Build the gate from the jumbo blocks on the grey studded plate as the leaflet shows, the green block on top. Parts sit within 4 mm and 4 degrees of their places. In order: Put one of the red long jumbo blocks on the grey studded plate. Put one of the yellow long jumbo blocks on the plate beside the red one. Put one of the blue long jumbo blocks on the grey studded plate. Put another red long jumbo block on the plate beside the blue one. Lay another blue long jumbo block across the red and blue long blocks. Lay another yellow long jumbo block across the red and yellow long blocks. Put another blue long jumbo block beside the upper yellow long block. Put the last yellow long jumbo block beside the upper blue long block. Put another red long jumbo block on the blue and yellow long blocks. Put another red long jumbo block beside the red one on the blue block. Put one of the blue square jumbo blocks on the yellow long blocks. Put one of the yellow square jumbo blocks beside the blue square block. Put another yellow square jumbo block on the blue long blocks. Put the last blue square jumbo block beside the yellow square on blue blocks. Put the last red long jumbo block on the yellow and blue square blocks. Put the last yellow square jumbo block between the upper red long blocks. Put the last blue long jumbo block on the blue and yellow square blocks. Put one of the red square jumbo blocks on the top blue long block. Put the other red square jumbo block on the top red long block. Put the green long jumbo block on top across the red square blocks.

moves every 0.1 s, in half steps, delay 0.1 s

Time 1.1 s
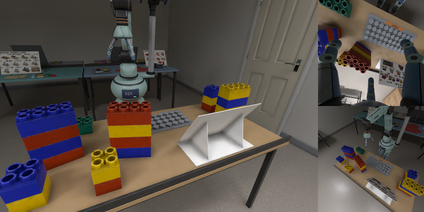C524 R457525469500600500597500525142t500418647i571541647m429541647e445448552

hold
B501498503
B502492513
B505485525
B507478536
B509473545
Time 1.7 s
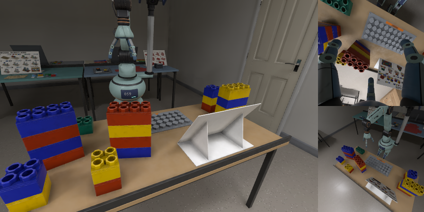C524 R459525467500600500595500531142t500418647i571541647m429541647e442448550

B511469552
B512468554
B512468554
B511470550
B509474544
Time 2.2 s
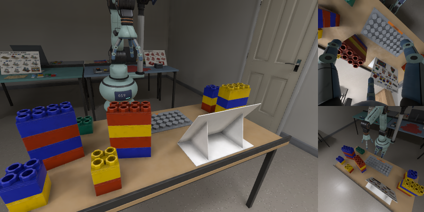C524 R465525461500600500587500549142t500418647i571541647m429541647e433448539

B507479535
B504486524
B502493512
hold
hold
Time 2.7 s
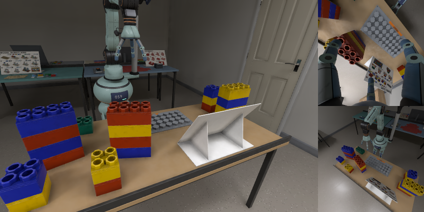C524 R468525459500600500583500556142t500418647i571541647m429541647e429448535

hold
hold
hold
R500510500e500508500
R499526502e500526500
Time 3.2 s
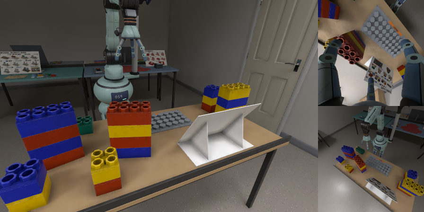C524 R468525460500600500583500555142t500418647i571541647m429541647e429448535

R498536503e500542500
R498532503500500500500e499546502
R500520500e500534500
R503508495
hold
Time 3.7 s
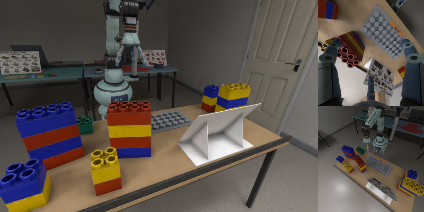C524 R468532460500600500583500556142t500418647i571541647m429541647e429457535

hold
hold
hold
E497498
E479490
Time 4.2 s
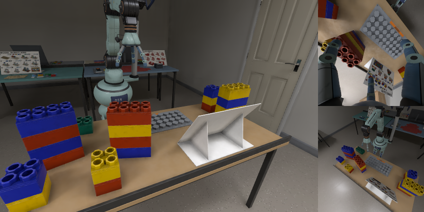C524 R468532460500600500583500556142t500418647i571541647m429541647e429457535

E452477
E429466
E425464
E444473
hold
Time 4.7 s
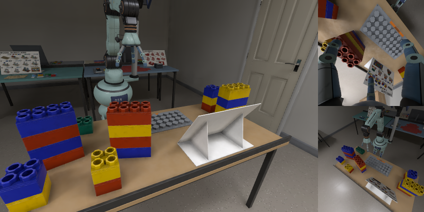C524 R468532460500600500583500556142t500418647i571541647m429541647e429457535

hold
hold
hold
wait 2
R503496486500504500500t500503500i497498500m503498500
R505494466500512500500t500512500i490494500m510494500
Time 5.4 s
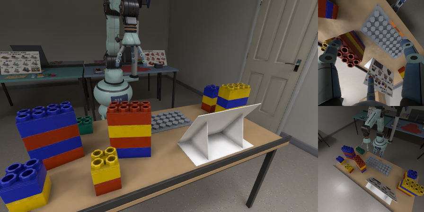C524 R468532460500600500583500556142t500418647i571541647m429541647e429457535

R509508439500520500500i490494500m510494500
R512526417498526500500t500509500i494497500m506497500
R514544405498530500500t500501501i496498501m504498501
R515554403500532500500t500498500i498499500m502499500
R514562405500530500500t500500499
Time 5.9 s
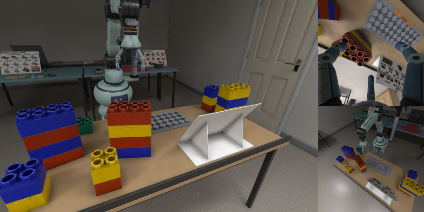C524 R471538440500600501593500536123t500430647i560535647m440535647e437467515

R515566409498528500500t500503499
R513574419496526499500t500505501i495497501m505497501
R511578429496524499500t500511501i486492501m514492501
R509572451498516498500t500503500i497498500m503498500
R505556475498508498500t500497499i505503499m495503499
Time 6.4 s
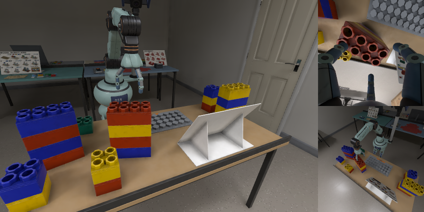C524 R475557418499600501599501512105t500437648i551530648m449530648e443485496

R502530490t500494499
R500508498
Ri502501499m498501499
hold
R500504500t500511500i496498500m504498500
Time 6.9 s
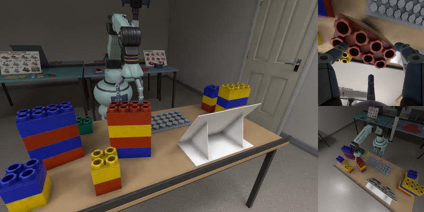C524 R475562416500600500599500510119t500432647i559534647m441534647e444486495

R497528497500502500500t500514500i490494500m510494500
R493552494t500512500i490494500m510494500
R493554494i490494500m510494500
R497542497t500502500i490494500m510494500
R500524500t500502500i490494500m510494500
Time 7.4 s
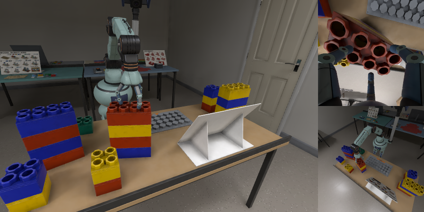C524 R474572415500600500600500509094t500445647i548528647m452527647e444489493

R500514502t500496500i497498500m502498500
R500508500t500503500i491494499m509494499
R500506500t500511500i484490498m517490498
Rt500515499i482488497m519488497
R500502500m517489498
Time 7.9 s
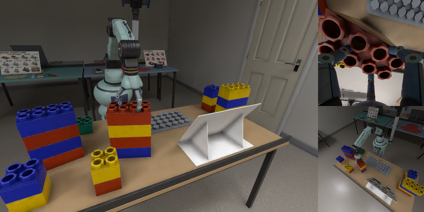C524 R475574415500600500600500509089t500444647i544525646m456525646e444489493

R502504500m516488498
R502500500i484488498
R500486500
R502468500
R505450505500502500500
R513444517500506500500
R531448537500514500500i485488497m515488497
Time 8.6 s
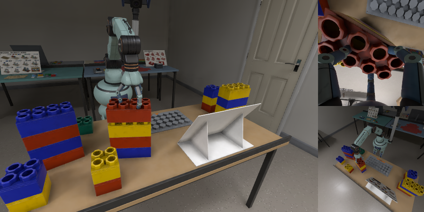C524 R476567416500600500600500508089t500443646i544525646m456525647e444486495

R549460558500522502500
R562478575500530502500
R568494582500534500500
R570504585500534498500i486488498m514487498
R570512585502532498500
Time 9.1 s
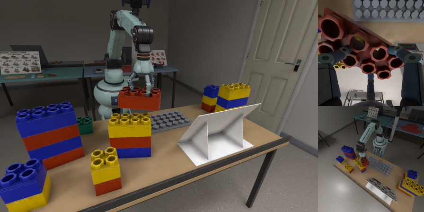C524 R488560432500600499599500486089t500443646i544524646m456524647e447478505

R569518587502532500500
R570522585502534500500
R568526584500534500500t500514500i487487498m514487497
R568530582500532498500
R568534582502532498500
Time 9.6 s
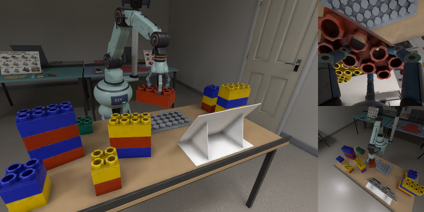C524 R509567457500600499588500453089t500442646i544523647m456523647e455473517

R566536582502532500500
R564540581500532500500
R565544579500530498500
R563548577502530498500t500516500i488488498m513488498
R561552577502530498500
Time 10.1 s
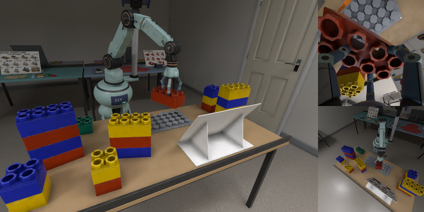C524 R525577477500600499573500432089t500441647i544522647m456522646e462475522

R560558574500528500500
R558560572500528500500m512487498
R557568568500528498500
R552574562500524498500
R544584554500520498500
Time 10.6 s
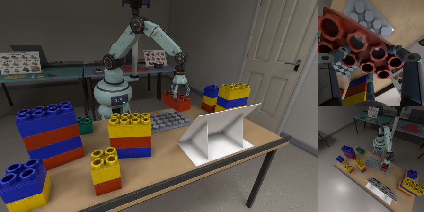C524 R541593497499600499552500414089t500441647i544522647m456522647e475483526

R533588544500518498500t500516500i489488498m511488498
R521576527
R510556512502504500500
R503530503
R500510500
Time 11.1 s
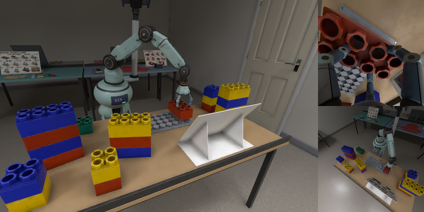C524 R549614507499600500540500408089t500440647i544521647m456521647e487497528

R498500500500500498500i490488498
R498498500
hold
hold
hold
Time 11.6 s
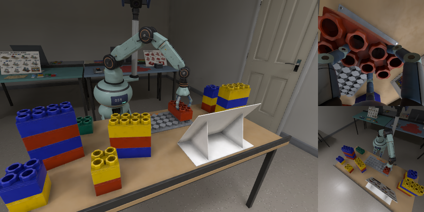C524 R549615507500600500540500408089t500440647i544521647m456521647e486496527

R500506498
R501514494
R501518496500500502500
R500518498
R500518500
R500518500
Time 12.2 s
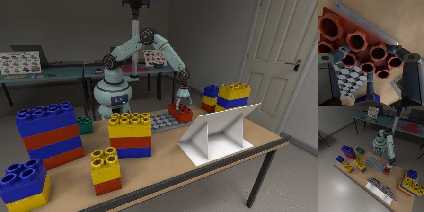C524 R549618506499600500540500408089t500440647i544521647m456521647e488499527

R500518500
R500516500
R500510500
hold
hold
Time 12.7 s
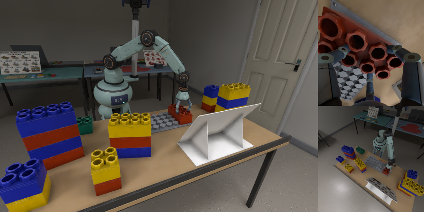C524 R549622506499600500540500408089t500440647i544521646m456521647e489502526

R500502500t500508500i495494499m505494499
R500498500t500501500i500500501m501500500
R500480500t500498500i502501500m498501500
R497460497t500496500i504502500m496502500
R485444483500494500500t500491500i512508500m488508500
R469438465500486500500t500488499i515512499m484512499
R455438445500478500500t500496500i511510500m489510500
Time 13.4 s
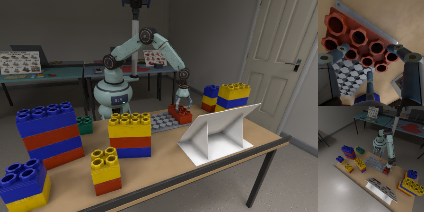C524 R548615504499600500541500409100t500435647i549524647m451524647e486497526

R445442431500474500500t500501500i505505499
R440446426500472502500m500502500
R437448423500470502500t500502500i500501500
R436454425500470502500t500501500
R437456423500470502500
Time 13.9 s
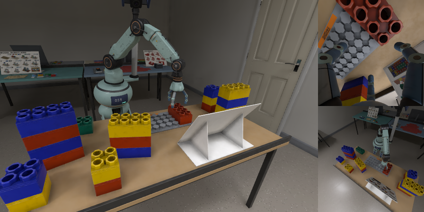C524 R533599487500600499562500422121t500431646i559533646m441534647e473485521

R437458421500468500500i499500500
R435460421500468500500
R433462420500468502500
R435464421500468502500
R434466418500468502500
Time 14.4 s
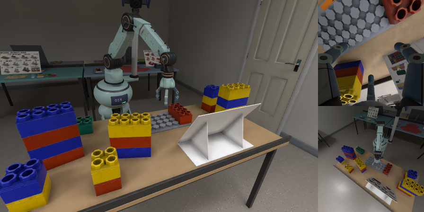C524 R514587463500600500584500446120t500432646i559534647m441534647e460479513

R433468420500470502500
R431472420500468502500
R434474418498468500500
R434478418498468500500
R432482418500468502500
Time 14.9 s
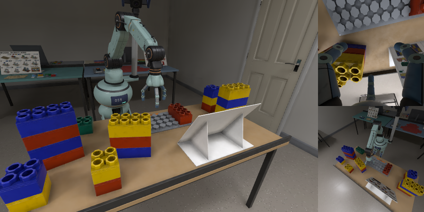C524 R496579441501600500596499473120t500432646i559534647m441534647e451480505

R430488417500466502500
R430496417500466500500
R436510425500470500500
R446522435498474502500
R464534458498484502500
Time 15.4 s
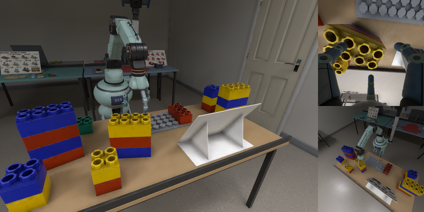C524 R480577421500600501600500501120t500432646i559534647m441534647e446487495

R482536478498492500500
R494524490
hold
hold
hold
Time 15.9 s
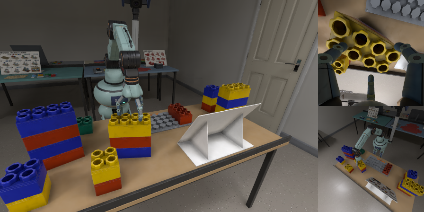C524 R475584415500600500600500509120t500432646i559534647m441534647e445492491

R500514502t500512500i490494500m510494500
R498526502500498500500i489494500
R498530502t500510500i490494500m510494500
R498524500t500505500i490494500m510494500
R498516500t500503500i489494500m510494500
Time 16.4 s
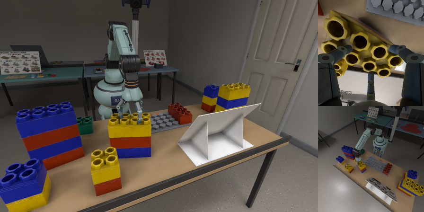C524 R474589415500600500600500510097t500443647i548528647m451528647e445493490

R500510500t500498500i494497500m510494500
Rt500499501i494496500m506496500
R500506500t500507501i487491499m513492499
R500504500t500515500i480488497m519489497
R500504500i481488497m518489497
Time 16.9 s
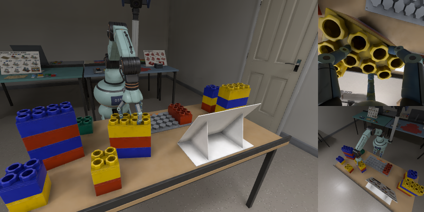C524 R475591415500600500600500510089t500443647i544525647m456525647e446494489

R500504500
R502502500m517489497
R500486500i483488497
R502468500m517489497
R505450507500502500500
R509440516500506500500
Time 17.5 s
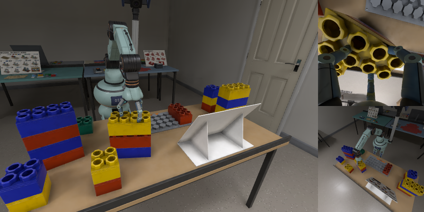C524 R475586415500600500600500509089t500443647i544525647m456525647e445493490

R521446535500516500500
R537460557500526500500
R546476573502534502500i483488497m516488497
R550490582502538500500
R551504585500538500500
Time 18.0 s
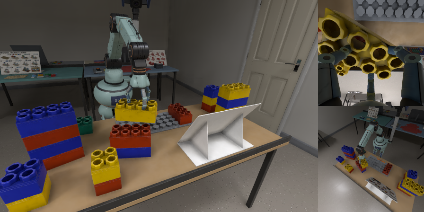C524 R485576432500600500599500484089t500443647i544525647m456524647e447481502

R552512583500538500500
R552518583502538500500t500514499i484487497m516488497
R553522585502538500500
R551526585500538498500
R551530585500538498500
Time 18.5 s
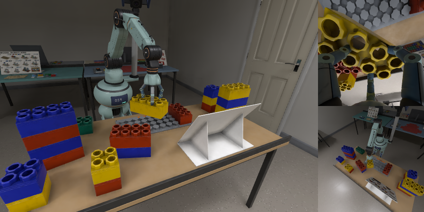C524 R497581452500600499588500453089t500442647i544524647m456524646e451476511

R552534583502538500500
R552540583502538500500
R551546585502538498500i484488497m515488497
R549550584500538498500
R550556582500536500500
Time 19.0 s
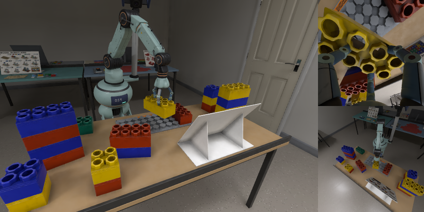C524 R512593477500600499563500423089t500442647i544523647m456523646e460476519

R547562578502534500500
R542572570502532498500
R536578561500528498500i485487497m514488497
R524568540500518500500
R512552521500508500500
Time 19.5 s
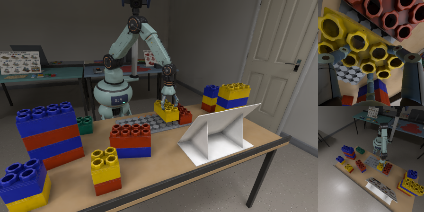C524 R522612494499600499541500409089t500441647i544523646m456523646e473485521

R503530507502504498500
hold
hold
hold
R511500506498498500500t500515500i486487497m513488498
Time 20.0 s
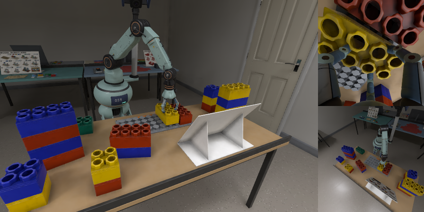C524 R523616495500600500539500408089t500441647i544522646m456523646e474487520

R518502510
R515508507
R504512501
R500516498
R500520500
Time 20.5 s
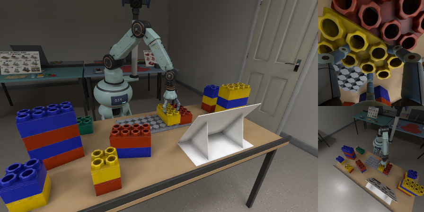C524 R525619496500600499540499408089t500441647i544522646m456522646e477489520

R500520500
R500516500
R500508500
Rt500515500i487488498m512488498
hold
hold
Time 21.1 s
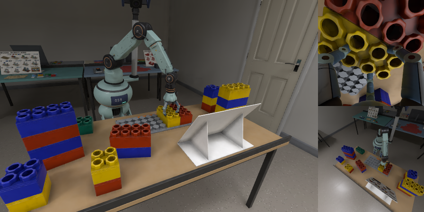C524 R525622496500600499540500408089t500440647i544522646m456522646e478491520

Rt500508500i493494499m506494499
R500496500t500501500i500501500m501500500
R500478500t500498500i502501500m498501500
R496458499500502500500t500496500i504502500m496502500
R480440488500506500500t500491500i512507500m488508500
R463430474500510500500t500488500i515511500m485511500
R445430462500514500500t500495500i511509500m489509500
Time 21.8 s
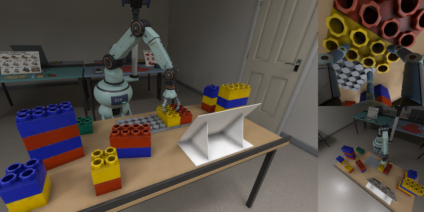C524 R523612494500600499537499407106t500433647i551527647m448527647e471483521

R430436452500518500500t500501500
R422442446502520500500m499502500
R418446444502522502500i500501500m500501500
R416450443500522502500
R416454443500522502500
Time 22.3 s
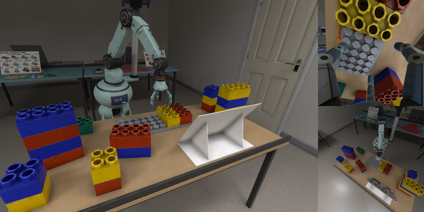C524 R503596481500600500520500402120t500432647i559534647m441534647e454471520

R416458443500522502500
R413458440500522502500
R413460440500522500500
R413462440500522502500
R415464441500522502500
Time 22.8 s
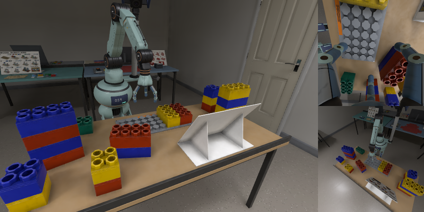C524 R482585467501600500502500400120t500432647i559534647m441534647e443466520

R413466440500522502500
R411468440500524502500
R413468440500524502500
R413468440500524502500
R411470440500522502500
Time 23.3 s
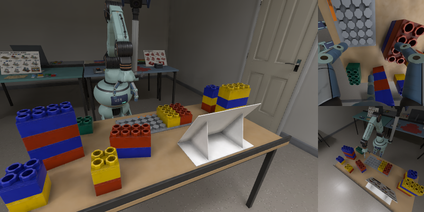C524 R456575449500600500478500402120t500432647i559534647m441534647e433465517

R411472440500522502500
R411474440500524502500
R411474438500524502500
R409476437500524500500
R409478439500522500500
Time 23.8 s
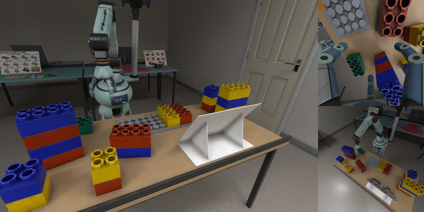C524 R432567432500600500457500410120t500432647i559534647m441534647e425468509

R410480442500522502500
R411482440500524502500
R409484439500524502500
R407486439498524502500
R409488439498524502500
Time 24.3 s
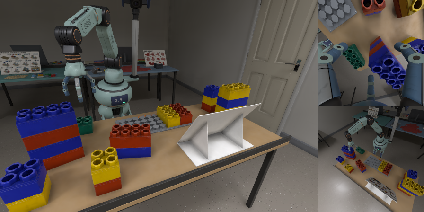C524 R410563418500600501440501420120t500432647i559534647m441534647e417475499

R409494439500524500500
R411500438500522500500
R415510441500522502500
R423522449498520502500
R446532464498514502500
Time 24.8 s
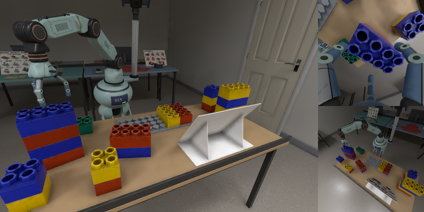C524 R386561401500600501424501435120t500432647i559534647m441534647e404492485

R470534479500508502500
R490522492
R497508497
R500500500498500500500
hold
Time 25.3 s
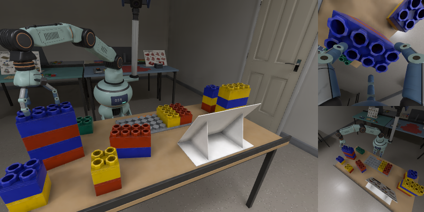C524 R378567395500600501420500440120t500432647i559534647m441534647e399503479

hold
R505508503t500505500i495497500m505498500
R509516508t500511500i490494500m510495500
R507526506t500511500i490494500m510494500
R504532501t500508500i490494500m510494500
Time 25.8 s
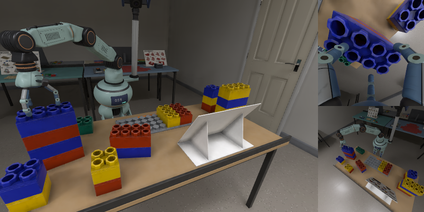C524 R379570396500600500420500441106t500439647i553530647m447531647e400500480

R500524500t500505500i490494500m510494500
R500512500t500504500i490494500m510494500
R500504500t500494500i499500500m501500500
R500504500t500501500i492495499m508496499
R498504500t500508500i484491498m515491498
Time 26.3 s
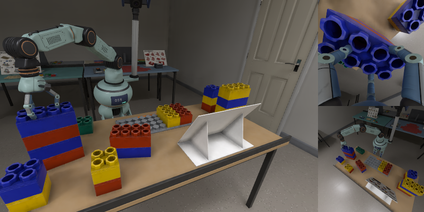C524 R379574396500600500420500441093t500443647i546526647m454527647e400501480

Rt500514500i479488497m521488497
R500502500
R500500500
R500486500
R500470500
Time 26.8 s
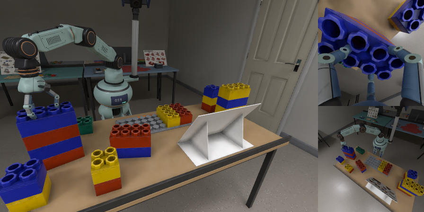C524 R379573396500600500420500441089t500443647i544525646m457525646e400501480

R505452503m518490497
R512444509500496500500
R531448525500488500500
R552458542500480500500
R570470556502474500500
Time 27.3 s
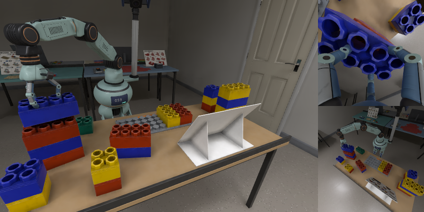C524 R386561401500600500425500434089t500443647i544525646m456525646e405491486

R581480562502470500500
R584492565500468500500
R584500565500466498500
R582506565502468498500
R582510565502468498500
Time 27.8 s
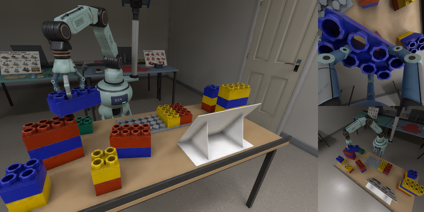C524 R408560419500600500448499415089t500443647i543525646m456525646e417473502

R582514565502468498500
R582516565500470500500
R583520563500470500500
R583522563502468498500
R580526564502468498500
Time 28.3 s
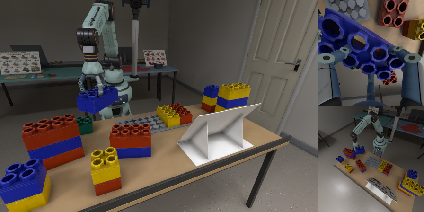C524 R428565435499600499472499404089t500443647i543525646m456525646e423466512

R579528562500470498500
R579532562500470498500
R579536562502470500500
R579538562502470500500
R577542560502472498500
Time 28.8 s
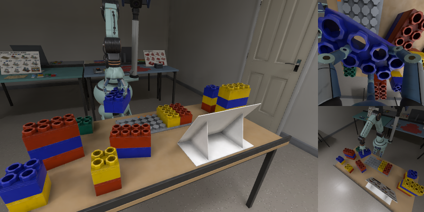C524 R451575454499600499503500400089t500443647i543525646m456525646e431462521

R575546559500472498500t500513499i482489497
R571550558500472498500
R570556556502474498500
R566562553502474498500
R561572548500476498500
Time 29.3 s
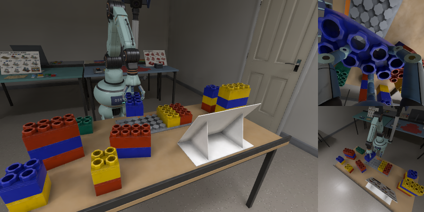C524 R470590469499600500529500404089t500443647i544524646m456525646e440465521

R552580542500480498500
R536588530500486500500
R523592517500492500500
R510578508
R502554502
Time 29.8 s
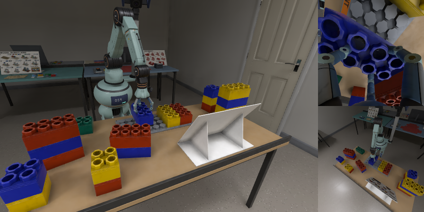C524 R479612476499600500539500408089t500443647i544524646m456525646e452476511

R498528500500500498500
hold
hold
hold
R499502504
R499506506498500500500
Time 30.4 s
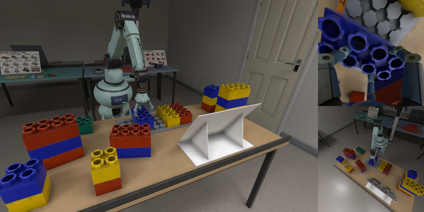C524 R479616476500600500540500408089t500443647i544524646m456525646e453478509

R499510504
R500512502
R500516500
R500520500
R500520500
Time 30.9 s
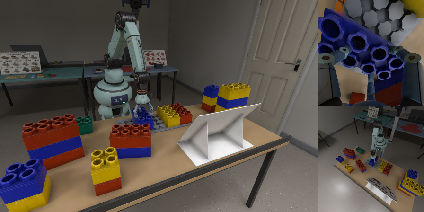C524 R479619477500600499540499408089t500443647i544524646m456525646e454480508

R500516500
R500508500
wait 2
R500502500t500507500i491495499m509495499
R500496500t500500501i500500501m500500501
R498480500t500498500i502501500m498501500
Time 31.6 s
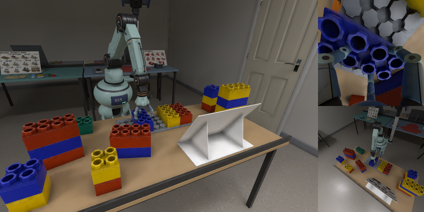C524 R479622477500600499540499408090t500442647i544524646m456525646e456482507

R495460497t500496500i503502500m497502500
R477446491500506500500t500490499i511507499m489507499
R457440483500514500500t500487500i515509500m485509500
R435442472502522500500t500494500i511507500m488507500
R418444462502526500500m494503500
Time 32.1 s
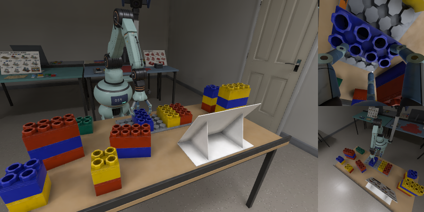C524 R472610474500600499533499406117t500430647i557532647m444532647e446472512

R413450457500528500500m499501500
R412452454500528502500
R410456452500530502500
R412458450500530502500
R411460448502530502500
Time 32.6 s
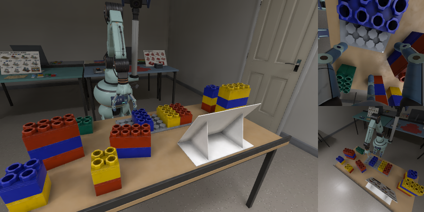C524 R449597462501600499507499400120t500432647i559534647m441534647e432466514

R412462444502530502500
R413464440500532502500
R415466439500532502500
R417468437500532502500
R418470435500532502500
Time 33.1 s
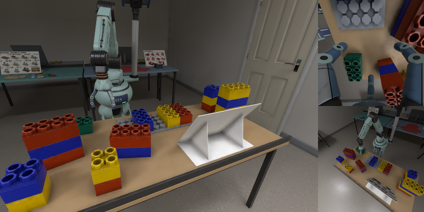C524 R428588448500600500480500402120t500432647i559534647m441534647e425467512

R419472431500532502500
R421474430500530500500
R422476426500532500500
R424478424500532502500
R427482423498532502500
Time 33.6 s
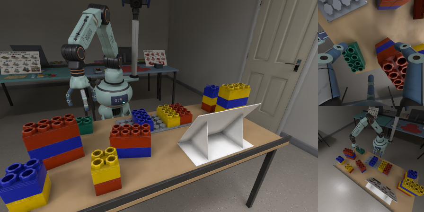C524 R404579427501600501449501414120t500432647i559534647m441534647e414475499

R429486421498532502500
R432492418500532502500
R432500416500532502500
R439514421498528500500
R449524432498524500500
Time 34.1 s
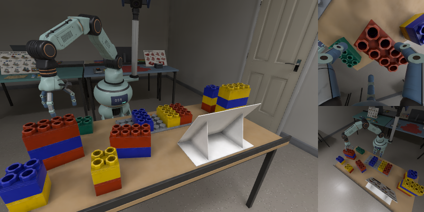C524 R385577405500600501426501433120t500432647i559534647m441534647e404493484

R467534454498516502500
R483538474498508502500
R496524489
R498508498
hold
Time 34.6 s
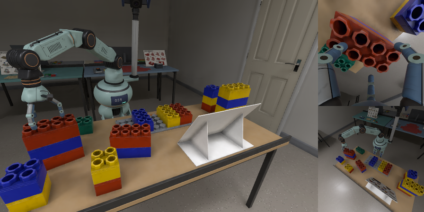C524 R379584396500600501420500441120t500432647i559534647m441534647e400505478

hold
R502512500500502500500t500506500i495498500m505497500
R504524501t500512500i490495500m510494500
R503528503i490494500m510494500
R503524503t500508500i490494500m510494500
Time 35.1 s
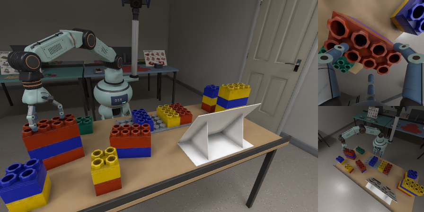C524 R379587396500600500419500441106t500440647i553531647m447530647e400505478

R502518500t500504500i490494500m510494500
R500510500t500504500i490494500m510494500
R500506500t500499500i499500500m501500500
R500504500t500501501i493496500m507496500
R500504500t500508500i485491498m515491498
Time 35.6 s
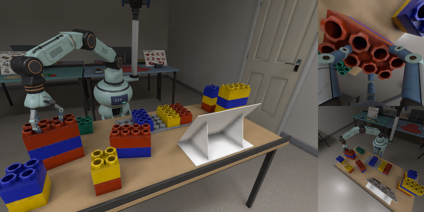C524 R379590396500600500419500441093t500444647i546527647m453527647e400506477

R498504500t500513500i479487497m521487497
Rt500513499
R500500500t500513499m518489497
R500486500i482489497m518489497
R500468500m518488497
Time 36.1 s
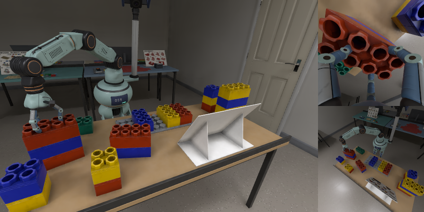C524 R379590396500600500419500441089t500444647i544525646m456526646e400506477

R503448507500498500500
R508438518500492500500
R522440540500484500500
R536452563500474500500
R546466580502466500500t500514499i483488497m518489497
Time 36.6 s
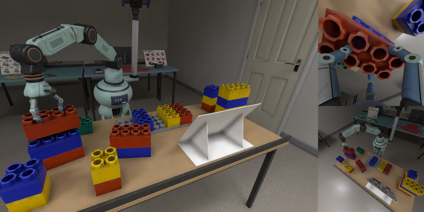C524 R381578401500600500423500436089t500444647i544525646m456525646e402496482

R553478587502462500500
R558490584502462500500
R560498581502462498500m517488497
R563506579502462498500
R566512575502462498500
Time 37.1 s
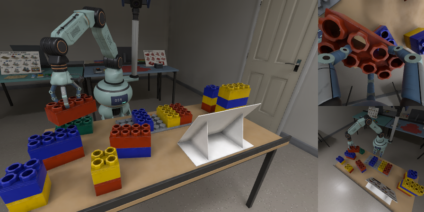C524 R397574425500600500452499412089t500443647i544524646m456525646e414472503

R570516572502462500500
R573520569502462500500
R576524567502462498500i484488497
R578530564502462498500
R580534558500462498500
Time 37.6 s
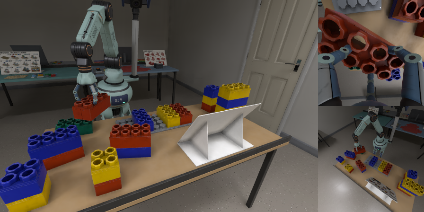C524 R417580445499600500486500401089t500443647i544524646m456524646e422465514

R582540556500462498500
R583548553502464500500i484488497m516488497
R584554549502464500500
R583560542500466498500
R578568537500470498500
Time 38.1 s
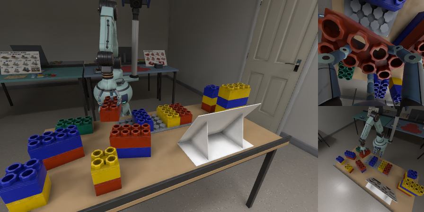C524 R439593459499600500521500402089t500443647i544524646m456524646e431466514

R567580531500474498500
R552588523500480498500
R532576515500488498500i485487497m515488497
R515558507500494498500
R503530503
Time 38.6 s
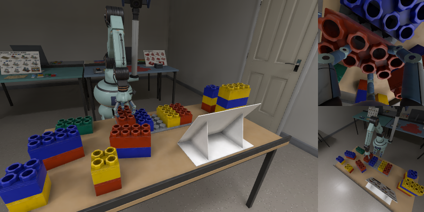C524 R452612465499600500539500408089t500443647i544523646m456524646e439474506

R502508500
R500498500500500500500
hold
Rm514487498
R502500500
R511502506
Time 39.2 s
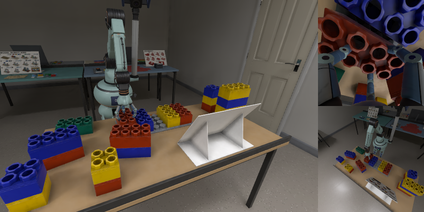C524 R453616466500600500539500408089t500442647i545523646m456523646e440477503

R518504510t500514500
R515508507
R506512501
R500518500t500516500i486487498
R500520500
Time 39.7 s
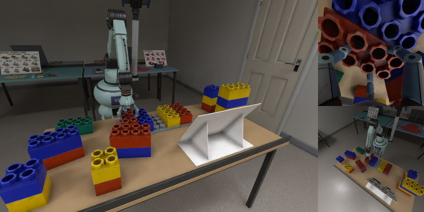C524 R456618467500600500539500408089t500441647i544522646m455522646e443479502

R500520500
R500516500
hold
R500504502
hold
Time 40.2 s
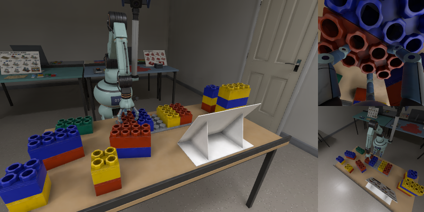C524 R456622467500600500539500408089t500441647i544522647m455522646e443481500

hold
R500502500t500508500i493494499m507494499
R500496500t500499500i500500501m500500501
R500482502t500498500i502501500m498501500
R496462499500502500500t500496500i504502500m496502500
R479450491500508500500t500491499i512507499m489508499
R459448483500516500500t500489500i514511500m486511500
R435452472500526500500t500495500i511509500m489509500
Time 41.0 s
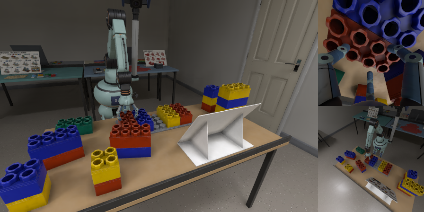C524 R453614466500600500535500406106t500433646i552526647m448527647e439474505

R417454460502532500500t500501500i505505500m495505500
R410460452502536500500t500503500i501502500
R410468450500536502500
R413472449500536502500
R414476445500536502500
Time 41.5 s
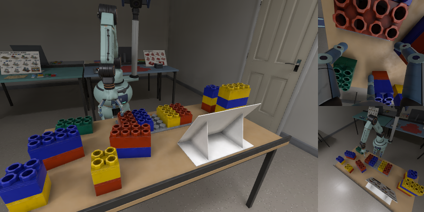C524 R433604456500600500509500400120t500432646i559534647m441534647e429471506

R417478441500538502500
R419480438500538502500
R424482437500536502500
R426486433500536500500
R429486430500538500500
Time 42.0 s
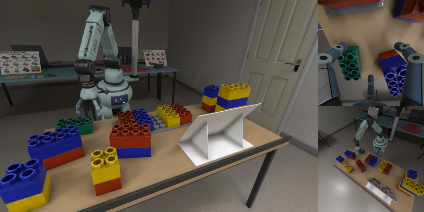C524 R411598439500600500474500403120t500432646i559534647m441534647e419475500

R432488428500538502500
R434492425498536502500
R437494421498536502500
R442498420500536502500
R442502416500536502500
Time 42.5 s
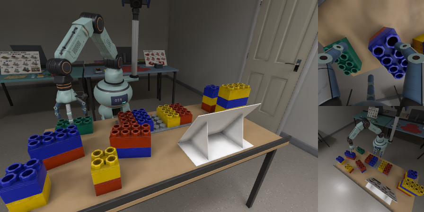C524 R393595419500600501442501418120t500432646i559534647m441534647e409485489

R449510415498536500500
R454518420498532500500
R467526442498524502500
R481530465498514502500
R493518484
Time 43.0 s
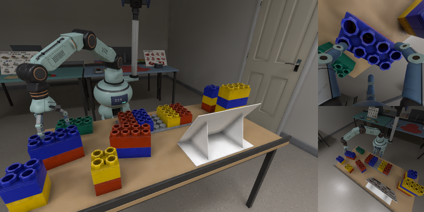C524 R380598398500600501421501439120t500432646i559534647m441534647e401507477

hold
R500500498498500500500
hold
R500502500t500506500i496498500m505498500
R502514502t500512500i490495500m510495500
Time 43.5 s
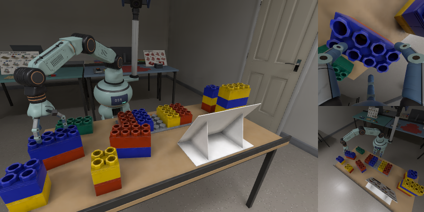C524 R379600396500600500419500441120t500432646i559534647m441534647e400510475

R502526502m510495500
R502530500t500508500i491495500m510494500
R502526500t500504500i491494500m510494500
R502518500t500504500i490494500m510494500
R500510500t500492500i490494500m499500500
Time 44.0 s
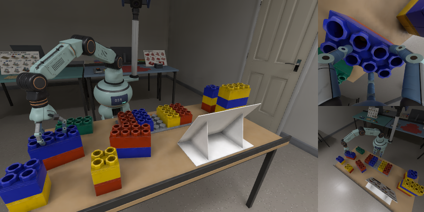C524 R379607397500600500419500441093t500444646i547527647m454527647e400513474

R500508500t500500501i494497500m506496500
R500506500t500508500i488493498m514491498
Rt500519499i485491497m521488496
Ri485490498m519488497
R498504498t500516499
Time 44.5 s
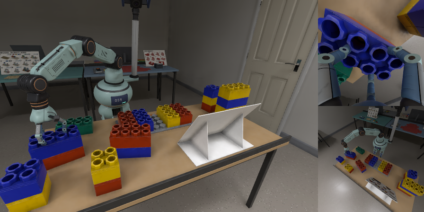C524 R379607397500600500419500441089t500443647i543525646m456525646e400513474

R498500498
R498486498i486490498m517488497
R500468500m517487497
R506454510
R516448522500502500500
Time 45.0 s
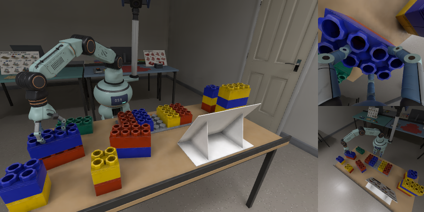C524 R379603396500600500419500441089t500443647i543525647m456525646e400512475

R531452546500504500500i486489497m516487497
R549458568500504500500
R561466579500506500500
R566474582500506500500i486488498m516486497
R573480581502506498500
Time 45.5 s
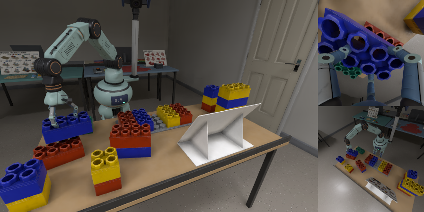C524 R393592415499600498417499445089t500443647i543524646m456525646e409487488

R577484580502506498500
R578488576502506498500
R582490575502506498500
R585492571502506498500t500515499i487488497m515486497
R588494566502508500500
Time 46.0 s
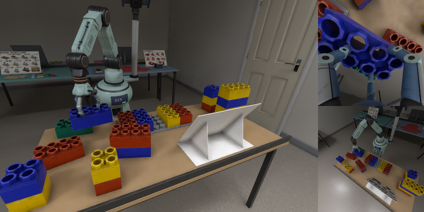C524 R412590434500600499414499449089t500442647i543524647m456524646e418474500

R591498563502508500500
R593500561502506498500t500517499i488488498m515486497
R596502556500506498500
R597506552500506498500
R598510548500506498500t500516500i489488498
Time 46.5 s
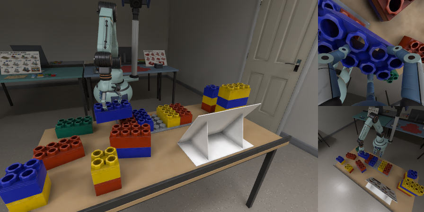C524 R437590450499600499411499455089t500441646i543523646m456523646e428467511

R601514546502506498500
R598520539502506498500
R591528534500506498500
R569532523m513486497
R540532513
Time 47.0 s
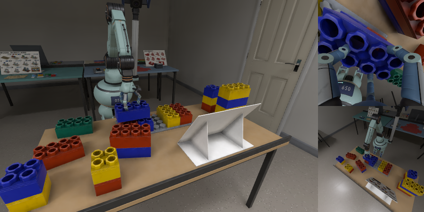C524 R463596462499600499408499460089t500441647i543522646m456523646e440469514

R517520506
R504506501
hold
Ri490489498
hold
R500502502
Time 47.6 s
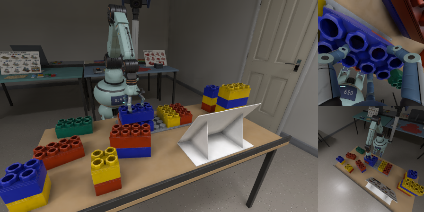C524 R465599462500600499408500460089t500440647i543522646m456522646e441470512

R502506502502500500500
R502510500
R500514500
R500518500
R500520500
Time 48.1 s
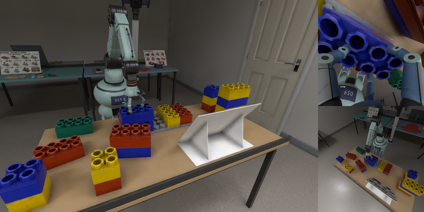C524 R465602463499600500408500460089t500440647i543522646m456522646e442472510

R500518500i491489498m512486497
R500516500
hold
R500504500
R500504500
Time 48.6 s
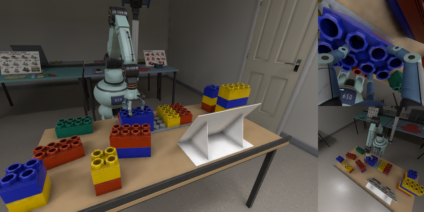C524 R465606463499600500408500460089t500440646i543522646m456522646e443474508

hold
Rt500512500i493492499m510491499
R500502500t500504500i498497500m503497500
R500498500t500499500i501501500m499500500
R500486500t500497500i503502500m497501500
R500474500t500495500i504502500m496502500
R500460500t500487500i517511500m484511500
R500452500t500490500i514510500m486511500
R500456500t500498500i510508500m490508500
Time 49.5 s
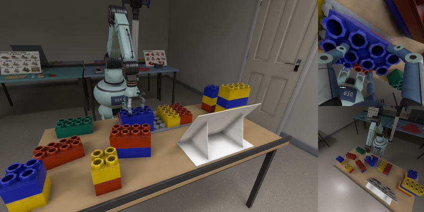C524 R465599463500600500408500460112t500430647i553528647m446528647e441470513

R500466500t500504500m498503500
R500480500m500501500
Ri500501500
hold
hold
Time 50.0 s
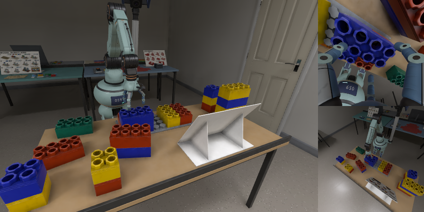C524 R465593463500600500408500460120t500432647i559534647m441534647e439468516

hold
B501502500
B502506502
B504510503
B505514504
B507518505
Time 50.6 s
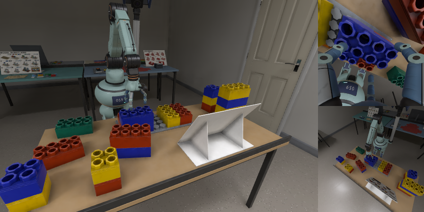C524 R470593464500600500409500459120t500432647i559534647m441534647e444468517

B508522507
B510525508
B511528508
B512530509
B512533510
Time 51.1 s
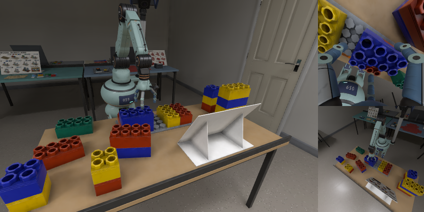C524 R487593469500600500410500457120t500432647i559534647m441534647e459468521

B513535511
B514537511
B515538511
B515538511
B514538512
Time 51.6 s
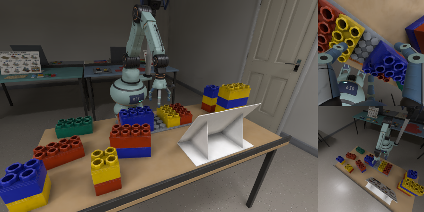C524 R512593477499600500412500453120t500432647i559534647m441534647e482468527

B514538512
B514537511
B515537511
B514535511
B513533510
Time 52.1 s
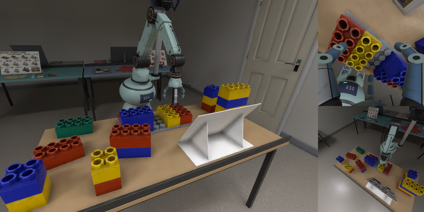C524 R534593485499600500414500450120t500432647i559534647m441534647e500468534

B512531509
B511528508
B509525508
B508522507
B507519506
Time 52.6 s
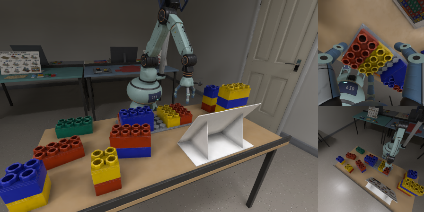C524 R553593493499600500415500447120t500432647i559534647m441534647e520468541

B506515504
B504511503
B503506502
hold
hold
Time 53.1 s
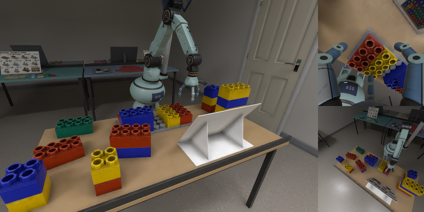C524 R559593496499600500416500446120t500432647i559534647m441534647e525468544

hold
hold
hold
hold
hold
R502478501
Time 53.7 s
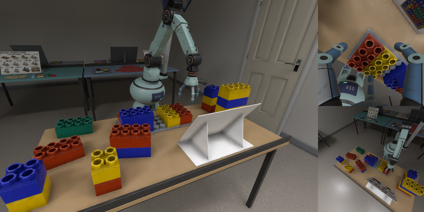C524 R559593496500600500416500446120t500432647i559534647m441534647e525468544

R508452501
R526428504500502500500
R548414508
R571418511500504500500
R585432512500506500500
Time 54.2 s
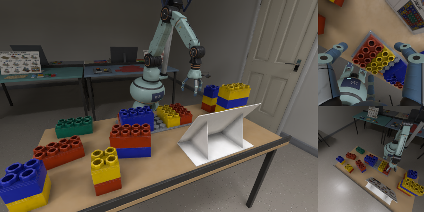C524 R565579497500600500416500447120t500432647i559534647m441534647e522464550

R596448514500506500500
R601460516503506499500
R605470518503506499500
R607478516501506498500
R609486517498506499500
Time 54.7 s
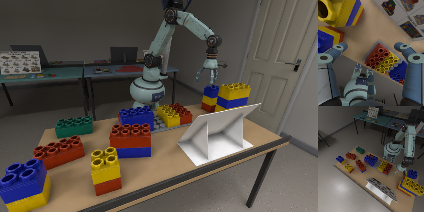C524 R593564501499600500412500452120t500432647i559534647m441534647e534469550

R611490518500506500500
R611496518501506498500
R609504517501506498500
R607510516499506497500
R603516517499506497500
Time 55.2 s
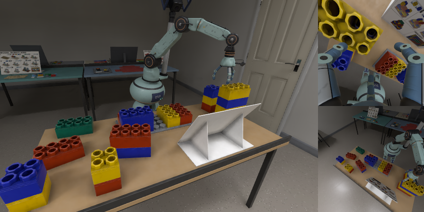C524 R620563505499600500410499457120t500432647i559534647m441534647e549480548

R581524513
R553526508501502498500
R525516503
hold
hold
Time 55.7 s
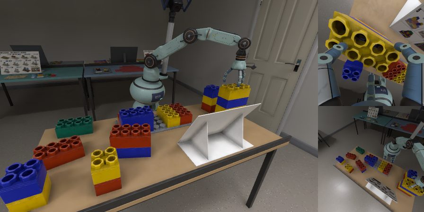C524 R639568508500600500409500460120t500432647i559534647m441534647e562496547

hold
R500500500
R502506501t500512500i490494500m510495500
R502520501
R503528503i490494500m510495500
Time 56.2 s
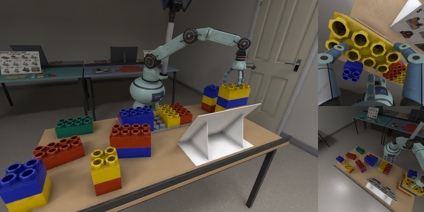C524 R639568508500600500409500460110t500437647i555531647m445532647e562495547

R503528503t500505500i490494500m510494500
R501522503t500503500i490494500m510494500
R500514500t500501500i490494500m510494500
R500508500t500498500i496498500m503498500
Rt500505500i489494499m510494499
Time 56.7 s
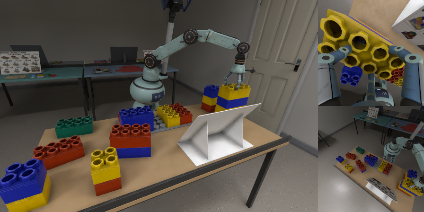C524 R639574509500600500409500459092t500442647i545526647m455526647e563497547

R500504500t500513500i483489497m517490497
Rt500515500i482488497m518489497
Rm517489497
R498504499
R498494499i483488497m516488497
R500478500
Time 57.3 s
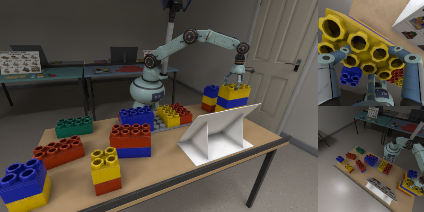C524 R639574509500600500409500460089t500443647i544525646m457525646e563496547

R496458499
R490444498
R472440495
R445446491i484488497
R421458488
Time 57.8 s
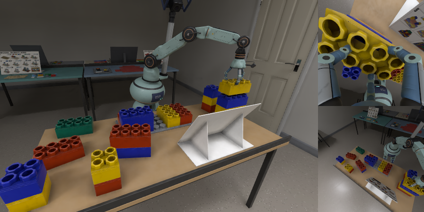C524 R635562508500600500409500459089t500443647i543525646m456525646e557488548

R403470485
R395482482
R393494482i485487497m515488498
R393502484
R393508484499502502500
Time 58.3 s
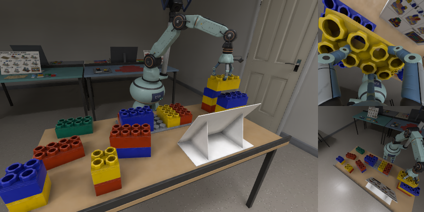C524 R608558504501600500409501459089t500443647i544524646m457524646e537470551

R394514484
R394518484
R394524484
R397528483
R397532483i485487497m514487497
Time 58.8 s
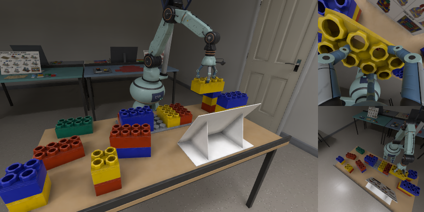C524 R579563499500600500408500460089t500442647i544523646m457524646e522462554

R401536485
R403542485
R405548484
R409558486t500514499m513488497
R415564488
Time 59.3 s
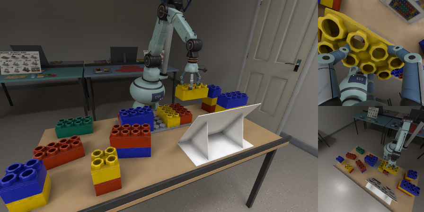C524 R552575495500600500408500460089t500442647i544523646m457523646e516460553

R425574488
R439582491t500516500i486488498m513488498
R455582493
R477564498500502500500
R491542501
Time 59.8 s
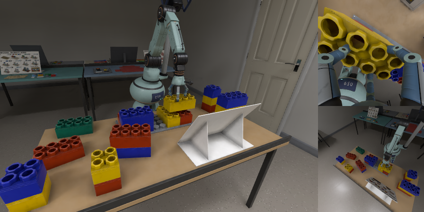C524 R537594492500600500408500460089t500441647i544522646m456522646e516465543

R497518501
R500502500i487487498m513489498
hold
hold
R500500504500498500500
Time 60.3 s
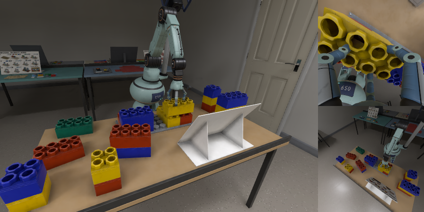C524 R535599492500600500408500461089t500440647i544522647m456522646e517467540

R500504506
R500508504
R500514500
R500518500t500516500i488487497m511489498
R500518500
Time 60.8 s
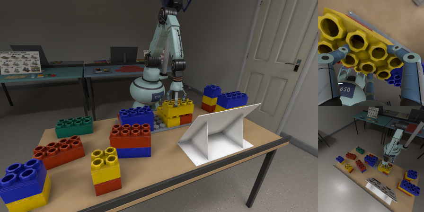C524 R535602493500600500408500460089t500440647i544521647m456522646e518468539

R500518500
R500516500
R500510500
hold
hold
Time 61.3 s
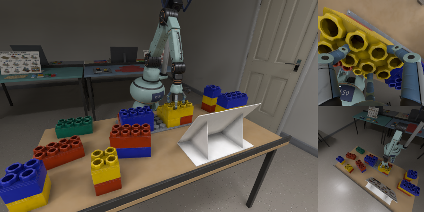C524 R535605493500600500408500460089t500440647i544521647m456522646e519470536

R500500500t500508500i494494499m505494499
R500494500t500499500i500500501m500500501
R502476501t500498500i502501500m498501500
R506458500t500496500i503502500m496502500
R526448504t500491499i512508499m488508499
R551446507t500490500i515511500m485511500
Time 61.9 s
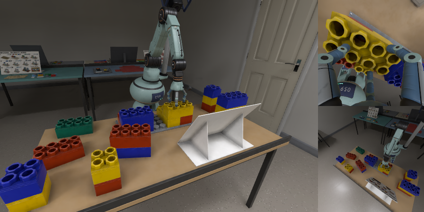C524 R537599493500600500408500460096t500437647i547523647m453523647e518467539

R577450511t500496500i511509500m489509500
R596454514
R606460516t500503500i501502499
R607466516
R609472517m500501500
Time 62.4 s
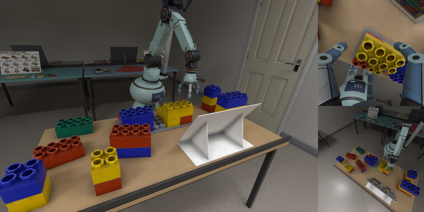C524 R563586497500600500408500460120t500432646i559533647m441533647e524465547

R608476515i500501500
R610480515
R609482517
R609482517
R612484516501498498500
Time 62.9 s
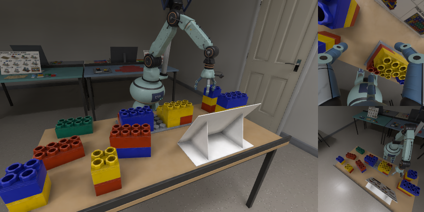C524 R589581501499600500408499460120t500432646i559534647m441534647e533470547

R610490515
R610494515
R611496518
R609500517
R606508516
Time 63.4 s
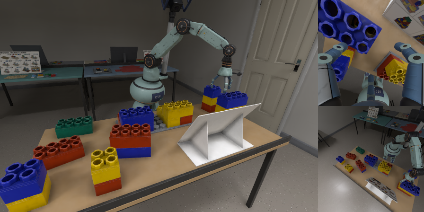C524 R622578506499600500409500460120t500432646i559534647m441534647e553485546

R597518515
R571526511
R541530505
R518520503
hold
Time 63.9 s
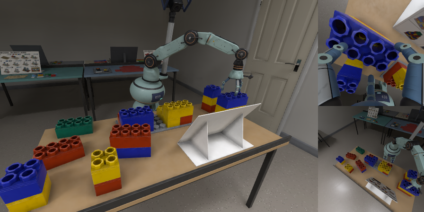C524 R639584509500600500409500460120t500432646i559534647m441534647e564499546

hold
hold
R501500498
R501502498t500506500i495497500m505498500
R500514500t500512500i489494500m510495500
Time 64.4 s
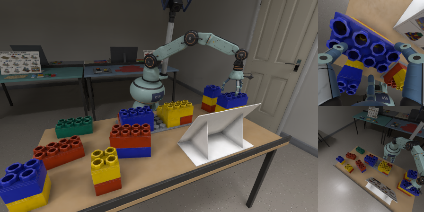C524 R639584509500600500409500460120t500432646i559534647m441534647e564499546

R502526501m510494500
R504528501t500508500i489494500m510494500
R504526501t500504500i489494500m510494500
R500518500t500503500i489494500m510494500
R498510499t500496500i497498500m503498500
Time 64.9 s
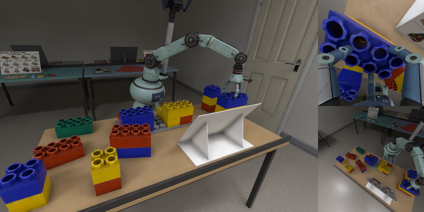C524 R639590509500600500409500460092t500444646i545527647m454527647e566502545

R500506500t500503500i491493499m509494499
R500506500t500511500i484489498m517490498
Rt500515500i482488497m518489497
R500504500
Rm516489498
R499500497
R498486499i483488498
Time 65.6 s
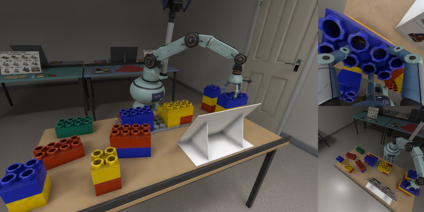C524 R639591509500600500409500460089t500443647i543525646m456525646e565502545

R498470499m516489498
R490454498
R474448494i484488497
R445448487
R419452483
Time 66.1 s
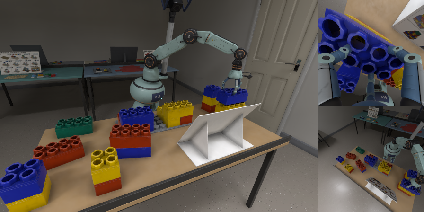C524 R635581508500600500409500460089t500443647i543524647m456524647e562496546

R401460483i485488497m515489497
R396468485
R393472488
R392476490i485488497m514488498
R391478494
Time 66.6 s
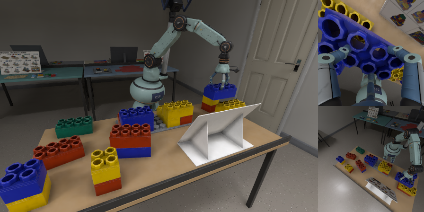C524 R608572504501600500409501460089t500442647i544524647m456524646e544476547

R391482498
R391484504
R389486508
R390488511i486487497
R392490513
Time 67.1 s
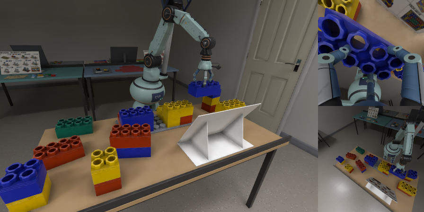C524 R575568505501600500409501460089t500442647i543523647m456523647e521461556

R392492518
R392494522t500514499i486487497m513488497
R393496527
R394500529499502502500
R394506534
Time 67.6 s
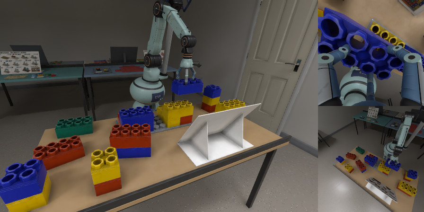C524 R548567510501600500408501460089t500441646i544522646m456522646e509455566

R398510535
R411520534501500503500
R431532529t500516500i487488497m512488498
R459552516
R483574506
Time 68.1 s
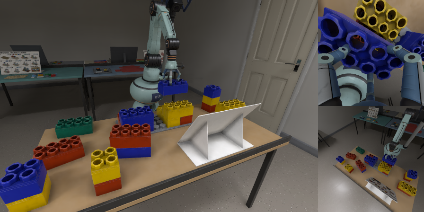C524 R525575519501600500408501460089t500441646i544522646m456522646e501452576

R496594499
R501600498
R500584500
R500560500
R499530502t500515500i488487498m512489498
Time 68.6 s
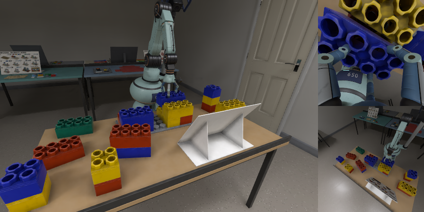C524 R524598519500600500408500460089t500440647i544522646m456522646e511458555

hold
hold
hold
R506502491
R509506482m511489498
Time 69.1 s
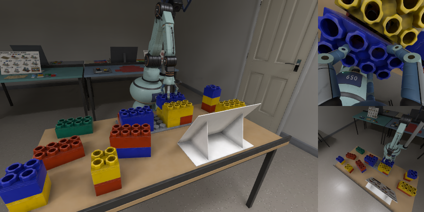C524 R524599519500600500408500460089t500440647i544521647m456522646e512459554

R506510485
R502514494
R500518500
R499518502
R500518500499500497500i489488498m510489499
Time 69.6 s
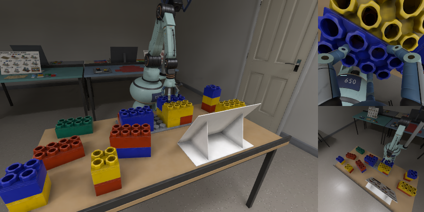C524 R525603517500600500408500460089t500440647i544521647m456521646e514461550

R500516500
R500510500
R500504500500500500500
hold
hold
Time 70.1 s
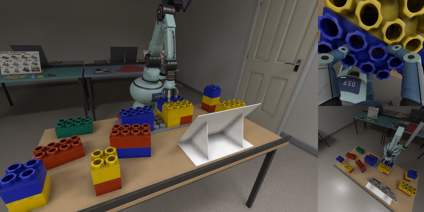C524 R525606516500600500408500460089t500440647i544521647m456521647e515463547

R502502501t500512500i491491498m508492499
R502496501t500504500i497497500m503497500
R500478500t500499500i501500500m499500500
R504460500t500497500i503501500m497501500
R524452499t500495500i504502500m496502500
R548454498t500487499i517512499m484512499
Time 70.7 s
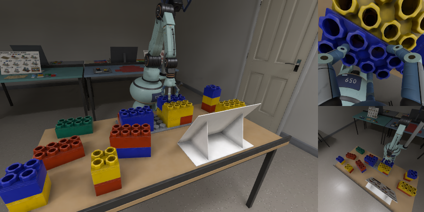C524 R527599516501600499408500460095t500436646i546522647m453522647e513459553

R575464495t500492500i514511500m487511500
R595470492t500498500i510509499
R606478492t500504501m498503500
R611484492i500501500
R608490493t500502500m500501500
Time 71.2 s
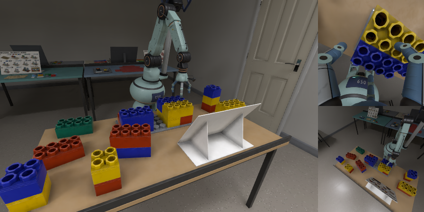C524 R549591515500600499408500460121t500431647i560533646m441533647e516459556

R608492493m500501500
R611494492i499501500
R609498491
R611500492501498498500
R611500492
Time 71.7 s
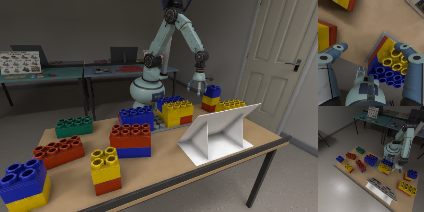C524 R582590513500600500408500460120t500432647i559534647m441534647e532468551

R608502493
R608506493
R609508491
R609510491
R609514491
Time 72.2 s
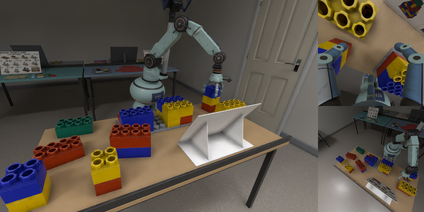C524 R611591510500600500409500460120t500432647i558534646m441534647e549481547

R606520492
R604526493
R593532494
R569536495
R540534496
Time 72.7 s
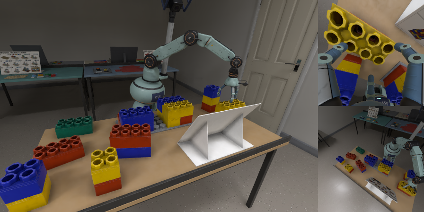C524 R637598509500600500409500460120t500432647i558534646m441534647e565502545

R518522498
hold
hold
R498500499500500500500
hold
hold
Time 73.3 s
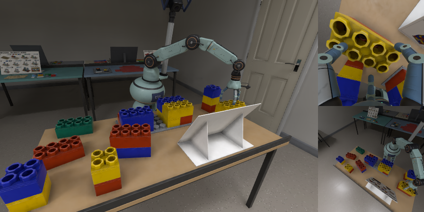C524 R639601509500600500409500460120t500432647i558534646m441534647e567506544

R502512501t500506500i495496500m505498500
R504526501t500512500i490493500m510494500
R503530503i489493500
R501526503t500508500i489494500m510494500
R500516500t500504500i489494500m510494500
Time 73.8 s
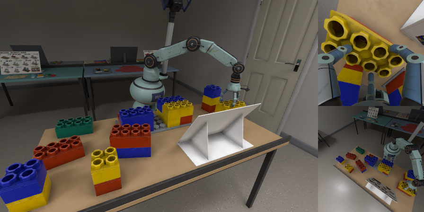C524 R639606509500600500409500460098t500443647i549528646m450529647e568508544

R500510500t500504500i499499500m510494500
R500506500t500494500i499499500m501500500
R500506500t500501501i491495500m508496500
R498504499t500508500i482489498m515491498
R498504499t500515500i478487497m521488497
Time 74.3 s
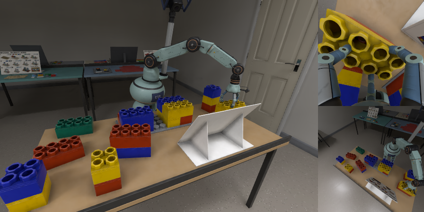C524 R639607509500600500409500460092t500442647i545526647m454526647e569509544

hold
R500500500
R500486500t500513499
R498468499
R490450498
R477438498
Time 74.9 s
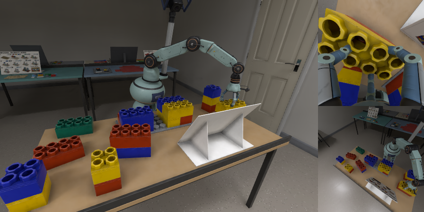C524 R639603509500600500409500460089t500443647i544525647m456525647e567505544

R452436496
R426438492
R407444489
R399450488
R397458489
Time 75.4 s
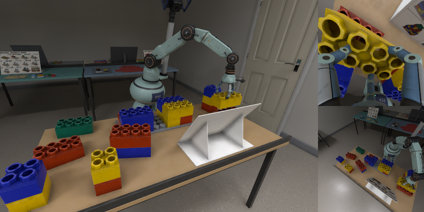C524 R621588507501600500409501460089t500443647i544525647m456525647e552484546

R397462489
R396466487
R392468485
R391470487
R391472487
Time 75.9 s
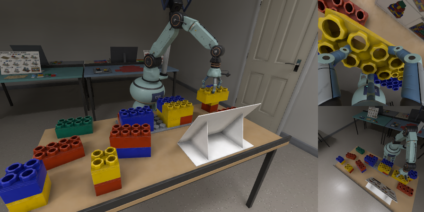C524 R592578504501600500409501460089t500443647i544525647m456525647e533468550

R391474487
R393476488
R391476487
R391478487
R391480487
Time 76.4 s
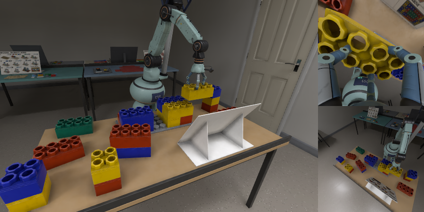C524 R566573501501600500409501460089t500443647i544525647m456525647e519461555

R389480488
R389482488
R387484486
R389486486
R389486488
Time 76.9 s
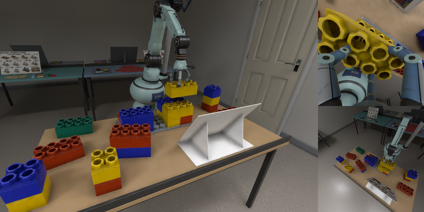C524 R537568498501600500409501460089t500443647i544525647m456525647e508455562

R387486488
R387488488
R387492486
R387494486
R387496488
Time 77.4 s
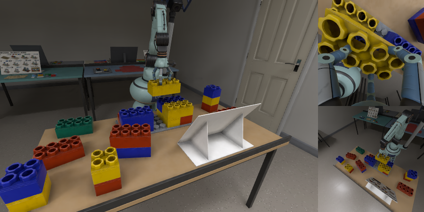C524 R504565494501600500409501460089t500443647i544525647m456525647e502454565

R387496488i481488496m518489497
R387500488
R387506488
R387512486
R391518487
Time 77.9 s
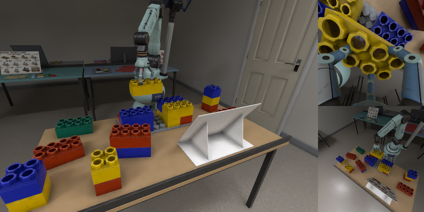C524 R474565491501600500409501460089t500443647i543524646m456524646e497456558

R406530489501502503500
R424542492
R455562493
R480582496
R494598498
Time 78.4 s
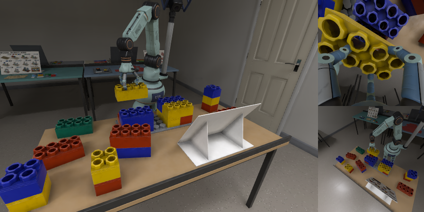C524 R455575489501600501408501461089t500443647i543524646m456524646e489459547

R500602500
R502586501
R500558500
R500530500497500501500
R500510500
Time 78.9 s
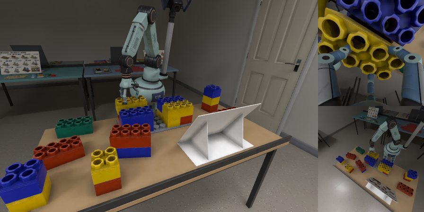C524 R455599489500600501408501461089t500443647i543524646m456524646e483468533

hold
hold
R510500491
R517504485
R513508490501498498500i482488497
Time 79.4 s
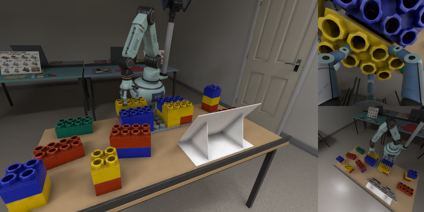C524 R455599488500600500408500460089t500443647i543524646m456524646e483468532

R503514497
R500518500
R500518500
R502518501
R502516501
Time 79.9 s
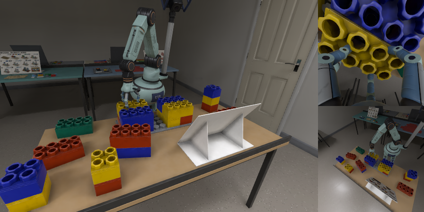C524 R457604487501600500408501460089t500443647i543524646m456524646e483471528

R500510500500500500500
hold
hold
R500500500t500507500i491494499m509495499
R500494500t500500501i499500500m500500501
R500480500t500498500i502501500m498501500
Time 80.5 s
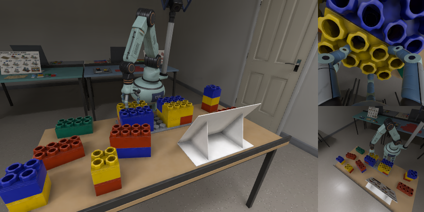C524 R457605487500600500408500460090t500442647i544524646m456524646e483471528

R501464496t500496500i503502500m497502500
R502460477500504500500t500490499i512507500m489507499
R505464455500506500500t500488500i516509500m486509500
R509470428500508500500t500494500i512507500m489508500
R512476410500512500500i505504500m495504500
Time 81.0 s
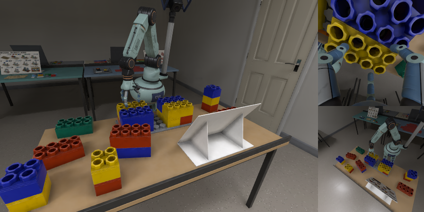C524 R457597482500600500408500462111t500433647i554530647m446530647e484469531

R512482399500512500500t500502500
R513486396500512500500
R512490397500512500500
R512492397498514499500
R512496397498514499500
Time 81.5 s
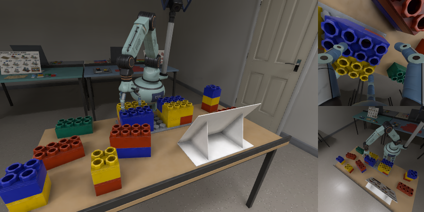C524 R461592456500600501404500472120t500432647i559534647m441534647e485478520

R512502399498512499500
R512506397498512499500
R512512399497512501500
R511520406497512501500
R511528418498510499500
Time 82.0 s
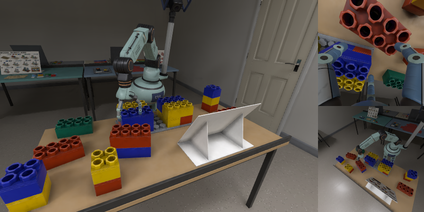C524 R465593425500600501401500485120t500432647i559534647m441534647e483503502

R506536442498508499500
R502536467
R501522486
hold
hold
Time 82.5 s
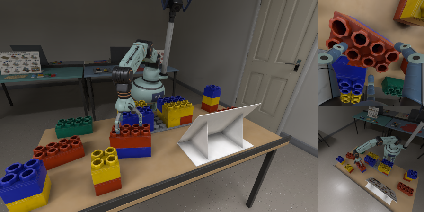C524 R466601414500600501400500490120t500432647i559534647m441534647e482517496

hold
R502512501t500512500i491494500m510495500
R504526501
R506530502i491494500m510494500
R504524501t500505500i490495500m510494500
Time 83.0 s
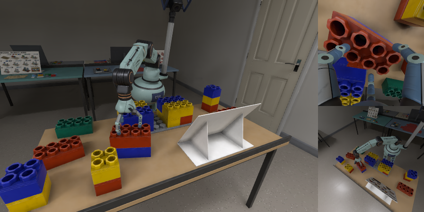C524 R466604415500600500400500490102t500442647i552530647m449530647e482518496

R502516501t500503500i490495500m510494500
R500510500t500504500i490495500m510494500
Rt500497500i497498500m504498500
R498506499500502500500t500504500i490494499m511493499
Rt500511500i482489497m519489497
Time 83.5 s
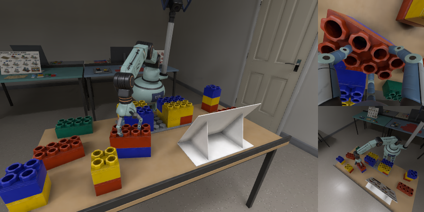C524 R467607415500600500400500490092t500443647i546526647m455526647e482519495

Rt500514499i482489497m519488497
R500502500
R498500499t500514499m517489497
R498486499i484489498
R500468500m516488498
R505448504
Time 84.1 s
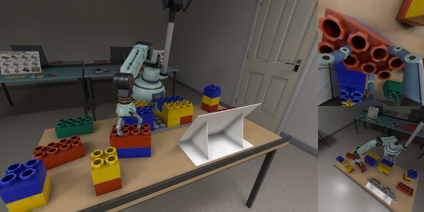C524 R466606414500600500400500491089t500443647i544525646m457525646e482517496

R512434509500498500500
R529428520500496500500
R548426532500492500500
R561434548500490500500
R568444557500490500500i485488498m516487497
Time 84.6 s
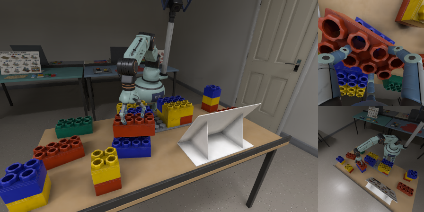C524 R472590419500600500401500488089t500443647i544525647m456525647e487504501

R569454566503490499500
R568460574503488499500
R561468580501488498500
R554472586501488498500
R546480591502488501500
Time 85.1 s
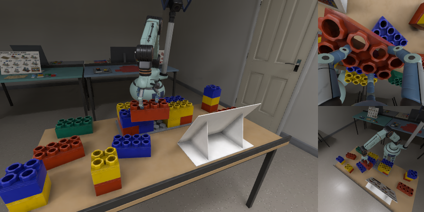C524 R491578440500600499403500476089t500443646i544524647m456524647e498477521

R542486596502486501500i486488498
R534492599503486499500
R525498600503488499500
R516510596503490499500i486488497m515487497
R509522587503490499500
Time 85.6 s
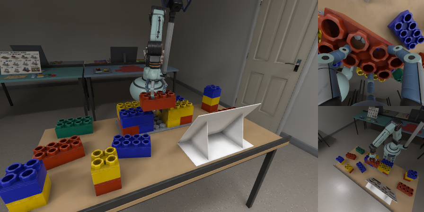C524 R500576466500600499406500465089t500442646i544523647m456524647e503464540

R504530562503492499500
R501530535
R500520515t500514500i487488497
hold
R500500500500500500500
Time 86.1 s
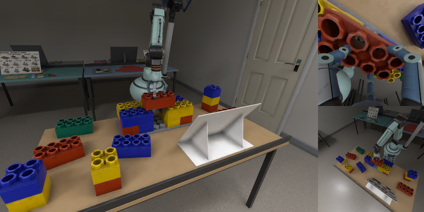C524 R501582478500600500408500461089t500442646i544523647m456523647e503462543

Rt500516500i487488498m514487497
hold
R501502498
R501504498
R501510498
R500514500
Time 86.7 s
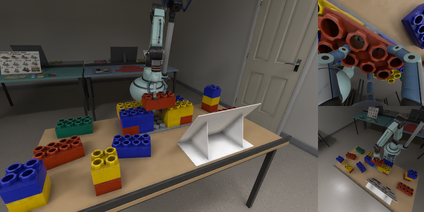C524 R501583478500600500408500461089t500441647i544522647m456522647e503462542

R500518500502500501500
R500518500
R500518500t500515500i488488498m513487498
R499516502
R499510502
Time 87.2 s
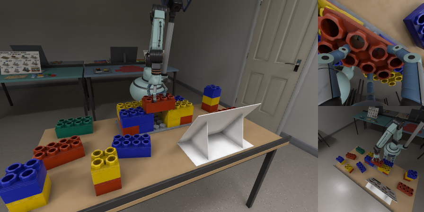C524 R501588478500600501408500461089t500441647i544522647m456522647e503464539

hold
hold
R500500500t500508500i494494499m506494499
R502494501t500501500i500500501m500500501
R502478501t500498500i502501500m498501500
R504460501t500496500i504502500m497502500
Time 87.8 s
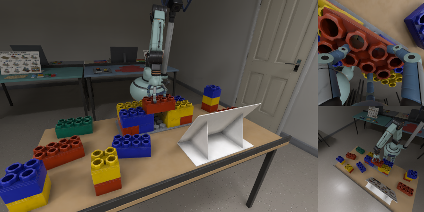C524 R501588478500600501408500461092t500439646i545522647m455523647e503464539

R517450505t500490499i512507499m488507499
R538448508t500488499i515511499m484511499
R566460513t500496500i511509500m488509500
R591474519i505506500m495505500
R605488522i500502500m500502500
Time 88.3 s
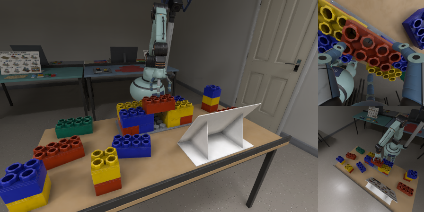C524 R509577480500600500408500461121t500428646i559532647m441532647e505460547

R609496524t500502500
R609504524t500501500
R609508524
R607512523499498497500
R609516524
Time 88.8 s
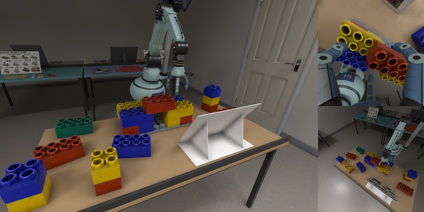C524 R541576487499600500408499461120t500432646i559534647m441534647e515461549

R607520523
R607522523
R607524523
R604526524
R604528524
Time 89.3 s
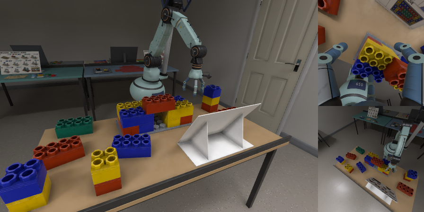C524 R566581493499600500408499460120t500432646i559534647m441534647e525466546

R603530521
R603532521
R603534523
R601536522
R601538522
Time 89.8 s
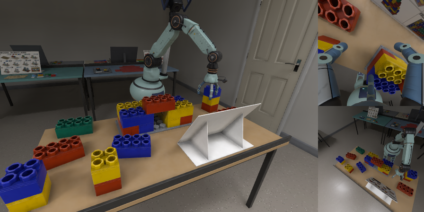C524 R595589499499600500408499460120t500432646i559534647m441534647e541476543

R599540522
R597544521
R597550521
R595554520
R588562517
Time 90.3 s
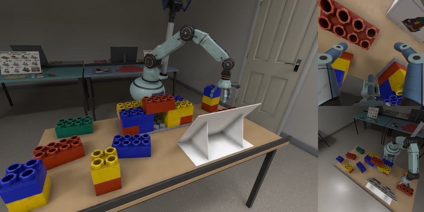C524 R624602506499600500408499460120t500432646i559534647m441534647e562498543

R576568515
R551564512
R526550506
R510528502
R503510499
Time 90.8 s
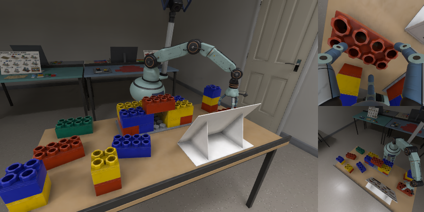C524 R638616509499600500408499460120t500432646i559534647m441534647e570514543

hold
hold
R501514498t500506500i495497500m505497500
R503526499t500512500i490494500m510494500
R504530501500498500500i490494500m510494500
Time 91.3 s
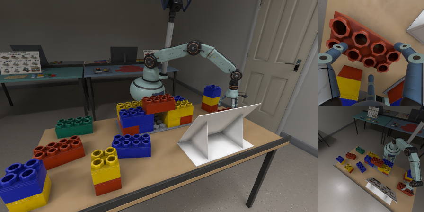C524 R639618509500600500408500460118t500433646i558533647m442533647e571515543

R504526501t500508500i490494500m510494500
R500520500t500504500i489494500m510494500
R499510497t500504500i489494500m510494500
Rt500496501i497498500m503498500
Rt500503500i491494499m511494499
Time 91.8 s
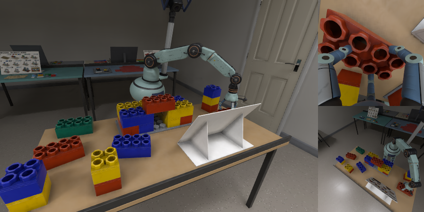C524 R639624509500600500409500459092t500444646i546526647m454526647e572519542

R500504500t500511500i483490498m518490498
Rt500515499i481489497m520489497
R498504499m518489497
R498500499i483489497
R498486499
R498466499
R496444500
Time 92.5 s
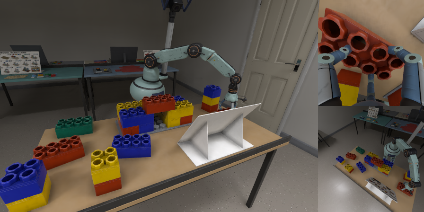C524 R639623508500600500409500459089t500443647i544525646m456525646e572519542

R487428501
R466414499i484489498m516489498
R445410498
R430412498
R420422496
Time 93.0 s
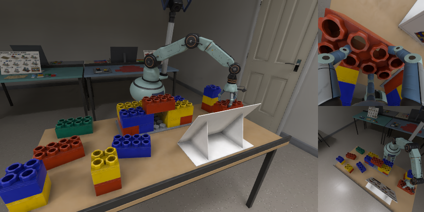C524 R632604508500600500409500459089t500443647i544524646m456525647e564501544

R413430496i484488497m516488497
R409434496
R405436497
R405440497
R401444495
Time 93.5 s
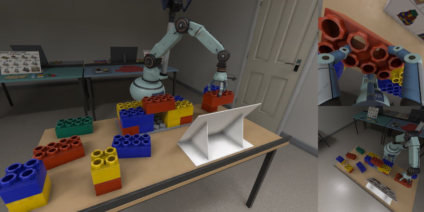C524 R606584508501600500409500459089t500443647i544524646m456524647e542474548

R398446496i485488497m515487497
R398448496
R398452496
R396456496
R394456495
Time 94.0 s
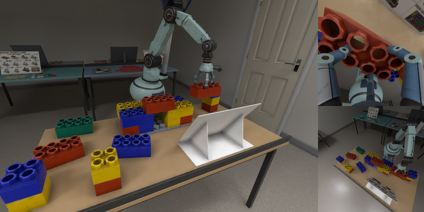C524 R579570507501600500409501459089t500442646i544523646m456523646e522461556

R394458495i486487498
R394460497501502503500
R394462497
R392464496m514487498
R390466495
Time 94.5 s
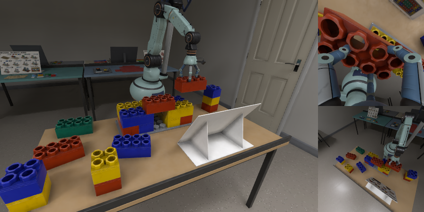C524 R551560506501600500409501460089t500442646i544523647m456523646e506454569

R390468495
R387472497
R387474497
R388478495t500514500i487487497m513488497
R387484497
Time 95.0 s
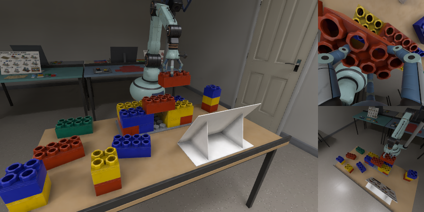C524 R521552505501600500409501460089t500441646i544523647m456522647e500452581

R386492496499502502500
R387500497
R406514498
R426532497
R456558498t500516500i488488498m512488498
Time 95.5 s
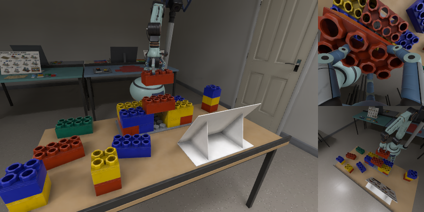C524 R496552505501600500408501460089t500440647i544522647m456522647e502452582

R479582498
R494596498
R501602498
R500586500
R499560502
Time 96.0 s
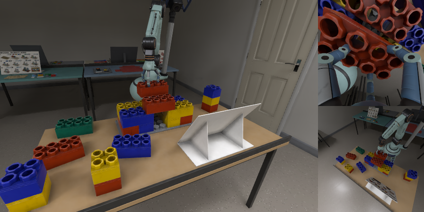C524 R490577504500600500408500460089t500440647i544521647m456522647e501454564

R500530500
R500510500
Rt500515500i489488498m511487498
hold
R501500498
R504502489
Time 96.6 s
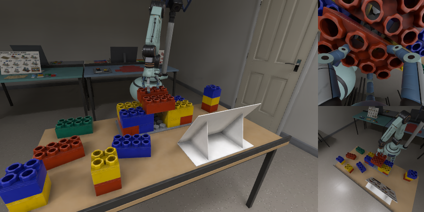C524 R490583504500600500408500460089t500440647i544521647m456521647e501455560

R507506481
R505512487
R502514494
R500516500
R500518500
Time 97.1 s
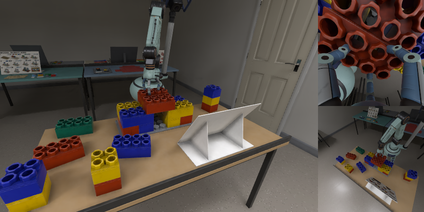C524 R491585502500600500408500460089t500440647i544521647m456521647e501457555

R500520500
R500518500
hold
hold
Rt500512500i492492498m508491498
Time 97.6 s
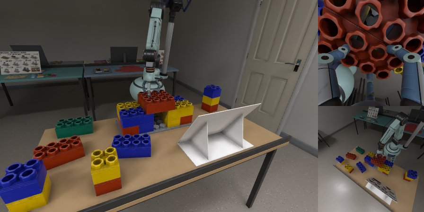C524 R491589502500600500408500460089t500440647i544521647m456521647e501458553

R500496500t500504500i497497500m503497500
R502478501t500499500i501501500m499501500
R506460502500498500500t500497500i503502500m497502500
R526454510500490500500t500495500i504502500m496502500
R550456520500482500500t500487499i517511499m484511499
R576464530500472500500t500492500i514511500m487511500
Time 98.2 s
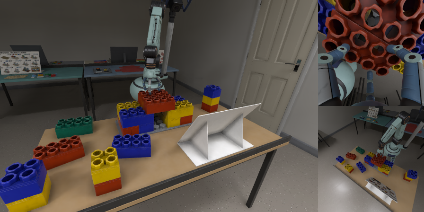C524 R493582502500600500409500457096t500436646i546523647m453523647e502455559

R595472537501466498500t500498500i510509500
R605480539503462499500t500504501i502504500m498504500
R605484539503460499500
R605488539501460498500t500502500
R606490542501462498500
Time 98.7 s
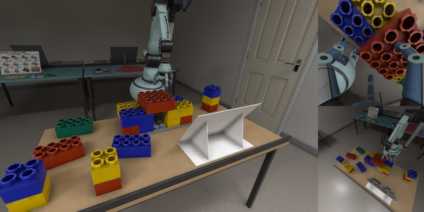C524 R520575513499600500430499429120t500432647i559534647m441534647e503453573

R606492542501462496500
R607494540501460496500
R607498540503460497500
R606498542503462499500
R606500542501462498500
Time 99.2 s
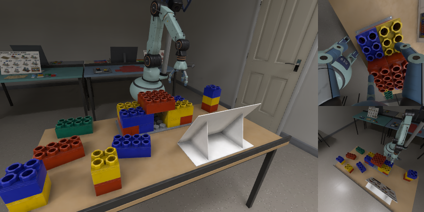C524 R545573523499600500457499410120t500432647i559534647m441534647e504453572

R606502542501460496500
R604504541501460496500
R604504541501462498500
R606506542503462499500
R607508540503460499500
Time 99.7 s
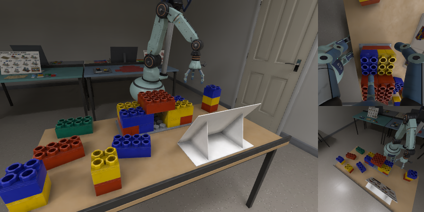C524 R576573535499600499495499400120t500432647i559534647m441534647e519457566

R605510539501460498500
R606512542501460498500
R606516542501462496500
R606520542501462498500
R603524538501460498500
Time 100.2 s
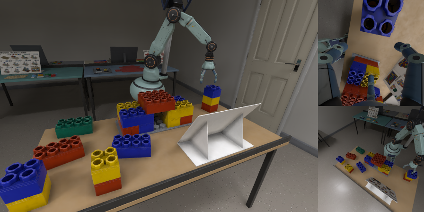C524 R604576546499600500531500405120t500432647i559534647m441534647e538466565

R595530537501464498500
R571536528501474498500
R543536517501482498500
R521522506
R506508500
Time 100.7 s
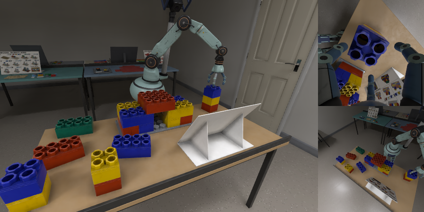C524 R623583554499600500553500415120t500432647i559534647m441534647e551475566

hold
hold
R495508496t500505500i496497500m505497500
R490518494t500511500i490494500m510494500
R491528496t500511500m510494500
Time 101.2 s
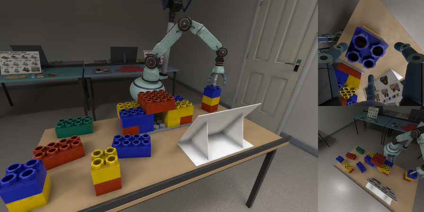C524 R623585553500600500554500416115t500435647i557533647m443533647e552475565

R496532499t500508500i490495500m510494500
R500524500t500505500i490495500m510494500
R500512500t500504500i490494500m510494500
R500506500t500496500i498499500m503498500
Rt500502500i491494499m510494499
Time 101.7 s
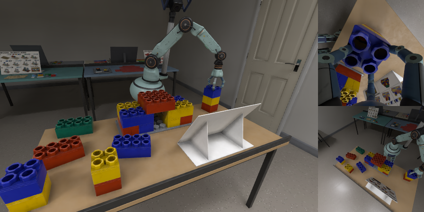C524 R622591553500600500554500416092t500444647i546527647m454526647e554477565

R502504501t500510500i483490498m517490498
R503502499t500515500i481489497m519489497
Rt500519499i478487496m523487496
R500500500t500519498m522487496
R500486500
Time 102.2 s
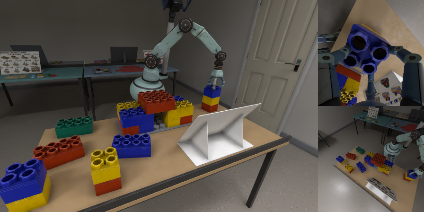C524 R622591553500600500554500416089t500443647i544525646m457525646e554477565

R499468497i479487496m521486496
R492454493t500517499
R481448484
R457450466500502500500
R436458449500504500500i480486496m520485496
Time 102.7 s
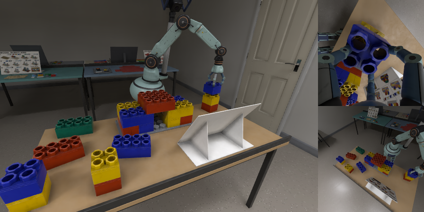C524 R618580549500600500554500416089t500444647i544525646m457525646e546471564

R421466439500506500500
R416474435501506503500
R415482432501506503500
R413486431499506502500
R413490431
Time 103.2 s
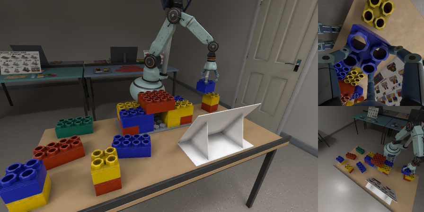C524 R595574531501600500549500413089t500443647i544525646m457524646e530463561

R411492431499504502500i481486496m520484496
R411496431499506502500
R413500431499506502500
R413502431499506502500
R413506431499506502500
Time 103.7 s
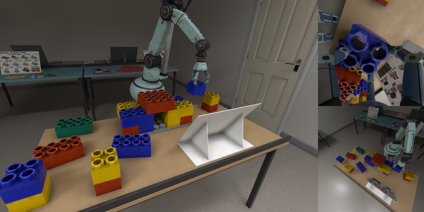C524 R572573513501600501545500411089t500443647i544524646m456524646e520459559

R411510431499506502500
R413514431499506502500i481485497m519484496
R416522435
R425530440499504502500
R444536456
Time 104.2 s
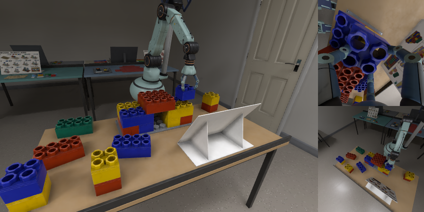C524 R550578495500600501541501409089t500442647i544524647m456523646e516460552

R467536474497502501500
R487524489i483485496m519484496
hold
hold
hold
R487502495500502500500
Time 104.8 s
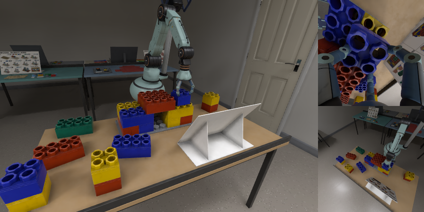C524 R545583492500600500540500408089t500442647i544523647m456523647e516462549

R476506490
R481510493501502503500
R493514497
R500518500
R500520500m517484496
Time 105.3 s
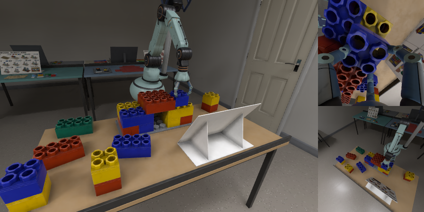C524 R542585490499600500539501408089t500442647i544523647m456522647e516463546

R500520500
R499518502
R499510502i484486497
hold
R500504500
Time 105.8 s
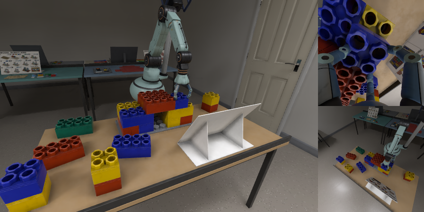C524 R542589491500600500539500408089t500441646i544523646m456522646e517464545

hold
R500504500500500500500t500515499i488490498m513489497
R500500500t500505500i496496500m504496500
R500496500t500499500i501501500m499501500
R500478500t500497500i503502500m497502500
R503460503t500495500i504502500m496502500
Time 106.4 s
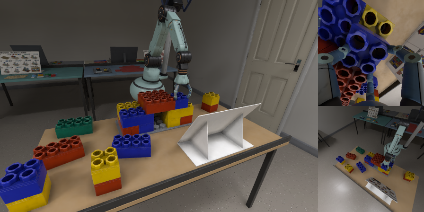C524 R542588491500600500539500408092t500440646i545524647m455523647e517463546

R518456514t500486500i516510500m484511500
R537462527500498500500t500490500i513510500m486510500
R562474546502496501500t500497500m491508500
R579484561502496501500t500503500i502503499
R588494567500494500500
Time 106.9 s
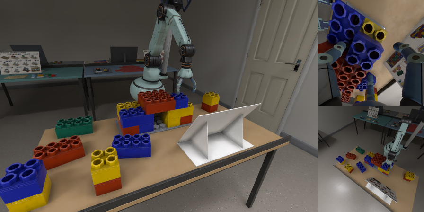C524 R552579498499600500540500409122t500430646i559534647m441533647e517460554

R588500567501494498500
R590506567501494498500
R590512567501494498500
R591514568
R588516567503496499500
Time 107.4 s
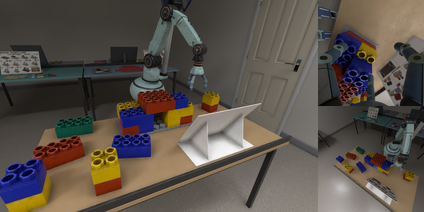C524 R575580516499600499545500411120t500432647i559534646m441534647e525462557

R588520567503494499500
R586522566501494498500
R586524566501494498500
R586528566501494498500
R586532566501494498500
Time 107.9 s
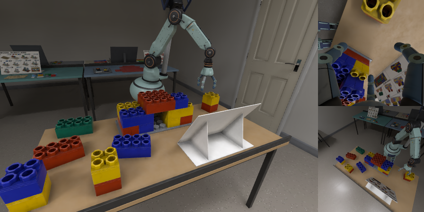C524 R599585534499600499550500413120t500432647i559534646m441534647e540468560

R583536563501494496500
R581542562
R572548556501496498500
R553548540
R532542523501498498500
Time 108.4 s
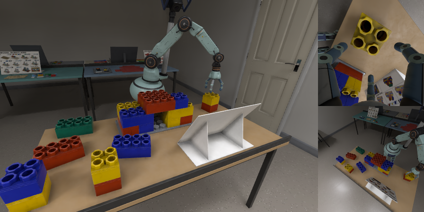C524 R620596551499600499554500416120t500432647i559534646m441534647e556480563

R512524509
R503508503
hold
hold
R498514499t500508500i494497500m505498500
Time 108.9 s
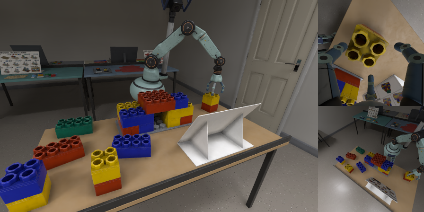C524 R622601553500600500554500416120t500432647i559534646m441534647e558482564

R497528501500498500500t500514500i489494500m510495500
R497530503i489494500
R497526503500498500500i489493500m510495500
R499518502t500503500i489494500m510494500
R501510498t500490500i500500501m510494500
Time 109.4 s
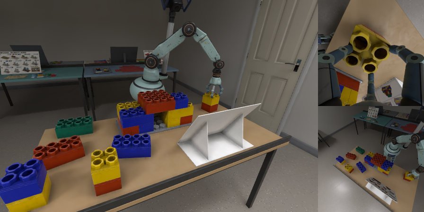C524 R622607553500600500555500416094t500445647i547527646m452528647e560484563

Rt500494500i499499500m500499500
R500504500t500504501i492495500m506497500
Rt500514500i482490498m514492498
Rt500517499i478487496m520489496
R501504498t500514499m519489497
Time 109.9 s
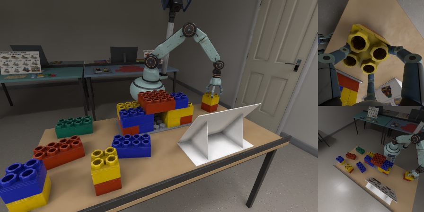C524 R622608553500600500555500417089t500443647i544526646m456525646e561485563

R501500498
R501486498
R498466499
R492444499
R480432501
R455430500502502501500
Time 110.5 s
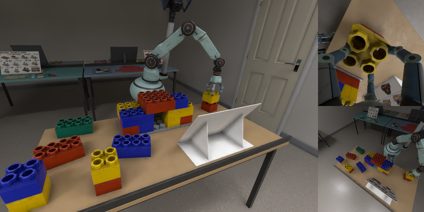C524 R621601553500600500555500417089t500443647i543525646m457524646e558481564

R425432499502504501500
R408440494500506500500
R401450489499506502500
R394458484501506503500
R394466480501506503500
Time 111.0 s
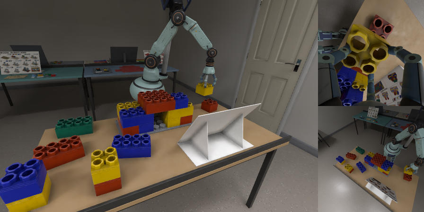C524 R602584551501600500552499415089t500443647i543525646m457524646e538465565

R394472473499506502500
R393476466499506502500
R393480460501508503500
R395484456501508503500
R398488449499506502500
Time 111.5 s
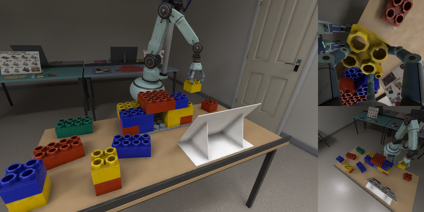C524 R573577544501600500547500412089t500443647i543525646m457524646e515456568

R400492443499506502500
R402498438499506502500
R405504435499506504500
R411512431499506504500
R421522434499506502500
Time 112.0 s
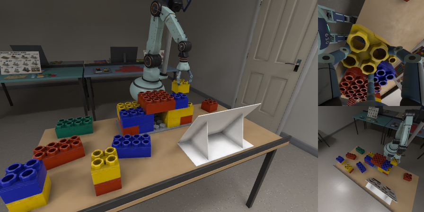C524 R545576527501600501542500409089t500443647i543525646m457524646e504453572

R443530449
R467532470497502503500
R484522485
hold
hold
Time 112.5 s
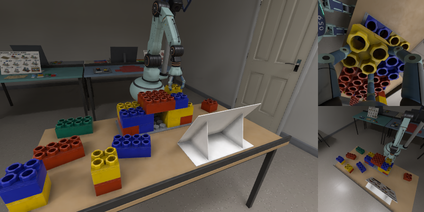C524 R534583518500600500539500408089t500443647i543525646m457524646e507454567

R500500500
R499500497
R492504486
R488510476
R490514481
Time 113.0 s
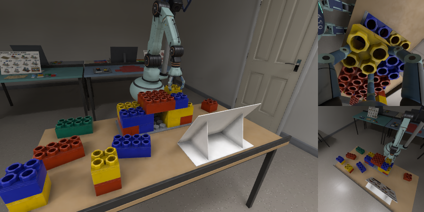C524 R533583517500600500539500408089t500443647i543525646m457524646e507455566

R497516492
R500516500
R500518500
R500520500
R500518500
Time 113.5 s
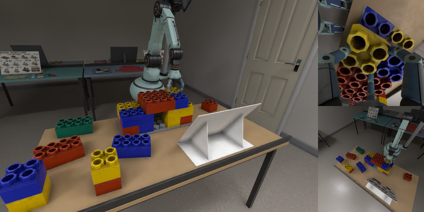C524 R532588514500600500539500408089t500443647i543525646m457524646e510456560

R500510500
Ri482488497m518491498
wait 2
R500502500t500507500i491494499m509496499
R500498500t500501500i499500500m500500501
R500486500t500498500i502501500m498501500
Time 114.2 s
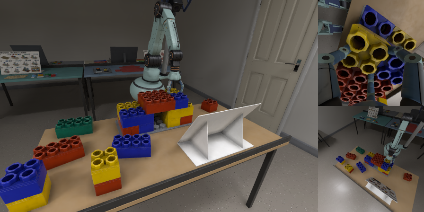C524 R532589514500600499539500408089t500442647i543525646m456524646e510457560

R500470500t500496500i503502500m497502500
R499452502t500490500i512507500m489507499
R500440500t500486500i516509500m485509500
R500444500t500493500i512507500m488507500
R500458500t500499500m494504500
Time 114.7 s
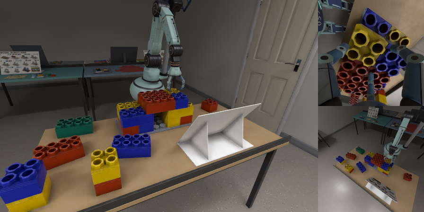C524 R532578514500600499539499408118t500429647i556532647m444532647e505454569

R500478500t500503500m499501500
R500494500t500502500
hold
hold
hold
B500498500
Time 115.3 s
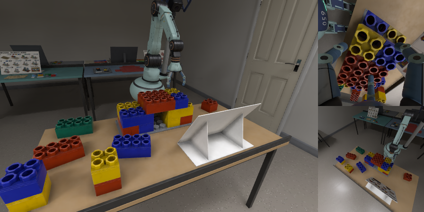C524 R532574514500600500539500408120t500432647i559534647m441534647e504453571

B499496500
B498493500
B498490500
B497487500
B497484500
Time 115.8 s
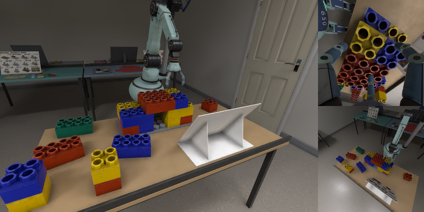C524 R529574513500600500539500408120t500432647i559534647m441534647e500453569

B496481500
B495479500
B495477500
B495474501
B494472501
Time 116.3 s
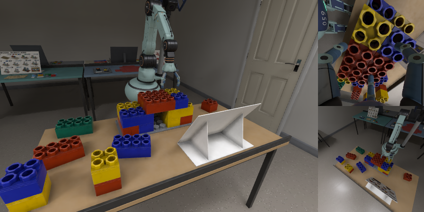C524 R520574507500600500539500408120t500432647i559534647m441534647e492453564

B494470500
B493468500
B493467500
B492466500
B492464500
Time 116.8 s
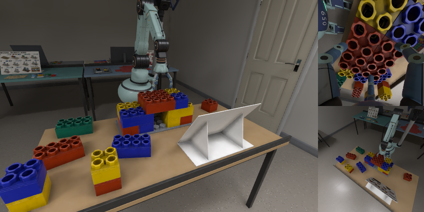C524 R506574499500600500539500408120t500432647i559534647m441534647e478453555

B492462501
B492461501
B492461500
B492460500
B491460500
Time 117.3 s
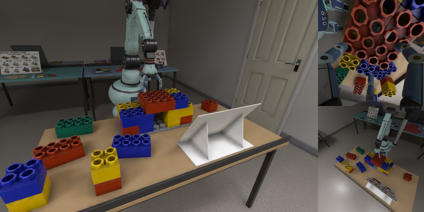C524 R486574487500600500539500408120t500432647i559534647m441534647e456453542

B491460501
B492460501
B492461500
B492461500
B492462500
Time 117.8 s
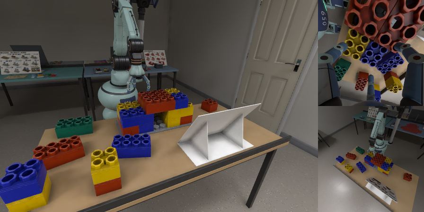C524 R470574476500600500540500408120t500432647i559534647m441534647e441453533

B492463500
B492464500
B492466501
B493468501
B494469500
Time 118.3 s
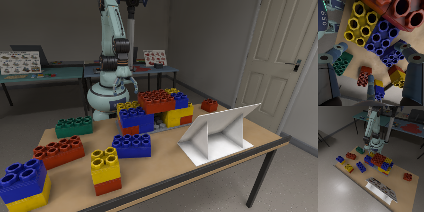C524 R451574465500600500540500408120t500432647i559534647m441534647e421453521

B494471500
B494473500
B495476500
B495478500
B496481500
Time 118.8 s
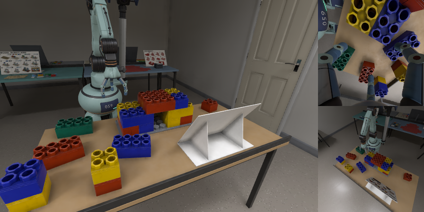C524 R439574458500600500540500408120t500432647i559534647m441534647e411453514

B496483500
B497486500
B498489500
B499492500
B499495501
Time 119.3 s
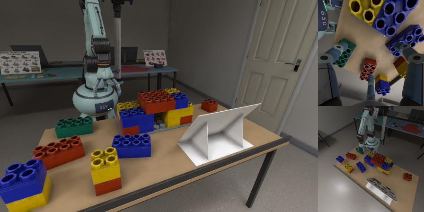C524 R431574453500600500540500408120t500432647i559534647m441534647e403453510

hold
hold
hold
hold
hold
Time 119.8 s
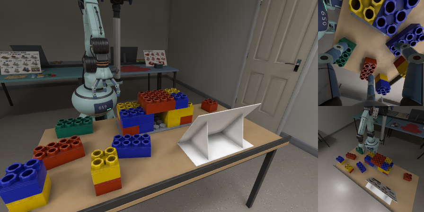C524 R431574453500600500540500408120t500432647i559534647m441534647e402453509

R504494484
R509488463
R516494433
R522504412
R524512402500502500500
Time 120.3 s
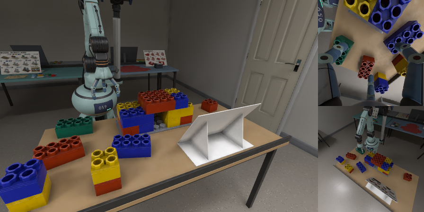C524 R433573445500600500540500408120t500432647i559534647m441534647e405454504

R525514400
R525518400
R525520400
R526522398498502499500
R525524400
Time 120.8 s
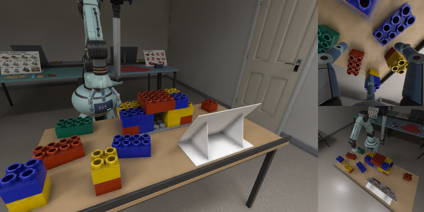C524 R440577415500600501539501408120t500432647i559534647m441534647e415467478

R525528400
R525528400
R524530402
R524534404
R524536404498502499500
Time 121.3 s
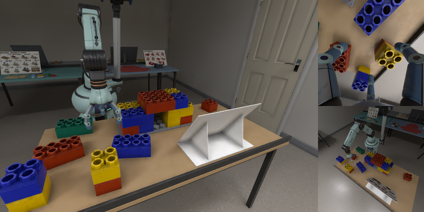C524 R447584391500600501538501408120t500432647i559534647m441534647e420481462

R524540404
R524548408
R521552420
R514550443
R509542467
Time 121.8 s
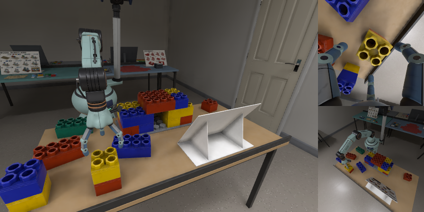C524 R453596365499600501537502407120t500432647i559534647m441534647e425513442

R506524485
hold
R500500500
hold
R500502500t500506500i495497500m505498500
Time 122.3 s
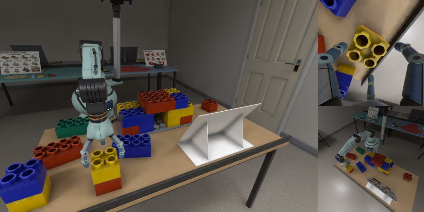C524 R454601362500600500538500407120t500432647i559534647m441534647e425517440

R500514500498502499500t500512500i489494500m510495500
R498524499i489494500m510494500
R499528497t500508500i489494500m510494500
R499526497t500504500i489494500m510494500
R501518498t500503500i489494500m510494500
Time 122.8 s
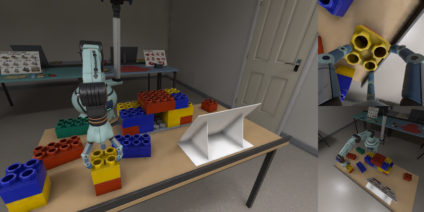C524 R454605362500600500537500407097t500443647i548528646m451528647e425518440

R500510500t500496500i497498500m503499500
Rt500503500i491494499m509494499
R500506500t500511500i484489498m516490498
Rt500515499i482488497m518489497
Rm516490498
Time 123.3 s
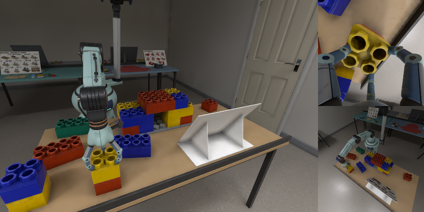C524 R454607361500600500537499407089t500442647i543525646m456525646e425520439

R501504498i484489498m516490498
R501500498m516489498
R501486498t500514500m515489498
R500468500i484488498
R502450512
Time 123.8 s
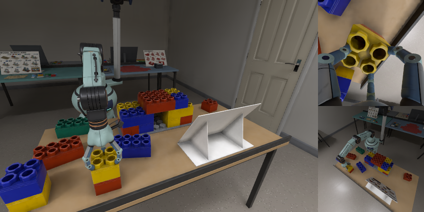C524 R454605361500600500537500407089t500442647i543525646m456524647e425519440

R504442527
R510440556
R515444581502500501500i485488497m515489498
R517450597
R519458603
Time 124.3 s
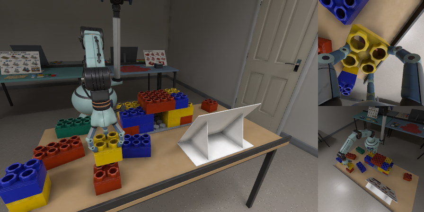C524 R456592372500600499537499407089t500442647i543524647m456524647e425500448

R520464605
R519466607502498501500i486487497m514488498
R517470608
R517474608
R521476610
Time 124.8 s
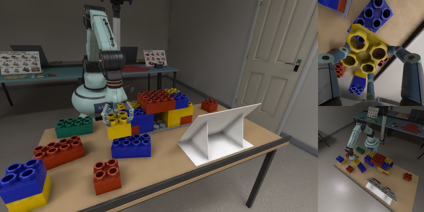C524 R461582404500600499538499407089t500441647i543523647m456523647e425474472

R521478608
R521482610502498501500t500514500i486487497m513488498
R520486611
R520490611
R520494611
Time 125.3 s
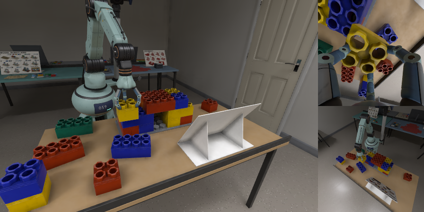C524 R466578434500600499538499408089t500441647i544522647m456522647e421463489

R519502607i487488497m512488497
R519512598503498499500
R515522571
R509528542
R503520519
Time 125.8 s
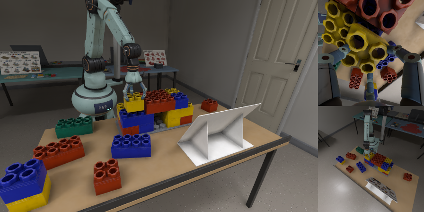C524 R470581458500600499539499408089t500440647i543522646m456522647e420460497

hold
Ri488488498m511488498
hold
R503500499
R511504500
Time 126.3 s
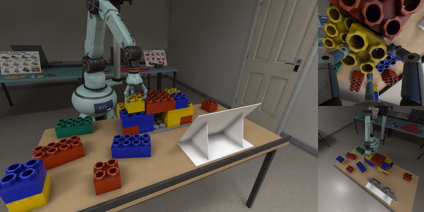C524 R470582459500600500539500408089t500440647i543522646m456521647e420460497

R517508500
R513510501500498500500i489487498m511489498
R504514500
R500518500
R500520500
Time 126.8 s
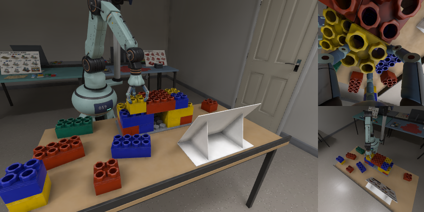C524 R472585459500600500540500408089t500440647i544521647m456521647e423462496

R500520500
R500518500
Ri489488497m510488498
hold
R500504500
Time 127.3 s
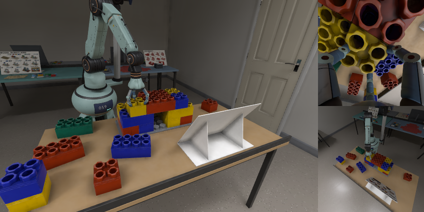C524 R472589459500600500540500408089t500439647i544521646m456521646e425463494

hold
Rt500512500i492492499m508492499
R500502500t500504500i497497500m503497500
R500496500t500499500i501500500m499501500
R500478500t500497500i503501500m497502500
R497462497t500495500i504502500m495502500
R486458481500492500500t500487500i517512500m483511500
R470464462500484500500t500491500i515512500m486511500
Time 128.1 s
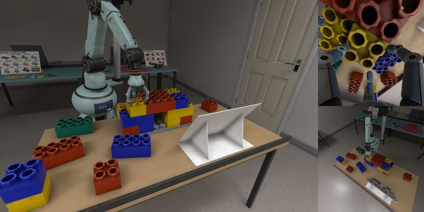C524 R471582458500600500542500409103t500432647i550525647m449525647e421461496

R454474438500474500500t500499500i510509500m491509500
R440484420500468500500
R434492411499464502500t500504500
R433498410499464502500
R433502410499464502500m501501500
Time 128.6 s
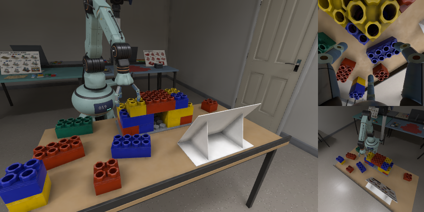C524 R456578437501600500566500425121t500432647i559533647m441533647e417461491

R430504411499462502500
R432506412499462502500
R433508410497464501500
R433512410497464501500
R433512410497464501500
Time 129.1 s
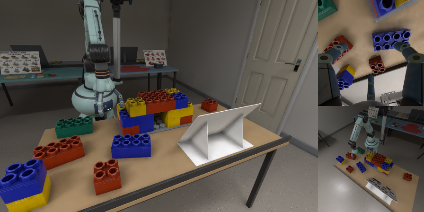C524 R438580414501600501588500452120t500432647i559533647m441534647e414466478

R434514411499464502500
R434516413499464502500
R434518413497464501500
R434518413497464501500
R434518413497464501500
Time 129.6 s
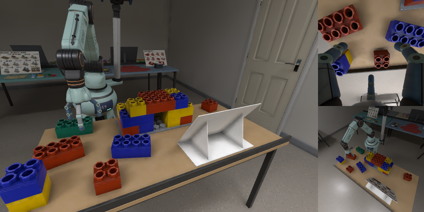C524 R422583392501600501598500481120t500432647i559533647m441534647e410474465

R436520414497464501500
R436522414499464502500
R436526414499464502500
R435528416498464499500
R436532418498466499500
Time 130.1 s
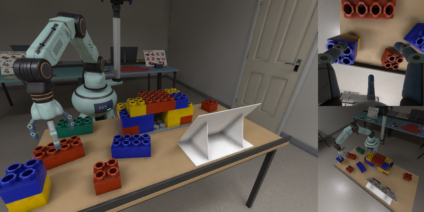C524 R403590366500600501598499519120t500432647i559533647m441534647e401494445

R438538419497466501500
R444542424497468501500
R459542442497476501500
R475538466498486499500
R491524485
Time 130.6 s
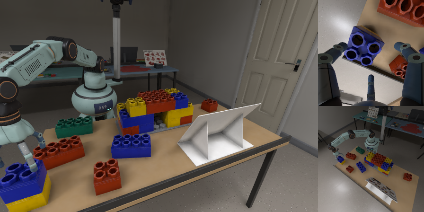C524 R391599350500600501591500541120t500432647i559533647m441534647e394515434

hold
hold
hold
R499512497t500512500i490495500m509494500
R500526496
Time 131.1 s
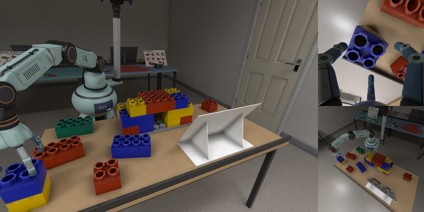C524 R390602348500600500591500542117t500434647i558533647m443533647e393520432

R500530496i490495500m509494500
R500524496t500505500i490495500m509495500
R501516498t500503500i490494500m510495500
R502512501t500504500i495497500m510495500
Rt500497500m502498500
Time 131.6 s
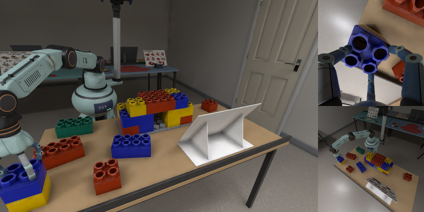C524 R390607348500600500591500542092t500444647i546527647m454527647e393524431

Rt500504500i489494499m509494499
R502504501t500511499i482489497m517489497
R502504501t500515499i481488497m519489497
Rm517489497
R502500501i483489498
R502486501
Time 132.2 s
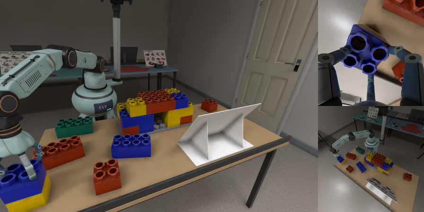C524 R390607348500600500591500542089t500443646i544525646m456525646e393523431

R502470501
R505454509500502500500
R511446522500508500500
R523444544500516500500i484488498m516489498
R534444565500522500500
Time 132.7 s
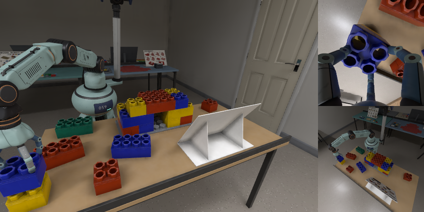C524 R392599350500600500592500540089t500443646i544525647m456525646e394515434

R541446581502526501500
R543450586502528501500
R545456587502530501500
R545458587502530501500
R546460590503530499500i484487497m515488498
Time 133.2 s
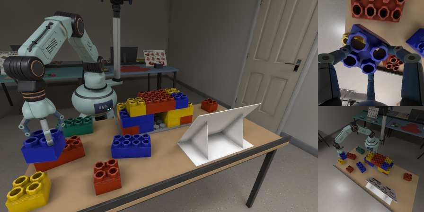C524 R402586371500600499599500516089t500443646i544525647m456525647e401487450

R546460590503530499500
R546462590502530501500
R548464590502532501500
R548466590503532499500
R546466590503530499500
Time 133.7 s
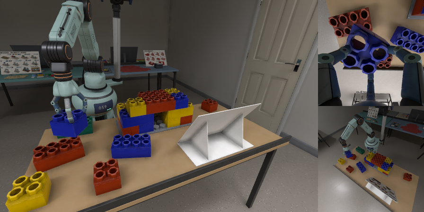C524 R416575398500600499599500485089t500443646i544524647m456524647e407467474

R548466590502530501500i485487497m514487497
R549468593502532501500
R549468593503532499500
R549468593503532499500t500514500i486487497
R549470593503532499500
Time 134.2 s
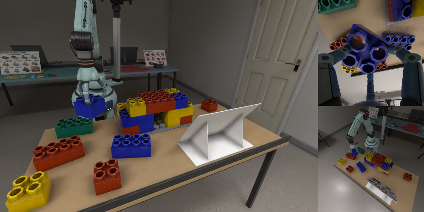C524 R427567421500600499591500459089t500442646i544523647m456523647e407458491

R549472593503530499500
R550472591503530499500
R550474591503532499500
R549476593500532500500t500516500m513488498
R549476593500532500500
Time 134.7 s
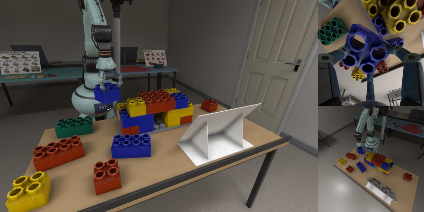C524 R439560446500600500575500434089t500441647i544522646m456523646e402453510

R550478596503532499500
R550482596503532497500
R551486594503532499500
R550492591503530499500i487488498m513488498
R542504577503526499500
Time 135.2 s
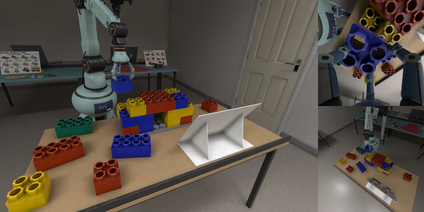C524 R453555474500600499550499413089t500441647i544522646m456522646e391451519

R533518558503520499500
R520544532
R509570510503504499500
R504592501
R503598499i488488498m512488498
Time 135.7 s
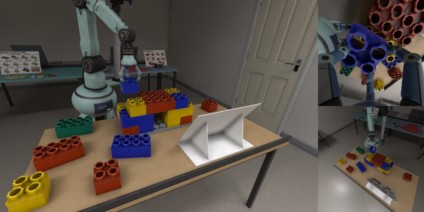C524 R459567485500600500539500408089t500441647i544522647m456522647e399452513

R500580500
R500556500
R500530500
hold
hold
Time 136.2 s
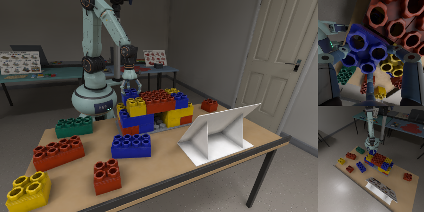C524 R459583485500600500539500408089t500441647i544522647m456522647e408454508

Rt500516500i489487498m511488498
R503500499
R514502493500498500500
R523506486
R518510488
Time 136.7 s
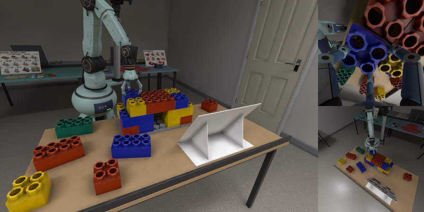C524 R461583483500600500540500408089t500440647i544521647m456521647e411455507

R509514495
R500516500
R499520502
R500520500
R500518500
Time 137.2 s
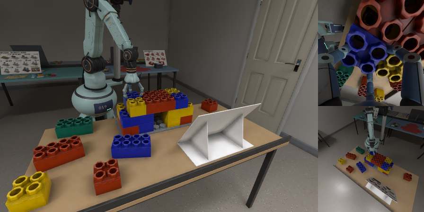C524 R462588483500600500540500408089t500440647i544521647m456521647e415457505

R500510500
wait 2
R500500500t500508500i495494499m505494499
R500494500t500501500i500500501m500500501
R500478500t500498500i502501500m498501500
R496460499t500496500i504502500m496502500
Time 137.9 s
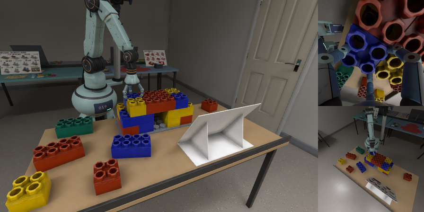C524 R462589483500600500540500408091t500439647i545522647m455522647e416457504

R486450488500506500500t500491500i512508500m488508500
R474452472500512500500t500487499i515511499m485511499
R453464451500520500500t500495500i511509500m489510500
R436480433500530500500t500501500i505505499m495505499
R426496423499534502500
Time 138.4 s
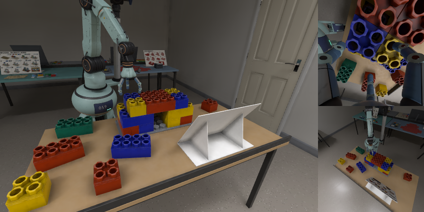C524 R457578477501600500532500405121t500427646i558532647m441532647e405454509

R423508419499536502500t500503500i500501500m500501500
R421516418499536502500
R421522418499536502500
R422526421499534504500m501500500
R422530421499536504500
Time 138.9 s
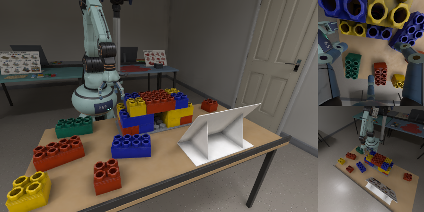C524 R436579456501600501499501400121t500432646i560534647m440534647e405454506

R424532422497536501500
R424534422497534501500
R424538422499534502500
R424540422499534504500
R423542424497534503500
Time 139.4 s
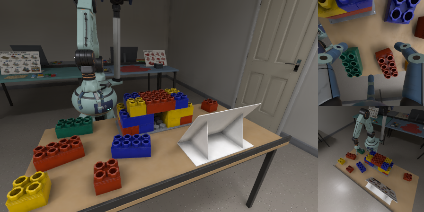C524 R416588435501600501467501406120t500432646i560534647m441534647e406459489

R427542425497534501500
R427544425499534502500
R427548425499534502500
R428552428497534501500
R430554429497532501500
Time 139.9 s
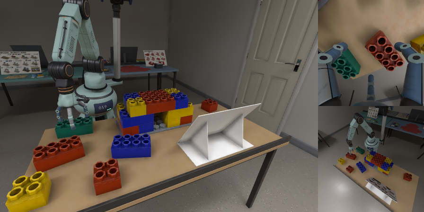C524 R395600413501600501437501423120t500432646i559534647m441534647e399472465

R434558433499530502500
R438562439499528502500
R456560454497520501500
R474548472497512501500
R487528488
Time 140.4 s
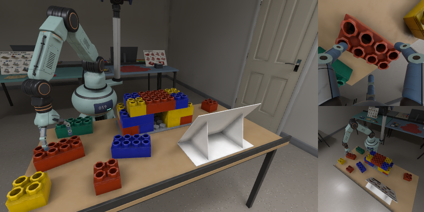C524 R380615397500600501420501440120t500432646i559534647m441534647e392487450

R497510497
hold
hold
R501514503500502500500t500506500i495498500m505497500
R502528505t500512500i490495500m510494500
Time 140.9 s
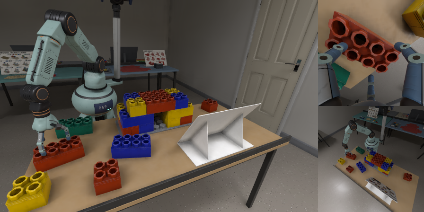C524 R379617396500600500419500441120t500432646i559534647m441534647e392488448

R504530506i490495500m510494500
R505526504t500508500i490494500m510494500
R503518503t500504500i490494500m510494500
R499512502t500504500i490494500m510494500
Rt500495500i498499500m503498500
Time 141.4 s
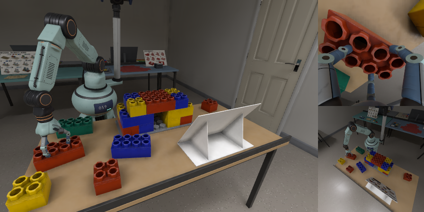C524 R380624397500600500419500441094t500444646i547527647m453527647e392491446

Rt500503500i490494499m510494499
R498504499t500510500i483490498m517490498
Rt500514500i479488497m521488497
Rt500518499i476487496m524487496
R500500500
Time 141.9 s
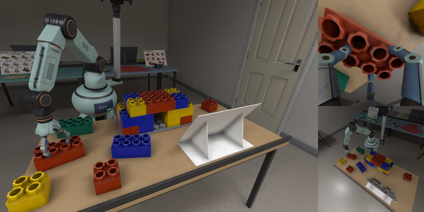C524 R380624397500600500419500441089t500443647i544525646m456525646e392491446

R500486500t500518499
R500466500
R502442501
R507424505500498500500
R516408513500494500500
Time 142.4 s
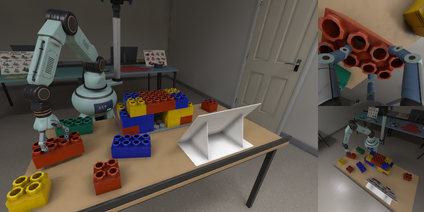C524 R380615397500600500419500441088t500443647i544525646m457525646e392487449

R530400523500488500500
R543402532500484500500
R553408541502480501500
R560416548503476499500
R568424551503474499500
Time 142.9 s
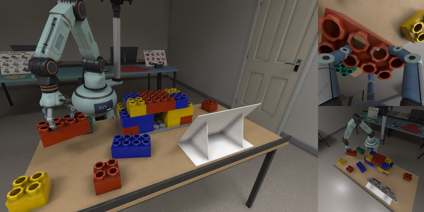C524 R392588407500600499430499429088t500443647i544525646m457525646e399467471

R573430555503474499500
R576436558501472498500
R577442561500470500500i478487496m522486496
R580446563502468501500
R582452563503468499500
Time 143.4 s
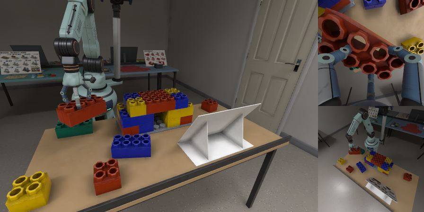C524 R410573421499600499449499414088t500443647i544525646m457525646e403459489

R584456564503468499500
R585460567503468499500
R587462567501466498500
R589468568501466498500
R591472569503466499500
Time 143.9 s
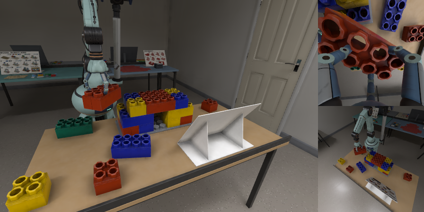C524 R432562439499600499477498403088t500443647i544525647m457524647e403454506

R591476569503466499500
R591478569503466497500
R590484571503466497500
R592490572503464499500
R592498572503464499500
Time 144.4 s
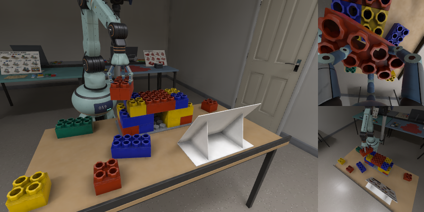C524 R455557458499600499509499400088t500443647i544525647m457524647e401453511

R590506571503466499500
R583520566501468498500
R574532558501472498500
R553542541503480497500
R530542521503488497500
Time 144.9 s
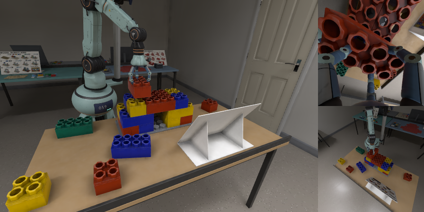C524 R477562476499600499538500407088t500443647i544525647m457524647e411455507

R511528509
hold
hold
hold
R501502498
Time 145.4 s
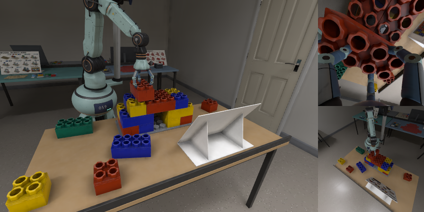C524 R479566477500600500540500408088t500443647i544525647m457524647e413456506

R501508498
R500512500499500502500i479486496m522485495
R500514500
R500516500
R500520500
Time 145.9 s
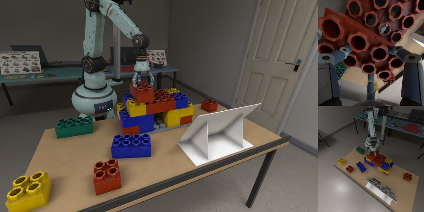C524 R479569477500600500540500408088t500443647i544524647m457524647e415456505

R500520500
R500516500
R500508500
hold
hold
Rt500509500i489493499m511493499
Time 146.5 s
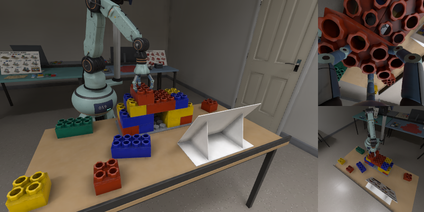C524 R479573477500600500540500408088t500443647i544524646m456524647e417457505

R500496500t500501500i500500501m500500501
R500480500t500498500i502501500m498501500
R499460497t500496500i503502500m497502500
R492444488500496500500t500490500i511506499m489506499
R482440475500492500500t500487499i515509499m484509499
R467452454500484500500t500493500i512507500m488507500
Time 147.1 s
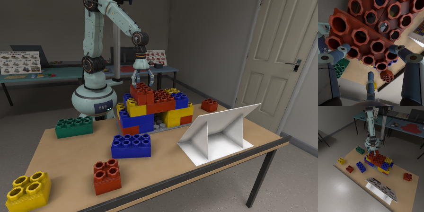C524 R477562474500600500542500409111t500433647i554530647m446530647e411455507

R453466434500476500500t500499500i506504500m494504500
R446484420500472500500i501501500
R441498411499470502500m501500500
R439512411499468502500m501500500
R437518410499468502500
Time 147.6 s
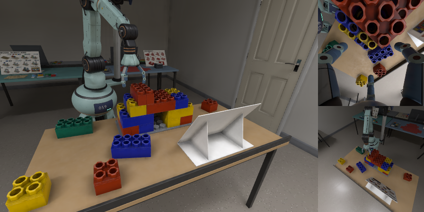C524 R464558455501600500562500421120t500432647i559534647m441534647e407454507

R438524413499470502500
R438528413497468501500
R438532413497468501500
R440534413497470501500
R440536413497470501500
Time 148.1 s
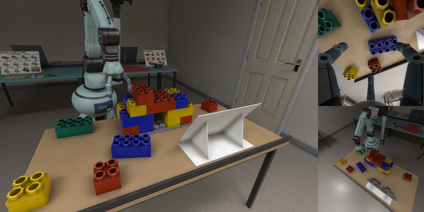C524 R448564432501600501582500443120t500432647i559534647m441534647e410457497

R440536413497470501500
R441540416499470502500
R443542417499470502500
R441544416497470501500
R441544416497470501500
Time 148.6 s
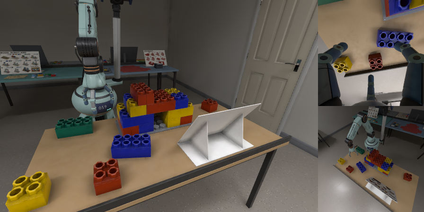C524 R433574409501600501595500468120t500432647i559534647m441534647e412464480

R442544419497470501500
R444546419497472501500
R442548419499472502500
R442550419499470502500
R444552419497470501500
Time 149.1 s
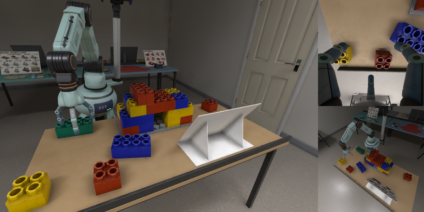C524 R416587385500600501600500498120t500432647i559534647m441534647e407480458

R444554419498472499500
R447554423498472499500
R447556423497472501500
R448556425497474501500
R448560425497474501500
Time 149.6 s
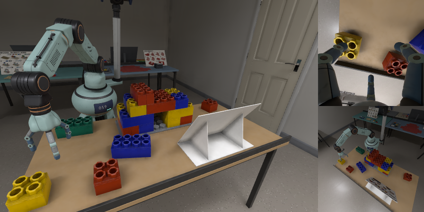C524 R403599365500600501598500522120t500432647i559534647m441534647e402496444

R450566426497474501500
R454568432498476499500
R466560450498482499500
R480548470497490501500
R492530488497494501500
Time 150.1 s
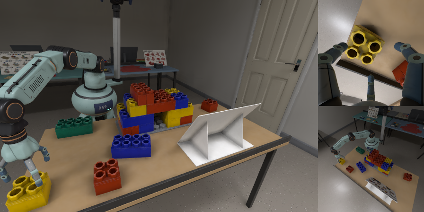C524 R391616348500600501591500542120t500432647i559534647m441534647e393528431

hold
hold
hold
hold
hold
R501512498500502500500t500512500i490494500m510494500
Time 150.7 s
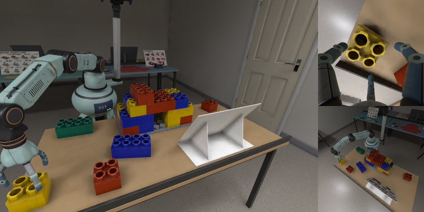C524 R390617348500600500590500543120t500432647i559534647m441534647e393528430

R500526496
R499532497i490494500m510494500
R499526497t500505500i490494500m510494500
R500518500t500503500i489494500m510494500
R500508500t500491500i499500500m510494500
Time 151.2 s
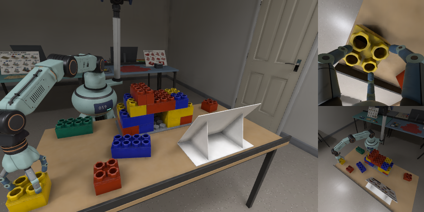C524 R390623347500600500591500542095t500444647i548527647m452527647e393534430

R500506500t500499501i494497500m506497500
Rt500509500i487493499m512493499
R502502501t500520499i481488497m513492498
Rt500518499m513491498
Rt500522498i479484496m518488496
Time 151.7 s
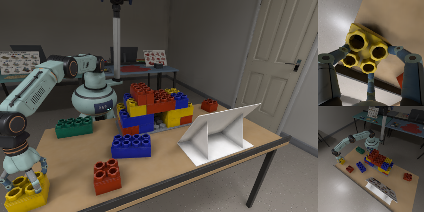C524 R390624347500600500591500542089t500441647i544526647m458524647e393534430

R502500501t500521498m518487496
R502486501t500519499i480483496
R502468501m517486496
R503446503i481482496
R506432511
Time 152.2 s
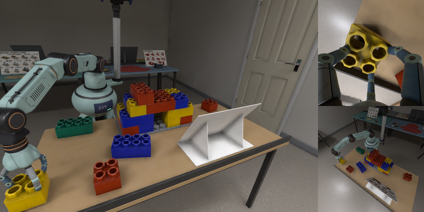C524 R391618348500600500591500542088t500442647i543526646m458524647e394529430

R514422529
R526416549i482482495m516486496
R535416564
R539422570502502501500
R542430573i482482496
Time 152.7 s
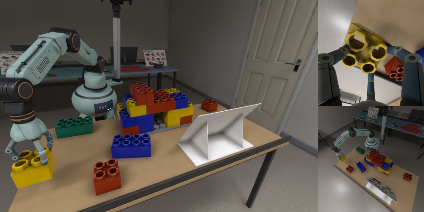C524 R398597361500600499591500541088t500441647i544524646m458523646e399500441

R545436576
R546440579i483481496m515486497
R548442580
R550442580
R551446581m513486497
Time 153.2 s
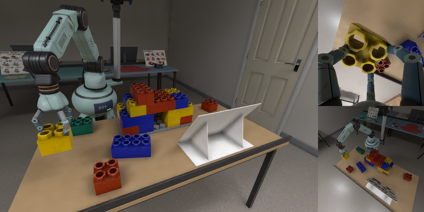C524 R410581383500600499591501541088t500440647i544523646m459523646e405478459

R553448582
R555450583
R556452581
R558452581
R560454580i484482496m512486497
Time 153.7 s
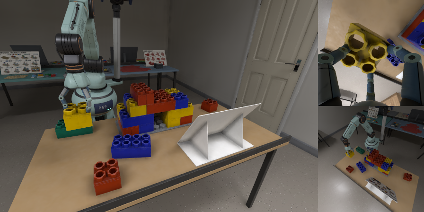C524 R425568405500600499591501541088t500440647i544523646m459522646e408464479

R562454581
R562456581503502499500
R563458579
R565460580
R567460579i484483496m511485497
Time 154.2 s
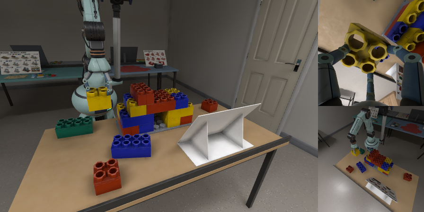C524 R441556427500600500592500540088t500440647i544523646m458522646e408457497

R567460579
R569462580
R570464578
R572466579
R573468577
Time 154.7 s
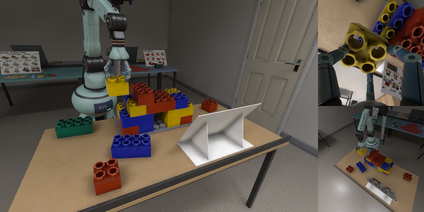C524 R459547448499600500592501540089t500439647i544523646m458521646e405454508

R575468576
R577470576
R577472576
R580474575
R582478576501502498500
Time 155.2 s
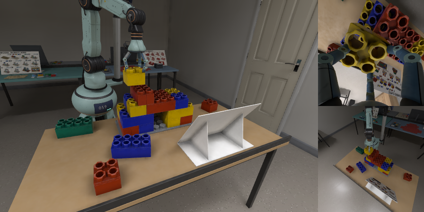C524 R479539469499600500592501540089t500439647i544523646m458521646e406454509

R582482574
R582484574
R585490573503500499500
R582500570
R569516558
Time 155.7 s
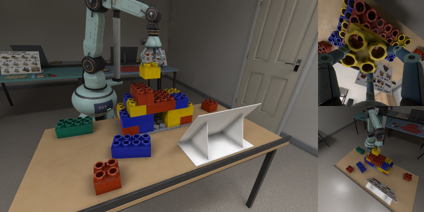C524 R498536486500600500592501539089t500439647i544523646m458521646e415456508

R553530545
R531554525
R511578509
R502594501
R500600500
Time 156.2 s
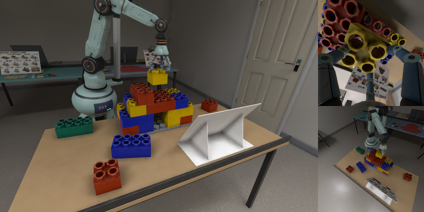C524 R507553494500600500592500539089t500439646i544523646m458521646e428460508

R500582500
R500556500
R500530500
hold
hold
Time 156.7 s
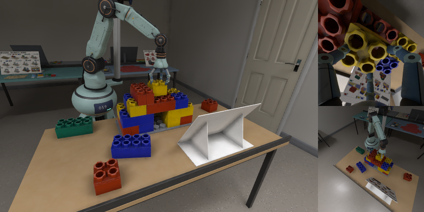C524 R507566494500600500592500539089t500439646i544523646m458521646e432463507

hold
R492502493500502500500
R484506485500506500500
R488508487
R497512497
R502518501
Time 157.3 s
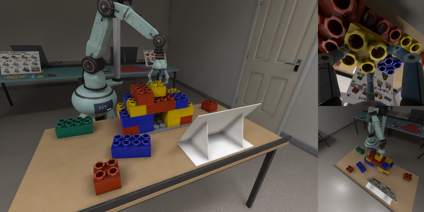C524 R505567492500600500593500537089t500439647i544523646m458521646e431463506

R500520500
R498520499
R500518500
R500510500
hold
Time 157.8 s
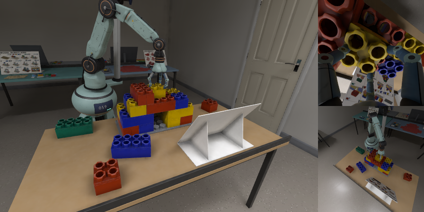C524 R505572492500600500593500537089t500439646i544522646m458521646e434464506

hold
R500500500t500511500i492492499m506493499
R500496500t500501500i499500500m500500501
R500480500t500498500i502501500m498501500
R500462496t500496500i504502500m497502500
R499452480500502500500t500491500i512506500m487508499
R501452460500506500500t500486499i516510499m482512499
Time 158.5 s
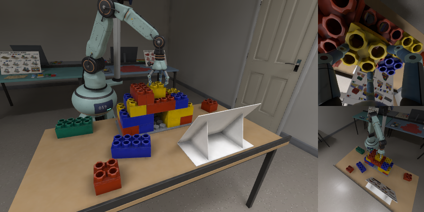C524 R505566491500600500593499536099t500434646i548525647m453524647e431462506

R501460434500510500500t500495500i512508500m487510500
R497470410499512502500t500502500i505505500
R492482397499512502500m500502500
R486490395500514500500t500504500
R480498395500516500500
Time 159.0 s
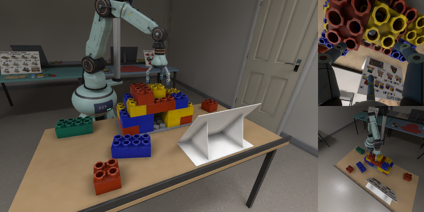C524 R505559470500600501596500527121t500431646i559534647m441534647e431463501

R474506399498514499500
R467514400497514501500
R463520405497514501500
R457528409498514499500
R451536413498512499500
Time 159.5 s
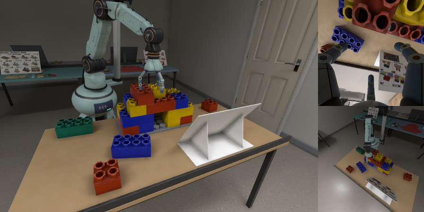C524 R496562443500600501599500514120t500432646i559534647m441534647e432467491

R449544419497508501500
R448552425
R449564434
R451572444500500500500
R456582454
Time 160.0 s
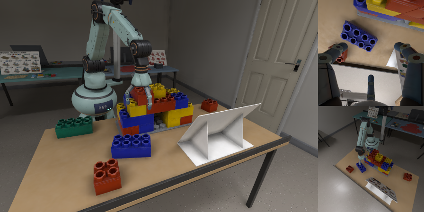C524 R483576423500600500600500509120t500432646i559534647m441534647e431472480

R461590463
R474598474
R483602484
R492604493
R496598499
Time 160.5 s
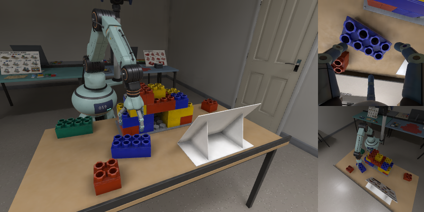C524 R475604415500600501600500509120t500432646i559534647m441534647e436485467

R500580500
R500558500
R500528500
R499508502
hold
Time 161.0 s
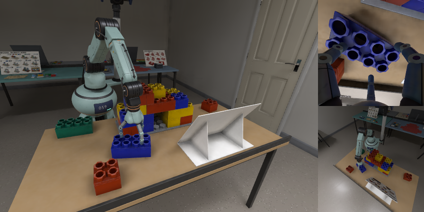C524 R475617415500600500600500509120t500432646i559534647m441534647e439492463

hold
R498514499t500505501i495497500m505497500
R496528499t500511501i490494500m510494500
R496530499t500511500i490494500m510494500
R496526499t500508500i490494500m510494500
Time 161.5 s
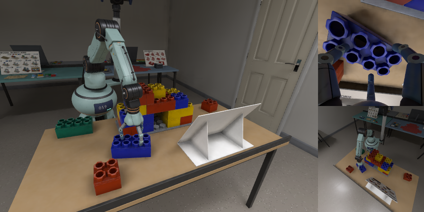C524 R475621415500600500600500509106t500439647i553530647m447530647e440494462

R498518499t500505500i490494500m510494500
R500510500t500504500i490494500m510494500
R502506501t500496500i497499500m503498500
Rt500503500i490495499m510494499
Rt500510500i482490498m517490498
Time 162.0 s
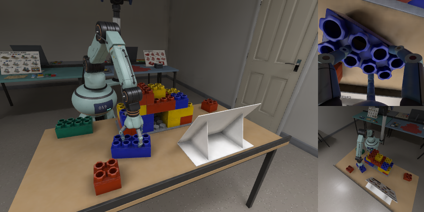C524 R475624415500600500600500509093t500442647i546526647m454526647e441496460

R500502500t500515499i481488497m519489497
hold
R502500501
R502486501i483489497m517489497
R503466499
R500444500i483488497
R502424501
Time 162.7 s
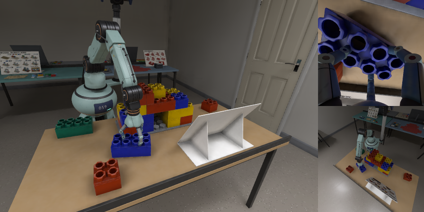C524 R475620415500600500600500509089t500443647i544525646m456525646e439493462

R513410501500504500500
R528402500500506500500
R548404504500510500500t500514500i484488498m516488498
R564412506499516502500
R575418511501518503500
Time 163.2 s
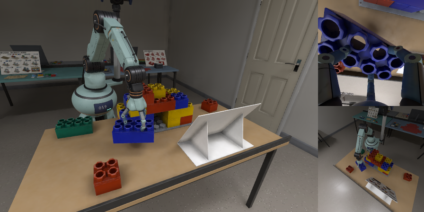C524 R483595416500600500600500503089t500443647i544524647m457524646e437483471

R578424514502520501500
R581428519501522498500
R584428523501522498500m515488497
R581430528500524500500
R580432532500526500500
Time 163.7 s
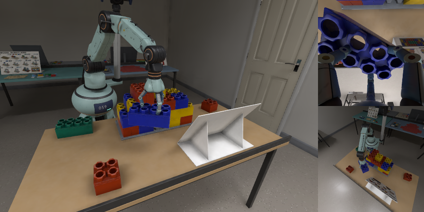C524 R502577420500600500599500485089t500442647i544523647m457524647e443484474

R579434540500528500500i485488497
R576436548500528500500
R570436556501530498500
R563436562501532498500
R555438572500534500500
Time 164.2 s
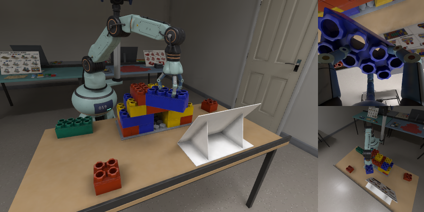C524 R524557433500600500590500457089t500442647i544523647m456523647e453489481

R548442580500534500500i486487497m514488497
R538446588500534500500
R527448595501534498500
R514454598503532499500t500514499m514487497
R505458601502532501500
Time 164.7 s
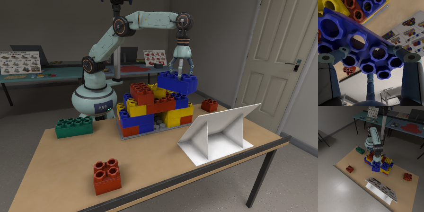C524 R535542457500600499572499430089t500441647i544522647m457523647e455484493

R497464604502532501500
R489472608500530500500t500516500m513488498
R481484607500528500500
R475494604502526501500
R476510587502522501500
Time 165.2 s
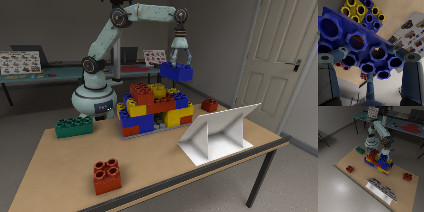C524 R532536485500600499549499413089t500440646i544522647m456522647e446472505

R479528563502516501500i487488498
R488554536502510501500
R497576514
R499594504
R500600500t500516500i488488497m512488497
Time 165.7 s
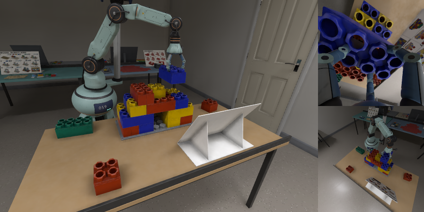C524 R528547497500600499539500408089t500440646i544521647m456522647e444470508

R498584499
R500560500
R500528500
R498510499
hold
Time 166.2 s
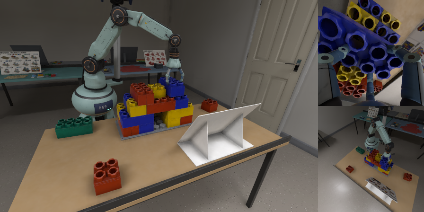C524 R528566497499600500539500408089t500440647i544521647m456521647e448473507

hold
R492500493t500516500m511488498
R486504488
R487508488
R495512496
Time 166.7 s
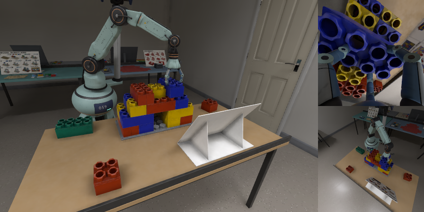C524 R526567496500600500539500408089t500440647i544521647m456521647e447472507

R500516500i489488498
R500520500
R500520500
R500516500
R500508500
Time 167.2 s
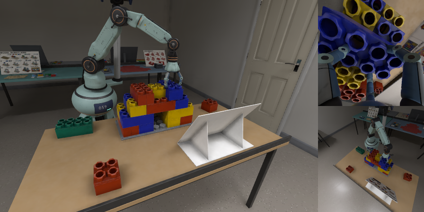C524 R526572495500600500540500408089t500440647i544521647m456521647e449474506

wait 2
Rt500508500i495494499m505494499
R500496500t500501500i500500501m501500500
R500478500t500498500i502501500m498501500
R497460497501500498500t500496500i503502500m496502500
R490448483t500491500i512508500m487508500
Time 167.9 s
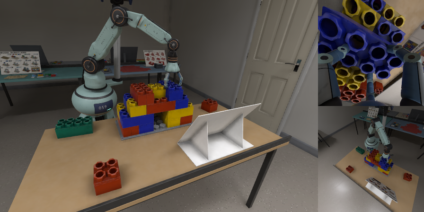C524 R526571495500600500539500408092t500438646i546522647m455522647e448473506

R479448466t500488500i515512500m484512500
R468456440t500496500i511510500m489510500
R457468418t500501500
R449480406t500504500
R448490404499502502500t500502500m500501500
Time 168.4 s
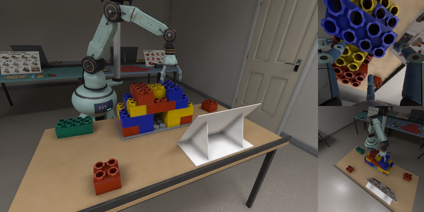C524 R518558480501600500540500408121t500430647i559533647m441533647e438467501

R448498404t500501500
R448504404
R448508404
R448510404
R448514404
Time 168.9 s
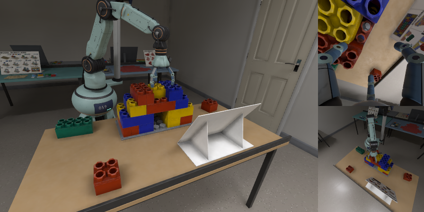C524 R504558454500600500539500408121t500432647i559533647m441534647e433467493

R448516404
R448518404
R449522406
R447526406497502501500
R449526406
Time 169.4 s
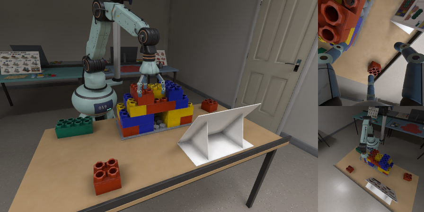C524 R490563429500600500539500408121t500432647i559533647m441534647e431471482

R449530408
R450532409
R452536410
R452538411500502500500
R450542411
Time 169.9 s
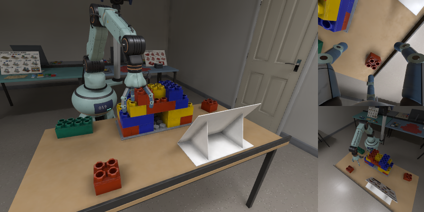C524 R478571406500600500538500408121t500432647i559533647m441534647e431478471

R452546411
R453552414
R454556417
R457560420
R458566423
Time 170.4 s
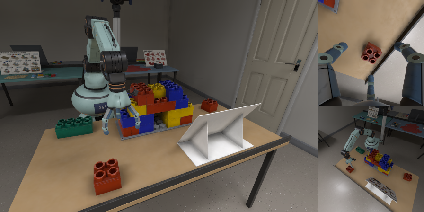C524 R464585380500600501537501407121t500432647i559533647m441534647e428497452

R461574430
R466582439
R473590448497502501500
R480592459
R488578476
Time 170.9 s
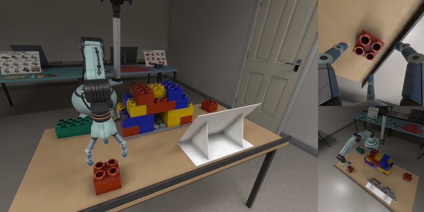C524 R455607363500600501537501407121t500432647i559533647m441534647e426522439

R497558490
R501530498
hold
hold
hold
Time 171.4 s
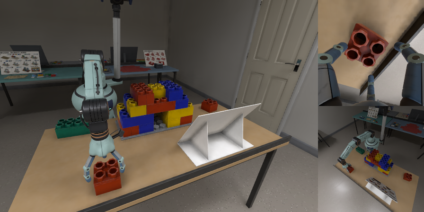C524 R454617361500600500536500407121t500432647i559533647m441534647e426527438

hold
R499514504t500512500i491495500m510495500
R498526506
R500528506t500510500i491495500m509495500
R500524506t500505500i491495500m509495500
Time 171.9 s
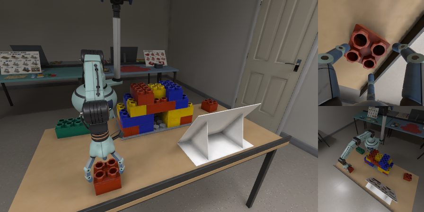C524 R454620361500600500536500407105t500440647i553530647m447531647e426528438

R499518504t500503500i490495500m510494500
R500512500t500504500i490495500m510494500
R501506498t500497500i498499500m502499500
Rt500504500i491494499m509494499
R501504498t500512500i483490498m517490498
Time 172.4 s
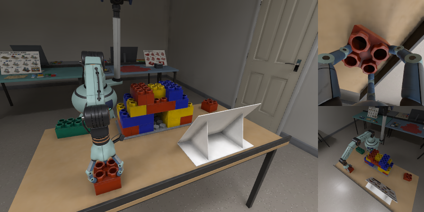C524 R454624362500600500536500407093t500443647i546526647m454527647e426529437

Rt500515499i482489497m518489497
Rt500520498i479487496m521487496
R501500498
R501486498
R500466500t500517499i480486496m520486496
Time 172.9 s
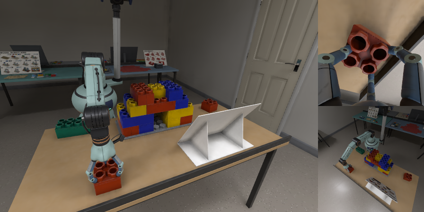C524 R454624362500600500536500407088t500444646i544525647m456525647e426530437

R504442501
R509428506
R521412513
R533404524i481485496
R547406534
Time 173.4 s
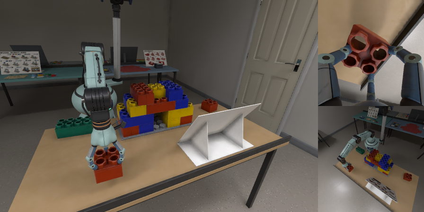C524 R457606364500600500536500407089t500444647i544525647m456525647e426519440

R554414541
R563420547i481485496m519485496
R565426552
R566430557
R566436561501498498500
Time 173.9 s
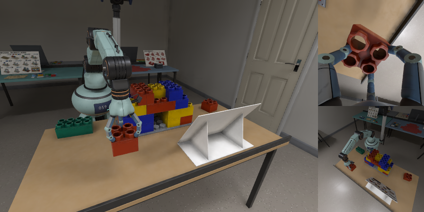C524 R473584376500600499536500407089t500443647i544524647m457525647e432504450

R567438564
R567442568i482485496m518484496
R566446572502500501500
R565448574
R562450577
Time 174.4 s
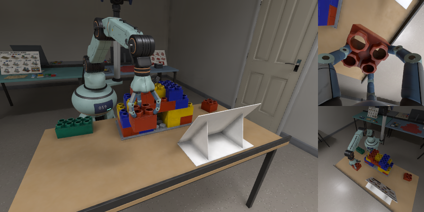C524 R492567397500600499537499407089t500443647i544523646m457524647e439491464

R558454580
R557456583
R556458587i483484496m517485496
R552458590502498501500
R548462590
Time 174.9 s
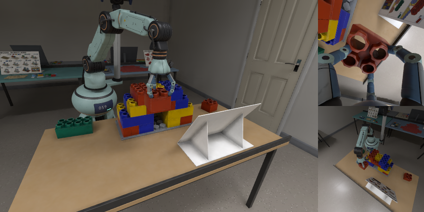C524 R506556417500600499537500407089t500443647i544523646m457524647e442484474

R544464593501498498500
R543466597
R540470600m515485497
R535474600
R530476603
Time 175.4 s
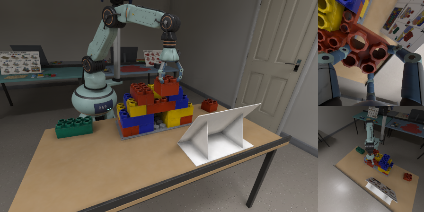C524 R518547443500600499538499408089t500442647i544523646m457523647e444477487

R527478606502498501500
R524480607i484485497
R521486608
R517492608
R512498608
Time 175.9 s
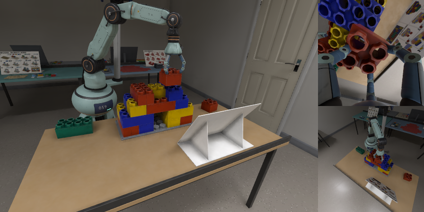C524 R524542475500600499539499408089t500442647i544523646m456523647e442470501

R510508603
R506522593i485484497m514485497
R502532564
R501534535
R501522513
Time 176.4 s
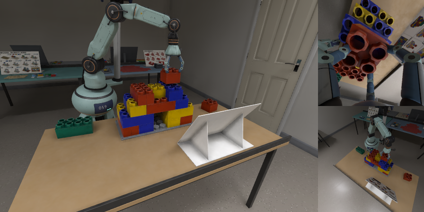C524 R525548495500600499539499408089t500441646i544522647m456522647e442468507

hold
hold
hold
R499502497502498501500
R500506496
R500512496
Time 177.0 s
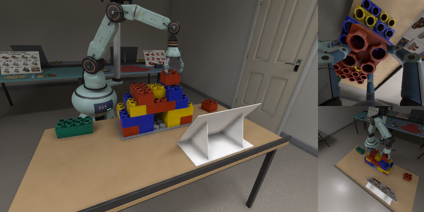C524 R525550496500600500540500408089t500441646i544522647m456522647e442469507

R500516500
R499518502
R500518500
R500520500
R500518500
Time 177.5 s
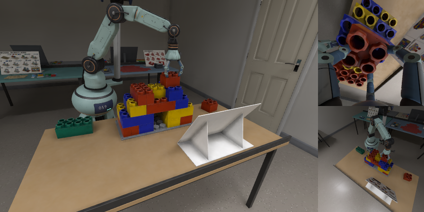C524 R525554496500600500540501408089t500441646i544522647m456522647e443469507

R500510500
hold
hold
R500502500t500510500i493493499m507492499
R500498500t500501500i500500501m501500500
R500488500t500498500i502501500m498501500
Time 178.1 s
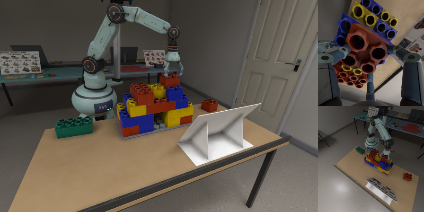C524 R525556496500600500540500408089t500441646i544522647m456522646e444470507

R500474500t500496500i504502500m496502500
R500458500t500491500i511507499m488507500
R500452500t500486499i515511499m484511499
R500456500t500494500i511509500m488509500
R500466500t500501500i505505500m495505500
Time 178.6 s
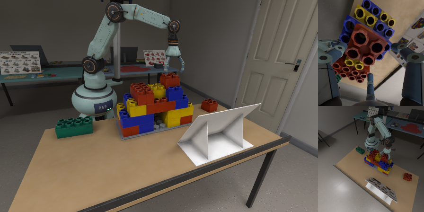C524 R526546496500600500540500408121t500427646i558532647m441532646e442468508

R500480500
hold
hold
hold
B500501500
B500504499
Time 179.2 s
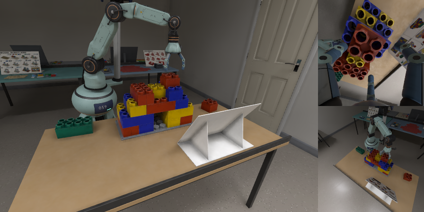C524 R526543496500600501540501408120t500432646i559533647m441534647e441468508

B501508497
B501513495
B502518494
B502521493
B502524491
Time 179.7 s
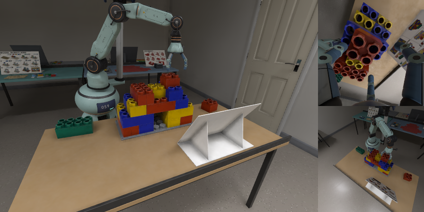C524 R531543498500600501538501408120t500432646i559533647m441534647e447468512

B503528490
B503531489
B503533488
B503535487
B504537487
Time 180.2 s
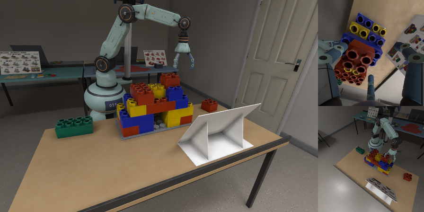C524 R544543502500600501534501406120t500432646i559533647m441534647e460468520

B504537487
B504538487
B504538487
B503537487
B503535487
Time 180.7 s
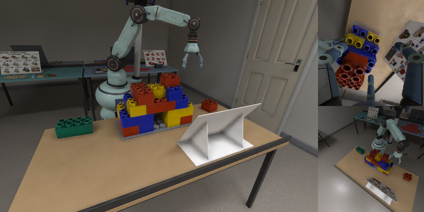C524 R559543508500600501530501404120t500432646i559533647m441534647e477468529

B503534488
B503532489
B503530489
B503527490
B503523492
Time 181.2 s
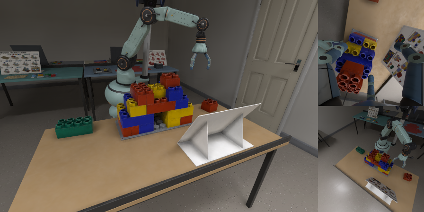C524 R572543511500600501526501403120t500432646i559533647m441534647e491468536

B502519493
B501515494
B501511496
B501507498
hold
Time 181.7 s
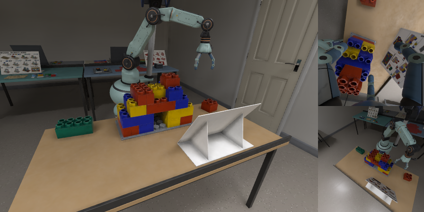C524 R578543512500600501524501403120t500432646i559533647m441534647e496468538

hold
hold
hold
hold
R510504508500498500500
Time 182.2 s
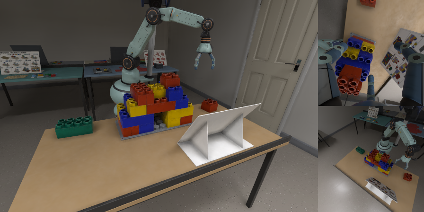C524 R578543512500600501524501403120t500432646i559533647m441534647e497468539

R522512519500496500500
R536532532500492500500
R546554543500490500500
R553568548500488500500
R553574548500488500500
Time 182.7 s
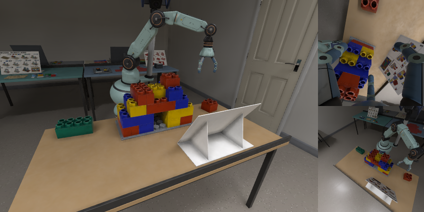C524 R586551520499600501530501404120t500432646i559533647m441534647e503472540

R553576548500488498500
R552576546500488498500
R550578545500488498500
R550578545500490498500
R550580545500490498500
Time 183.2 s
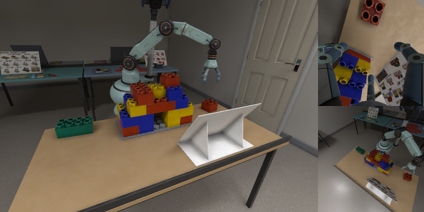C524 R602574534499600501541501409120t500432646i559533647m441534647e520486544

R548580543498488498500
R546582543498488498500
R546582543500490498500
R544584542500490500500
R543584538500490500500
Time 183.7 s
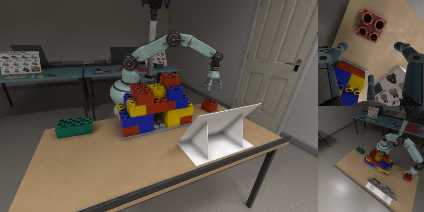C524 R613594544499600500549500413120t500432646i559533647m441534647e531501549

R540588535500492498500
R534584532500492498500
R524572523
R514552511500498498500
R505526503
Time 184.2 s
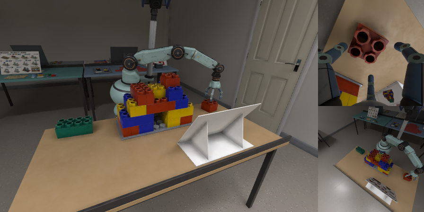C524 R622615552499600500555501416120t500432646i559533647m441534647e540523554

R502508500
R500500500
hold
R500502500t500510500i495498500m505497500
R500512500t500516500i490495500m510494500
R498524502500498500500t500513500i490495500m510494500
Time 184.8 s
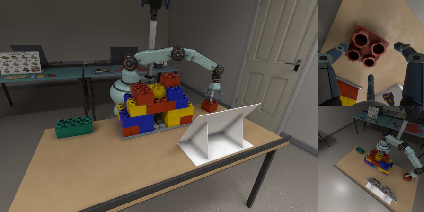C524 R622618553500600500555500416109t500440646i555532647m445531647e541527555

R498530502t500506500i490494500m510494500
R498528502i490494500m510494500
R500518500t500493500i490494500m510494500
R500512500t500496500i497498500m503498500
Rt500505500i491495499m509495499
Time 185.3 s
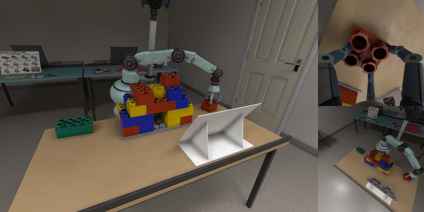C524 R622624553500600500556500417092t500440646i544525647m456525647e542530555

R500504500t500516500i487492498m514492498
Rt500518500i485490498m515490498
R500502498t500522498i481487496m519486496
Ri481486496
R500500498t500520498m519485496
R500486498t500518498i482485496m518485496
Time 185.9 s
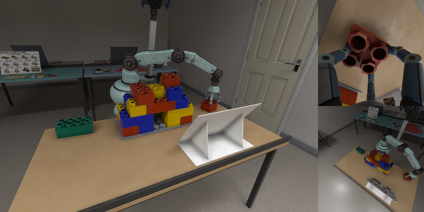C524 R622624553500600500556501417088t500443646i543525646m457525646e542530555

R502468498
R502446500
R500428500t500519499i483485497m518484497
R500412500
R498398500i483484497m517484497
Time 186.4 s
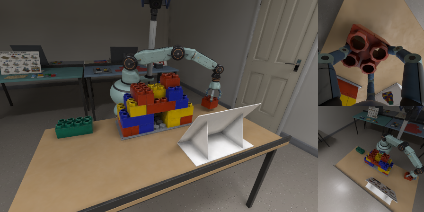C524 R622611552500600500556500417088t500442646i543524646m457524646e540520554

R490392500500502500500
R479394502500506500500
R467396501500510500500i484484496m516484496
R453402498500512502500
R444406496500516502500
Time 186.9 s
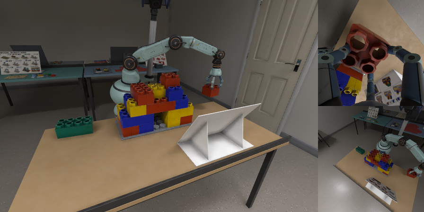C524 R617583553501600500551500414088t500442646i543523647m457523647e531499554

R436412494500518502500
R428418495502520502500i485485497m515484496
R424424494502522502500
R419428489500524502500
R415432488500526502500i486484497
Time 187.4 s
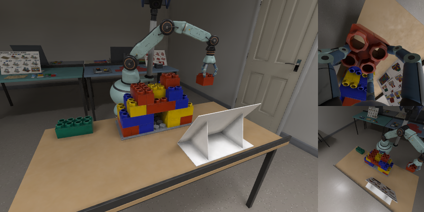C524 R600563551500600500537500407088t500441646i543523647m456522647e516480552

R411436485502526500500
R410440483502526500500
R408444478500528502500i487484497m514484497
R408448478499530504500
R407452474502530502500
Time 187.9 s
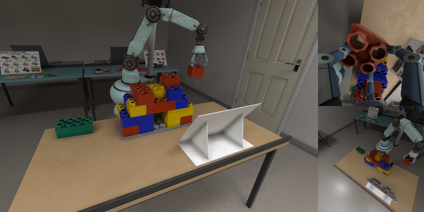C524 R576547547501600500514500401088t500441646i544522647m457522647e492463550

R406454470502530502500
R405458467500530502500
R405460465500530502500
R406464461500530502500
R405466457500532502500
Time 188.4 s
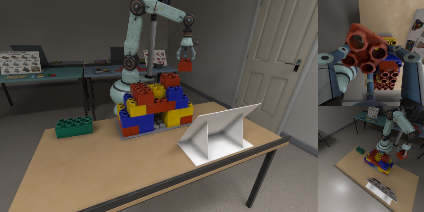C524 R548534538501600500483500401088t500441646i544522647m457522647e462453550

R404470453500534502500
R407472449500532502500
R407476445500532502500
R408480442500532502500
R409484438500534502500
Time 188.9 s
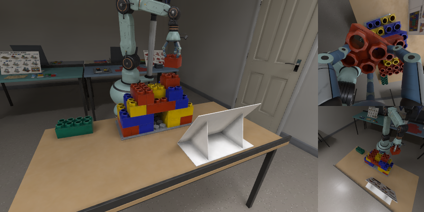C524 R523527525501600500455501411088t500441646i544522647m457522647e442452557

R409488436500534502500
R412492432500532502500
R415496429500532502500
R417504427499532504500
R418510425497532503500
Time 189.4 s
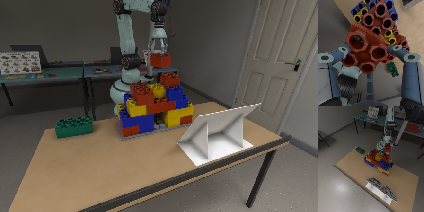C524 R502525510501600501433502426088t500441646i544522647m457522647e439452568

R420518424498530502500
R425526423500530502500
R428538423499528504500
R436552427497526503500
R446568437498522502500
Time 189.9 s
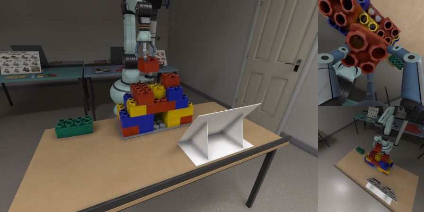C524 R481530490501600501415501448088t500441646i544522647m457522647e450452568

R459576450498518502500
R476570468498510502500
R489556485
R497532495
hold
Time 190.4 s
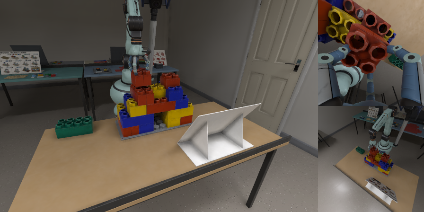C524 R472549479500600500409500459088t500441646i544522647m457522647e456452556

R500500500500502500500
hold
hold
R500504500
R500510502500502500500
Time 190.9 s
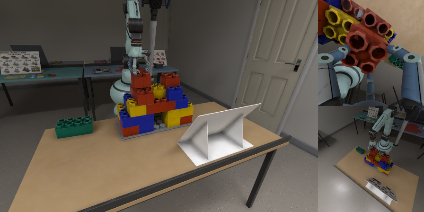C524 R472549479500600500408500460088t500441646i544522647m457522647e456452556

R500514502
R500514502
R500516500
R500520500
R500520500
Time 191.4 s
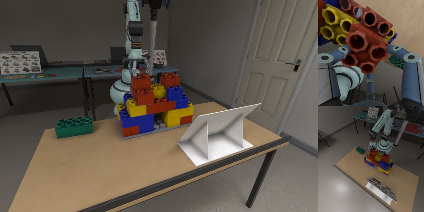C524 R472553479500600500408500461088t500441646i544522647m457522647e456452555

R500518500
hold
R500504500
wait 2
R500502500t500511500i493492499m507492499
R500496500t500501500i500500501m500500501
R500480500t500498500i502501500m498501500
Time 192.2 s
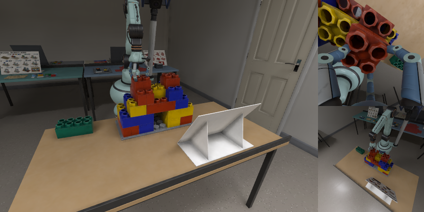C524 R472556479500600500408500461089t500440646i544522647m457522647e457452553

R498462500t500496500i504502500m496502500
R490446498t500491500i512507499m488507499
R478438495t500486499i516511499m483511499
R457450493t500494500i511509499m488509499
R435468488t500501501i505505500m495505500
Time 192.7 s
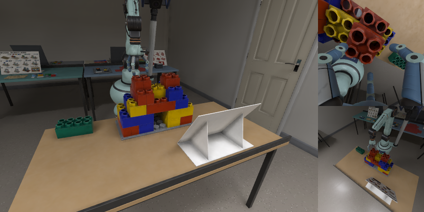C524 R470545479500600500408500461112t500430646i554528647m446529647e456452558

R414490482500502502500t500505501
R402510479i500501500
R398526480502502502500
R400534481502502502500
R402542481500502502500
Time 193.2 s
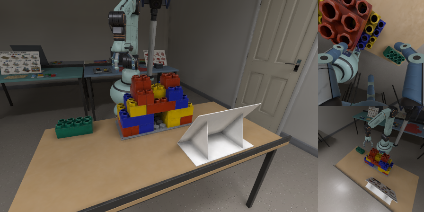C524 R445544474501600500407501462120t500432647i559534646m441534647e458452552

R404548481500502502500
R408552482500502502500
R408554482500502502500
R410556483500502502500
R412558483
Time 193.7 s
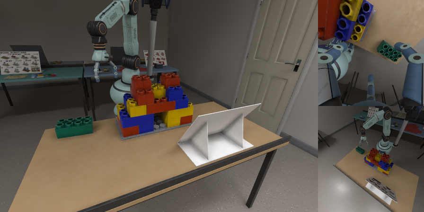C524 R422556469501600501407501464120t500432647i559534646m441534647e453454539

R412562483499502504500
R414564484
R415566484500502502500
R418568482
R420572483
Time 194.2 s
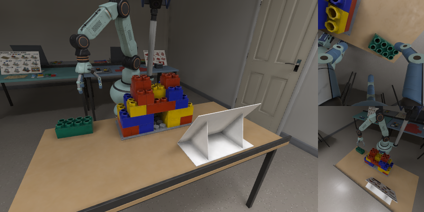C524 R397573464501600501406501466120t500432647i559534646m441534647e437463519

R421574485498502502500
R423576486
R427578486500502502500
R434584486
R441588487
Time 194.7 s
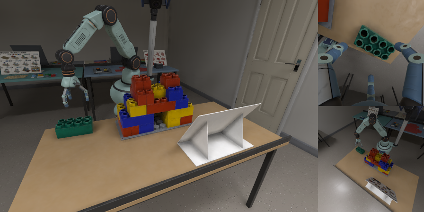C524 R378591460501600500406501467120t500432647i559534646m441534647e423473508

R455592490
R471592494
R486578497
R498558500
R502530500
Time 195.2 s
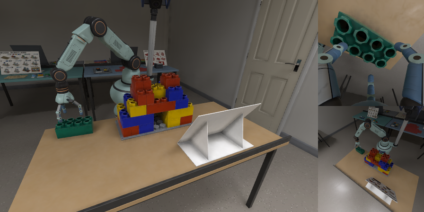C524 R367615458501600501406501467120t500432647i559534646m441534647e410490497

R502510500
hold
hold
R506506499500502500500t500511500i489494500m510495500
R512514501
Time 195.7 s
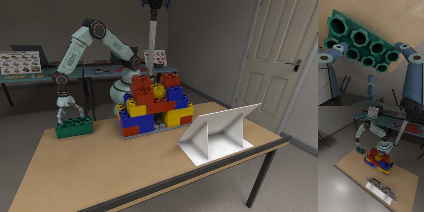C524 R368618458500600500405500467120t500432647i559534646m441533647e410491497

R510526502t500510500i489494500m510495500
R504532501t500505500i489494500m510494500
R500524500t500504500i489494500m510494500
R500512500t500504500i500500501m500500499
R500506500t500498500i496497500m503498500
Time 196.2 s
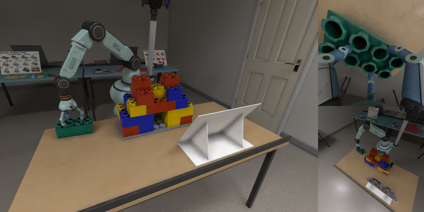C524 R369624458500600500405500468092t500443647i545526646m454527647e409494495

Rt500505500i488492499m511493499
R498504500t500511500i479487497m520488498
Rt500514499m520488497
Rm518490498
R498500500i482489497
R498486500
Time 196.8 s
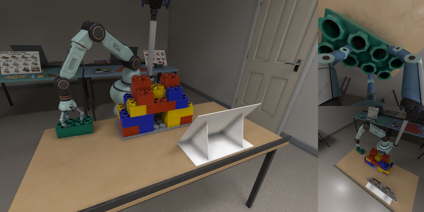C524 R369624458500600500405500468089t500443647i544525647m456525647e409494495

R498468500
R500446500i482488497m517489498
R500428500
R500410500
R500396500
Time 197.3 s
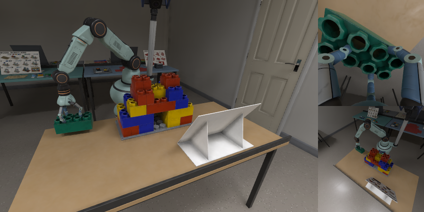C524 R369611458500600500405500468089t500443647i543524647m456525647e413485500

R500390500
R500392500
R502390500t500514500i483488497m516489497
R506392499
R519396498
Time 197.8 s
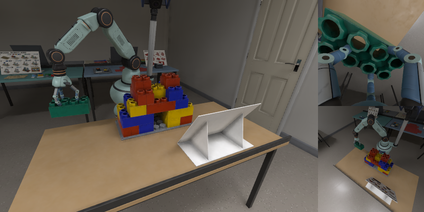C524 R369582458500600500405500468089t500443647i543524647m456524647e422472511

R535398497
R552406497
R564412497i484487496
R574422499500498498500
R582428499
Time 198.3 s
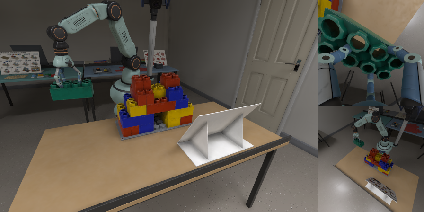C524 R382557458500600500405500468089t500442647i544523647m456524647e435462521

R588434500
R591438503500498500500
R595444506
R596450508500498498500
R598454511i484487497m515489497
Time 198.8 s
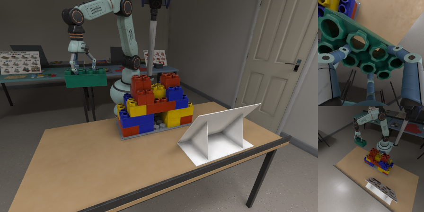C524 R406540459499600499406499466089t500442647i544523646m456524647e449456533

R599456513500498498500
R599460515
R602464520500498498500
R604468522
R601472524503498497500
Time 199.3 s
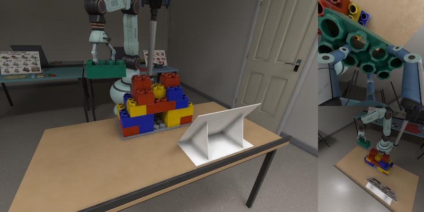C524 R430530463499600499406499465089t500442647i544523646m456523647e456453545

R603476526i485487497m514488498
R602478530500498498500
R604482532
R603486536500498498500
R602490540
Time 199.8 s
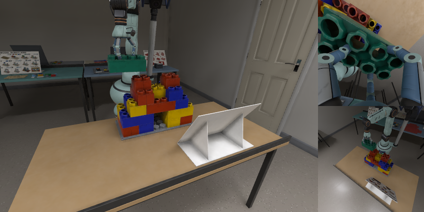C524 R460524472499600500407499463089t500441647i544522646m456523647e457452559

R601494542501498496500
R601502544501496496500
R599510546
R591524544
R578534539
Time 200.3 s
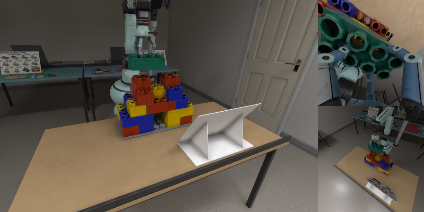C524 R486524484499600500408499461089t500441647i544522646m456523647e451451562

R551540527
R530540515
R513526505500498498500t500514500i486486497m513488498
R504508501500498498500
R500500500
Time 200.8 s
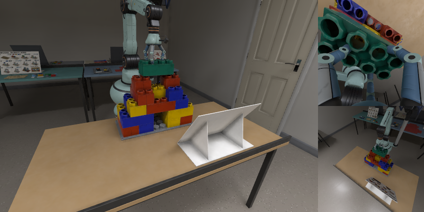C524 R496533489499600500408499460089t500441647i544522646m456522647e451451561

hold
R500500500
R500504500502500498500
R498508500502502498500
R498512498502502500500
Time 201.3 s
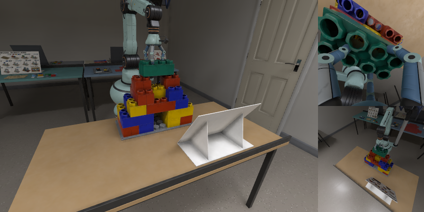C524 R496533490500600501408501461089t500440647i544521646m456522647e451451560

R500514500t500516500m512488498
R500516500
R500518500
R500520500
R500518500
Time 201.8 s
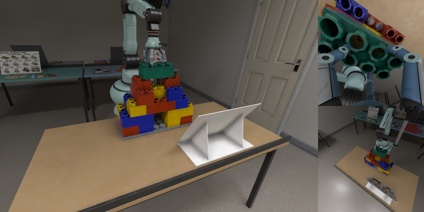C524 R496537489500600501408501461089t500440647i544521646m456522647e452451559

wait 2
R500504500
Rt500516499i487487497m511489497
Rt500512500i490491498m508491498
R500502500t500504500i497497500m503497500
R500496500t500499500i501501500m499501500
R500482500t500497500i503502500m497502500
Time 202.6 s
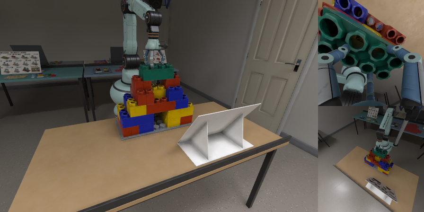C524 R496539489500600501408500461091t500439647i545522646m455522647e452452559

R500464498t500495500i504502500m496502500
R505448485t500489500i517511500m484511500
R513440466t500491500i514511500m486511500
R524442444t500498500i510509500m491509500
R532448427i502504500
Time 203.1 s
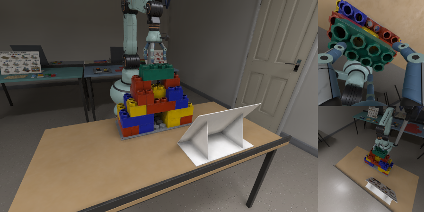C524 R498526483500600501408501461122t500429647i559533647m441533647e455452555

R533462423t500503500i500501500
R529476431
R521496449
R513512468
R505512485
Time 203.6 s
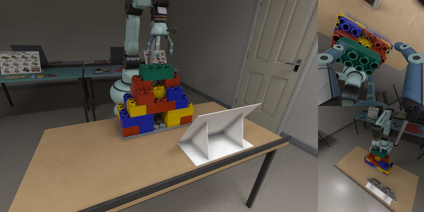C524 R505521467500600502408501461120t500432647i559534647m441534647e463455541

hold
hold
hold
hold
hold
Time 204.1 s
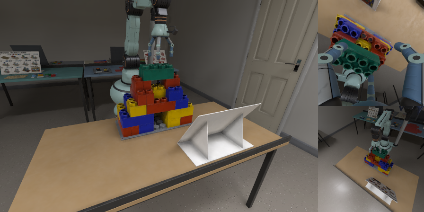C524 R505522466500600501408501461120t500432647i559534647m441534647e463455540

hold
hold
hold
hold
hold
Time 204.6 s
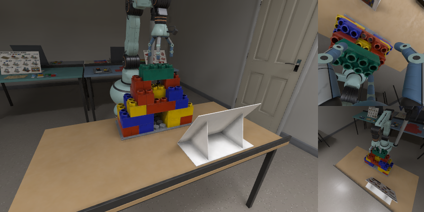C524 R505522466500600501408501461120t500432647i559534647m441534647e463455540

done
